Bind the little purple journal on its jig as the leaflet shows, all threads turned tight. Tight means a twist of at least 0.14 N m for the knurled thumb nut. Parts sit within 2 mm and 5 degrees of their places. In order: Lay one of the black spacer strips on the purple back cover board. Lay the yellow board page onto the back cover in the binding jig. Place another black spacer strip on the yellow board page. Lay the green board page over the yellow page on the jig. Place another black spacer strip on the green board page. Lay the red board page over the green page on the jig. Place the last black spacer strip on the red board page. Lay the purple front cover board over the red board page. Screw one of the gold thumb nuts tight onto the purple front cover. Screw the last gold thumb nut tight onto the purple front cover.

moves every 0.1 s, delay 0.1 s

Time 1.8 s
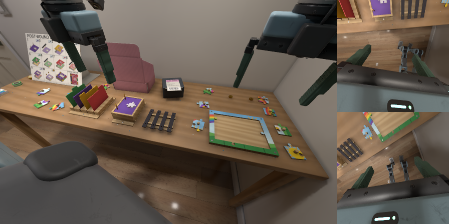C544 R552540302500600500585500447110e590503238 L452541323501600500585500448110e382503294 E531544

hold
R500503500e503512505 L500503500
R500511501e507532512 L500511501e501503496
R501520501e509547516 L501519501e502507494
R501524501e507550516 L501523500e501513495
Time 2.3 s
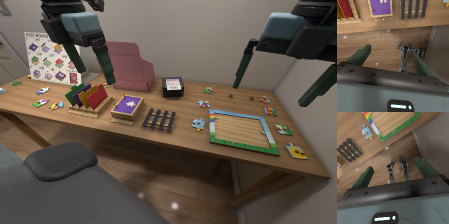C544 R552541302500600500585500447110e591507240 L452542323500600500585500448110e382501293 E531544

R500522500e504545514 L500522500e501517497
R499516499e501538512 L499517500e501516497
R499508499e500526509 L499509499e500509497
Re499512505 Le500501497
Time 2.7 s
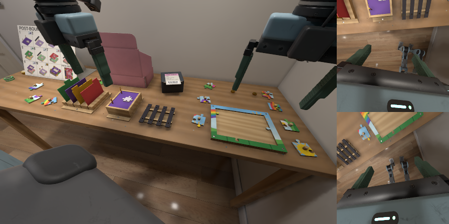C544 R550541300500600500585500447110e592517243 L451541321500600500585500448110e381498289 E531544

hold
hold
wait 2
B500501500
B500504501
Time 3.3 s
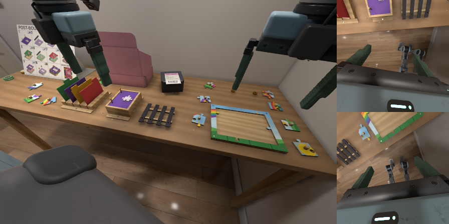C544 R550540300500600500585500447110e592520245 L450541321501600501585500448110e381498288 E531544

B500507501
B500509502
B500512502
B500514502
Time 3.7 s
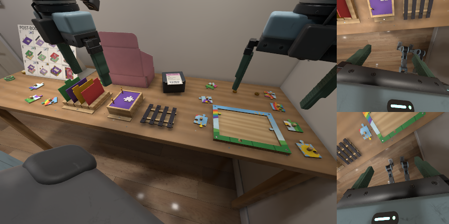C544 R550540300500600500585500447110e592520245 L450541321501600501585500448110e381498288 E531544

B500517503
B500519504
B500521504
B500523504
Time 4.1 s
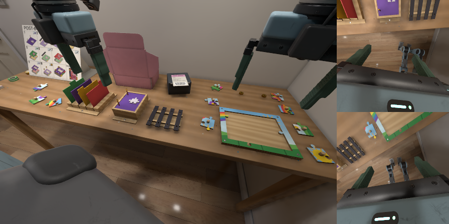C544 R550541300500600500585500447110e591520245 L450541321500600501585500448110e381498288 E531544

B500526504
B500528504
B499529505
B499531506
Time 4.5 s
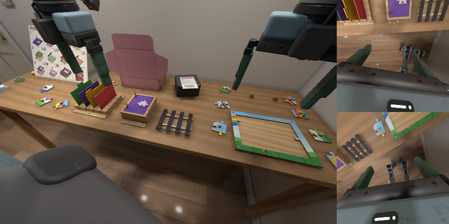C544 R550540300500600500585500447110e592520245 L450541321500600501585500448110e381498288 E531544

B500533506
B500534506
B500536506
B500537506
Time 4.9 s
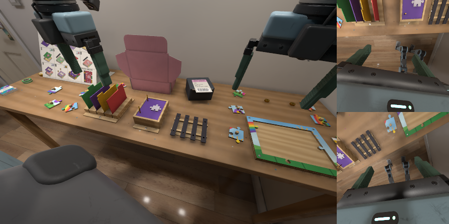C544 R550541300500600500585500447110e592520245 L450541321501600501585500448110e381498288 E531544

B500538506
B499539507
B499539507
B500540507
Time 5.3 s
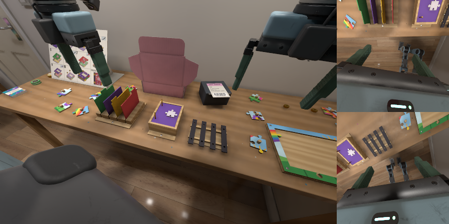C544 R550541300500600500585500447110e591520245 L450541321500600501585500448110e381498288 E531544

B500541507
B500541507
B499540507
B499540507
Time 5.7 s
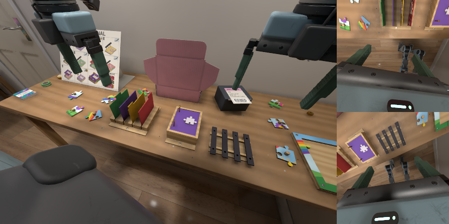C544 R550541300500600500585500447110e592520245 L450541321501600501585500448110e381498288 E531544

B500541507
B500540507
B500539507
B499538507
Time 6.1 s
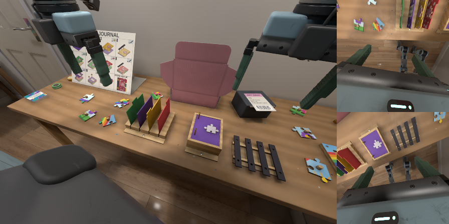C544 R550541300500600500585500447110e592520245 L450541321501600501585500448110e381498288 E531544

B499538507
B500537506
B500535506
B500534506
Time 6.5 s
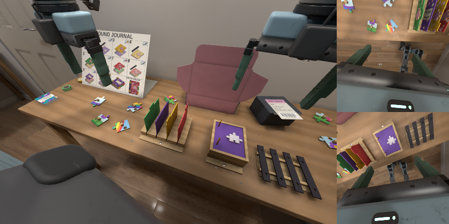C544 R550540300500600500585500447110e590520246 L451541321501600501585500448110e380498289 E531544

B500532506
B500531505
B500529505
B500527505
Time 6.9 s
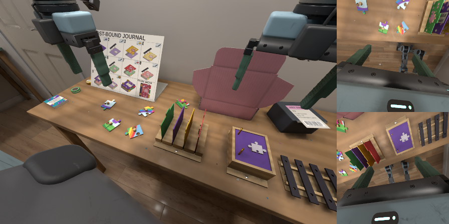C544 R550540300500600500585500447110e592520245 L450541321501600501585500448110e381498288 E531544

B499525504
B499523504
B500520504
B500518503
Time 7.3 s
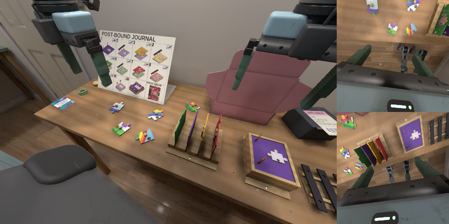C544 R550541300500600500585500447110e592520245 L450541321501600501585500448110e381498288 E531544

B500516502
B500514502
B500511502
B500508502
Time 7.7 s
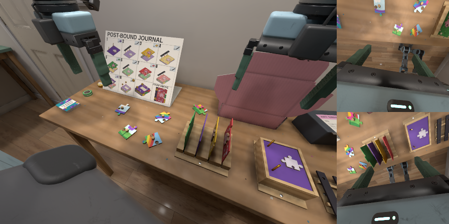C544 R550540300500600500585500447110e592520245 L450541321501600501585500448110e381498288 E531544

B500506501
hold
hold
hold
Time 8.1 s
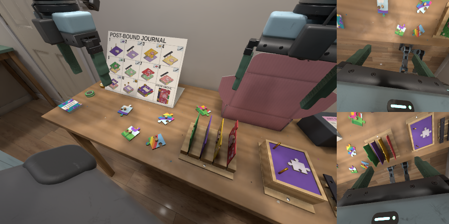C544 R550541300500600500585500447110e592520245 L450541321501600501585500448110e381498288 E531544

E499500
E485500
E459499
E425499
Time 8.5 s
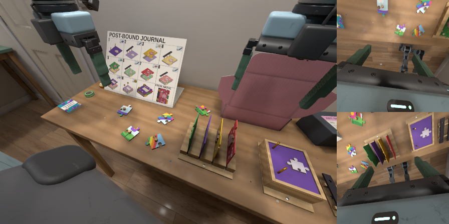C544 R549541300500600500585500448110e591520246 L449541320501600501586500449110e381498287 E531544

E393499
E371498
E362498
E367498
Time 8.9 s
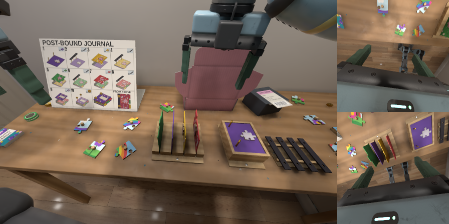C543 R518541314500600500599500484110e578520280 L418541294500600501599500485110e367498237 E508543

E386499
E418499
hold
hold
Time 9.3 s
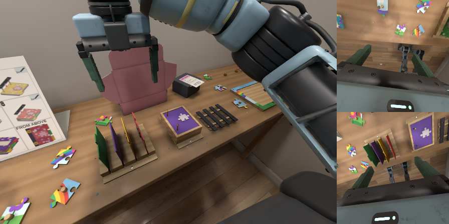C543 R474541312500600500594500535110e542520312 L396541246500600501593500536110e380499171 E479543

hold
hold
hold
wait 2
R517511509500499500460e525499507
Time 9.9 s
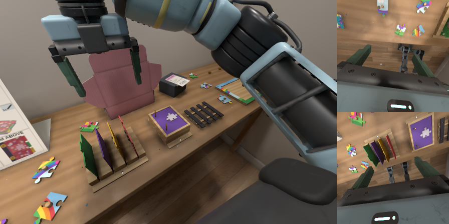C543 R468541311500600500591500541110e536520315 L395541239500600501591500542110e384499163 E475543

R535522517500498500460e547494511
R545527522500497500460e557494510
R544526521500497500460e554494505
R542526521500497500460e549503504
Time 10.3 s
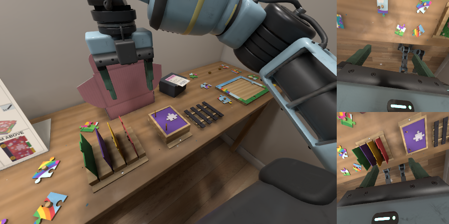C543 R479548316500600501590500544073e552519318 L395541239500600501591500542110e384499163 E475543

R542525521500497500471e544512504
R542526521499497500500
R542526521500497500500
R542526521500497500500
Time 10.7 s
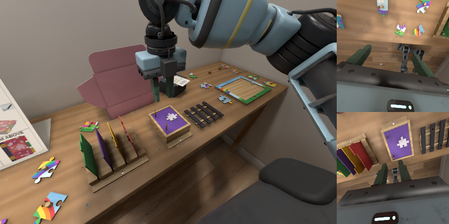C543 R498559325500600500588500548030e572523319 L395541239500600501591500542110e384499163 E475543

R542526521500497500500
R542526521500497500500e538515492
R541527520500498499500
R535531517500498499500
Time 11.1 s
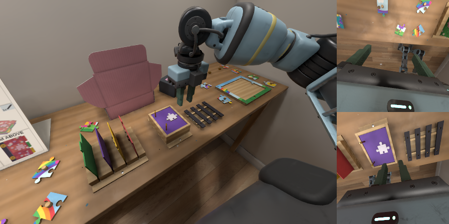C543 R516571334499600500586500552030e590531317 L395541239500600501591500542110e384499163 E475543

R528536514500498500500
R517540509
R509540504
R503526501
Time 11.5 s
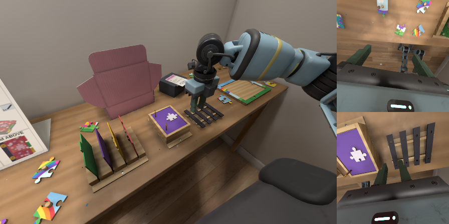C543 R528586340499600500584501554030e600539314 L395541239500600501591500542110e384499163 E475543

hold
hold
hold
R500500500
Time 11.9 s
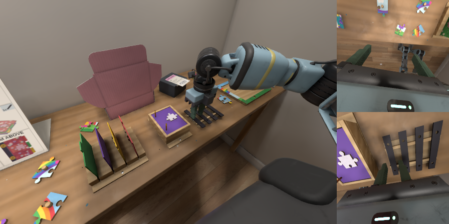C543 R529593340500600500584500554030e601542314 L395541239500600501591500542110e384499163 E475543

R500502500
R500512499
R500522499e500504500
R501517499e500503500
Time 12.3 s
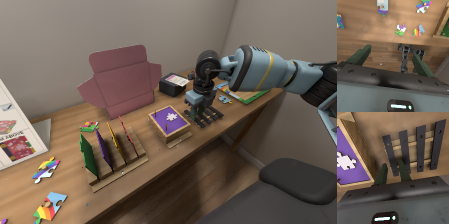C543 R529596340500600500584500554030e601543314 L395541239500600501591500542110e384499163 E475543

R500506500
hold
R500499500500500500482
hold
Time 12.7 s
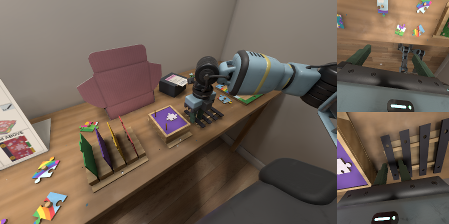C543 R529599340500600500584500554030e602543314 L395541239500600501591500542110e384499163 E475543

hold
hold
hold
R500500500500500500493
R500500500500500500504
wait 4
R500477500
R497455499
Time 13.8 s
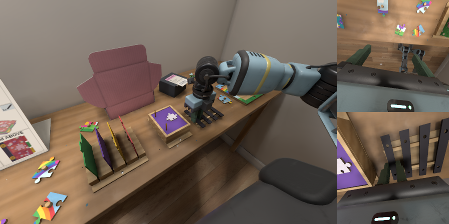C543 R529599340500600500584500554017e602543314 L395541239500600501591500542110e384499163 E475543

R487449495
R475459490
R463475485e468483511
R454490482e460488513
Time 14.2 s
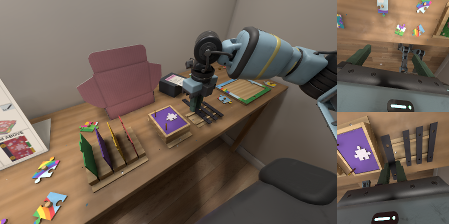C543 R524580338499600500584500554017e596537316 L395541239500600501591500542110e384499163 E475543

R449498480e457491512
R450501479
R457505482
R466509486
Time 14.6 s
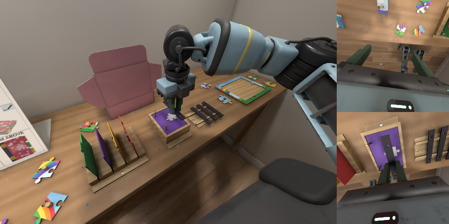C543 R503578330500600500584500554017e579532321 L395541239500600501591500542110e384499163 E475543

R481507493
hold
R500500500
hold
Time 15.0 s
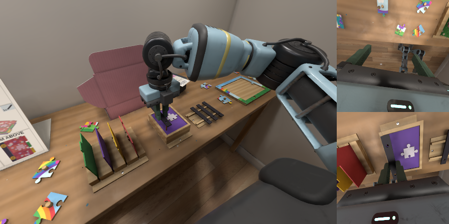C543 R494580326500600500584500554017e570533322 L395541239500600501591500542110e384499163 E475543

hold
R500503500
R500507500500500499500
R501508500
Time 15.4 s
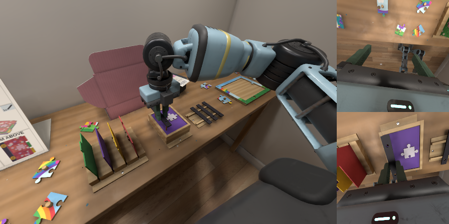C543 R494581326500600500584500554017e570534322 L395541239500600501591500542110e384499163 E475543

R500507500
R500505500
hold
hold
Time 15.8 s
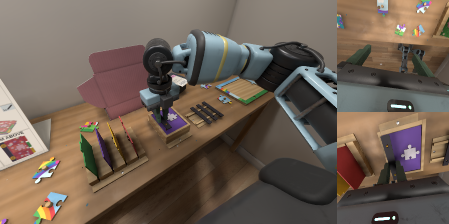C543 R494584326501600500584499554017e570535322 L395541239500600501591500542110e384499163 E475543

hold
R500505500
R500511500
R500515499
R500514499
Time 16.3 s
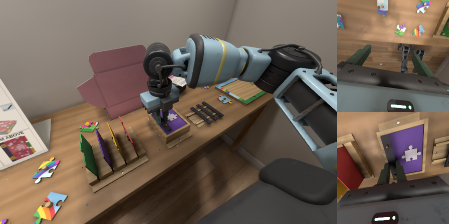C543 R494587326501600500584499554017e570536322 L395541239500600501591500542110e384499163 E475543

R500509500
R500503501500500500510
R500501501500500500506
hold
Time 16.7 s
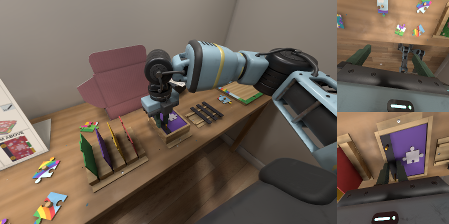C543 R494590326501600500584499554027e570538323 L395541239500600501591500542110e384499163 E475543

hold
hold
hold
R500478500
R497457497e496476497 Le500501500
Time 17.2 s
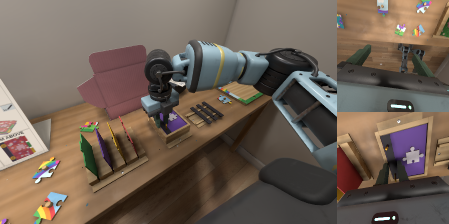C543 R494589326501600500584499554023e570538323 L395541239500600501591500542110e384499163 E475543

R486453487
R475463476500500500500
R466476469502500501500
R462488465503500502500
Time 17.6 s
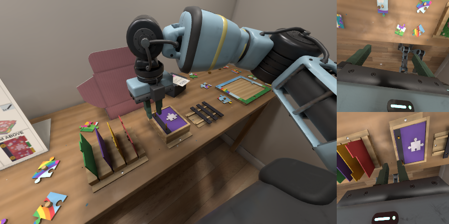C543 R486571319500600500584500554023e564528321 L395541239500600501591500542110e384499163 E475543

R460495463503500503500e463490494
R460499464503500504500e462491492
R464505467503500503500e466495492
R470509472503500503500
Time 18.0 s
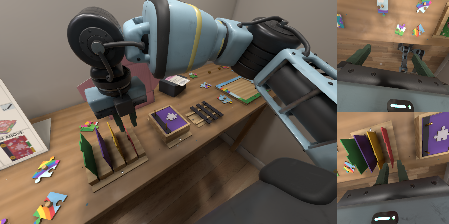C543 R469569304496600506584500554023e548524319 L395541239500600501591500542110e384499163 E475543

R483507484
hold
R500500500
hold
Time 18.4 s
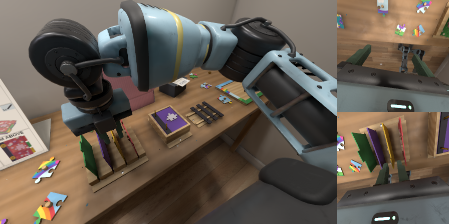C543 R463572298494600508584501554023e539524317 L395541239500600501591500542110e384499163 E475543

R500501500
R499509500501499499500
R499518500
R498522499501500499500
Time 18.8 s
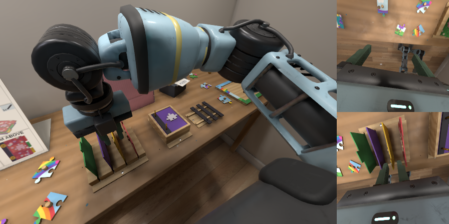C543 R463574298495599509584500554023e539524317 L395541239500600501591500542110e384499163 E475543

R498521499501500499500
R499513500501500499500
hold
hold
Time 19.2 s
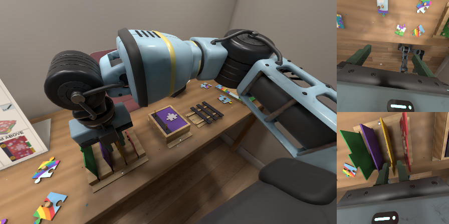C543 R462581298496599510584498554023e537528317 L395541239500600501591500542110e384499163 E475543

R500500500500500500477
hold
hold
hold
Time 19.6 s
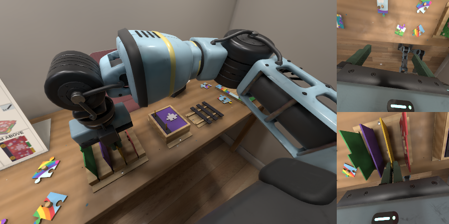C543 R462581298496599510584498554002e537528317 L395541239500600501591500542110e384499163 E475543

hold
hold
R500482500499500501500
R501464500498500502500
R506453499495500507500
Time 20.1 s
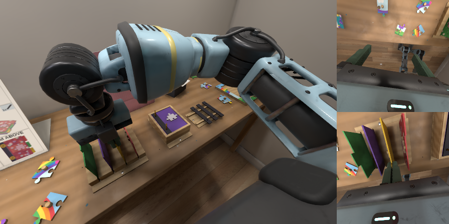C543 R462576298495599509584499554002e537527317 L395541239500600501591500542110e384499163 E475543

R512453499492500512500e533487505
R516456502490500515500
R518464505489500516500
R522479510489500516500
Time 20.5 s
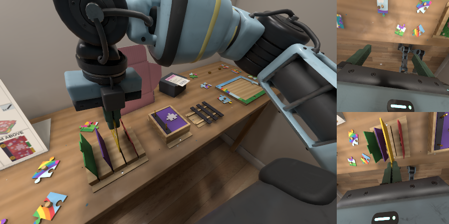C543 R468557298477597498582520553002e549522319 L395541239500600501591500542110e384499163 E475543

R525492516489500516500
R527501520489500516500
R528505521490500516500
R528507520490500516500e554532494
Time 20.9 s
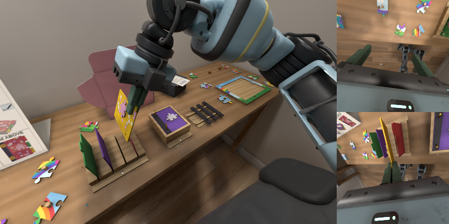C543 R479554305455588483574547548002e572532321 L395541239500600501591500542110e384499163 E475543

R528508520489500516500e551530489
R528508521489500516500e548529485
R527509521490500516500e544526482
R526511520490500515500
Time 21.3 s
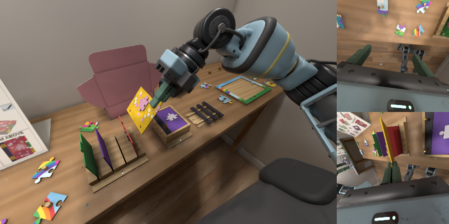C543 R491557314436571471560570539002e594545317 L395541239500600501591500542110e384499163 E475543

R525510520489500515500
R525512519489500516500
R524514519490500516500
R522517518490500516500
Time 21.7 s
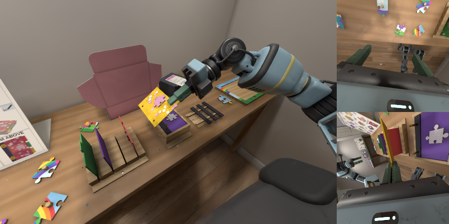C543 R502563322421548461541587526002e609555309 L395541239500600501591500542110e384499163 E475543

R520521517490499516500
R516525514491499514500
R512525511493500511500
R506516506496500506500
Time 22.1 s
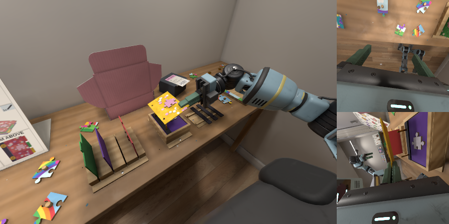C543 R510572329414525456521597514002e615564303 L395541239500600501591500542110e384499163 E475543

R502506502
R499500500500500500500
hold
R500501499
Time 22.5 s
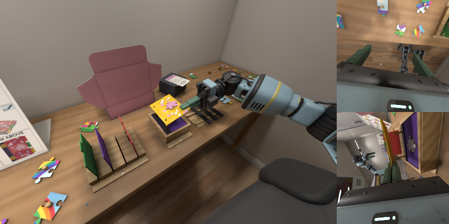C543 R511575330413520455517598512002e615567302 L395541239500600501591500542110e384499163 E475543

R500504499500500499500
R501507499
R500509499499500499500
R500509499
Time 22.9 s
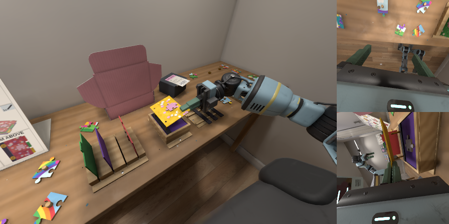C543 R511577329413521455518598511002e615567302 L395541239500600501591500542110e384499163 E475543

R500508500
R500507500e498508499
R500504500
hold
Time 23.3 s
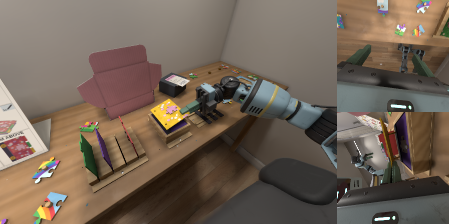C543 R511580329413521455518598511002e615569301 L395541239500600501591500542110e384499163 E475543

hold
hold
R500511500e498511497
R501519500e496519495
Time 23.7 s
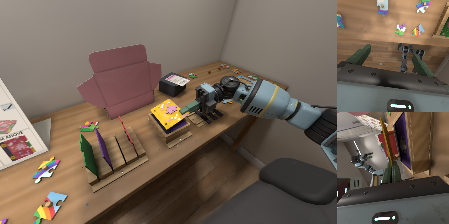C543 R511580329413521455518598511002e615570301 L395541239500600501591500542110e384499163 E475543

R501515500e497515496
R500505500500500500510
R499501500500500500508
R500500500
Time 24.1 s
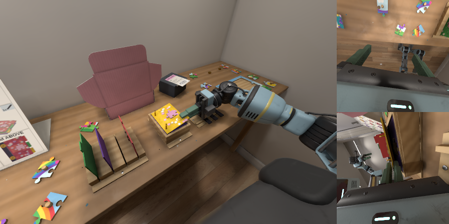C543 R511585329413521455518598511012e613575300 L395541239500600501591500542110e384499163 E475543

hold
hold
hold
R510500505e502503497
R520498511e503505495
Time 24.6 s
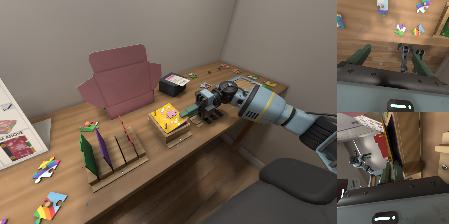C543 R512585329413521455518598511010e613575300 L395541239500600501591500542110e384499163 E475543

R525491514e503505495
R524484513501500498520e502502497
R518487509505499492500e501494502
R511494506508499487500
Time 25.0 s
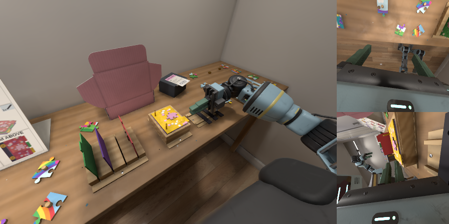C543 R522581335414524456521597512018e615577298 L395541239500600501591500542110e384499163 E475543

R507500505509499485500
R506503505509499484500
R506504504509499484500
R506505504509499484500
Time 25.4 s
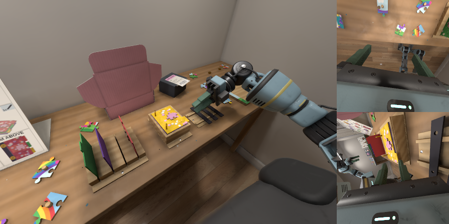C543 R525581337423548459541588525030e615571300 L395541239500600501591500542110e384499163 E475543

R506505504509499484500
R506506504510499484500
R506505505510499484500
R506505505509499484500
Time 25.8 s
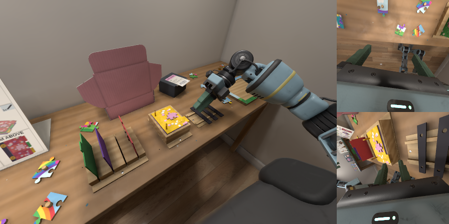C543 R528583339437570466560571536030e613567303 L395541239500600501591500542110e384499163 E475543

R507505505509499484500
R507505505509499484500
R507505505510499484500
R507505505510499484500
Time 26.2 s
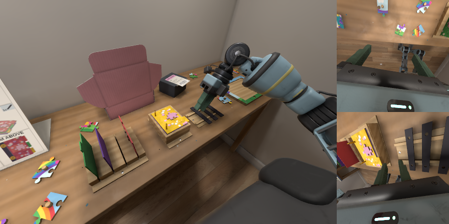C543 R531585341457587476574550545030e610564306 L395541239500600501591500542110e384499163 E475543

R507505505509499484500
R507505505509499484500
R508506505509499484500e493493506
R508507505509499485500e493491506
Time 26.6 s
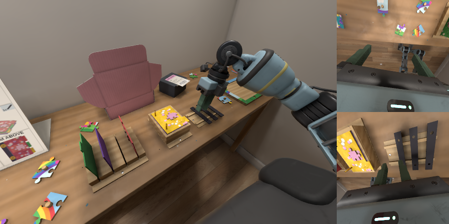C543 R534587343479597488582524551030e606562309 L395541239500600501591500542110e384499163 E475543

R507512505509499486500e495490505
R506516504508500487500
R504511502505500492500
R501504501
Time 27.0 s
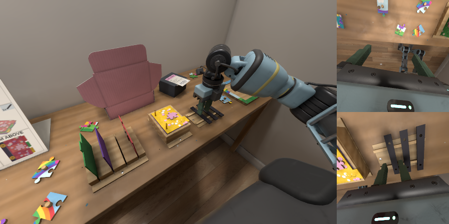C543 R537592345499600500585501553030e604558311 L395541239500600501591500542110e384499163 E475543

hold
hold
R500512500
R501522500
R501517500
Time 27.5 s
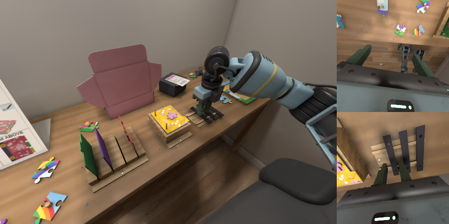C543 R537594345500600501584500554030e604559311 L395541239500600501591500542110e384499163 E475543

R500506500500499500500
hold
R500500499
R500499500500500500482
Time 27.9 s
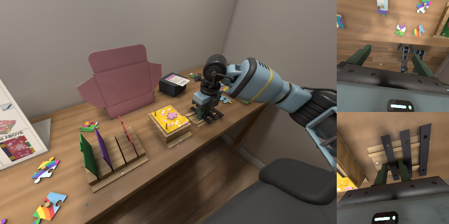C543 R537599345500600500584500554030e604561311 L395541239500600501591500542110e384499163 E475543

hold
R500500500
hold
hold
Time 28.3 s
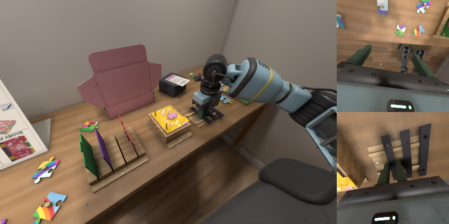C543 R537599345500600500584500554017e604561311 L395541239500600501591500542110e384499163 E475543

R500500500500500500493
R500500500500500500504
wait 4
R500478500
R498456500e494475507
R489450496e489465510
R479458490e484463511
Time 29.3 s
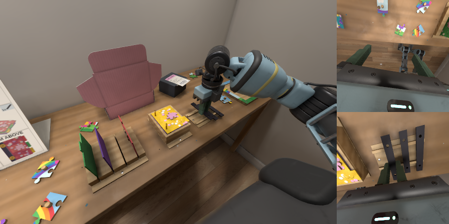C543 R537590345500600501584500554017e603556312 L395541239500600501591500542110e384499163 E475543

R466474484e477467512
R456488480e470478513
R452497478e465484513
R451500478e462488512
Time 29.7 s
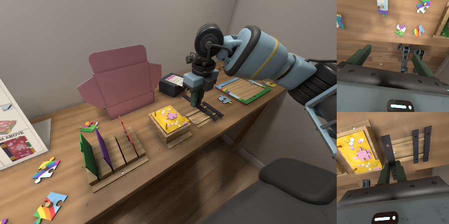C543 R521578338500600501584500554017e590542319 L395541239500600501591500542110e384499163 E475543

R451500478
R452501479
R459505482
R469509486
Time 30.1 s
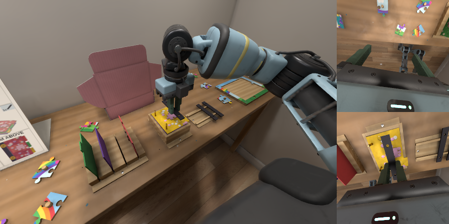C543 R502578330500600501584500554017e577540322 L395541239500600501591500542110e384499163 E475543

R483507492
hold
hold
R501500500
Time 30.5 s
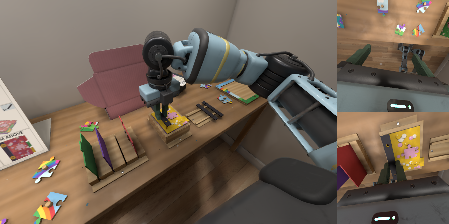C543 R494580326500600501584500554017e569541323 L395541239500600501591500542110e384499163 E475543

hold
R500504499
R500507499500500499500
R501508500
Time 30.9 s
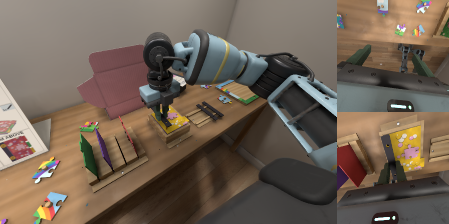C543 R494581326500600501584500554017e569541323 L395541239500600501591500542110e384499163 E475543

R500507500
R500505500
hold
hold
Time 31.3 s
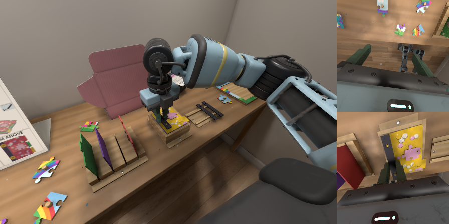C543 R494584326501600501584499554017e569543323 L395541239500600501591500542110e384499163 E475543

hold
R500509500
R500517500
R500514500
R500505500500500500510
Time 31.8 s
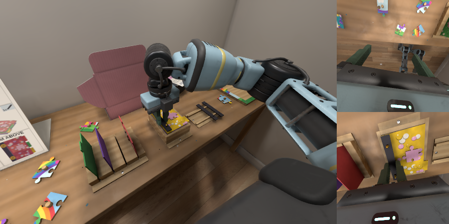C543 R494587326501600501584499554017e569545323 L395541239500600501591500542110e384499163 E475543

R501500500500500500506
hold
R500500500
hold
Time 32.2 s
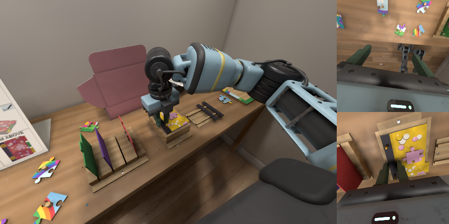C543 R494589326501600501584499554023e570545323 L395541239500600501591500542110e384499163 E475543

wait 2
R499479499
R496458497e494475499
R485455488e485465498
R474466478e474468497 Le501499500
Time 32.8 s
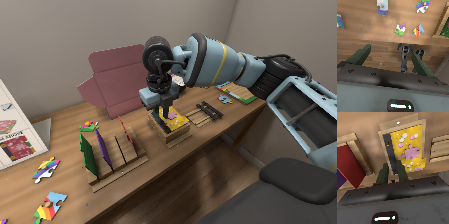C543 R493580325500600500584499554023e568541323 L395542239500600501591500542110e384499163 E475543

R466479472501500500500e465478496
R462488469e461485495
R460494468502500501500
R459497468503500502500
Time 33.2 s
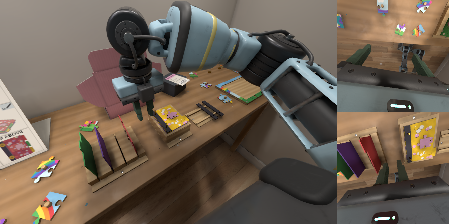C543 R480569314500600501584499554023e555529321 L395541239500600501591500542110e384498163 E475543

R459501468503500502500
R459500467503500501500
R460500467503500501500
R461501468502500502500
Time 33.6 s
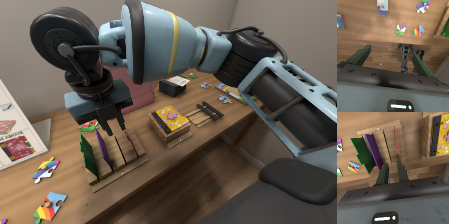C543 R462569300499600506584498554023e536527316 L395541239500600501591500542110e384498163 E475543

R464505471502500502500
R470508476502500501500
R483507486
R495503496
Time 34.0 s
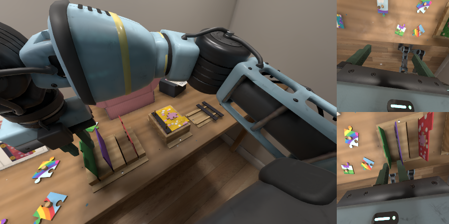C543 R447570288497600510584497554023e520527309 L395541239500600501591500542110e384498163 E475543

hold
hold
R500509500
R500519500
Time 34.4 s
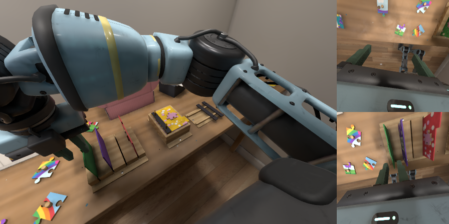C543 R445571287497599510584497554023e518527308 L395541239500600501591500542110e384498163 E475543

R501523500
R501521500
R501513500
R500504500
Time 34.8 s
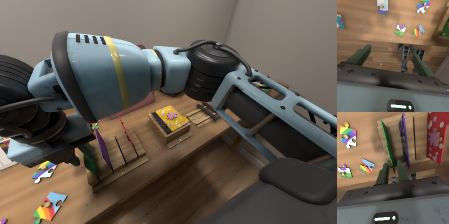C543 R446580287497599510584497554023e519532309 L395541239500600501591500542110e384498163 E475543

hold
R500500499500500500477
hold
hold
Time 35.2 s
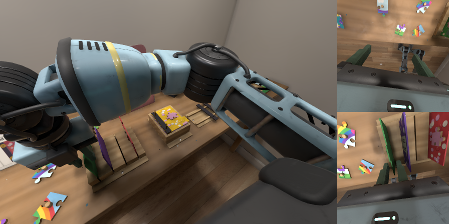C543 R446581287497599510584497554013e519532309 L395541239500600501591500542110e384498163 E475543

hold
hold
hold
R500482500
R501464500498500502500e504480498
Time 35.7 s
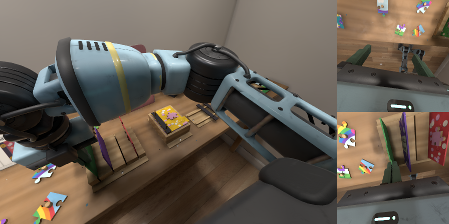C543 R446581287497599510584497554001e519532309 L395541239500600501591500542110e384498163 E475543

R506453500495500508500
R512452500492500512500
R517455503490500515500
R521463506489500516500
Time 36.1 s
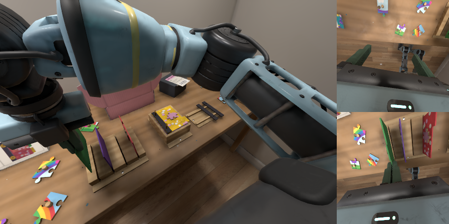C543 R448563287487599503584509554001e526525312 L395541239500600501591500542110e384498163 E475543

R528479515489500516500
R535493523489500516500
R539502527489500516500
R540505528490500516500e570535510
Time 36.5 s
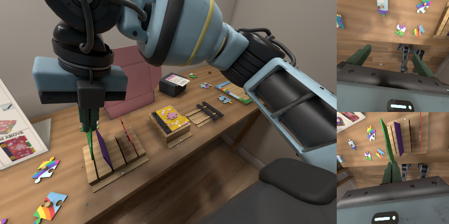C543 R460553293464592488578537550001e548531321 L395541239500600501591500542110e384498163 E475543

R540507528490500515500e568535502
R540508528489500515500e566537495
R540509529489499516500e563536488
R539510529489500516500e560532482
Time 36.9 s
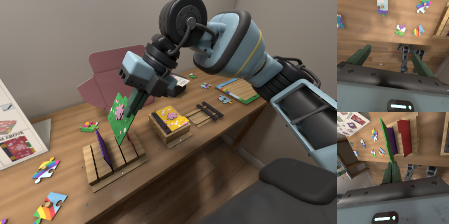C543 R477556304443578475566562543001e577547322 L395541239500600501591500542110e384498163 E475543

R538509528490500516500
R538511527490500516500
R537512527489500516500
R535514526489500515500
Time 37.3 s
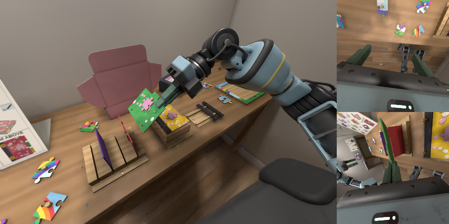C543 R494560316426558464548582532001e601559313 L395541239500600501591500542110e384498163 E475543

R530519524489500516500
R524525520490500516500
R518529516491500513500e510517486
R512528511493500510500e505515490
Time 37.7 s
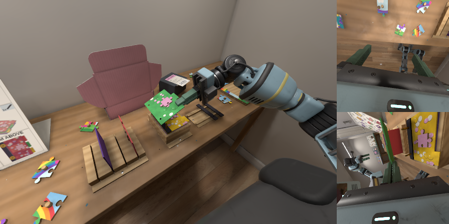C543 R508568326416532457527595518001e612568303 L395541239500600501591500542110e384498163 E475543

R506518506496500506500e501510495
hold
hold
R499500499
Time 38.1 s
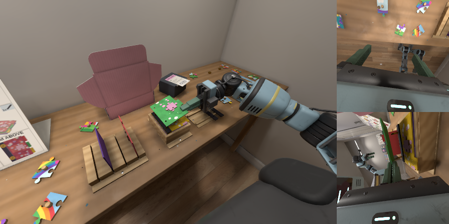C543 R511576330413521455518598511001e613573300 L395541239500600501591500542110e384498163 E475543

hold
hold
R501504500500499500500
R502508500
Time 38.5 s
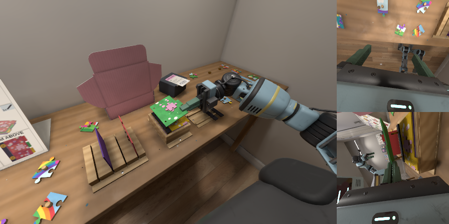C543 R511576329413521455518598511001e613573301 L395541239500600501591500542110e384498163 E475543

R502510500
R501508500
R500505500
hold
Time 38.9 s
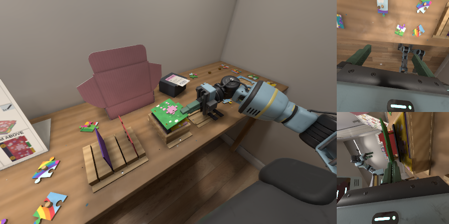C543 R511580329413521454518598511001e613574300 L395541239500600501591500542110e384498163 E475543

hold
hold
R500506500e497510498
R500512500e495516496
R500511500
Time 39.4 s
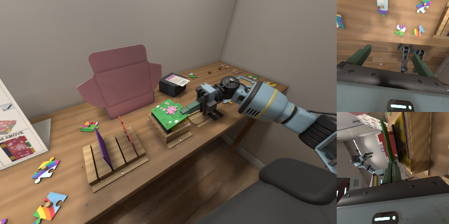C543 R511581329413521455518598511001e613576300 L395541239500600501591500542110e384498163 E475543

R500504500500500500510
R500500500500500500508
hold
hold
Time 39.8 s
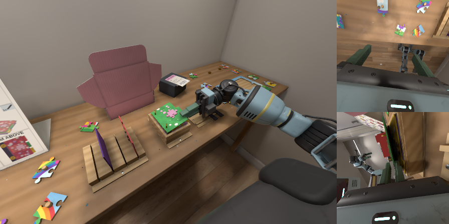C543 R511584329414521454518598511011e612578299 L395541239500600501591500542110e384498163 E475543

hold
hold
R511499506e501505497
R522497512501500500521e502507495
R524489513503500496500e504496499
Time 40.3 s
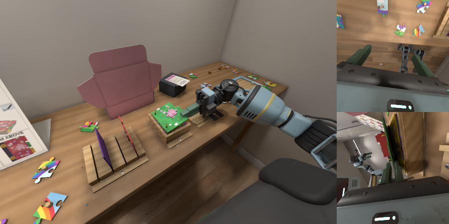C543 R513583330413521455518598511009e612579299 L395541239500600501591500542110e384498163 E475543

R520482512505500491500
R516487510507499487500
R513499508509499485500
R511506507510499483500
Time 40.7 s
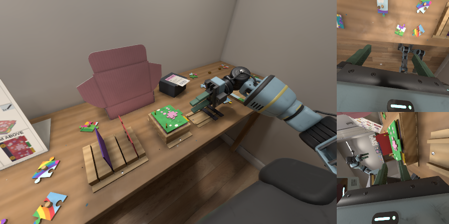C543 R522578335417534456529594518030e614575300 L395541239500600501591500542110e384498163 E475543

R511507507510499483500
R511507507509499483500
R512507508510499483500
R512507508510499483500
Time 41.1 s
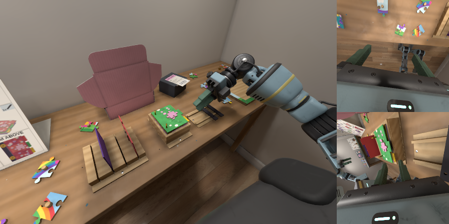C543 R527580338429559461550581531030e613569302 L395541239500600501591500542110e384498163 E475543

R512507508510499483500
R511506508510499484500
R512505508510499483500
R513505508510499483500
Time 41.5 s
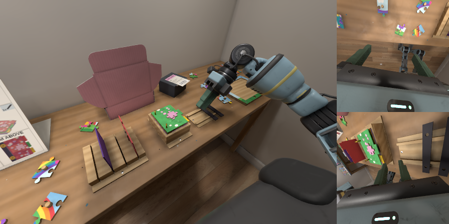C543 R532583342447579471568561542030e611565305 L395541239500600501591500542110e384498163 E475543

R513505509510500483500
R513506509510499483500
R513505509510499483500
R512505508509499484500e494490506
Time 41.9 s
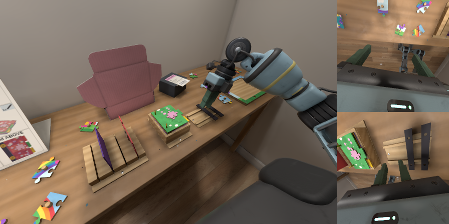C543 R538585345469594483579535550030e609562308 L395541239500600501591500542110e384498163 E475543

R512507508509499484500e496487505
R512514508509499484500e499492502
R511520507508500486500
R507515504505500492500
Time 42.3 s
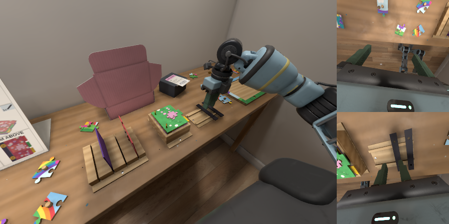C543 R543589349493600496584508554030e607558310 L395541239500600501591500542110e384498163 E475543

hold
hold
hold
R499512500
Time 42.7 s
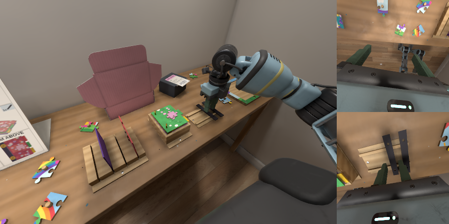C543 R545593350500600500584500554030e607559309 L395541239500600501591500542110e384498163 E475543

R500522499
R500517499
R500505500
hold
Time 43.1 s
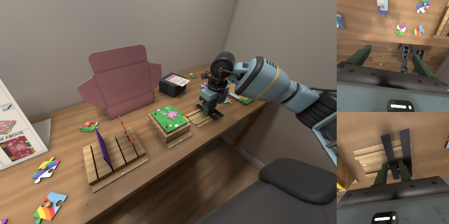C543 R545599350500600500584500554030e608561309 L395541239500600501591500542110e384498163 E475543

R500500500500500500482
hold
hold
hold
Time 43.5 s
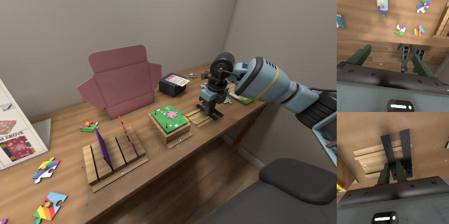C543 R545599350500600500584500554017e608561309 L395541239500600501591500542110e384498163 E475543

hold
R500500500500500500493
R500500500500500500504
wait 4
R500478500
R498457500e495478507
R490450496e493466509
R480458490e488466510
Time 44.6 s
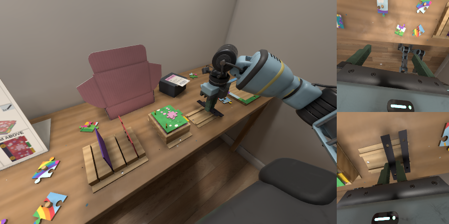C543 R545590350500600500584500554017e607557310 L395541239500600501591500542110e384498163 E475543

R468473484e483473511
R459488480500499500500e476484513
R454497478e472485513
R453499477e468488513
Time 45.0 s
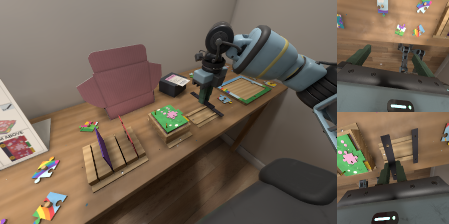C543 R532577344500600500584500554017e600545315 L395541239500600501591500542110e384498163 E475543

R453500477e464495513
R453501477e462498512
R453500477e463490509
R455500478e461487507
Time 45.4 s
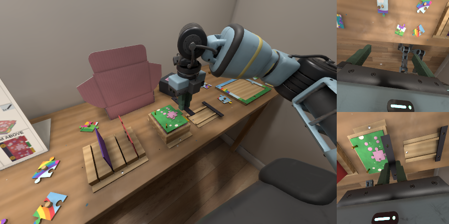C543 R512577334500600501584499554017e585542320 L395541239500600501591500542110e384498163 E475543

R461504481e467494505
R470509485e475500503
R484506492
R495503498
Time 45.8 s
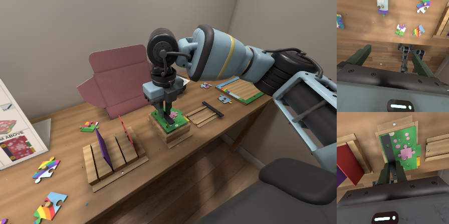C543 R495580326500600501584499554017e570539323 L395541239500600501591500542110e384498163 E475543

hold
hold
R500495500503499504500
R500491499507498507500
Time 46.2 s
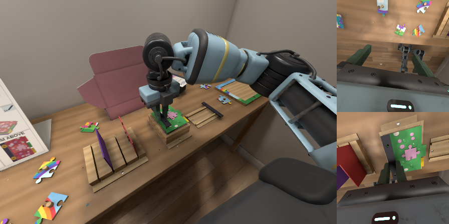C543 R494581326500600501584500554017e569540323 L395542239500600501591500542110e384499163 E475543

R501494499509498508500
R500501499508498508500
R500503500
hold
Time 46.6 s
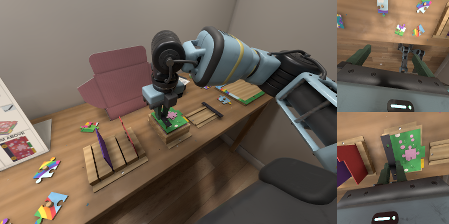C543 R494579326489599512582502557017e575540322 L395542239500600501591500542110e384499163 E475543

hold
hold
R500505501500500501500
R500509501500500502500
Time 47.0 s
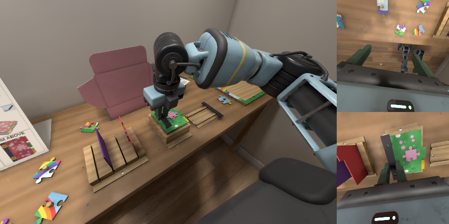C543 R494580326488598512582503557017e576540322 L395542239500600501591500542110e384499163 E475543

R500510501
R500507500
R500504500
hold
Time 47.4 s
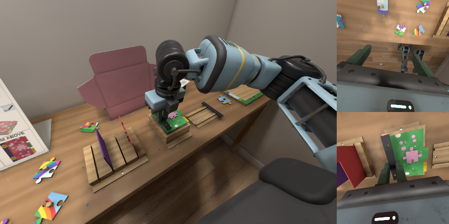C543 R494583326486598512582504557017e577542322 L395542239500600501591500542110e384499163 E475543

hold
R500507500
R500512500
R500510500
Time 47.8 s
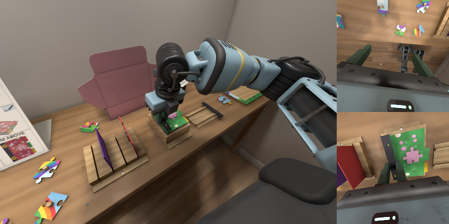C543 R494585326486598512582504557017e577543322 L395542239500600501591500542110e384499163 E475543

R500505499500499500510
R500505499500499500506
hold
hold
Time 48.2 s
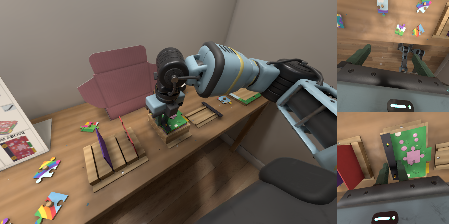C543 R494587326486598513582504558023e577544322 L395542239500600501591500542110e384499163 E475543

hold
hold
hold
R497478498
R493458494
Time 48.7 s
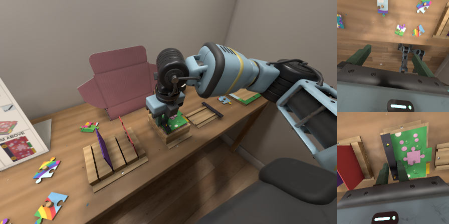C543 R494586326486598513582504558023e577544322 L395542239500600501591500542110e384499163 E475543

R482458483499501499500
R471472472499501498500e461477501
R464485466499501496500
R463493464498502495500
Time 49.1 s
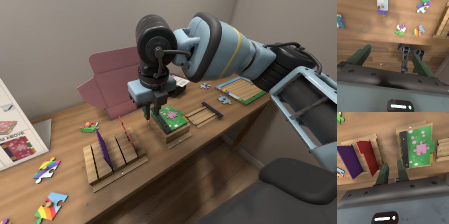C543 R484571317488598512582503557023e567536323 L395542239500600501591500542110e384498163 E475543

R466502467497503494500
R472508472498502495500
R484508483
hold
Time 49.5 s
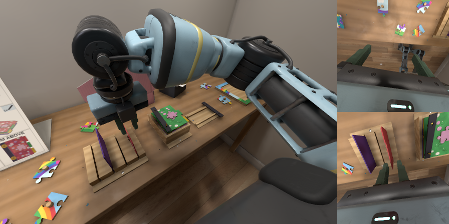C543 R471572304496599509584498554023e547532321 L395542239500600501591500542110e384498163 E475543

hold
hold
R512500519498500499477
R524500538496500498500
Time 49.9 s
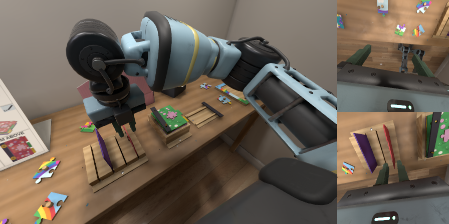C543 R471572304496599509584499554023e545532320 L395542239500600501591500542110e384499163 E475543

R531500547496500498500
R530500546496500498500
R528503543497500498500
R525509539497500498500e522504501
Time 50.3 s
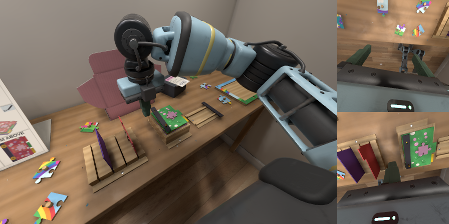C543 R483572324498600503584500554000e557535322 L395542239500600501591500542110e384499163 E475543

R516519525 Le500503501
R507526511
R501523501
R499511500
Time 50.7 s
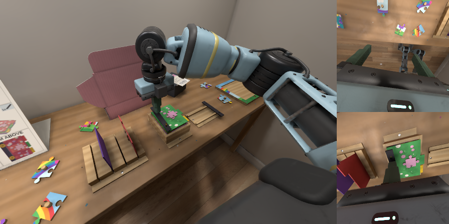C543 R490580332500600500584500554000e564539323 L395541239500600501591500542110e384499163 E475543

R500509500500500500500e501501500
R500509500
hold
hold
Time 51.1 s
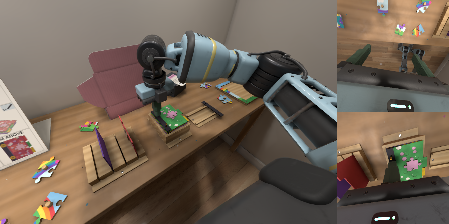C543 R490584332500600500584500554000e565540323 L395541239500600501591500542110e384498163 E475543

hold
hold
hold
R496481493500500500522
R491463485
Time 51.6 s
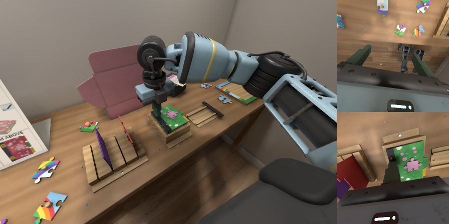C543 R489583332500600500584500554000e565541323 L395541239500600501591500542110e384498163 E475543

R483463473501500501500
R477476464502500501500
R472487458503500501500
R471495457504500502500
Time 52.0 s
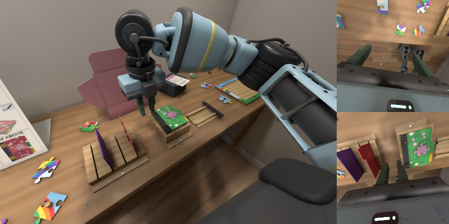C543 R481570320499600503584500554022e558534322 L395541239500600501591500542110e384498163 E475543

R474503460505500502500e475492495
R479508467504500502500
R488507481
R496503494500500501500
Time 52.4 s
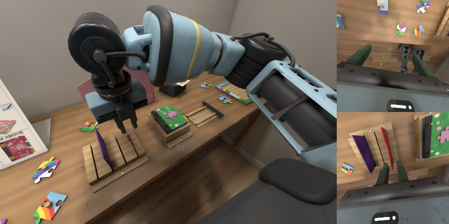C543 R471571304496600509584498554022e546530320 L395541239500600501591500542110e384498163 E475543

R500500500
hold
R500501500
R500510500
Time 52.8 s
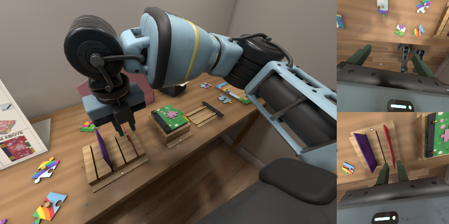C543 R471571304496600509584499554022e545531320 L395541239500600501591500542110e384498163 E475543

R500519501501500499500
R500523501
R499522500
R500513500
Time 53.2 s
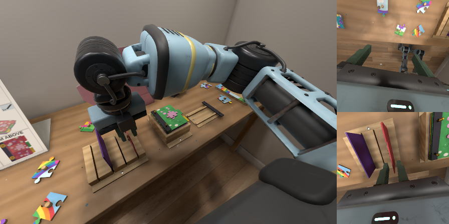C543 R470579304496599510584498554022e545534320 L395541239500600501591500542110e384498163 E475543

hold
R500500500
R500500500500500500478
hold
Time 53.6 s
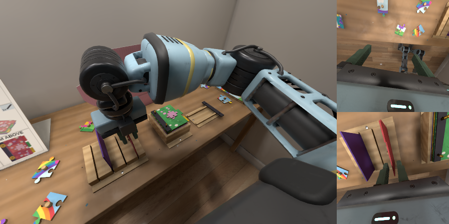C543 R471581304497599510584498554015e545536321 L395541239500600501591500542110e384498163 E475543

hold
hold
hold
hold
R501482500
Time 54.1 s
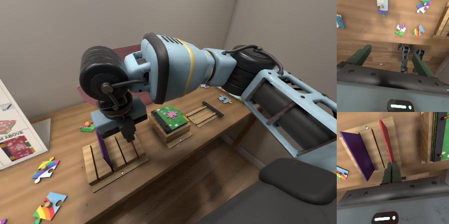C543 R471581304497599510584498554001e545536321 L395541239500600501591500542110e384498163 E475543

R503465500499500502500
R510460501495500508500
R518465504491500513500
R522473507490500515500
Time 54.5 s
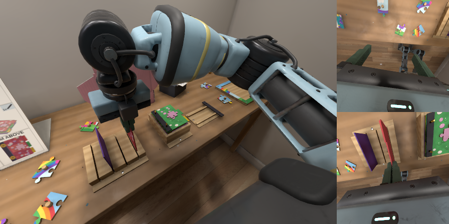C543 R474568304489599505584507554001e549532321 L395541239500600501591500542110e384498163 E475543

R522481508489500516500
R521488510489500516500e551517501
R521494513489500515500e548520498
R520499514490500515500e545524495
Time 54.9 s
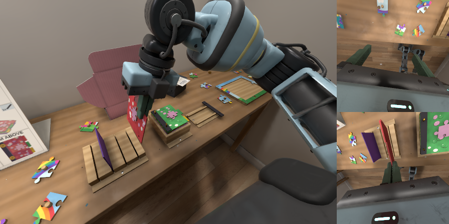C543 R483560308466593490579534551001e570537322 L395541239500600501591500542110e384498163 E475543

R520503514490499516500e546524491
R519505515489500516500e544524488
R519506515489500516500
R519507514490500515500
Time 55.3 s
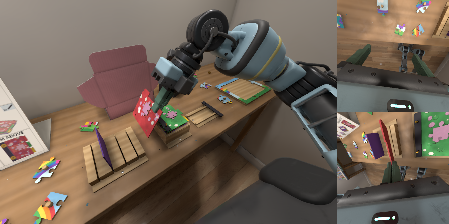C543 R491562314445580476568559544001e589547319 L395541239500600501591500542110e384499163 E475543

R518507514490500515500
R517508514489500516500
R517509514489500516500
R517510514489500516500
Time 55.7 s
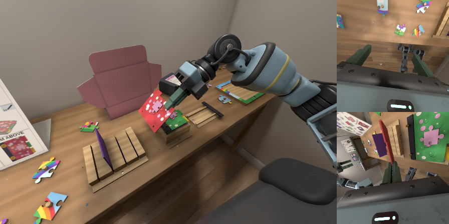C543 R499565320428561465551579533001e604557312 L395541239500600501591500542110e384499163 E475543

R517510514490500515500
R517512514490500515500
R516513514490500516500
R514517513490499514500
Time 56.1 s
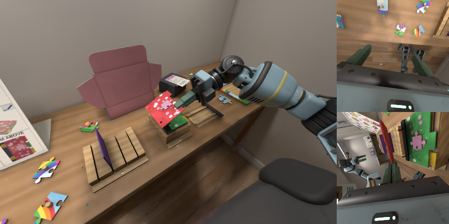C543 R507570326417537458531593520001e612564305 L395541239500600501591500542110e384499163 E475543

R512519511492499511500
R507513506496500507500
hold
hold
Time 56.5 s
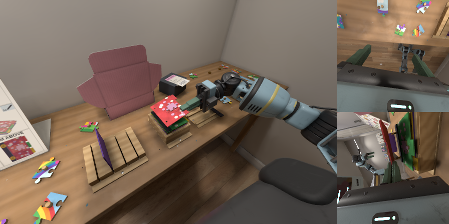C543 R511576330413520455517598512001e613571301 L395541239500600501591500542110e384499163 E475543

hold
hold
hold
R500505501499500500500
R499509501
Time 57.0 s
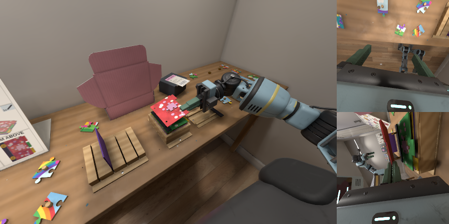C543 R511576330413521455517598512001e614571301 L395541239500600501591500542110e384499163 E475543

R499510501499500500500e496511499
R500508500e496511499
R500506500
hold
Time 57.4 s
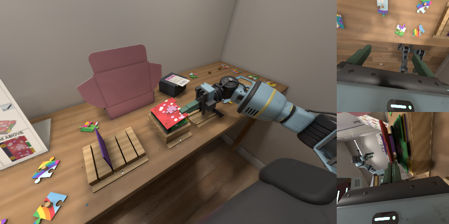C543 R511580330413520454517598511001e612574301 L395541239500600501591500542110e384499163 E475543

hold
R500504500
R500507500e498507498
R500506500
R500502500500500500510
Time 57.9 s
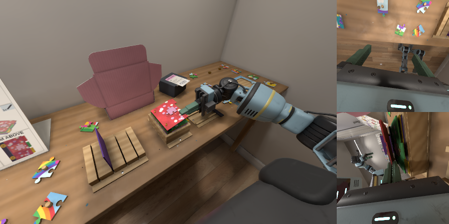C543 R511582330413520455517598511001e612576300 L395541239500600501591500542110e384499163 E475543

R500500500500500500508
hold
hold
hold
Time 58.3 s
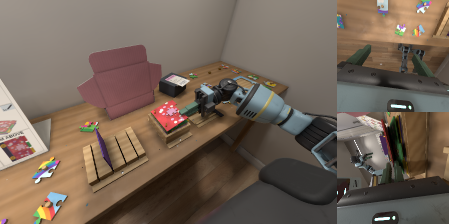C543 R511582330413520455517598511009e612577300 L395541239500600501591500542110e384499163 E475543

hold
R511500506e502502498
R521498511500500500521e503502497
R524488513501500497500e505494499
R522480512503499494500
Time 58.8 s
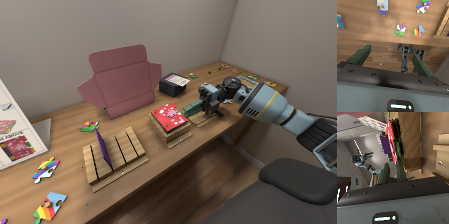C543 R516581333413521454518598511025e613577299 L395541239500600501591500542110e384499163 E475543

R518486511506499490500
R516499510509499486500
R514506509509499484500
R514507508509499484500
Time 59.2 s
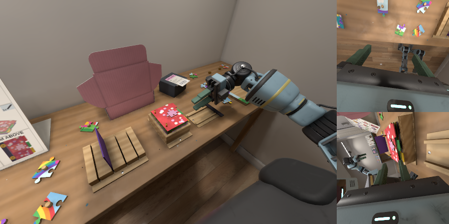C543 R524577337419539456533592520030e614571301 L395541239500600501591500542110e384499163 E475543

R514507509509499485500
R514507509510499485500
R514507509510499484500
R515507509509499484500
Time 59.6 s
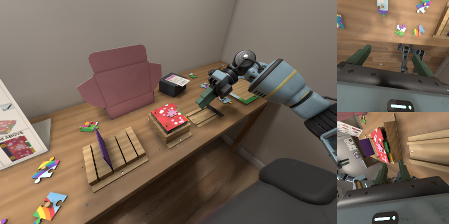C543 R530580341431562462553579532030e614566303 L395541239500600501591500542110e384498163 E475543

R515507509509499484500
R515506510509500484500
R515506510510499484500
R515506510510499485500
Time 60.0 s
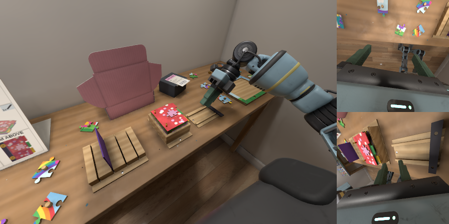C543 R537583345448581471569559542030e613562305 L395541239500600501591500542110e384498163 E475543

R515506510509499485500
R516505510509499484500
R516505509509499484500
R516504510509499484500
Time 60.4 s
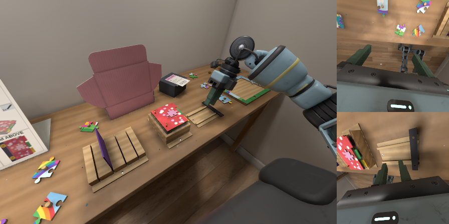C543 R544585349469594483579535550030e611560307 L395541239500600501591500542110e384498163 E475543

R516505510509499485500
R515507510509499485500
R514515509509499486500
R512520507507499488500
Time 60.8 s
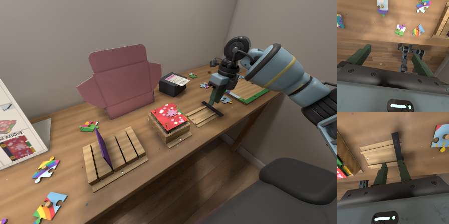C543 R550588354491600495584510554030e610558308 L395541239500600501591500542110e384498163 E475543

R507515504504500493500
R503506502
hold
R500500500
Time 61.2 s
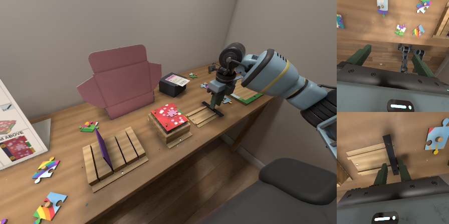C543 R553593355500600500584500554030e610559308 L395541239500600501591500542110e384498163 E475543

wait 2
R500511500
R500521499e503503497
R500517499e503500498
R500506500e501501499
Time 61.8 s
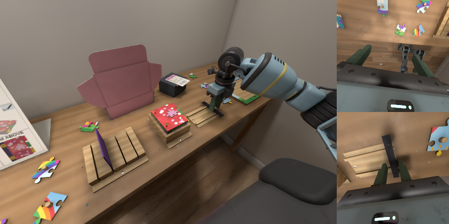C543 R553598355500600500584500554030e610560307 L395541239500600501591500542110e384499163 E475543

Re500501500
hold
hold
R500499500500500500482
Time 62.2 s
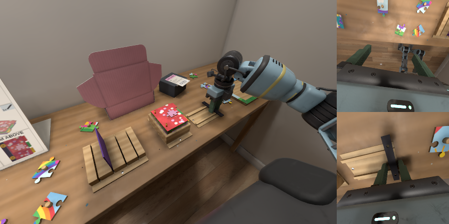C543 R553599355500600500584500554030e611560307 L395541239500600501591500542110e384499163 E475543

hold
hold
hold
hold
R500500500500500500493
R500500500500500500504
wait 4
R500479500
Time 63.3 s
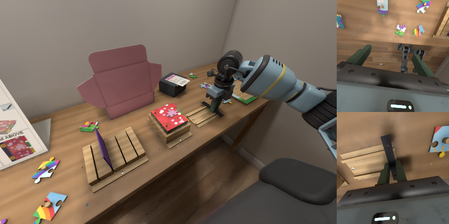C543 R553599355500600500584500554017e611560307 L395541239500600501591500542110e384498163 E475543

R498458499e496480506
R491451496e494470508
R482458491e489470510
R470473485e485477511
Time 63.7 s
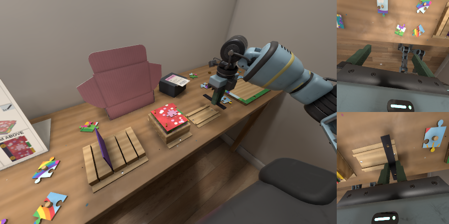C543 R552585354500600500584500554017e609553309 L395541239500600501591500542110e384499163 E475543

R460487480e479485513
R455496477e476487513
R454499477e476490512
R454500477e471493513
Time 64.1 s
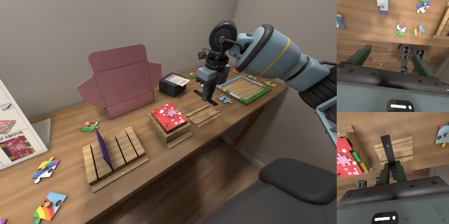C543 R536577347500600500584500554017e601545314 L395541239500600501591500542110e384498163 E475543

R455501476e468497513
R455500477500499500500e468491511
R454500477e465488510
R454499477e462490509
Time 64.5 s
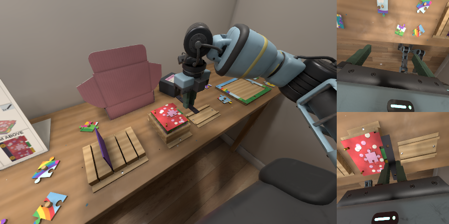C543 R516578337501600500584499554017e588542319 L395541239500600501591500542110e384498163 E475543

R456501477
R463505481500500501500
R472508486
R484507492
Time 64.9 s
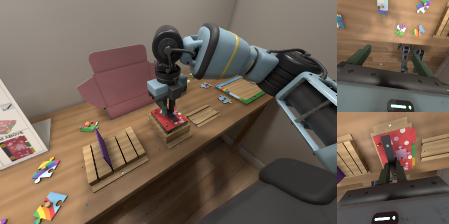C543 R498578328501600501584499555017e573539322 L395541239500600501591500542110e384498163 E475543

hold
hold
hold
R501503500
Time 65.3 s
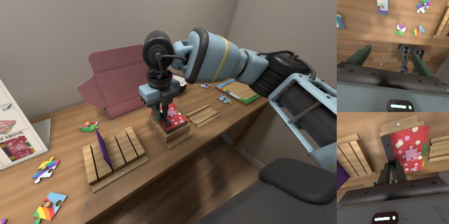C543 R494580326500600501584500555017e569540323 L395541239500600501591500542110e384498163 E475543

R501506499500500499500
R501508499
R500507500
hold
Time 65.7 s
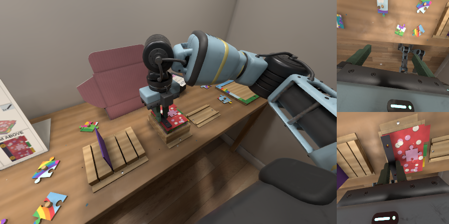C543 R494582326501600501584499555017e569541323 L395541239500600501591500542110e384498163 E475543

R500503500
hold
hold
R500503500
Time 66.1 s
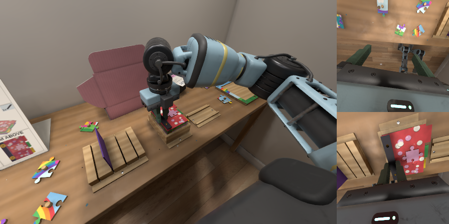C543 R494583326501600501584499555017e569542323 L395541239500600501591500542110e384498163 E475543

R500506500
R500505500
R500502500500500500510
R500500500500500500506
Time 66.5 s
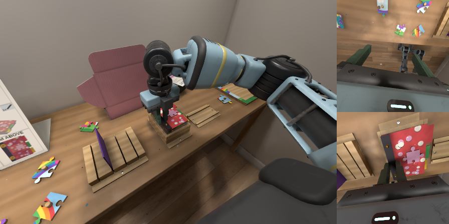C543 R494585326501600501584499555017e569543323 L395541239500600501591500542110e384498163 E475543

hold
hold
hold
hold
R497480498
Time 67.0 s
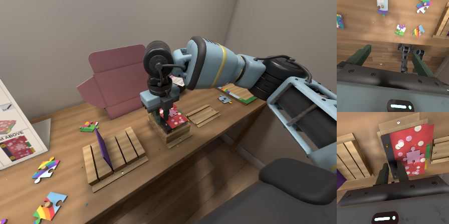C543 R494585326501600501584499555023e569543323 L395541239500600501591500542110e384498163 E475543

R492462493e490478499
R481462484e481466498
R471474475501500500500e471471496
R464484470502500501500e466482496
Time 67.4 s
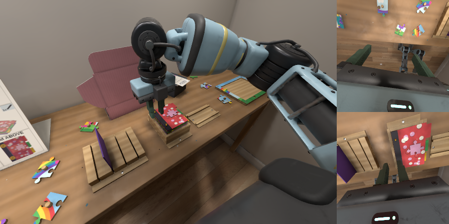C543 R488572321500600501584499555023e565535323 L395541239500600501591500542110e384498163 E475543

R463492469502500501500e462490495
R462497468502500501500e460492493
R462500468503500502500e460493491
R461499468503501502500
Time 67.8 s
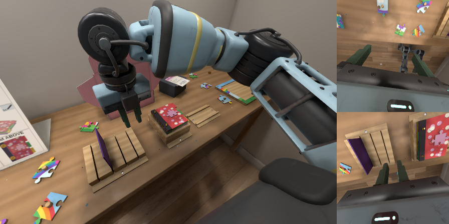C543 R472569308499600504584498555023e549529320 L395541239500600501591500542110e384498163 E475543

R462500469503501502500
R466505472503500502500
R472509476
R484507486501500501500
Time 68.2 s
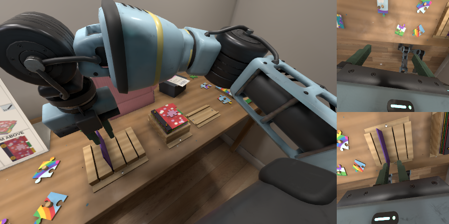C543 R457570295497600509584498554023e532527315 L395541239500600501591500542110e384499163 E475543

hold
hold
hold
R500510500
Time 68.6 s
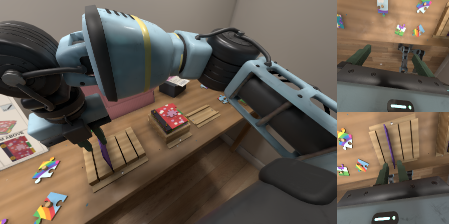C543 R454571293496599510584498554023e527527313 L395541239500600501591500542110e384499163 E475543

R500520500500500501500
R501524500499500501500
R501522501499500501500
R501514500
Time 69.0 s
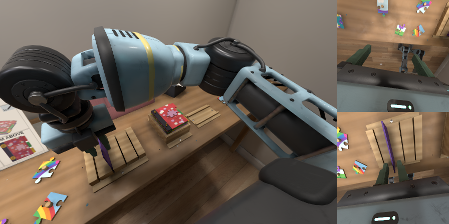C543 R454579293495600509584499554023e528531314 L395541239500600501591500542110e384499163 E475543

hold
hold
R500499500500500500477
hold
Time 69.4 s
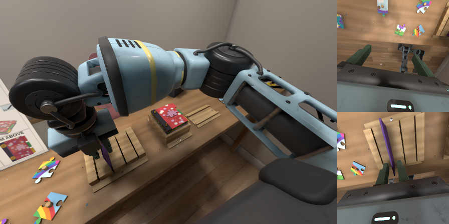C543 R454582293495599509584500554021e529533315 L395541239500600501591500542110e384499163 E475543

hold
hold
hold
hold
R501483500500500501500
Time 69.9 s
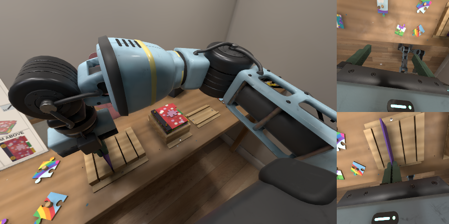C543 R454582293495599509584500554002e529533315 L395541239500600501591500542110e384499163 E475543

R503467501498500503500
R510460502495500508500
R518465504492500512500e539495513
R523471507490500515500e547503515
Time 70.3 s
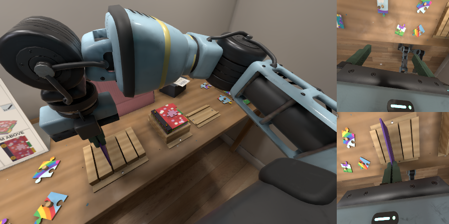C543 R457569294487599504584509554002e533529316 L395541239500600501591500542110e384499163 E475543

R525478510489500515500e551510514
R527487514489499515500
R530496518489499515500
R531501521489500516500
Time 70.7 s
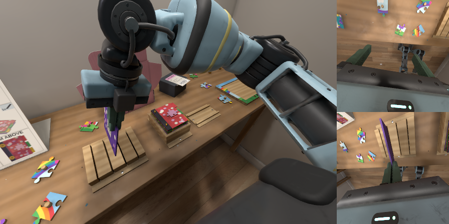C543 R468560298465593489578536551002e555532322 L395541239500600501591500542110e384498163 E475543

R531504523490500516500
R531505523490500515500
R531506523489500515500e555527487
R531507522489500515500
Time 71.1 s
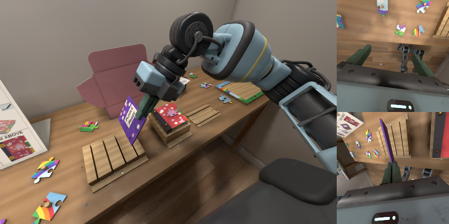C543 R482562308444579476567560544002e581546321 L395541239500600501591500542110e384498163 E475543

R530507522490500515500
R529508522490500515500
R529508522490500516500
R529509521489499516500
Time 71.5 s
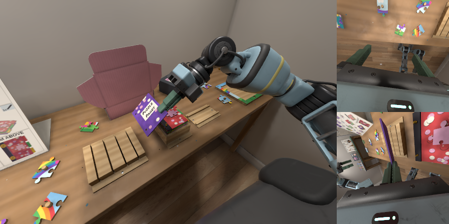C543 R495565317428560465551580533002e601557313 L395541239500600501591500542110e384499163 E475543

R527510521489499515500
R524512520490500515500
R521514517490500515500e514513486
R517518515491500514500
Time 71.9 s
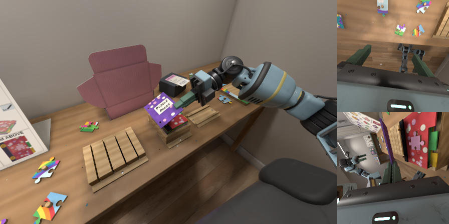C543 R507570326417536457530593520002e612565305 L395541239500600501591500542110e384499163 E475543

R512519512493500511500
R506513506496500507500
hold
R500500500
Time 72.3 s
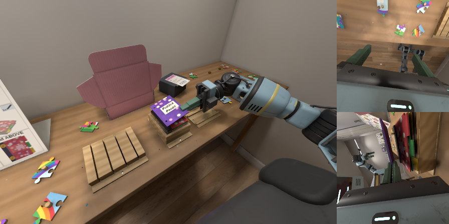C543 R511576330413520454517598511002e614570301 L395541239500600501591500542110e384499163 E475543

hold
R500501500
R500504500e498506499
R500508499500500499500e498509498
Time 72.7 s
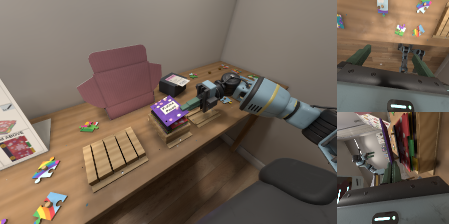C543 R511576330413520454517598512002e614570301 L395541239500600501591500542110e384499163 E475543

R500510499e498509498
R500508499e498508498
R500504500
hold
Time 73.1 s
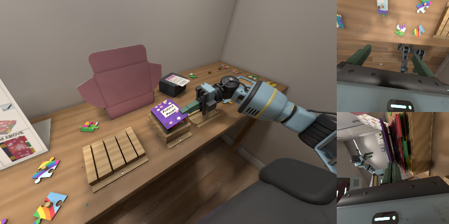C543 R511580329414521454518598512002e613574300 L395541239500600501591500542110e384499163 E475543

hold
R500500500500500500510
R500500500500500500508
R502500501
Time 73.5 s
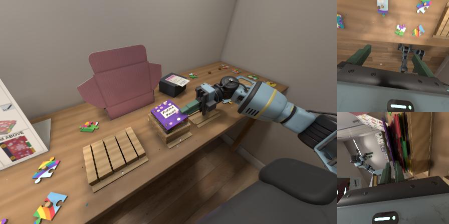C543 R511580330414521454518598512012e613575300 L395541239500600501591500542110e384499163 E475543

R512499506e501505497
R521497511500500500534e502506496
R519486508501500498500e505496498
R512475500502500495500e507485501
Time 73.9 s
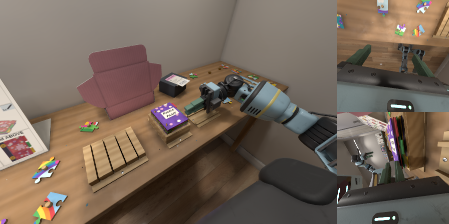C543 R517579332414521454518598512019e613576299 L395541239500600501591500542110e384498163 E475543

R500479489505501489500
R491491480507502484500
R488497476508502482500
R488498476508502482500
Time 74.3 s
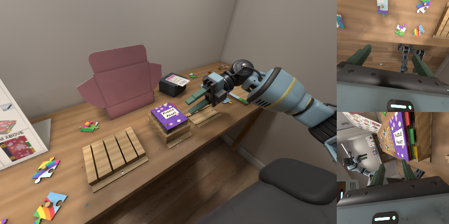C543 R516572327418540458536592519044e616569300 L395541239500600501591500542110e384498163 E475543

R488498476508502482500
R489498476507502482500
R489497476507502483500
R489497476508502482500
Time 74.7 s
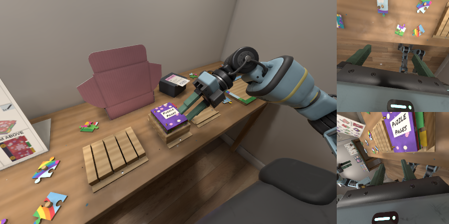C543 R511571317431565467559576526044e614563303 L395541239500600501591500542110e384498163 E475543

R490497476508502482500
R490497477508502482500
R490496477507502482500
R490496477507502482500
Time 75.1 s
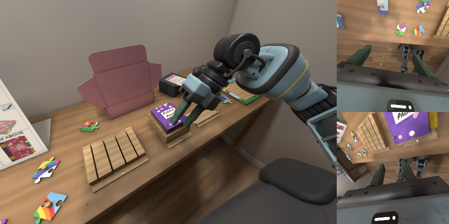C543 R506570307450584478577554532044e604559311 L395541239500600501591500542110e384498163 E475543

R490496477507502482500
R491496477508502482500
R491495477508502482500e450472514
R491494476508502482500e453464510
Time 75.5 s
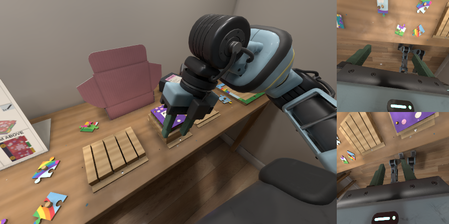C543 R502568297474596489590528534044e585551320 L395541239500600501591500542110e384498163 E475543

R491494476507502482500e454456504
R492495478507502483500e459454499 Le500499500
R495497487504501490500e475468496
R498499496501500497500e492489498
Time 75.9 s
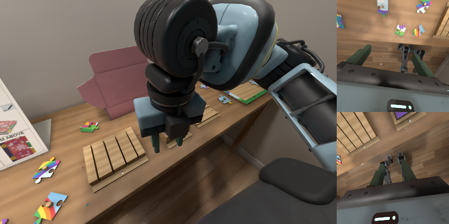C543 R498566287499600500594501533044e566534322 L395542239500600501591500542110e384498163 E475543

hold
hold
R500500500500500500500
B500498501
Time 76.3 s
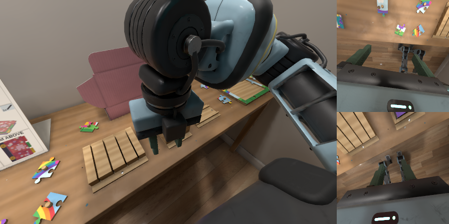C543 R498565287500600500594500533044e564531322 L395541239500600501591500542110e384498163 E475543

B501495503
B503491505
B504487507
B504483509
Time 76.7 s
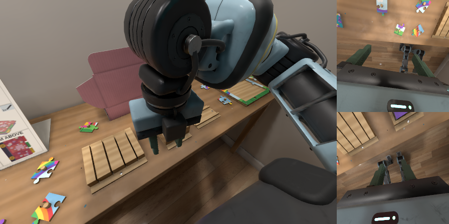C543 R498565287500600500594500533044e564531321 L395541239500600501591500542110e383499163 E475543

B505480511
B506477513
B507474514
B508471516
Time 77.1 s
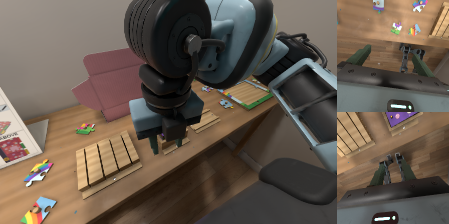C543 R498565287500600500594500533044e563531321 L395541239500600501591500542110e383499163 E475543

B508468517
B509466518
B509464519
B510463520
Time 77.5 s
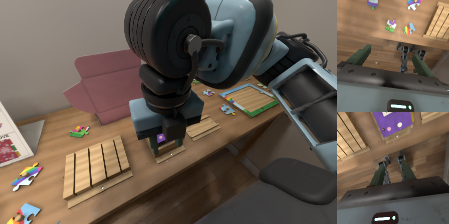C543 R498565287500600500594500533044e563531320 L395541239500600501591500542110e382499163 E475543

B510462521
B511462521
B511461521
B510461521
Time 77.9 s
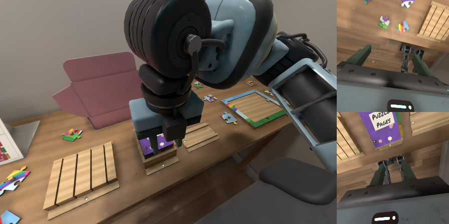C543 R498565287500600500594500533044e563531320 L395541239500600501591500542110e382499163 E475543

R500500500 B510462521
B510463521
B510464520
B509465519
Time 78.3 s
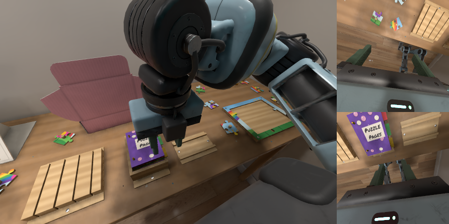C543 R498565287500600500594500533044e563531320 L395541239500600501591500542110e382498163 E475543

B508467518
B508470516
B508472515
B507475514
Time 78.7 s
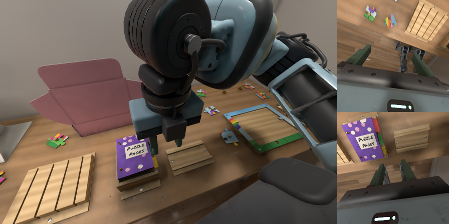C543 R498565287500600500594500533044e563531321 L395541239500600501591500542110e382499163 E475543

B505478512
B504482510
B504485508
B503489506
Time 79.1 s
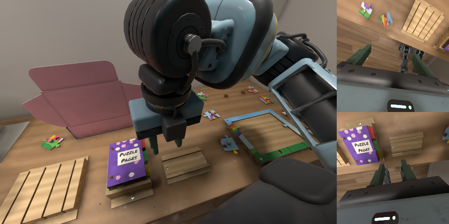C543 R498565287500600500594500533044e563531321 L395541239500600501591500542110e383499163 E475543

B502493504
B501496502
hold
hold
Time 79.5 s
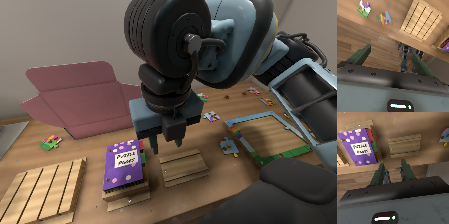C543 R498565287500600500594500533044e564531322 L395541239500600501591500542110e384498163 E475543

R513507516e525496498
R526513532e546502497
R534515540
R533515539
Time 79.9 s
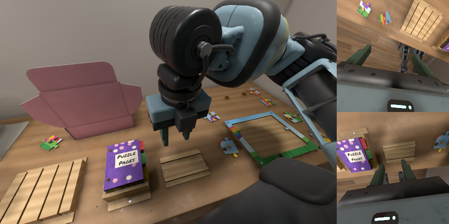C543 R505569296500600500594500533044e573530321 L395541239500600501591500542110e384498163 E475543

R532515539
R531515539
R532515539e538511487
R532515539
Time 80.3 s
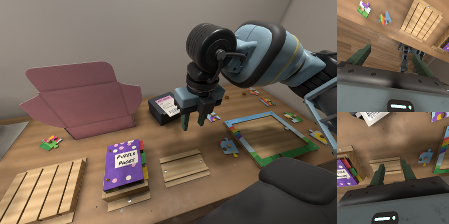C543 R520575313500600500594500533044e592539318 L395541239500600501591500542110e384499163 E475543

R532513539
R533512539
R533509540
R533507540
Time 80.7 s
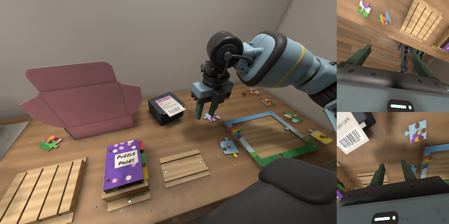C543 R536581331500600499594500533044e607544310 L395541239500600501591500542110e384499163 E475543

R534505540
R534503540e513499491
R534502540
R534502540
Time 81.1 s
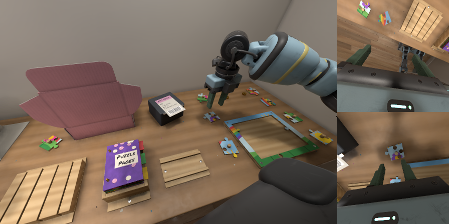C543 R549583346500600499594500533044e612544307 L395541239500600501591500542110e384499163 E475543

R534502540501500500500
R534501541
R533502540
R533503540
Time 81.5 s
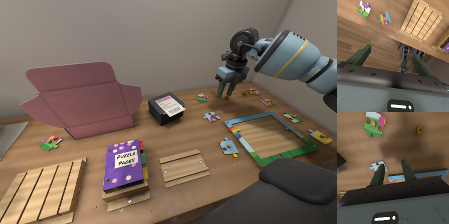C543 R564584363500600500594501533044e613545306 L395541239500600501591500542110e384499163 E475543

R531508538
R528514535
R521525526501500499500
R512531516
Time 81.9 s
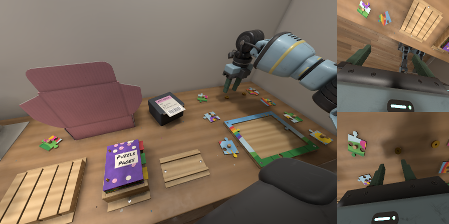C543 R577588378500600499594501533044e609545309 L395541239500600501591500542110e384499163 E475543

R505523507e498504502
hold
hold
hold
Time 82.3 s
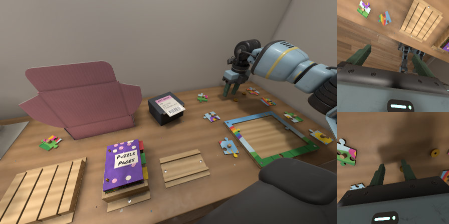C543 R580596381500600500594500533044e608547310 L395541239500600501591500542110e384498163 E475543

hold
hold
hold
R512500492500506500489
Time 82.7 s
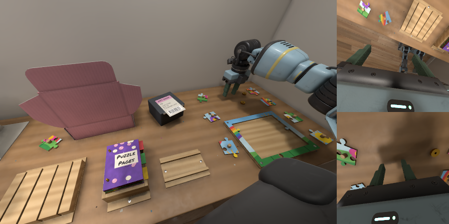C543 R579596381500600500594500533044e608547310 L395541239500600501591500542110e384498163 E475543

R525500483500511500500
R532500479500514500500
R529503481500513501500
R519511488500508500500
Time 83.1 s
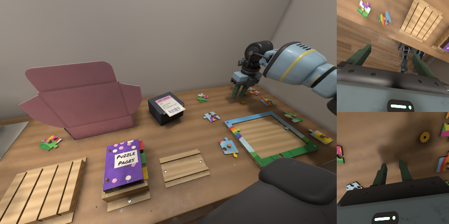C543 R589596374500600501598499517033e616547304 L395541239500600501591500542110e384498163 E475543

R509518494500503500500
R502514498
R500506500
R499504501499500500477
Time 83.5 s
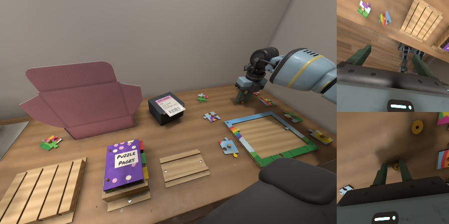C543 R593601372500600501599500513033e621548300 L395541239500600501591500542110e384498163 E475543

hold
hold
hold
R500500500501500500497
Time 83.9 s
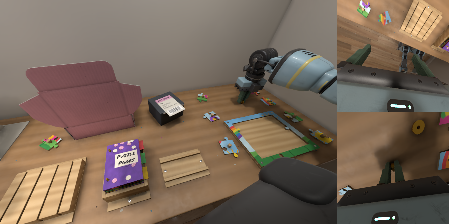C543 R593601372500600500599500512011e620549300 L395541239500600501591500542110e384498163 E475543

hold
R500499500500500500500
R500500500500500500508
R500500500
hold
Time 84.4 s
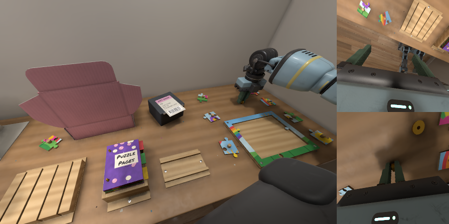C543 R593601372500600501599500512011e621549300 L395541239500600501591500542110e384498163 E475543

hold
R500500500500500500533
hold
hold
hold
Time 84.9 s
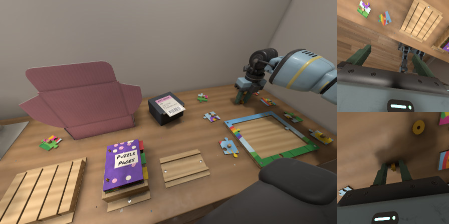C543 R593601372500600501599500512039e621549300 L395541239500600501591500542110e384498163 E475543

R500493500
R500481500
R500478500
R500488500
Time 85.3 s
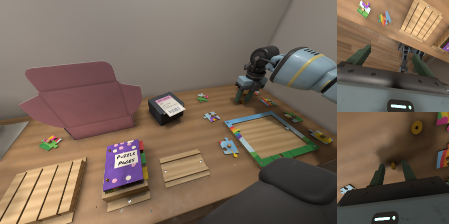C543 R593598372500600501599500512044e621548300 L395541239500600501591500542110e384498163 E475543

hold
hold
hold
R496504498
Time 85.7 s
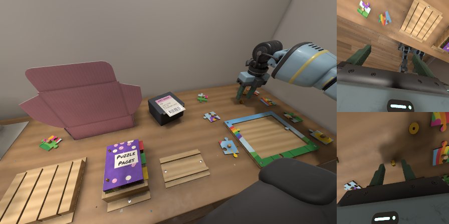C543 R593595372500600501599500512044e620547300 L395541239500600501591500542110e384498163 E475543

R493508496
R492509495
R492507496
R492504497
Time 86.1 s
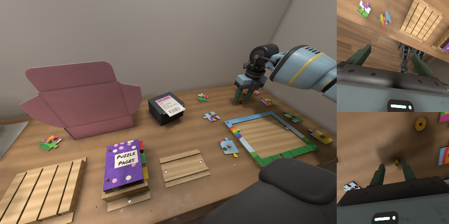C543 R590597370500600501599499512044e621548300 L395541239500600501591500542110e384498163 E475543

R492501498
R493499499
R495497500
R502493501
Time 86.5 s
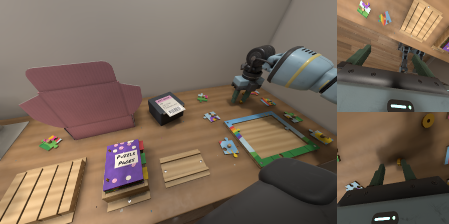C543 R587598370500600501599499512044e620548300 L395541239500600501591500542110e384498163 E475543

R508491501
R508493501
hold
hold
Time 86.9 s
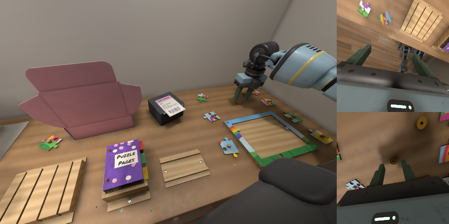C543 R589595370500600501599500512044e621547300 L395541239500600501591500542110e384498163 E475543

hold
R500507500500500500489
R500514500
R501517501
R501515501
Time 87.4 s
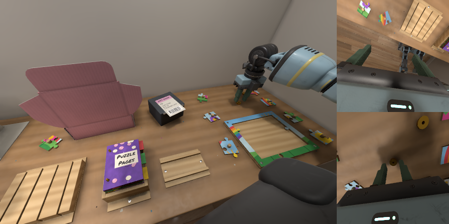C543 R589598370500600501599500512033e621548300 L395541239500600501591500542110e384498163 E475543

R500509500
R500503500
hold
R500500500499500500477
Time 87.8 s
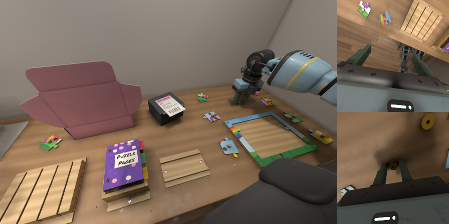C543 R590602370500600501599500512033e621549300 L395541239500600501591500542110e384498163 E475543

hold
R500500500500500500500
hold
hold
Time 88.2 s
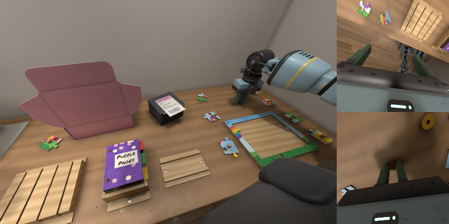C543 R590602370500600500599500512019e620549300 L395541239500600501591500542110e384498163 E475543

hold
R491480495500497500500
R481463488500494500500e500488501
R468466480500490500500
R459481473500487500500
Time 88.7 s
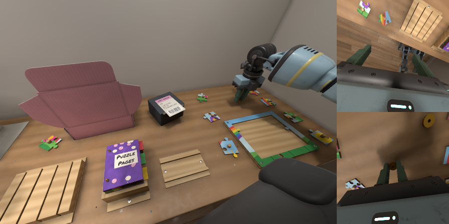C543 R586594368500600501599500517019e621547300 L395541239500600501591500542110e384498163 E475543

R453491471499485500500
R452495470499485500500
R451497470499484500500
R452496470500484501500e487497511
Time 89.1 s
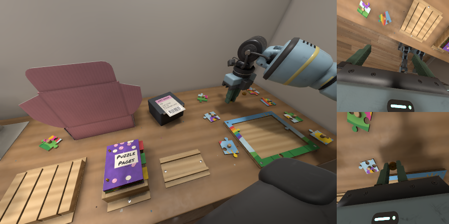C543 R567589356501600501593499537019e619546302 L395541239500600501591500542110e384498163 E475543

R452496470500485501500
R452495470499485500500
R452496470499484500500
R451496470500484500500
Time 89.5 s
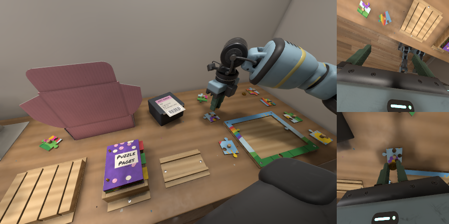C543 R546587344501600500582499557019e612546307 L395541239500600501591500542110e384499163 E475543

R452496470500485500500e470497518
R452496470499485500500e466495518
R452496470499485501500e463496517
R452496470500485501500e458497516
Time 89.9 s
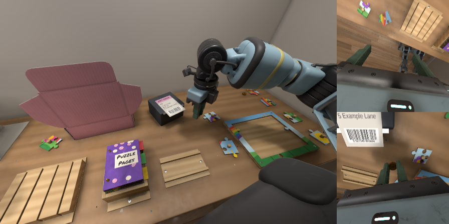C543 R525585331501600500567499574019e598544315 L395541239500600501591500542110e384498163 E475543

R453496470500485500500e457496514
R452495470500484500500
R452495471499484500500
R452493472499485500500
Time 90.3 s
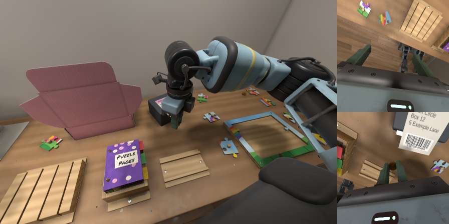C543 R504584318501600501548499588019e579543322 L395542239500600501591500542110e384498163 E475543

R452489473500485501500
R452485474500484501500
R453482476500484501500e448484494
R453479477500485500500
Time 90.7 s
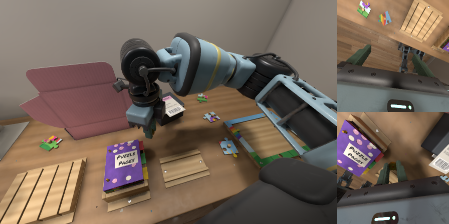C543 R483579307501600500526500596019e556541323 L395542239500600501591500542110e384499163 E475543

R454480479500485500500
R456486480500485501500
R466503485500489501500
R478518490500493501500
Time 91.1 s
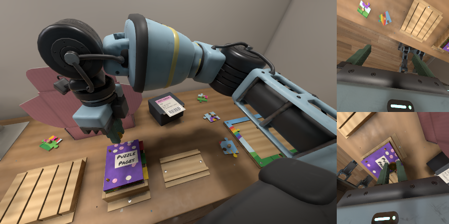C543 R464571298501600500504500600019e535534318 L395542239500600501591500542110e384498163 E475543

R490517495
R497507499500499500500
R500501500
R500500500
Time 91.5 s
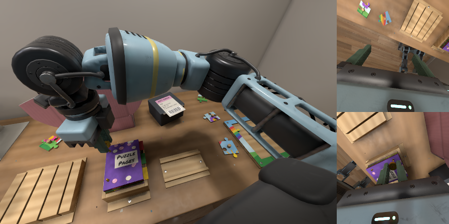C543 R457577295500600500497500600019e530537316 L395542239500600501591500542110e384498163 E475543

hold
R500504501
R499508501
R499510501
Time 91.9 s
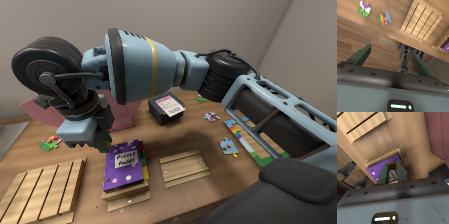C543 R457577295500600500497500600019e529537316 L395542239500600501591500542110e384499163 E475543

R499509500
R500508500
R500507500
R500506500
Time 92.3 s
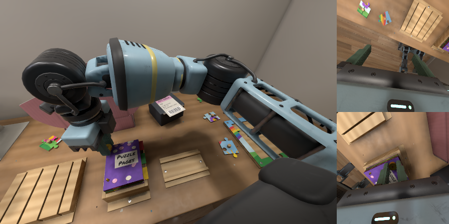C543 R457581295501600500497500600019e529540316 L395542239500600501591500542110e384499163 E475543

R500505500500504500500
R500503500500523500500
R500502500500543500500
R500502500499553500500
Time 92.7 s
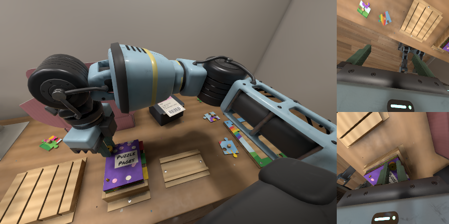C543 R457583295500600500511500599019e530540316 L395542239500600501591500542110e384499163 E475543

R500502500499556500500
R500502500500556500500e501494500
R500502500500556500500
R500502500500557500500
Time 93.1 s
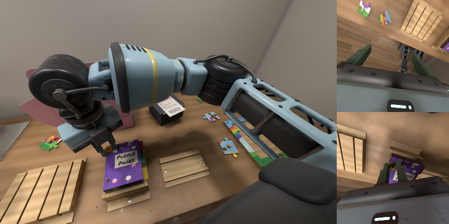C543 R457583295500600500578500562019e530539316 L395542239500600501591500542110e384499163 E475543

R500502500500556499500
R500502500499556500500
R500502500500556500500
R500502500500556499500
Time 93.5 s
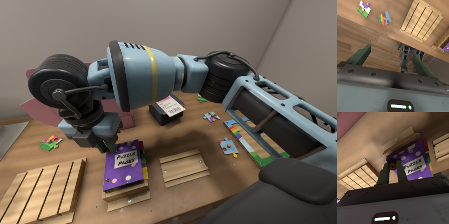C543 R457583295500600500599500485019e530538316 L395541239500600501591500542110e384499163 E475543

R500502500500556499500
R500502500500556500500e502493500
R500502500500557500500
R500502500500557499500
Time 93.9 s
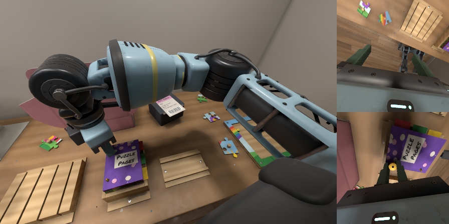C543 R457583295500600500556500417019e531536316 L395541239500600501591500542110e384498163 E475543

R500502501500556499500
R500502501500556499500
R500502501500556499500
R500502500500556500500
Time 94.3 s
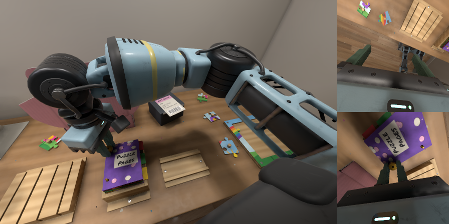C543 R457583295500600500478500402019e531533316 L395541239500600501591500542110e384498163 E475543

R500502500500557500500
R500503500500557499500
R500503500500556499500e499492498
R500503500500556499500
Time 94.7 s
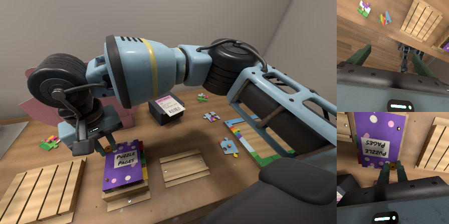C543 R457583295500600500413500450019e531531316 L395541239500600501591500542110e384498163 E475543

R500503500500556499500
R501503500500556499500
R501503500500556499500
R501503500500556499500
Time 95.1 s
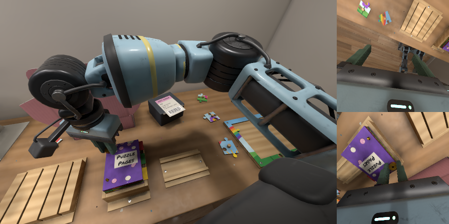C543 R457583295500600500404500529019e531529315 L395542239500600501591500542110e384499163 E475543

R501503500500553499500
R501503500500534499500
hold
hold
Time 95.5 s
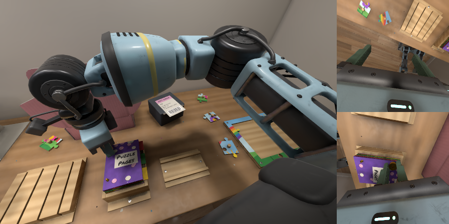C543 R457583295500600500445500583019e531526315 L395542239500600501591500542110e384499163 E475543

hold
R501503500499500499510
R501503500499500499506
hold
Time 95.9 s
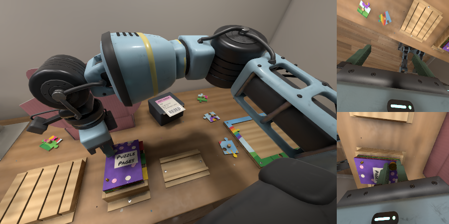C543 R457584295500600500446500584027e531526315 L395542239500600501591500542110e384499163 E475543

R500500500500500500500
R500500499500489500500
R500500499500468500500
R500500500500452501500e500504501
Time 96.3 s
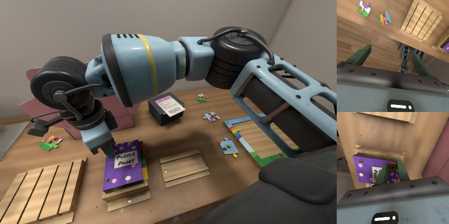C543 R457584295501600500436501577025e531527315 L395542239500600501591500542110e384499163 E475543

R500500501500448501500
R500500500500447500500
R500500500500447500500
R500500500500447500500
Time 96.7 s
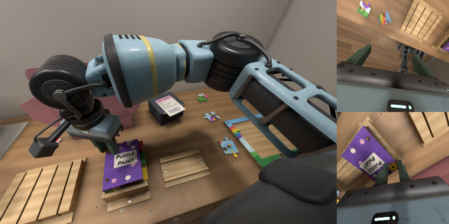C543 R457583295501600500401501511025e531529315 L395541239500600501591500542110e384498163 E475543

R500499500500447501500
R499500500500447501500
R500500500500447500500
R500500500500447500500
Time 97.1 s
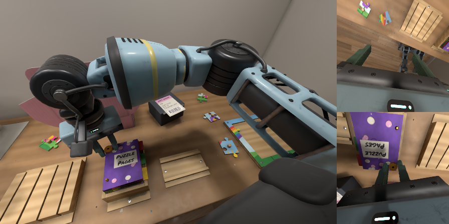C543 R457583295500600500422500438025e531532316 L395541239500600501591500542110e384498163 E475543

R500500500500447500500e499502500
R500500500500447500500
R500500500500447500500
R500500500499447500500
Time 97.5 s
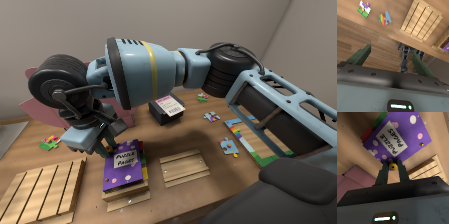C543 R457583295501600500489500401025e531534316 L395541239500600501591500542110e384498163 E475543

R499500500499447501500
R499500500500447501500
R500500500500448501500
R500500500500448500500
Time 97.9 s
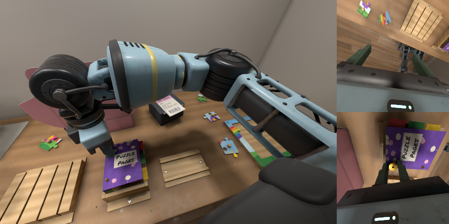C543 R457583295500600500562500422025e530536316 L395541239500600501591500542110e384498163 E475543

R500500500500447500500e500501500
R500500500500447500500
R500500500500447500500
R500500500500447500500
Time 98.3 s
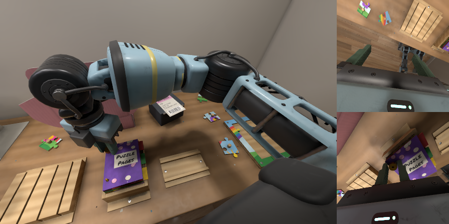C543 R457583295501600500599499488025e530537316 L395541239500600501591500542110e384498163 E475543

R500500500500447501500
R500500500500447501500
R500500500500447500500
R500500500500447500500
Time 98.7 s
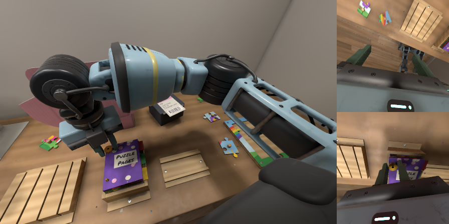C543 R457583295500600500579500561025e530539316 L395541239500600501591500542110e384498163 E475543

R500500500500447500500
R500500500500447500500
R500500500500447500500e501498500
R500500500500459500484
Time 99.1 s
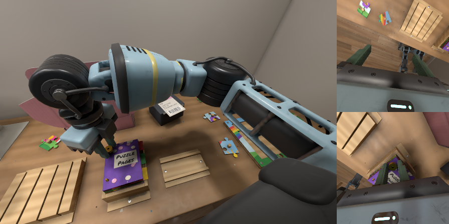C543 R457583295500600500513500599025e530541316 L395541239500600501591500542110e384498163 E475543

R500499500500479500500
R500500500500506500500
R500500500500534500500
R500500500500551500500
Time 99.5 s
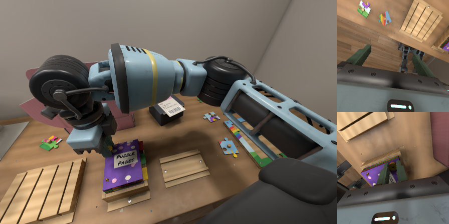C543 R457583295500600500497500600019e530541316 L395542239500600501591500542110e384499163 E475543

R500500500500556500500
R500500500500557499500
R500500500500557499500
R500500500500557500500
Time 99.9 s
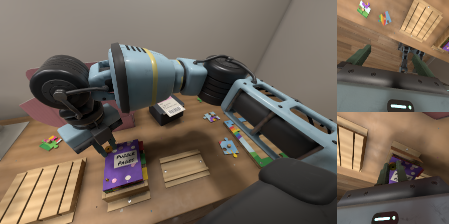C543 R457583295501600500572500570019e530540316 L395541239500600501591500542110e384499163 E475543

R500500500500557500500
R500500500500556500500e501494500
R500500500500556499500
R500500500500557499500
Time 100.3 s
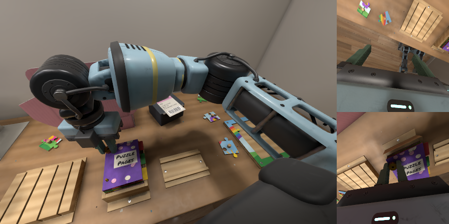C543 R457583295500600500600500494019e530538316 L395541239500600501591500542110e384498163 E475543

R500500500500557499500
R500500500500557500500
R500501500500557500500
R500501500500557499500
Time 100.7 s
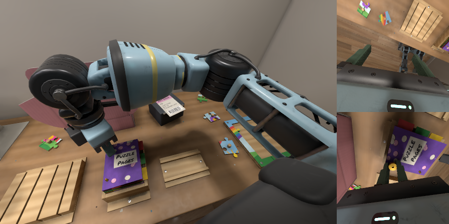C543 R457583295500600500562500422019e530537316 L395541239500600501591500542110e384498163 E475543

R500501500500557499500e500493499
R500501500500557499500
R500501500500557500500
R500501500500557500500
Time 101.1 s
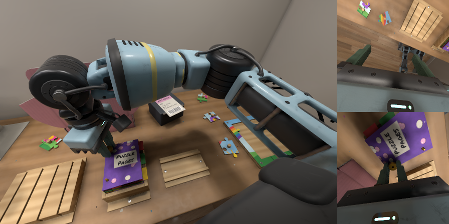C543 R457583295500600500483500401019e530534316 L395541239500600501591500542110e384498163 E475543

R500501500500556500500
R500501500500556499500
R500501500500557499500e501491498
R500501500500557500500
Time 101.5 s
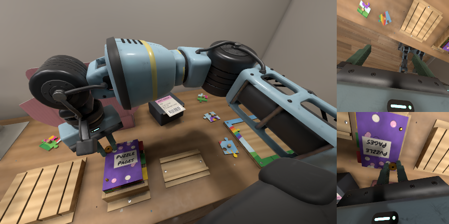C543 R457583295500600500416500446019e531533316 L395541239500600501591500542110e384499163 E475543

R500501500500557500500
R500501500500557499500
R501501500500557499500
R501501500500557499500
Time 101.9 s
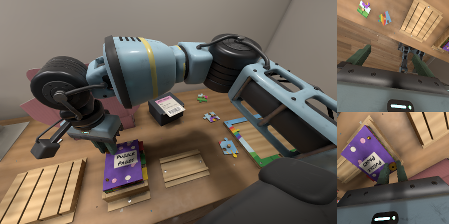C543 R457584295500600500404500527019e531530315 L395542239500600501591500542110e384499163 E475543

R501501500500556499500
R501501500500544499510
R500501500500523499506
hold
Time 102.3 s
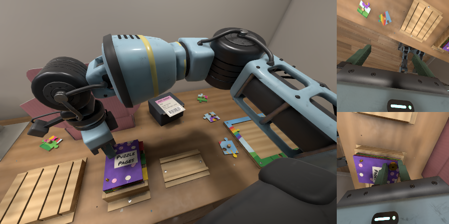C543 R457584295500600500444500583029e531527315 L395542239500600501591500542110e384499163 E475543

R500500500500501500500
hold
hold
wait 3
R500500500500478500500
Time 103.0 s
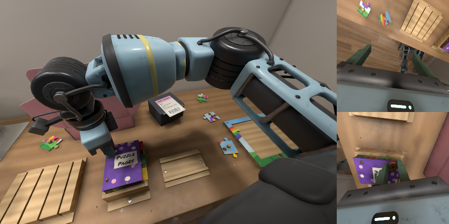C543 R457584295500600500446500584025e531527315 L395542239500600501591500542110e384499163 E475543

R500500500500456500500
R500500500500448500500
R500500500499447500500e500505501
R500500500499447501500
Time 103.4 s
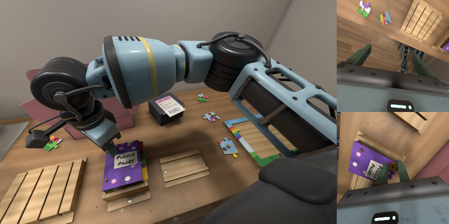C543 R457584295501600500412500548025e531529315 L395542239500600501591500542110e384499163 E475543

R500500500500447501500
R500500500500447501500
R500500500500447500500
R500500500500447500500
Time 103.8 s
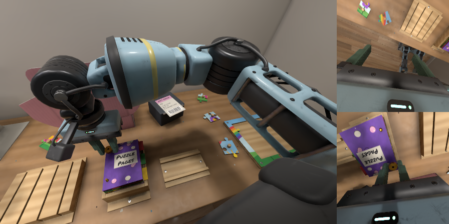C543 R457584295500600500404500472025e531531316 L395541239500600501591500542110e384498163 E475543

R500500500500447500500
R500500500500447501500
R499500500500447501500e499502500
R500500500500447500500
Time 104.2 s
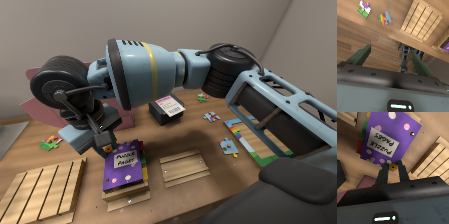C543 R457584295500600500452500412025e531534316 L395541239500600501591500542110e384498163 E475543

R500500500500447500500
R500500500500447501500
R500500500500447501500
R500500500500447500500
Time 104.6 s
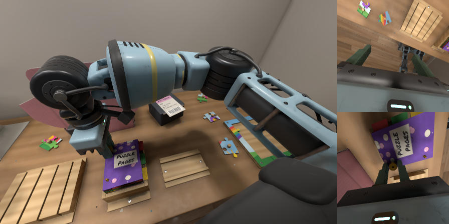C543 R457584295500600500528500404025e531536316 L395541239500600501591500542110e384498163 E475543

R499500500500447500500
R499500500500447500500
R500500500500447500500
R500500500500447500500
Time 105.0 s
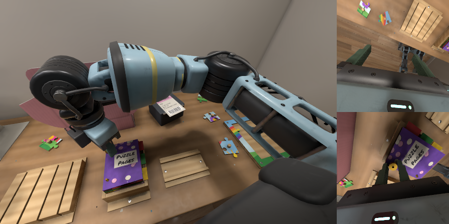C543 R457584295500600500588500452025e530538316 L395541239500600501591500542110e384498163 E475543

R500500500500447500500e500500500
R500500500500448500500
R500500500500447500500
R500500500499447500500
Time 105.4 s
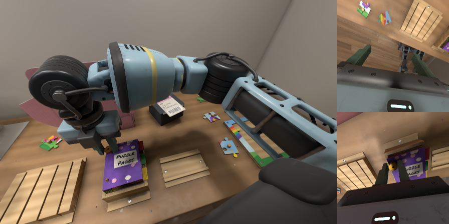C543 R457583295500600500596499527025e530539316 L395541239500600501591500542110e384498163 E475543

R500500500499447500500
R500500500500447501500
R500500500500447501500
R501500500500447500500
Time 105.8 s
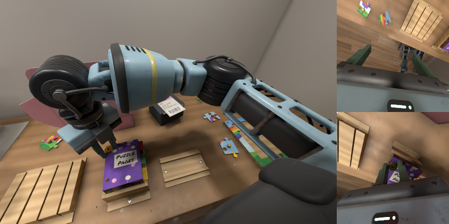C543 R457583295500600500549500587025e530540316 L395541239500600501591500542110e384498163 E475543

R500500500500451500484
R500500500500468500500
R500500500500491500500
R500500500500521500500
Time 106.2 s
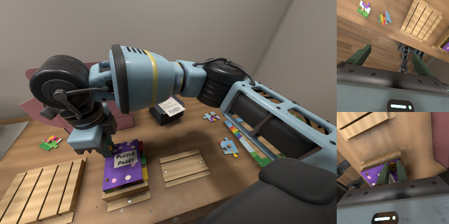C543 R457583295500600500486500599020e530542316 L395541239500600501591500542110e384498163 E475543

R500500500500544500500e501494500
R500500500500555500500
R500500500500557499500
R500500500500557499500
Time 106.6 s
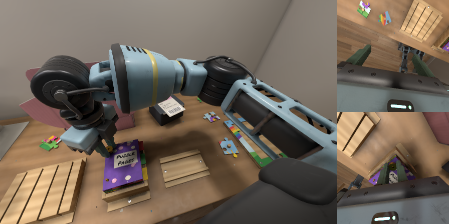C543 R457584295500600500536500593019e530540316 L395541239500600501591500542110e384498163 E475543

R500501500500556499500
R500501500500557500500
R500501500500557500500
R500501500500557499500
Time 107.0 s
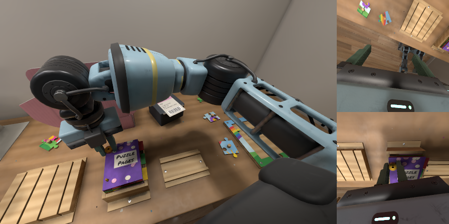C543 R457584295500600500594500535019e530539316 L395541239500600501591500542110e384499163 E475543

R500501500500557499500
R500501500500557499500e502493500
R500501500500557500500
R500501500500557500500
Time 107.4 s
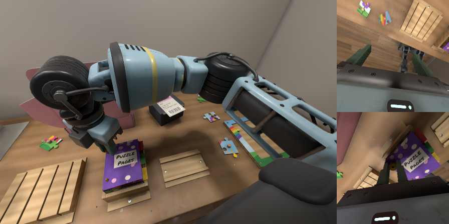C543 R457584295500600500589500454019e530537316 L395541239500600501591500542110e384498163 E475543

R500501500500557500500
R500501500500556499500
R500501500499556499500
R500501500499557500500
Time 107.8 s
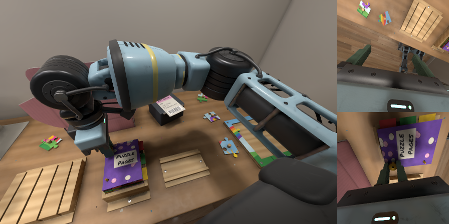C543 R457583295500600500526500403019e531536316 L395541239500600501591500542110e384498163 E475543

R500501500500557500500
R500501500500557499500
R500501500500557499500e501491499
R500501500500557499500
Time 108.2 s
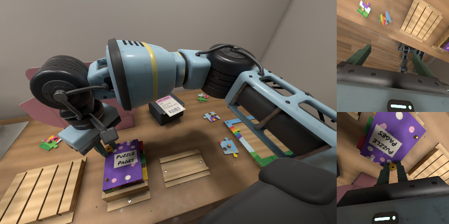C543 R457583295500600500445500416019e531534316 L395541239500600501591500542110e384498163 E475543

R500501500500557500500
R500501500500557499500
R500501500500557499500
R500501500500557499500
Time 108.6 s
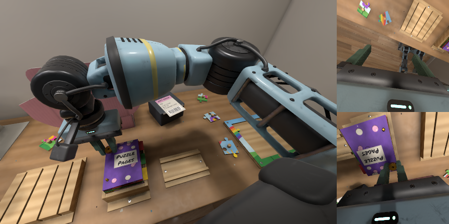C543 R457584295500600500401500485019e531531316 L395541239500600501591500542110e384498163 E475543

R500501500500557499500
R500501500500556499500
R500501500500553499510
R501501500500534499506
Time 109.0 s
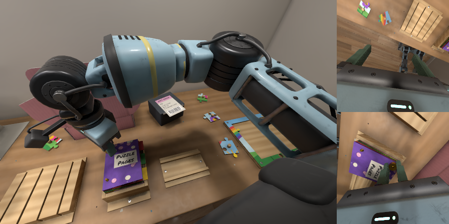C543 R457584295500600500422500563019e531528315 L395541239500600501591500542110e384498163 E475543

R501501500500513500500
R500501500500503500500
hold
hold
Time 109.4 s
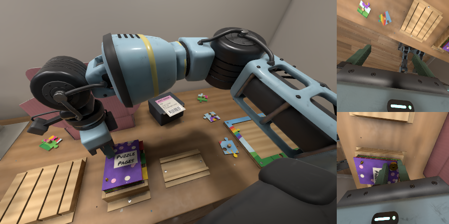C543 R457584295500600500446500584025e531527315 L395541239500600501591500542110e384498163 E475543

hold
hold
R500501501500477500500
R500501501500456500500
R500501500499447500500
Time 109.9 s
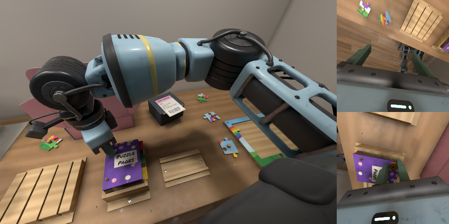C543 R457584295500600500429500571025e531528315 L395541239500600501591500542110e384498163 E475543

R500501499499446500500e499506501
R499501499500446501500
R499501499500446501500
R500501500499447500500
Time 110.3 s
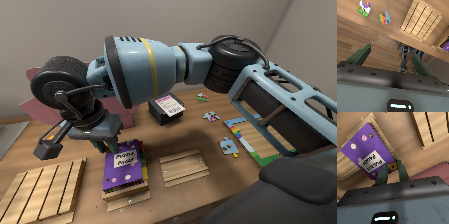C543 R457584295500600500400500500026e531530315 L395541239500600501591500542110e384498163 E475543

R500501501500447500500
R499501501500447501500
R499501501500447501500
R499501501500447501500
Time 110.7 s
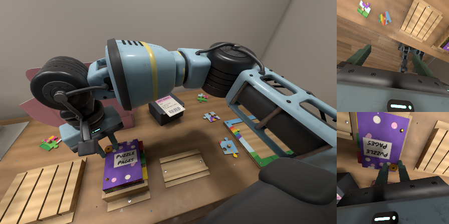C543 R457584295501600500429500429026e531533316 L395541239500600501591500542110e384499163 E475543

R499501501500447501500e499501500
R499501500500447500500
R499501500500447500500
R498501500499447501500
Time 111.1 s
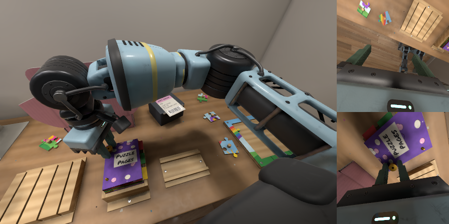C543 R457584295501600500499500400025e531534316 L395541239500600501591500542110e384498163 E475543

R499501500499447501500
R499501500499446500500
R499501500500446500500
R499501499500447501500
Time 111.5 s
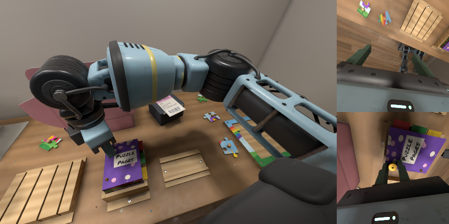C543 R457584296501600500570499429025e530537316 L395541239500600501591500542110e384498163 E475543

R499501499499447501500
R500501499499447500500
R500501501500447500500
R500501500500447500500e500501500
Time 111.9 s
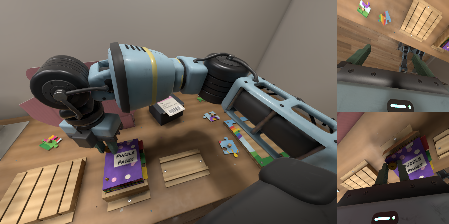C543 R457584295500600500600500499025e530539316 L395541239500600501591500542110e384498163 E475543

R500501500500447501500
R499501500500446501500
R499501501500446500500
R499501501500447500500
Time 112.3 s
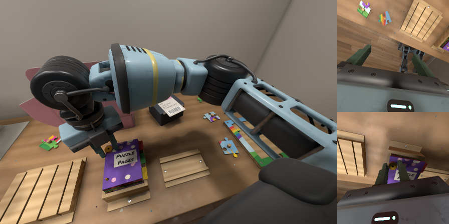C543 R457584295500600500572500570025e530540316 L395541239500600501591500542110e384498163 E475543

R499501501500447501500
R500501500500447501500
R500501500500450500484
R499501500500468500500
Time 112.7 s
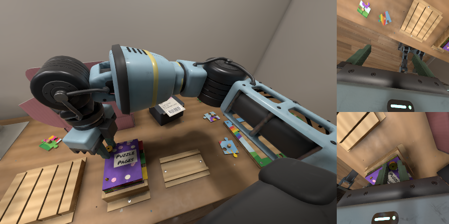C543 R457584295500600500502500600025e530541316 L395541239500600501591500542110e384498163 E475543

R499501500500491500500
R499501499500520500500
R499501499499544500500e501495500
R499501500500556500500
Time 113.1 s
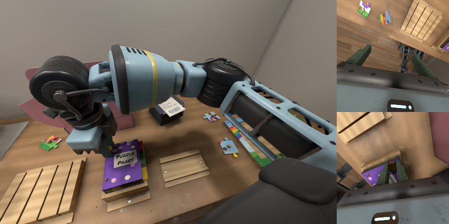C543 R457584295501600500504500600020e529542316 L395541239500600501591500542110e384498163 E475543

R499501500500558500500
R499501500500558500500
R499501500500558500500
R499501500500558500500
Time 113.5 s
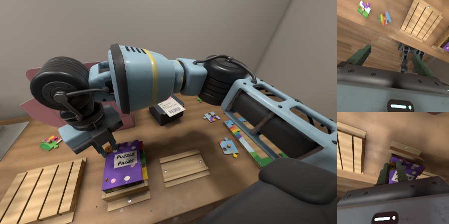C543 R457584295501600500577499564019e530540316 L395542239500600501591500542110e384499163 E475543

R499501501500558500500
R499501501500558500500
R500501501500558500500
R500501501500558500500e501494500
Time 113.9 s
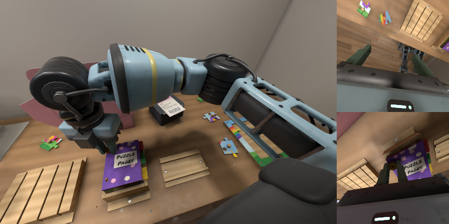C543 R457584295500600500599500485020e530539316 L395541239500600501591500542110e384499163 E475543

R500501501500557500500
R500501501500557500500
R501502500500557500500
R501502500500557500500
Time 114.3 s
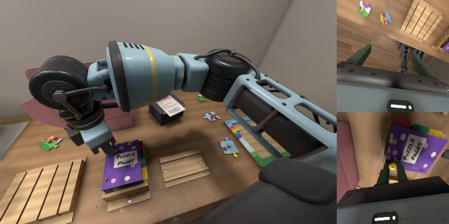C543 R457584295500600500555500417020e530537316 L395541239500600501591500542110e384498163 E475543

R501502500499557500500
R501502500499558500500
R501502500500557499500
R501502499500557499500e500493499
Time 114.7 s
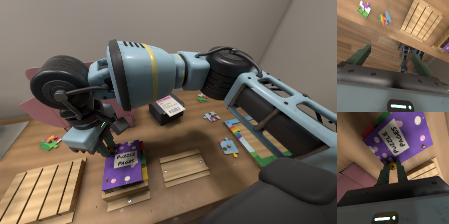C543 R457584296500600500475500403020e531535316 L395541239500600501591500542110e384498163 E475543

R500502499500558500500
R500502499500557500500
R500502499499557500500
R500502499499557500500
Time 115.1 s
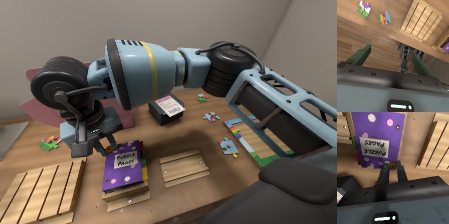C543 R457584296500600500411500454020e531533316 L395542239500600501591500542110e384499163 E475543

R500502499500557500500e501492499 Le500501500
R500502498500557500500
R500502498499557500500
R499502498499557500500
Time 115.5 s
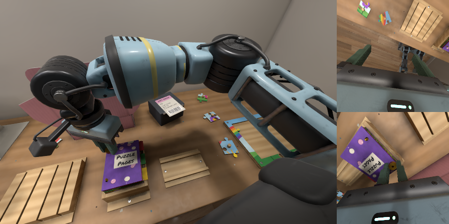C543 R457584296500600500407500536019e531530315 L395541239500600501591500542110e384499163 E475543

R499503499500553500510
R499503499500534500506
R499503499499513500500
hold
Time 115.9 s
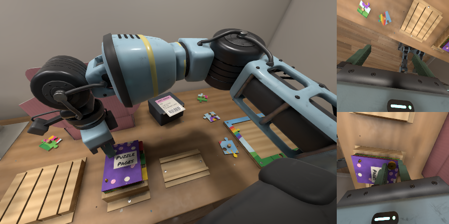C543 R457584296500600500444500583026e531528315 L395541239500600501591500542110e384498163 E475543

hold
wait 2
R500502498500477500500
R500502498499455500500
R500502499499445500500
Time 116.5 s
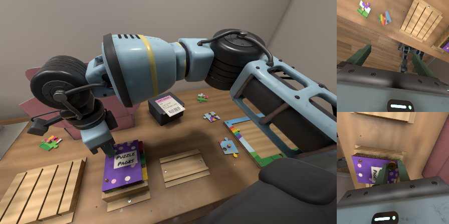C543 R457584296500600500435500576025e531528315 L395541239500600501591500542110e384498163 E475543

R500502500499444500500e500505501
R499502499500443501500
R499502499500443501500
R499502499499443500500
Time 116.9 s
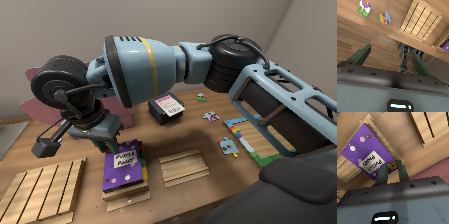C543 R457584296500600500400500507026e531530315 L395541239500600501591500542110e384498163 E475543

R499502501499444500500
R499502501500444501500
R499502501500444501500
R499502501500444501500
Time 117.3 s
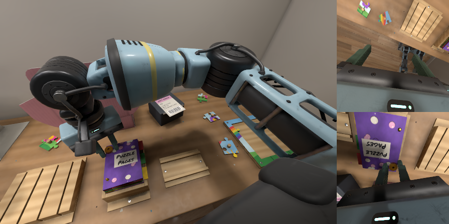C543 R457584295501600500426501432026e531534316 L395541239500600501591500542110e384499163 E475543

R498502500499444501500
R499502500499444501500
R498501500500444501500e499503500
R498501499500444501500
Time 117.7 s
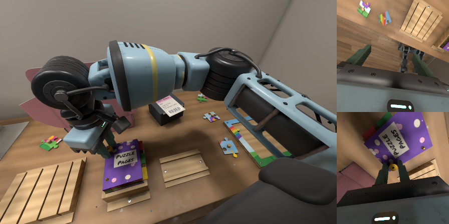C543 R457584296501600500498500400026e530536316 L395541239500600501591500542110e384499163 E475543

R498501499500443500500
R500501500499444500500
R499501500499444500500
R499501500499444501500
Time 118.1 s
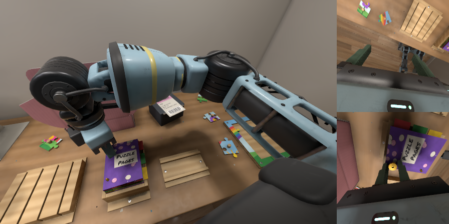C543 R457584296501600500572500430025e530538316 L395542239500600501591500542110e384499163 E475543

R499501499499445501500
R500501499500445500500
R500501500500445500500
R500501500500445501500e499501500
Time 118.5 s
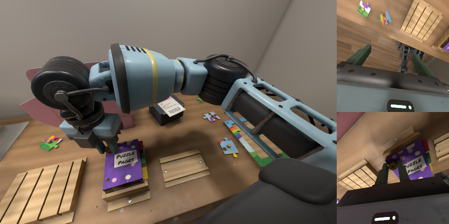C543 R457584295501600500600499504025e530540316 L395542239500600501591500542110e384499163 E475543

R499501501500445501500
R499501501500445501500
R499501501500445500500
R500501500500444500500
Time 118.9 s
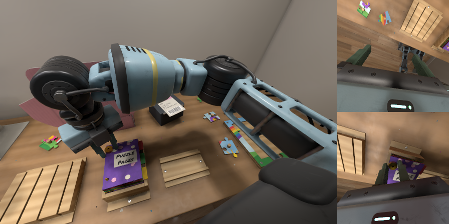C543 R457584295500600500566500575026e530540316 L395541239500600501591500542110e384499163 E475543

R500501500500448500474
R499501500500467501500
R499501500499491501500
R499501499499519500500
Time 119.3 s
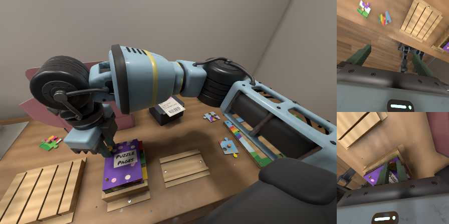C543 R457584295500600500504500600020e530541316 L395541239500600501591500542110e384498163 E475543

R499501499500541500500
R499501499500551500500e501495500
R499501500500554500500
R499501500500554500500
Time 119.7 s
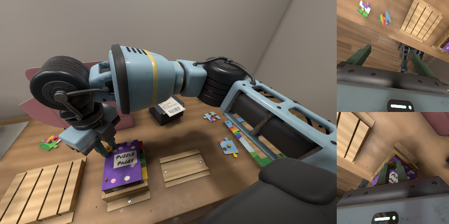C543 R457584295500600500548500588020e530541316 L395541239500600501591500542110e384498163 E475543

R499501500500554500500
R499501500500553500500
R499501500500553500500
R500501501500554500500
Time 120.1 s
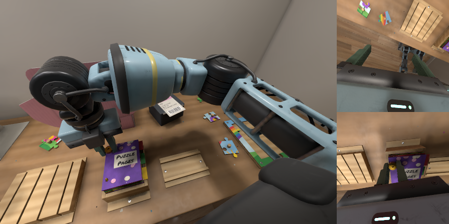C543 R457584295501600500596499529020e530539316 L395541239500600501591500542110e384499163 E475543

R500501501500554500500
R500501501500554500500e501495500
R500501500500554500500
R500501500500554500500
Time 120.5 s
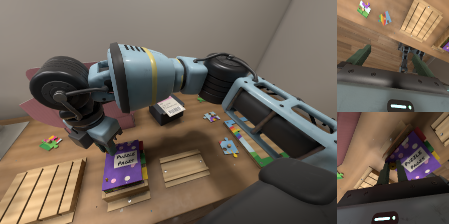C543 R457584295500600500588500453020e530538316 L395541239500600501591500542110e384499163 E475543

R500501500500553500500
R501501500500553500500
R501501500500553500500
R501501500500554500500e502493500
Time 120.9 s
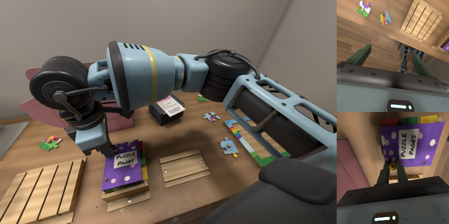C543 R457584295500600500530500405020e530537316 L395541239500600501591500542110e384499163 E475543

R500501500499554500500
R500501500499553500500
R500501499500553499500
R500501499500553499500
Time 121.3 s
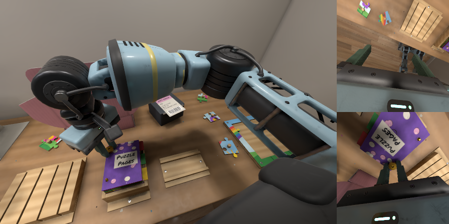C543 R457584296500600500454500411019e531534316 L395541239500600501591500542110e384499163 E475543

R500501499500553500500
R500501499500553500500
R500501499499553500500e501493500
R500501498499553500500
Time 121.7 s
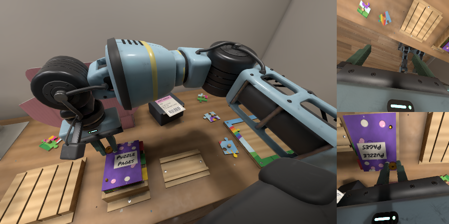C543 R457584296500600500405500469019e531533316 L395541239500600501591500542110e384498163 E475543

R500501498500553500500
R499501498500553500500
R499501499500550500500
R499501499500532500500
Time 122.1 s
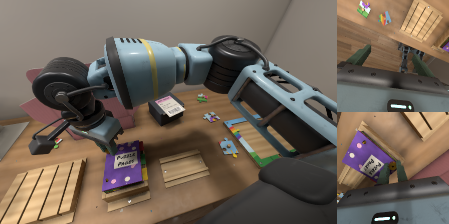C543 R457584296500600500410500544019e531530315 L395542239500600501591500542110e384499163 E475543

hold
R499501499499502500500
hold
R499501499500500500516
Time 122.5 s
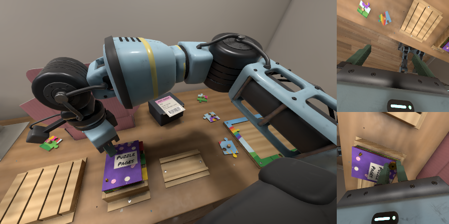C543 R457584296500600500426500568019e531529315 L395542239500600501591500542110e384499163 E475543

hold
hold
hold
R501497499499500500509
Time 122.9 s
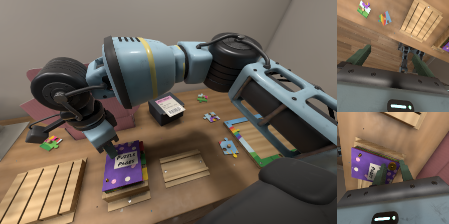C543 R457584296500600500427500568035e531529315 L395542239500600501591500542110e384499163 E475543

R503479501499499500500
R508463506500498500500
R523472515500491500500
R538492525500484500500
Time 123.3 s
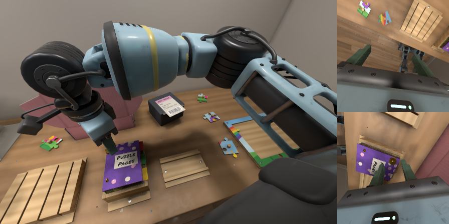C543 R459576296500600500426500567044e533525315 L395542239500600501591500542110e384499163 E475543

R546503530500481500500
R546504530500480500500e549505511
R545503528500480500500
R544503528500481500500
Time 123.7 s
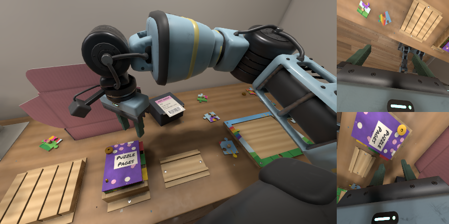C543 R476575308500600500411500546044e551527320 L395542239500600501591500542110e384499163 E475543

R545504528500481500500
R545504529500480500500
R545504529500480499500
R544504528500480499500
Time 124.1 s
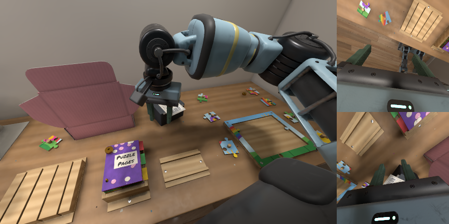C543 R496576320500600500402500518044e572531321 L395541239500600501591500542110e384499163 E475543

R544503528500480500500
R544503529501480500500e538506490
R544504529501481500500e537505488
R544504528500481500500e533507488
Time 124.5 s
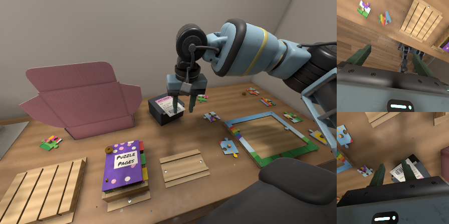C543 R515578332500600500401500489044e589535318 L395541239500600501591500542110e384499163 E475543

R544504529500480500500e531507487
R544503529500480500500e527505487
R545504528500480499500
R545504528501480499500
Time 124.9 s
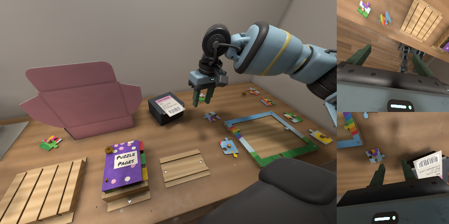C543 R534579344500600500408500461044e603537312 L395541239500600501591500542110e384499163 E475543

R544503529501480500500
R544504529500480500500
R544504529500480500500
R544504529501480500500
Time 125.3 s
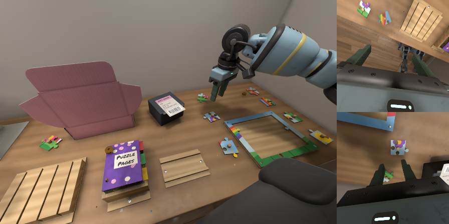C543 R554581356500600500423500436044e611540307 L395541239500600501591500542110e384499163 E475543

R544504529501480500500e509499494
R545504529500480499500
R545503529500480499500
R544504528500480500500
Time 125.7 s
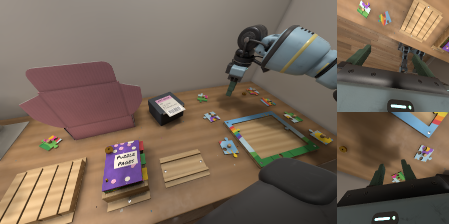C543 R573582368500600500445500417044e615540305 L395541239500600501591500542110e384499163 E475543

R544504529501480500500
R544505529501480499500
R543509528501480499500
R540515527501482500500
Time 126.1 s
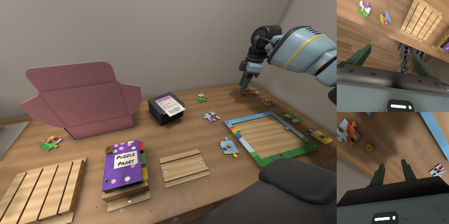C543 R592584380500600500471500404044e612541307 L395541239500600501591500542110e384499163 E475543

R530526521500486500500
R518533513500491499500
R508524507501495499500
R502509503
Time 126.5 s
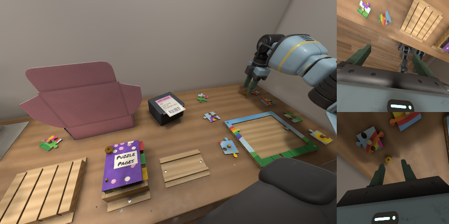C543 R606594388500600499491499400044e606544311 L395541239500600501591500542110e384499163 E475543

hold
hold
hold
hold
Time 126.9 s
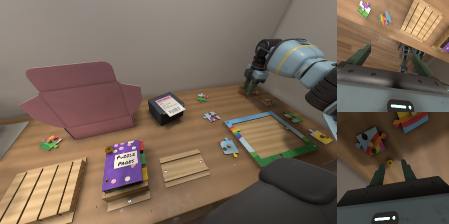C543 R606596389500600500493500400044e605545312 L395541239500600501591500542110e384498163 E475543

R500503503500500500489
R500507506
R500513505
R500516502
R501512500
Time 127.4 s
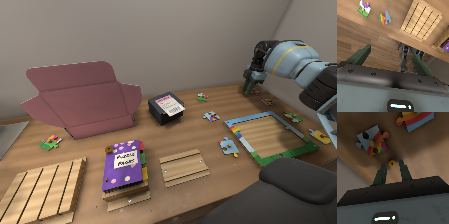C543 R606599390500600500493500400033e602546313 L395541239500600501591500542110e384498163 E475543

hold
hold
R500500500500500500476
hold
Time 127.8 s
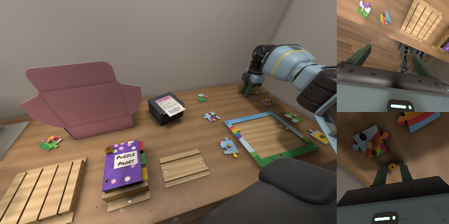C543 R607602390500600500493500400033e602547313 L395541239500600501591500542110e384499163 E475543

hold
hold
hold
hold
R493481494500496500500
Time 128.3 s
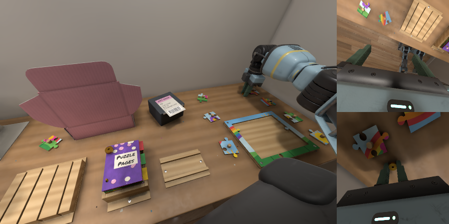C543 R607602390500600500493500400020e602547313 L395541239500600501591500542110e384498163 E475543

R486463488500491500500
R479464482500486500500
R474478478499482500500e519492487
R471488476499480500500e518493488
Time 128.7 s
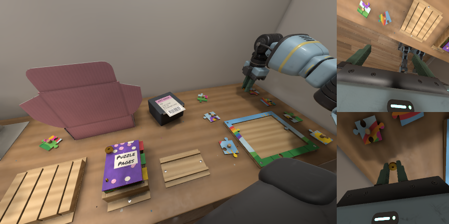C543 R600590385501600501508501400020e609543310 L395541239500600501591500542110e384499164 E475543

R471493476499481501500
R471494476499481501500
R471494476500480501500
R471495476500480500500
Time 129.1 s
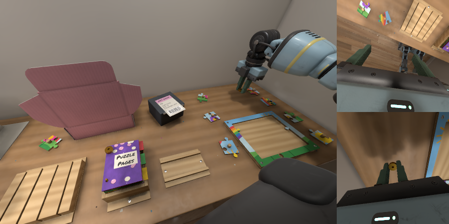C543 R587586375500600500537500407020e615542305 L395541239500600501591500542110e384498163 E475543

R471494476499481500500
R471494476499481501500
R471494476499480501500
R472494476499481500500
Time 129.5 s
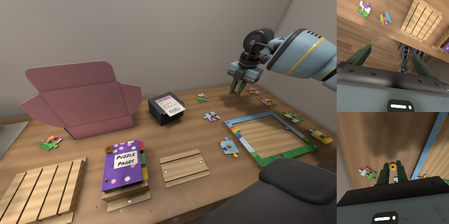C543 R575584365500600500562500421020e618542302 L395541239500600501591500542110e384498163 E475543

R471494477500481500500
R471494477500481500500
R471494476499480500500
R471494476499480500500e496494505
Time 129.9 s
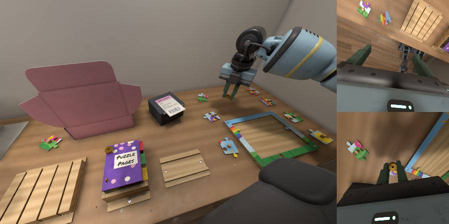C543 R562581355500600500582500442020e617541303 L395541239500600501591500542110e384498163 E475543

R472494476500481501500
R472493476500481501500
R472494476499481500500
R471494477499481500500
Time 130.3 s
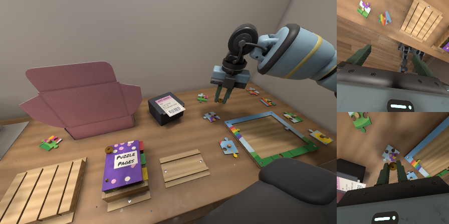C543 R550579345500600500595500468020e615540305 L395541239500600501591500542110e384498163 E475543

R471494477500481500500
R471494477500480500500
R471494476499480500500e484493509
R471494476499481500500
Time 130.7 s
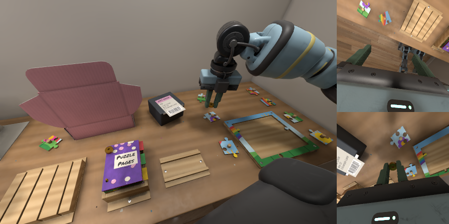C543 R537576335500600500600500497020e609538309 L395541239500600501591500542110e384498163 E475543

R472494477500481501500
R472494476500481501500
R471494476500481500500
R471494476500480500500
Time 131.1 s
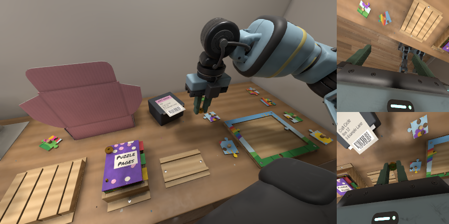C543 R525574324500600500597500525020e601536313 L395541239500600501591500542110e384498163 E475543

R471494477500480500500e473493510
R471495477499481500500e473492509
R471496477499481500500e470491508
R471497477500481500500
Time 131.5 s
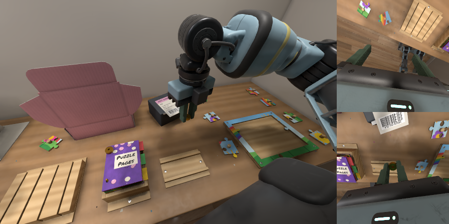C543 R512572315500600499585500552020e589533318 L395542239500600501591500542110e384498163 E475543

R471496478500481501500
R470497477500481501500
R470497477500481500500
R470497477500480500500
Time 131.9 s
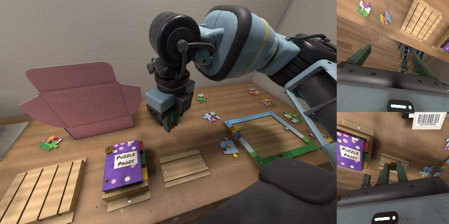C543 R499570305500600500567500574020e575531321 L395541239500600501591500542110e384499163 E475543

R471497477500480500500
R471498477500481500500e466495499
R470498477500481500500e464495497
R470497477500481501500e464495495
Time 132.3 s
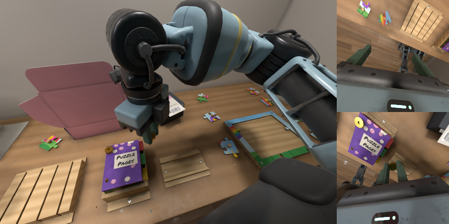C543 R487569295501600500542500591020e559529321 L395541239500600501591500542110e384498163 E475543

R470496478500481501500
R471497478500481500500
R471499477500480500500
R470502477500480501500
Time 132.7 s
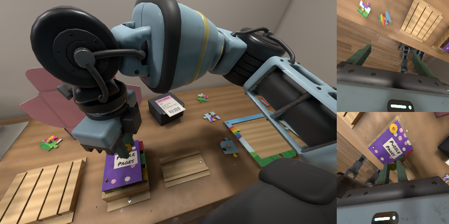C543 R474568285501600500515500599020e543528319 L395541239500600501591500542110e384498163 E475543

R471507478500482501500
R478518483500486500500
R485527488499490500500e484512496
R493520494
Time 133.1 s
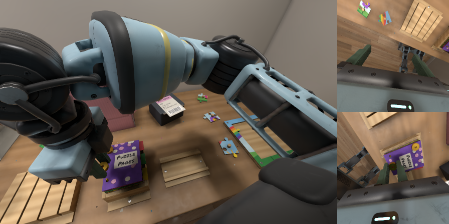C543 R463573277501600500490500600020e529530315 L395541239500600501591500542110e384498163 E475543

R498507498500498501500
hold
hold
R500504500
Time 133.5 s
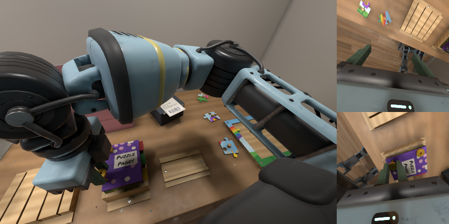C543 R462576276500600500487500599020e528532314 L395541239500600501591500542110e384498163 E475543

R500508500
R501510499
R501510499
R500509500
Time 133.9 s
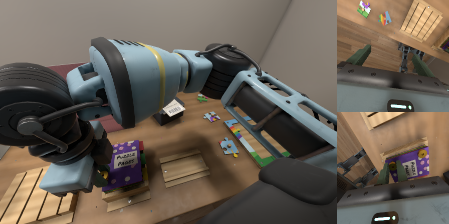C543 R462580276500600500487500599020e528534314 L395541239500600501591500542110e384498163 E475543

R500507500
R500506500
R500506500500504500500
R500504500500522500500
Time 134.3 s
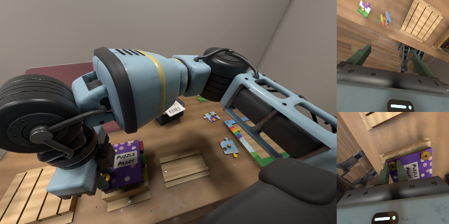C543 R462583276500600500488500599020e528536315 L395541239500600501591500542110e384498163 E475543

R500502500500542500500
R500502500500552499500
R500502500500555499500e500493499
R500502499500555500500
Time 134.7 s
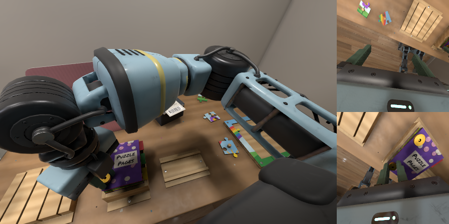C543 R462583276500600500546500589020e528535315 L395541239500600501591500542110e384498163 E475543

R500502499500555500500
R500502499499555499500e501491498
R500502499499555499500
R500502500500554499500
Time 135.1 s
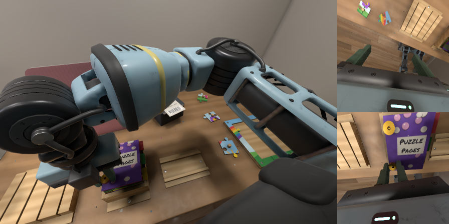C543 R462583276500600500596500528020e528531314 L395541239500600501591500542110e384498163 E475543

R500502500500555499500
R500502500500555499500
R500502500500555500500
R500503500500555500500e500489497
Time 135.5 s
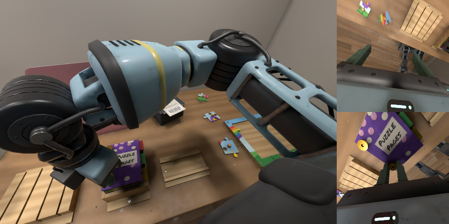C543 R462583276500600500587500451020e529527314 L395541239500600501591500542110e384498163 E475543

R500503500500555499500
R500503500500554499500
R500503500499554499500
R500503500499555499500e500488496
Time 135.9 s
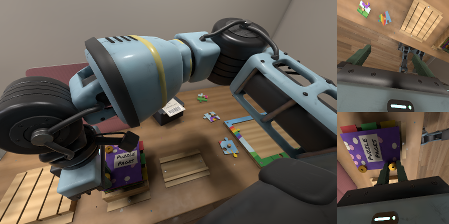C543 R462583276500600500526500403020e529523313 L395541239500600501591500542110e384498163 E475543

R500503500500555499500
R500503500500555499500
R500503500500555499500
R500503500500555499500
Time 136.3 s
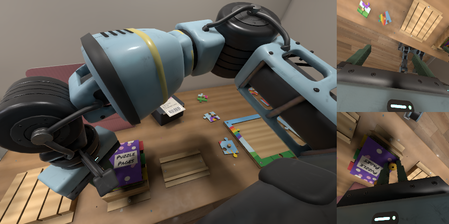C543 R462583276500600499448499414020e530518311 L395541239500600501591500542110e384499163 E475543

R500503500500555499500
R500503500500555499500e499484492
R501503500500555499500
R501503500500555499500
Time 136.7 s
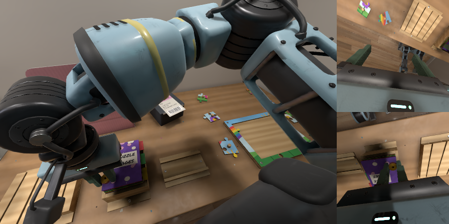C543 R462583276499600499403499478020e530513309 L395541239500600501591500542110e384498163 E475543

R501503500500555498500
R501503500500554498500
R501503500500551498500
R501503500500533499500
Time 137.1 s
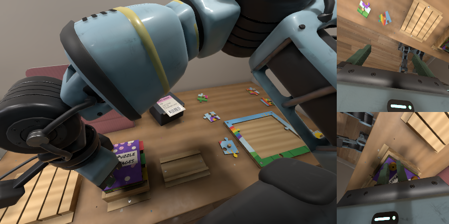C543 R462583276499600499416500554020e530506305 L395541239500600501591500542110e384498163 E475543

R501503500500513499500
hold
hold
R501503500500500499510
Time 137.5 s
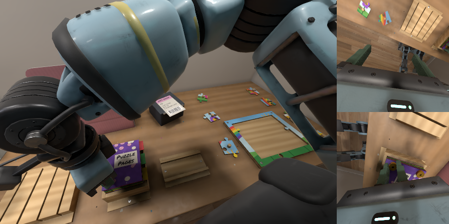C543 R462583276499600500428500569020e529504304 L395541239500600501591500542110e384498163 E475543

R501503500500500499506
hold
hold
R500502500500496500500
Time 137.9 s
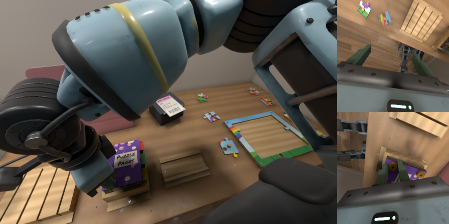C543 R462583276500600500428500569026e529504304 L395541239500600501591500542110e384498163 E475543

R500502500500477500500
R500501500500456501500
R500501501499446501500e501516510
R499501500499444500500
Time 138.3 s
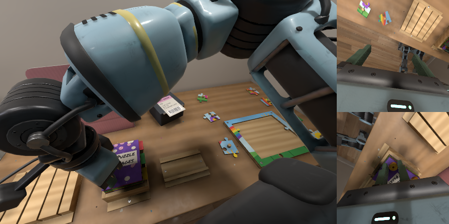C543 R462583276500600500406500534026e529507305 L395541239500600501591500542110e384498163 E475543

R499501501500444501500
R500501500500444501500
R500501500500444501500e500513506
R499501501500444501500
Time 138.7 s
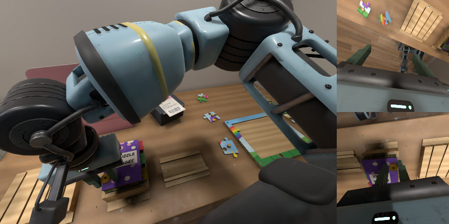C543 R462584276500600500411500454026e529514309 L395541239500600501591500542110e384499163 E475543

R499501501500444501500
R499501501500444501500
R499500500500444501500
R499500500500444501500e499510503
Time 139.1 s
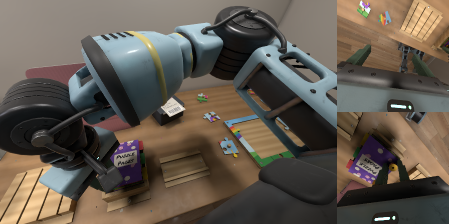C543 R462584276500600500474500404026e529520312 L395541239500600501591500542110e384498163 E475543

R499500500500444501500
R499500500500444501500
R500500499500445500500
R500500500500445500500
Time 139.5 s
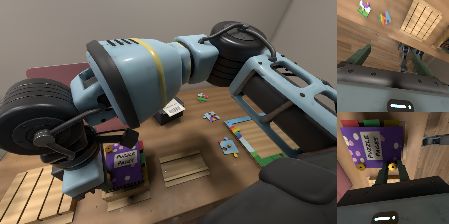C543 R462584276500600500553500415026e529525313 L395541239500600501591500542110e384498163 E475543

R500500500500444500500e498508501
R500500500500444500500
R500500499500444500500
R500500499499444501500
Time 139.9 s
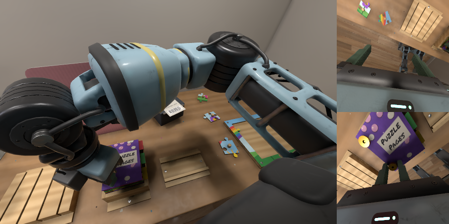C543 R462583276500600500598500481026e529528314 L395541239500600501591500542110e384498163 E475543

R500500500500444501500e500507502
R500500500500445500500
R500500500500445500500
R500500500500444500500
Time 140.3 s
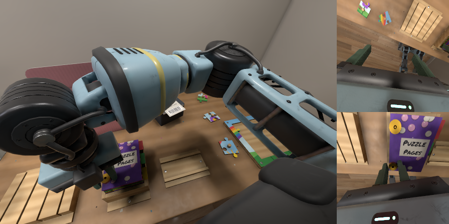C543 R462584276500600500581500559026e528532315 L395541239500600501591500542110e384498163 E475543

R500499500500444501500e500506501
R500500500500445501500
R500500500500444500500
R500500500500448500484
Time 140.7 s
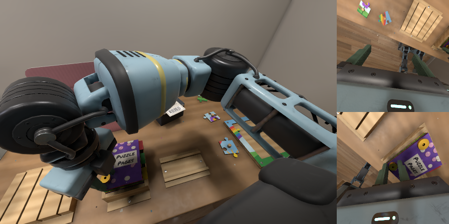C543 R462583276500600499512501599026e528536315 L395541239500600501591500542110e384498163 E475543

R500500500500467501500
R500500500500491500500e501496500
R500500500500520500500
R500501500500544500500
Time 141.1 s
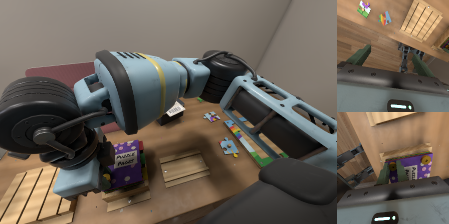C543 R462583276500600499477501597020e528537315 L395541239500600501591500542110e384498163 E475543

R500501500500555499500
R500501500500556499500
R500501500500557499500
R500501500500557499500e501490499
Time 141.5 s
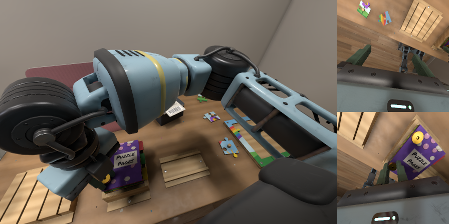C543 R462583276500600500553500585020e528535315 L395541239500600501591500542110e384498163 E475543

R500501500500557499500
R500501500500557499500
R500501500500557500500
R500501500500557500500
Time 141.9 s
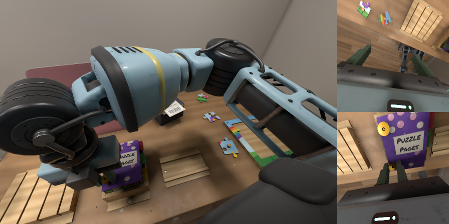C543 R462584276500600500599500517020e528531314 L395541239500600501591500542110e384499163 E475543

R500501500500557499500e501489498
R500501500499556499500
R500501500500556499500
R500501500500557500500
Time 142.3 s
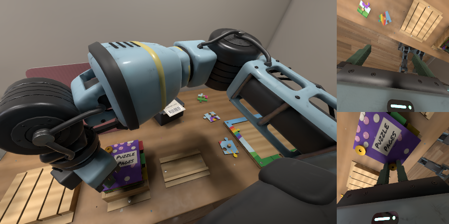C543 R462583276500600500579500438020e529527314 L395541239500600501591500542110e384499163 E475543

R500501500500557500500
R500501500500557499500e501488497
R500501500499557499500
R500501501500557499500
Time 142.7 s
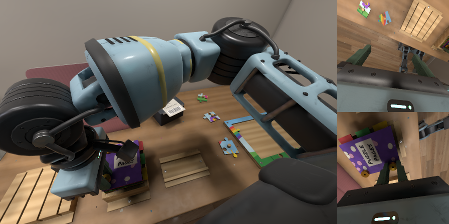C543 R462584276500600500506500400020e529523313 L395541239500600501591500542110e384499163 E475543

R500501501500557499500e501488496
R500502501500557499500
R500502501500557499500
R500502501500557499500e501484494
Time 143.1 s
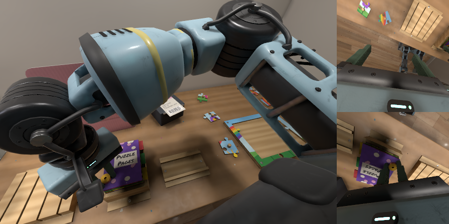C543 R462583276500600499430500428020e530518311 L395541239500600501591500542110e384498163 E475543

R500502501500556499500
R501502501501556499500
R501502500501557499500
R501502500500557499500
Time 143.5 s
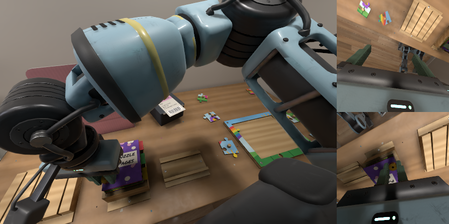C543 R462583276499600500401499514020e530510307 L395541239500600501591500542110e384499163 E475543

R501502500500557499500
R501502500500553499510e498483488
R501502500500534499506
R501502500500513499500
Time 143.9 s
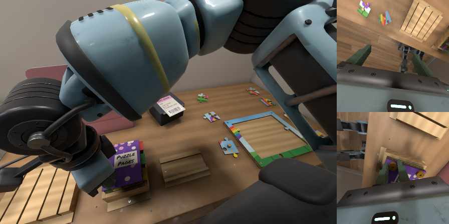C543 R462583276499600500432499573029e530504304 L395541239500600501591500542110e384498163 E475543

hold
hold
R499502500500500500500
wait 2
R499501500499476500500
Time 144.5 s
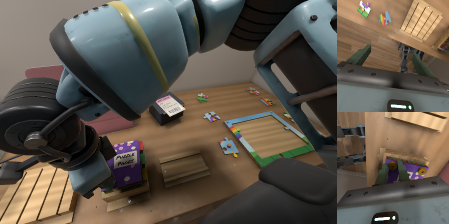C543 R462583276500600500436500577026e529503303 L395541239500600501591500542110e384498163 E475543

R499501500499453501500
R499501500499443501500
R499501499500442501500
R499501499500442501500e500515508
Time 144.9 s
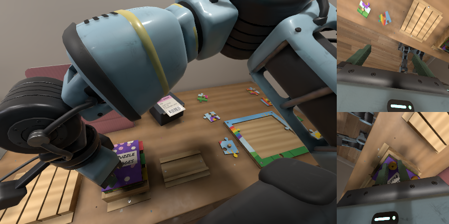C543 R462583276500600500406500534026e530508306 L395541239500600501591500542110e384498163 E475543

R499501499500442501500
R500501501499443501500
R500501501499443501500
R499501501500443501500
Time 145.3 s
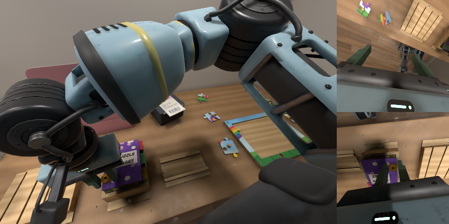C543 R462583276500600500412500452026e530515310 L395541239500600501591500542110e384498163 E475543

R499501501500443501500e499511504
R499501500500443501500
R499500500500443501500
R499500500500443501500
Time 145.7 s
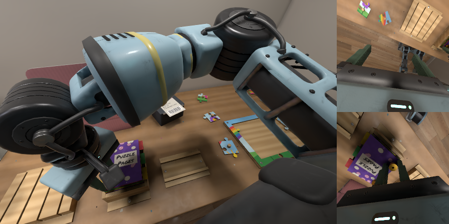C543 R462584276500600500477500403026e529521312 L395541239500600501591500542110e384499163 E475543

R499500500500443501500
R499500500500443501500e499509502
R500500500500443501500
R500500499500443501500
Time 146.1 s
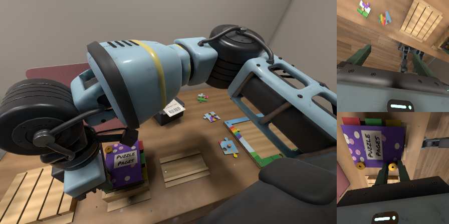C543 R462584276500600500557500418026e529526313 L395541239500600501591500542110e384499163 E475543

R500500499500443500500
R500500500500443500500
R500500500500443500500e499506501
R500500500500443500500
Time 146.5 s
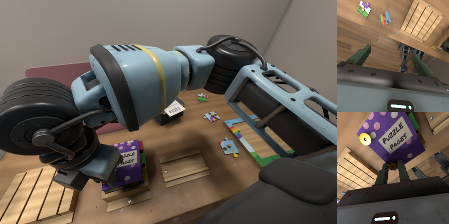C543 R462583276500600500599500488026e528530314 L395541239500600501591500542110e384498163 E475543

R500500500500443501500
R500500500500444501500
R500500500500444501500
R500500499500443500500e498506500
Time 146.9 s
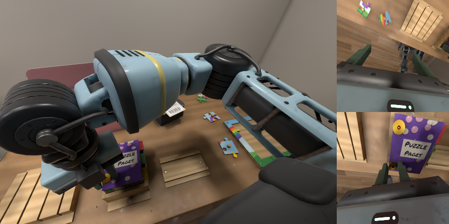C543 R462584276500600500576501565026e528534315 L395542239500600501591500542110e384499163 E475543

R500500500501443500500
R500499500501443501500
R500500500500447501484
R500500501500466500500
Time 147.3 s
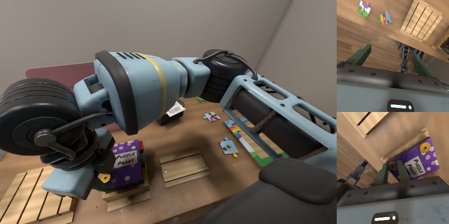C543 R462584276500600500502500600026e528537315 L395541239500600501591500542110e384499163 E475543

R500500500500491499500
R500500500500521500500e501495500
R500500500500544500500
R500500500500555499500
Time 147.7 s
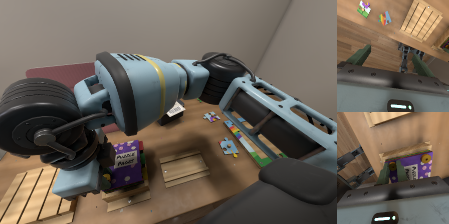C543 R462584276500600500485500599020e528537315 L395541239500600501591500542110e384499163 E475543

R500500500500557499500e500492499
R500500500500556500500
R500500500500557500500
R500501500500557500500e501491499
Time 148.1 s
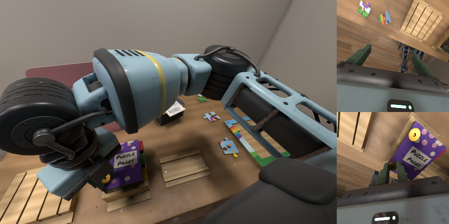C543 R462583276500600500562500579019e528534315 L395541239500600501591500542110e384498163 E475543

R500501500499557500500
R500501500499556499500
R500501500500556499500
R500501500500557499500e501489498
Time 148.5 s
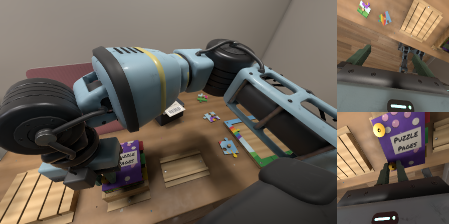C543 R462584276500600499600500507019e528531315 L395541239500600501591500542110e384499163 E475543

R500501500500557500500
R500501500500557499500
R500501500500557499500
R500501500500557499500
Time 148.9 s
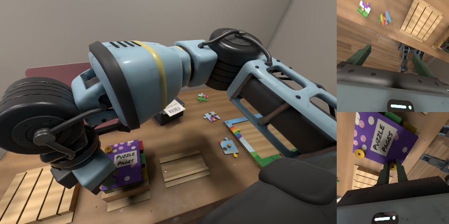C543 R462583276500600499572500430019e529527314 L395541239500600501591500542110e384498163 E475543

R500501500500557499500e501488497
R500501500500557499500
R500501500500556499500
R500501500500557499500
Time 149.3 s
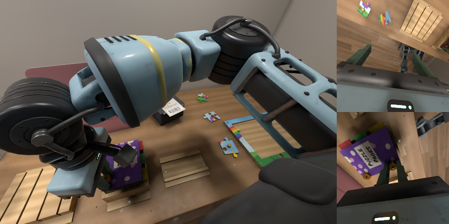C543 R462583276500600500496500400019e529522312 L395541239500600501591500542110e384498163 E475543

R500501500500557499500e501485495
R500501500500557500500
R501501500500557500500
R501502500500557499500
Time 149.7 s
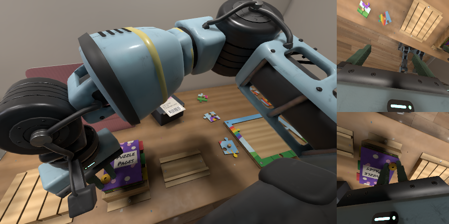C543 R462583276500600499423499436019e530517311 L395541239500600501591500542110e384498163 E475543

R501502500500556499500
R501502500500556499500
R501502500500557499500e498483490
R501502500500557499500
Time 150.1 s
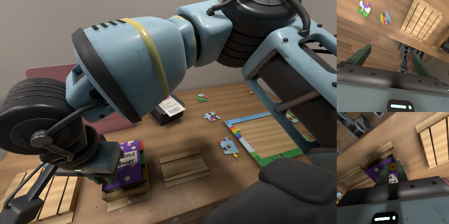C543 R462583276499600500401499514019e530511308 L395541239500600501591500542110e384498163 E475543

R501502500500553499510
R501502500500534499506
R501502500500513499500
hold
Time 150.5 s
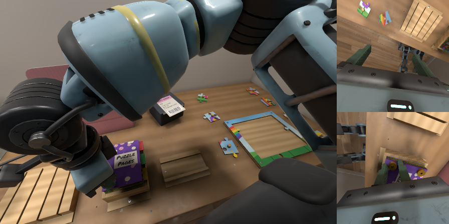C543 R462583276499600500434500575025e530505304 L395541239500600501591500542110e384499163 E475543

hold
hold
hold
R499501499500478500500
R499501499500456500500
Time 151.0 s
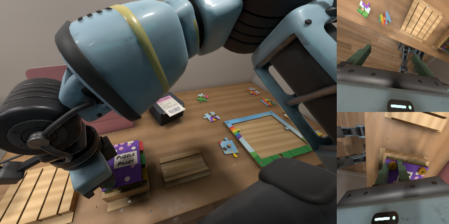C543 R462583276500600500436500577025e529504304 L395541239500600501591500542110e384499163 E475543

R499501500499447501500
R499501500499446501500e501515509
R500501500500446501500
R500501501500446501500
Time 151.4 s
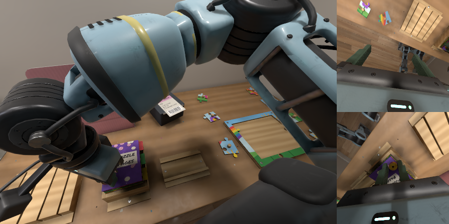C543 R462584276500600499402500518026e529510308 L395541239500600501591500542110e384499163 E475543

R499501501500446501500
R499501501500447501500
R499501501500447501500
R499501501500447501500e499512504
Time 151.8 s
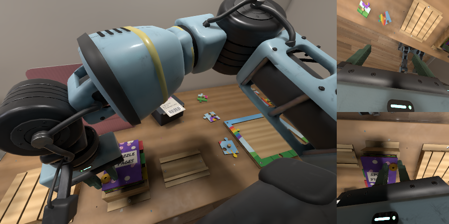C543 R462584276500600500418500443026e529517311 L395541239500600501591500542110e384499163 E475543

R499501501500447501500
R499501500500446501500
R499501500500446501500
R499501500500447501500e499508502
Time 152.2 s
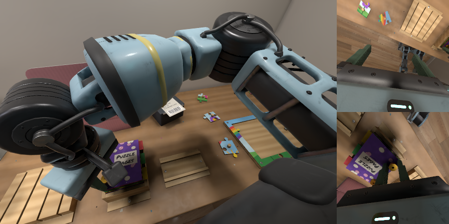C543 R462584276500600500482500402025e529522312 L395541239500600501591500542110e384499163 E475543

R499501500500447501500
R498501500500446501500
R499501499499446501500
R499501500500447501500
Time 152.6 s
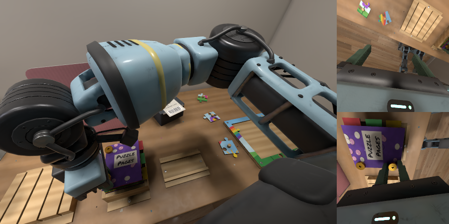C543 R462584276500600500557500418025e529526313 L395541239500600501591500542110e384499163 E475543

R500501500500447501500
R500501500500447500500e499507501
R500501500500447500500
R500501501500447501500
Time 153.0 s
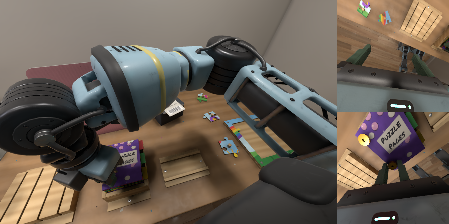C543 R462584276500600499598500482026e528530314 L395541239500600501591500542110e384498163 E475543

R500501501500447501500
R500501501500447501500e500506501
R500501501501446501500
R499501501501446501500
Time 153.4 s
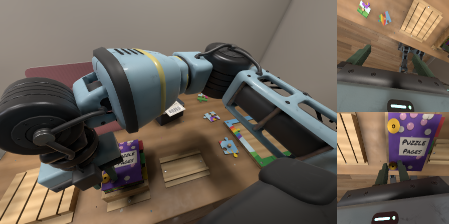C543 R462583276500600499583500556026e528534315 L395541239500600501591500542110e384498163 E475543

R499500500500447500500
R500500500500447500500
R500500500500447501500e501504501
R500500500500450501484
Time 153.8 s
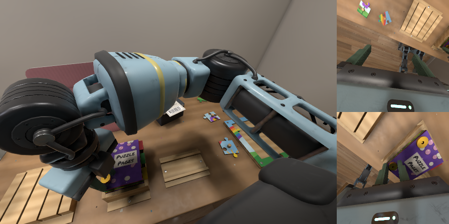C543 R462584276500600500519500598025e528537315 L395541239500600501591500542110e384498163 E475543

R500501500500468500500
R500501500500491500500
R500500500500520500500
R500501500500544500500
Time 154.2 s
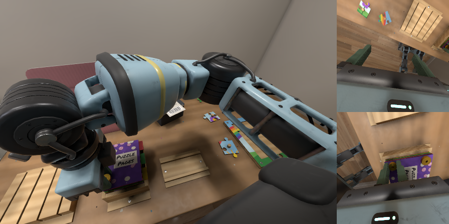C543 R462584276500600500472500596020e528538315 L395541239500600501591500542110e384499163 E475543

R500501500500555499500
R500501500500557499500e500492499
R500501500500557499500
R500501500500557500500
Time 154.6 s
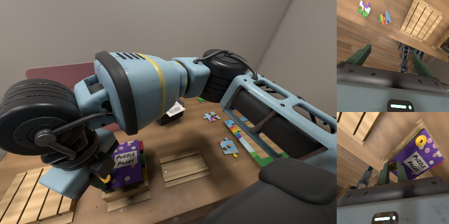C543 R462584276500600500543500590019e528536315 L395541239500600501591500542110e384499163 E475543

R500501500500557500500e501491499
R500501500500557500500
R500501500500556500500
R500501500499557500500
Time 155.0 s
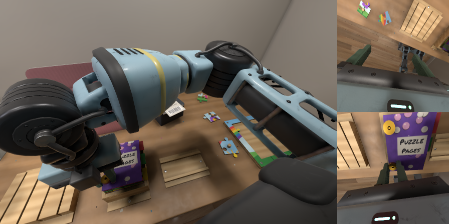C543 R462584276500600500596500528019e528532315 L395541239500600501591500542110e384498163 E475543

R500501500499557500500e502491499
R500501500500557500500
R500501500500557499500
R500501500500557499500
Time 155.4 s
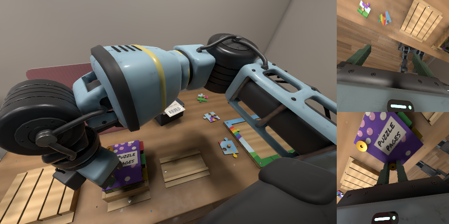C543 R462584276500600500585500448019e529529314 L395542239500600501591500542110e384499163 E475543

R500502500500557500500e502489498
R500502500500557500500
R500502500500557499500
R500502500499557499500
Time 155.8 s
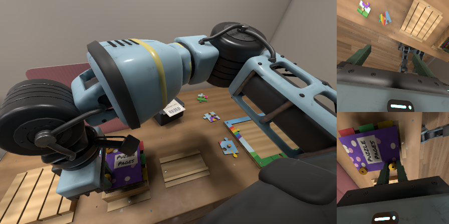C543 R462584276500600500518500402019e529524313 L395542239500600501591500542110e384499163 E475543

R500502500499557500500e500489496
R500502500500557500500
R500502500500557499500
R501502500500557499500e501486495
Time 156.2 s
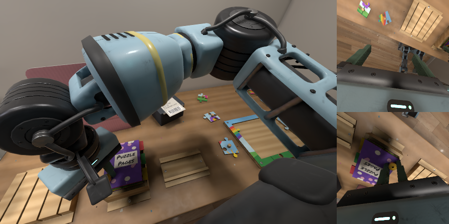C543 R462584276500600500439500421020e529519312 L395541239500600501591500542110e384498163 E475543

R501502500500557499500
R501503500500557499500
R501503500500557499500
R501503500500557499500e499483491
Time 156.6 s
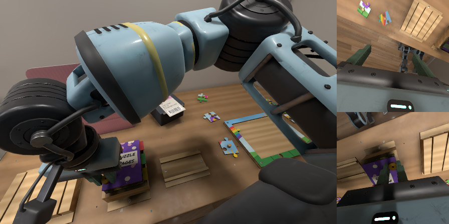C543 R462584276500600500400500492019e530513309 L395541239500600501591500542110e384498163 E475543

R501503499500557499500
R501503499500553499510
R500503500500534500506
R500503499500514500500
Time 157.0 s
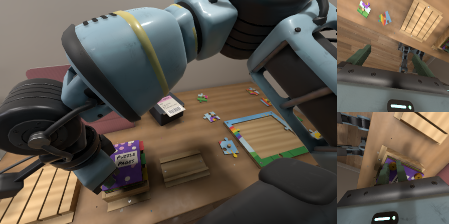C543 R462584276500600500426500567022e529506305 L395541239500600501591500542110e384499163 E475543

hold
hold
hold
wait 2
R499503500499477500500
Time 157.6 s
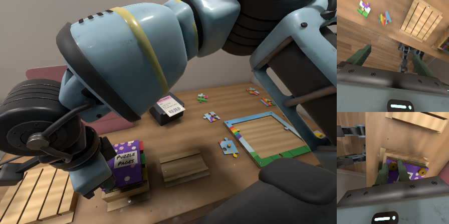C543 R462584276500600500435500576025e529505305 L395541239500600501591500542110e384499163 E475543

R499503500499454500500
R499503500499444501500
R499503499499444501500
R499502499499443501500
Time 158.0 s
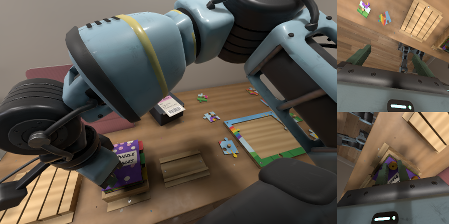C543 R462584276500600500406500534025e529510307 L395541239500600501591500542110e384499163 E475543

R499502501500444501500e500513506
R499502502500444501500
R499502502500444501500
R499502502500444501500
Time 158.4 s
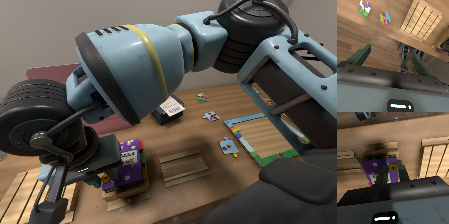C543 R462584276500600500411500454026e529516310 L395541239500600501591500542110e384499163 E475543

R498502502500445501500
R498502501500445501500
R498502500499444501500e499511503
R498502500499444501500
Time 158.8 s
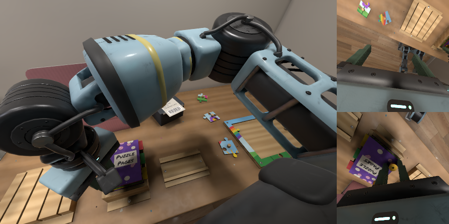C543 R462584276500600500472500404025e529522313 L395541239500600501591500542110e384499163 E475543

R498501500499444501500
R498501500500445501500
R499501500500445501500
R499501499499444501500e500508502
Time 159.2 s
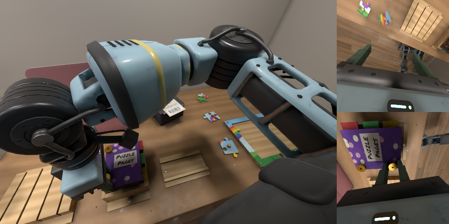C543 R462583276500600500551500414025e529527313 L395541239500600501591500542110e384498163 E475543

R500501500499444500500
R500501501500445500500
R500501500500445501500
R500501499500445501500
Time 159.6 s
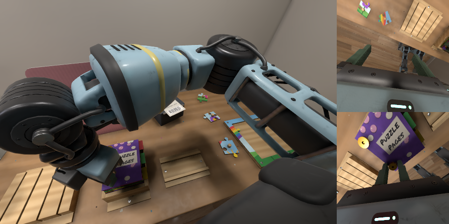C543 R462583276500600500598500478025e528530314 L395541239500600501591500542110e384498163 E475543

R500501500500445501500e500506501
R500501501500444500500
R500501501500444501500
R499501501500445501500
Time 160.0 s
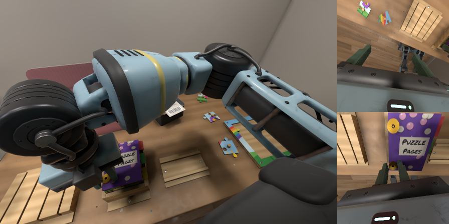C543 R462584276500600500583500556026e528534315 L395541239500600501591500542110e384499163 E475543

R499501501500445501500
R499501500500445501500
R499500500500448501475e499504500
R500501500500467500500
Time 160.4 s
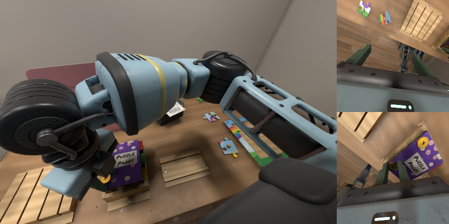C543 R462584276500600499517501599025e528538315 L395542239500600501591500542110e384499163 E475543

R500501500500490500500
R500501500500519500500
R500501500500541500500
R500501500500551499500
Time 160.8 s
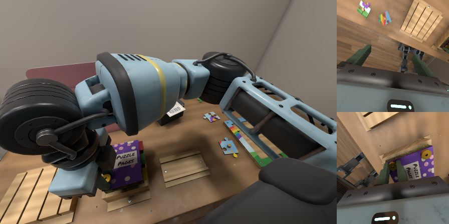C543 R462584276500600499499501600019e528538315 L395541239500600501591500542110e384499163 E475543

R500501500500553499500e500492499
R500501500500553499500
R500501500500553500500
R500501500500553500500
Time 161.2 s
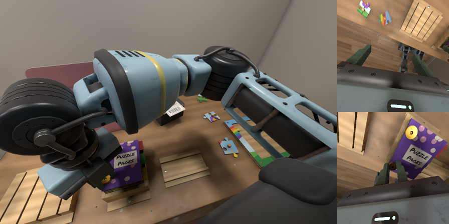C543 R462583276500600500568500573019e528535315 L395541239500600501591500542110e384498163 E475543

R500501500500553499500e500490499
R500501500500553500500
R500501500500552500500
R500501500499552500500
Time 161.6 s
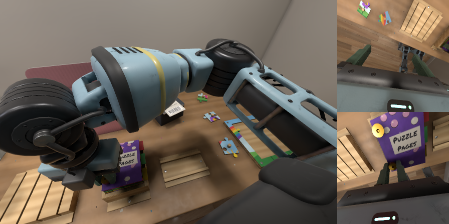C543 R462584276500600500600500504019e528531314 L395541239500600501591500542110e384498163 E475543

R500501500499553500500
R500501500500553499500e501489498
R500501500500554499500
R500501500500553499500
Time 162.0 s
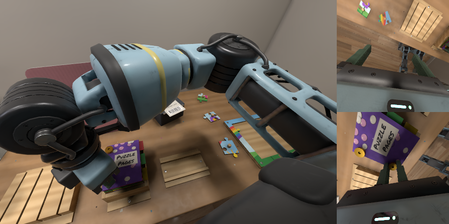C543 R462584276500600500574500433019e529528314 L395541239500600501591500542110e384498163 E475543

R500501500500553500500
R500501500500553499500
R500501500500553499500e502487497
R500501500500553499500
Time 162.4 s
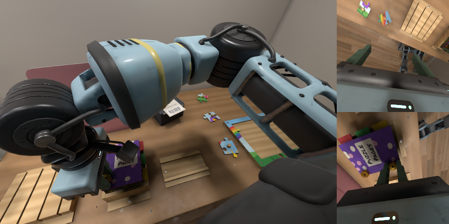C543 R462584276500600500506500400020e529524313 L395541239500600501591500542110e384499163 E475543

R501501500500554500500
R501501500500554500500
R501501500500553500500
R500501500499554499500
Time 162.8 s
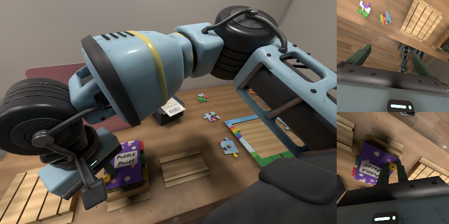C543 R462583276500600500434500424021e530519311 L395541239500600501591500542110e384498163 E475543

R500501500500554499500e500485494
R501501500500553499500
R501501499500553500500
R501501499500553500500
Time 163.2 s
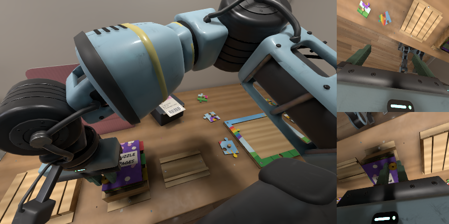C543 R462584276500600500400500492020e529514309 L395541239500600501591500542110e384499163 E475543

R501501500500550499500
R501501499500533499500
hold
R500501499
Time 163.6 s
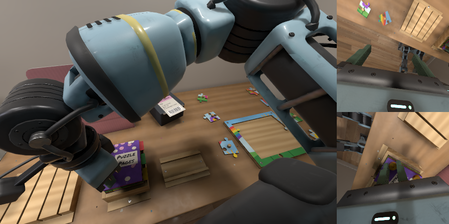C543 R462584276500600500416500555020e529509307 L395542239500600501591500542110e384499163 E475543

R500501499499500500500
R500501499499502500500
R500501499500509500500
R500501499500517500500
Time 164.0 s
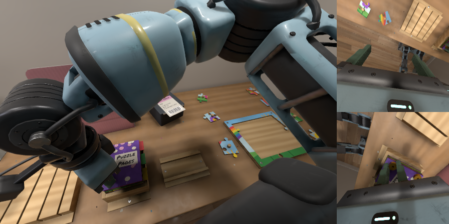C543 R462584276500600500418500557019e529509307 L395541239500600501591500542110e384499163 E475543

R500501499499514500500
hold
hold
R501501500500501500516
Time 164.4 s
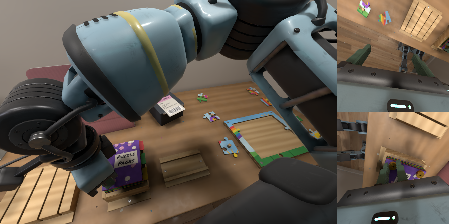C543 R462584276500600500428500569020e529507306 L395541239500600501591500542110e384499163 E475543

hold
R500502501500500500500
R499501501
R499498501
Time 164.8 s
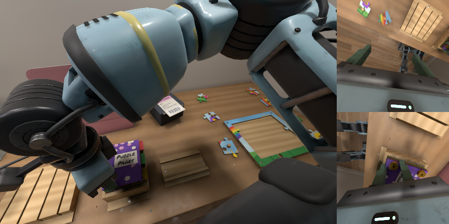C543 R462584276500600500428500570036e529507306 L395541239500600501591500542110e384499163 E475543

R499480501
R503462501e512481494
R520465505
R539479510
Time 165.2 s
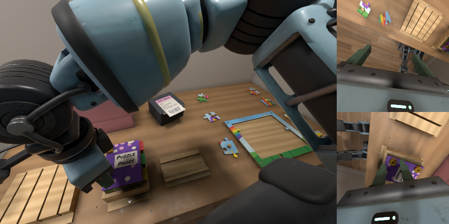C543 R463576276500600500428500570036e532504305 L395541239500600501591500542110e384499163 E475543

R548487513
R549488514e551502513
R549488513e552510514
R545490512e548510510
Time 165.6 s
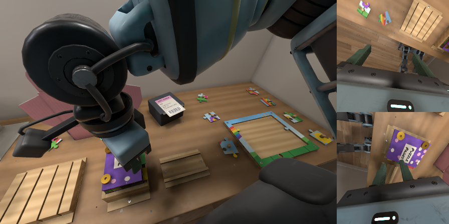C543 R481568281499600500428500570036e551500309 L395541239500600501591500542110e384499163 E475543

R529494508
hold
hold
R499500500
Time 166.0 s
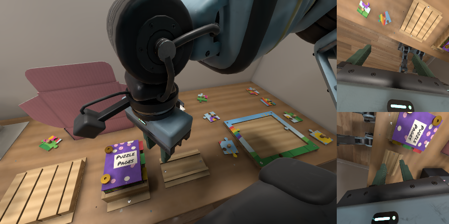C543 R494565284499600500428500570036e565503311 L395541239500600501591500542110e384499163 E475543

hold
hold
hold
hold
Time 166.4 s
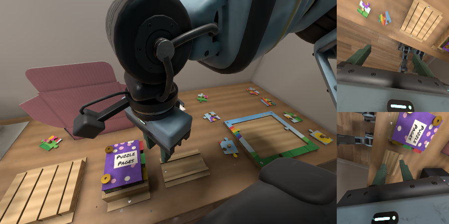C543 R494565284500600499428500570036e565503311 L395541239500600501591500542110e384499163 E475543

hold
hold
hold
hold
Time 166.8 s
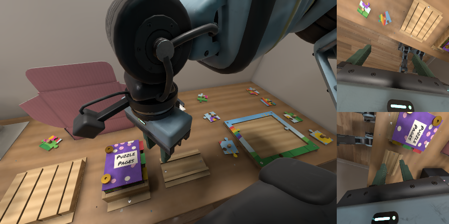C543 R494565284500600500428500570036e565503311 L395541239500600501591500542110e384498163 E475543

hold
hold
hold
hold
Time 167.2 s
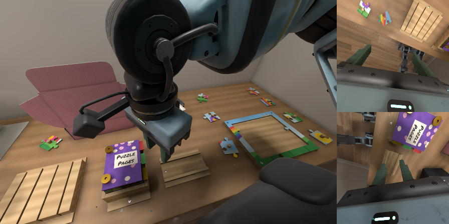C543 R494565284500600500428500570036e565503311 L395541239500600501591500542110e384498163 E475543

done
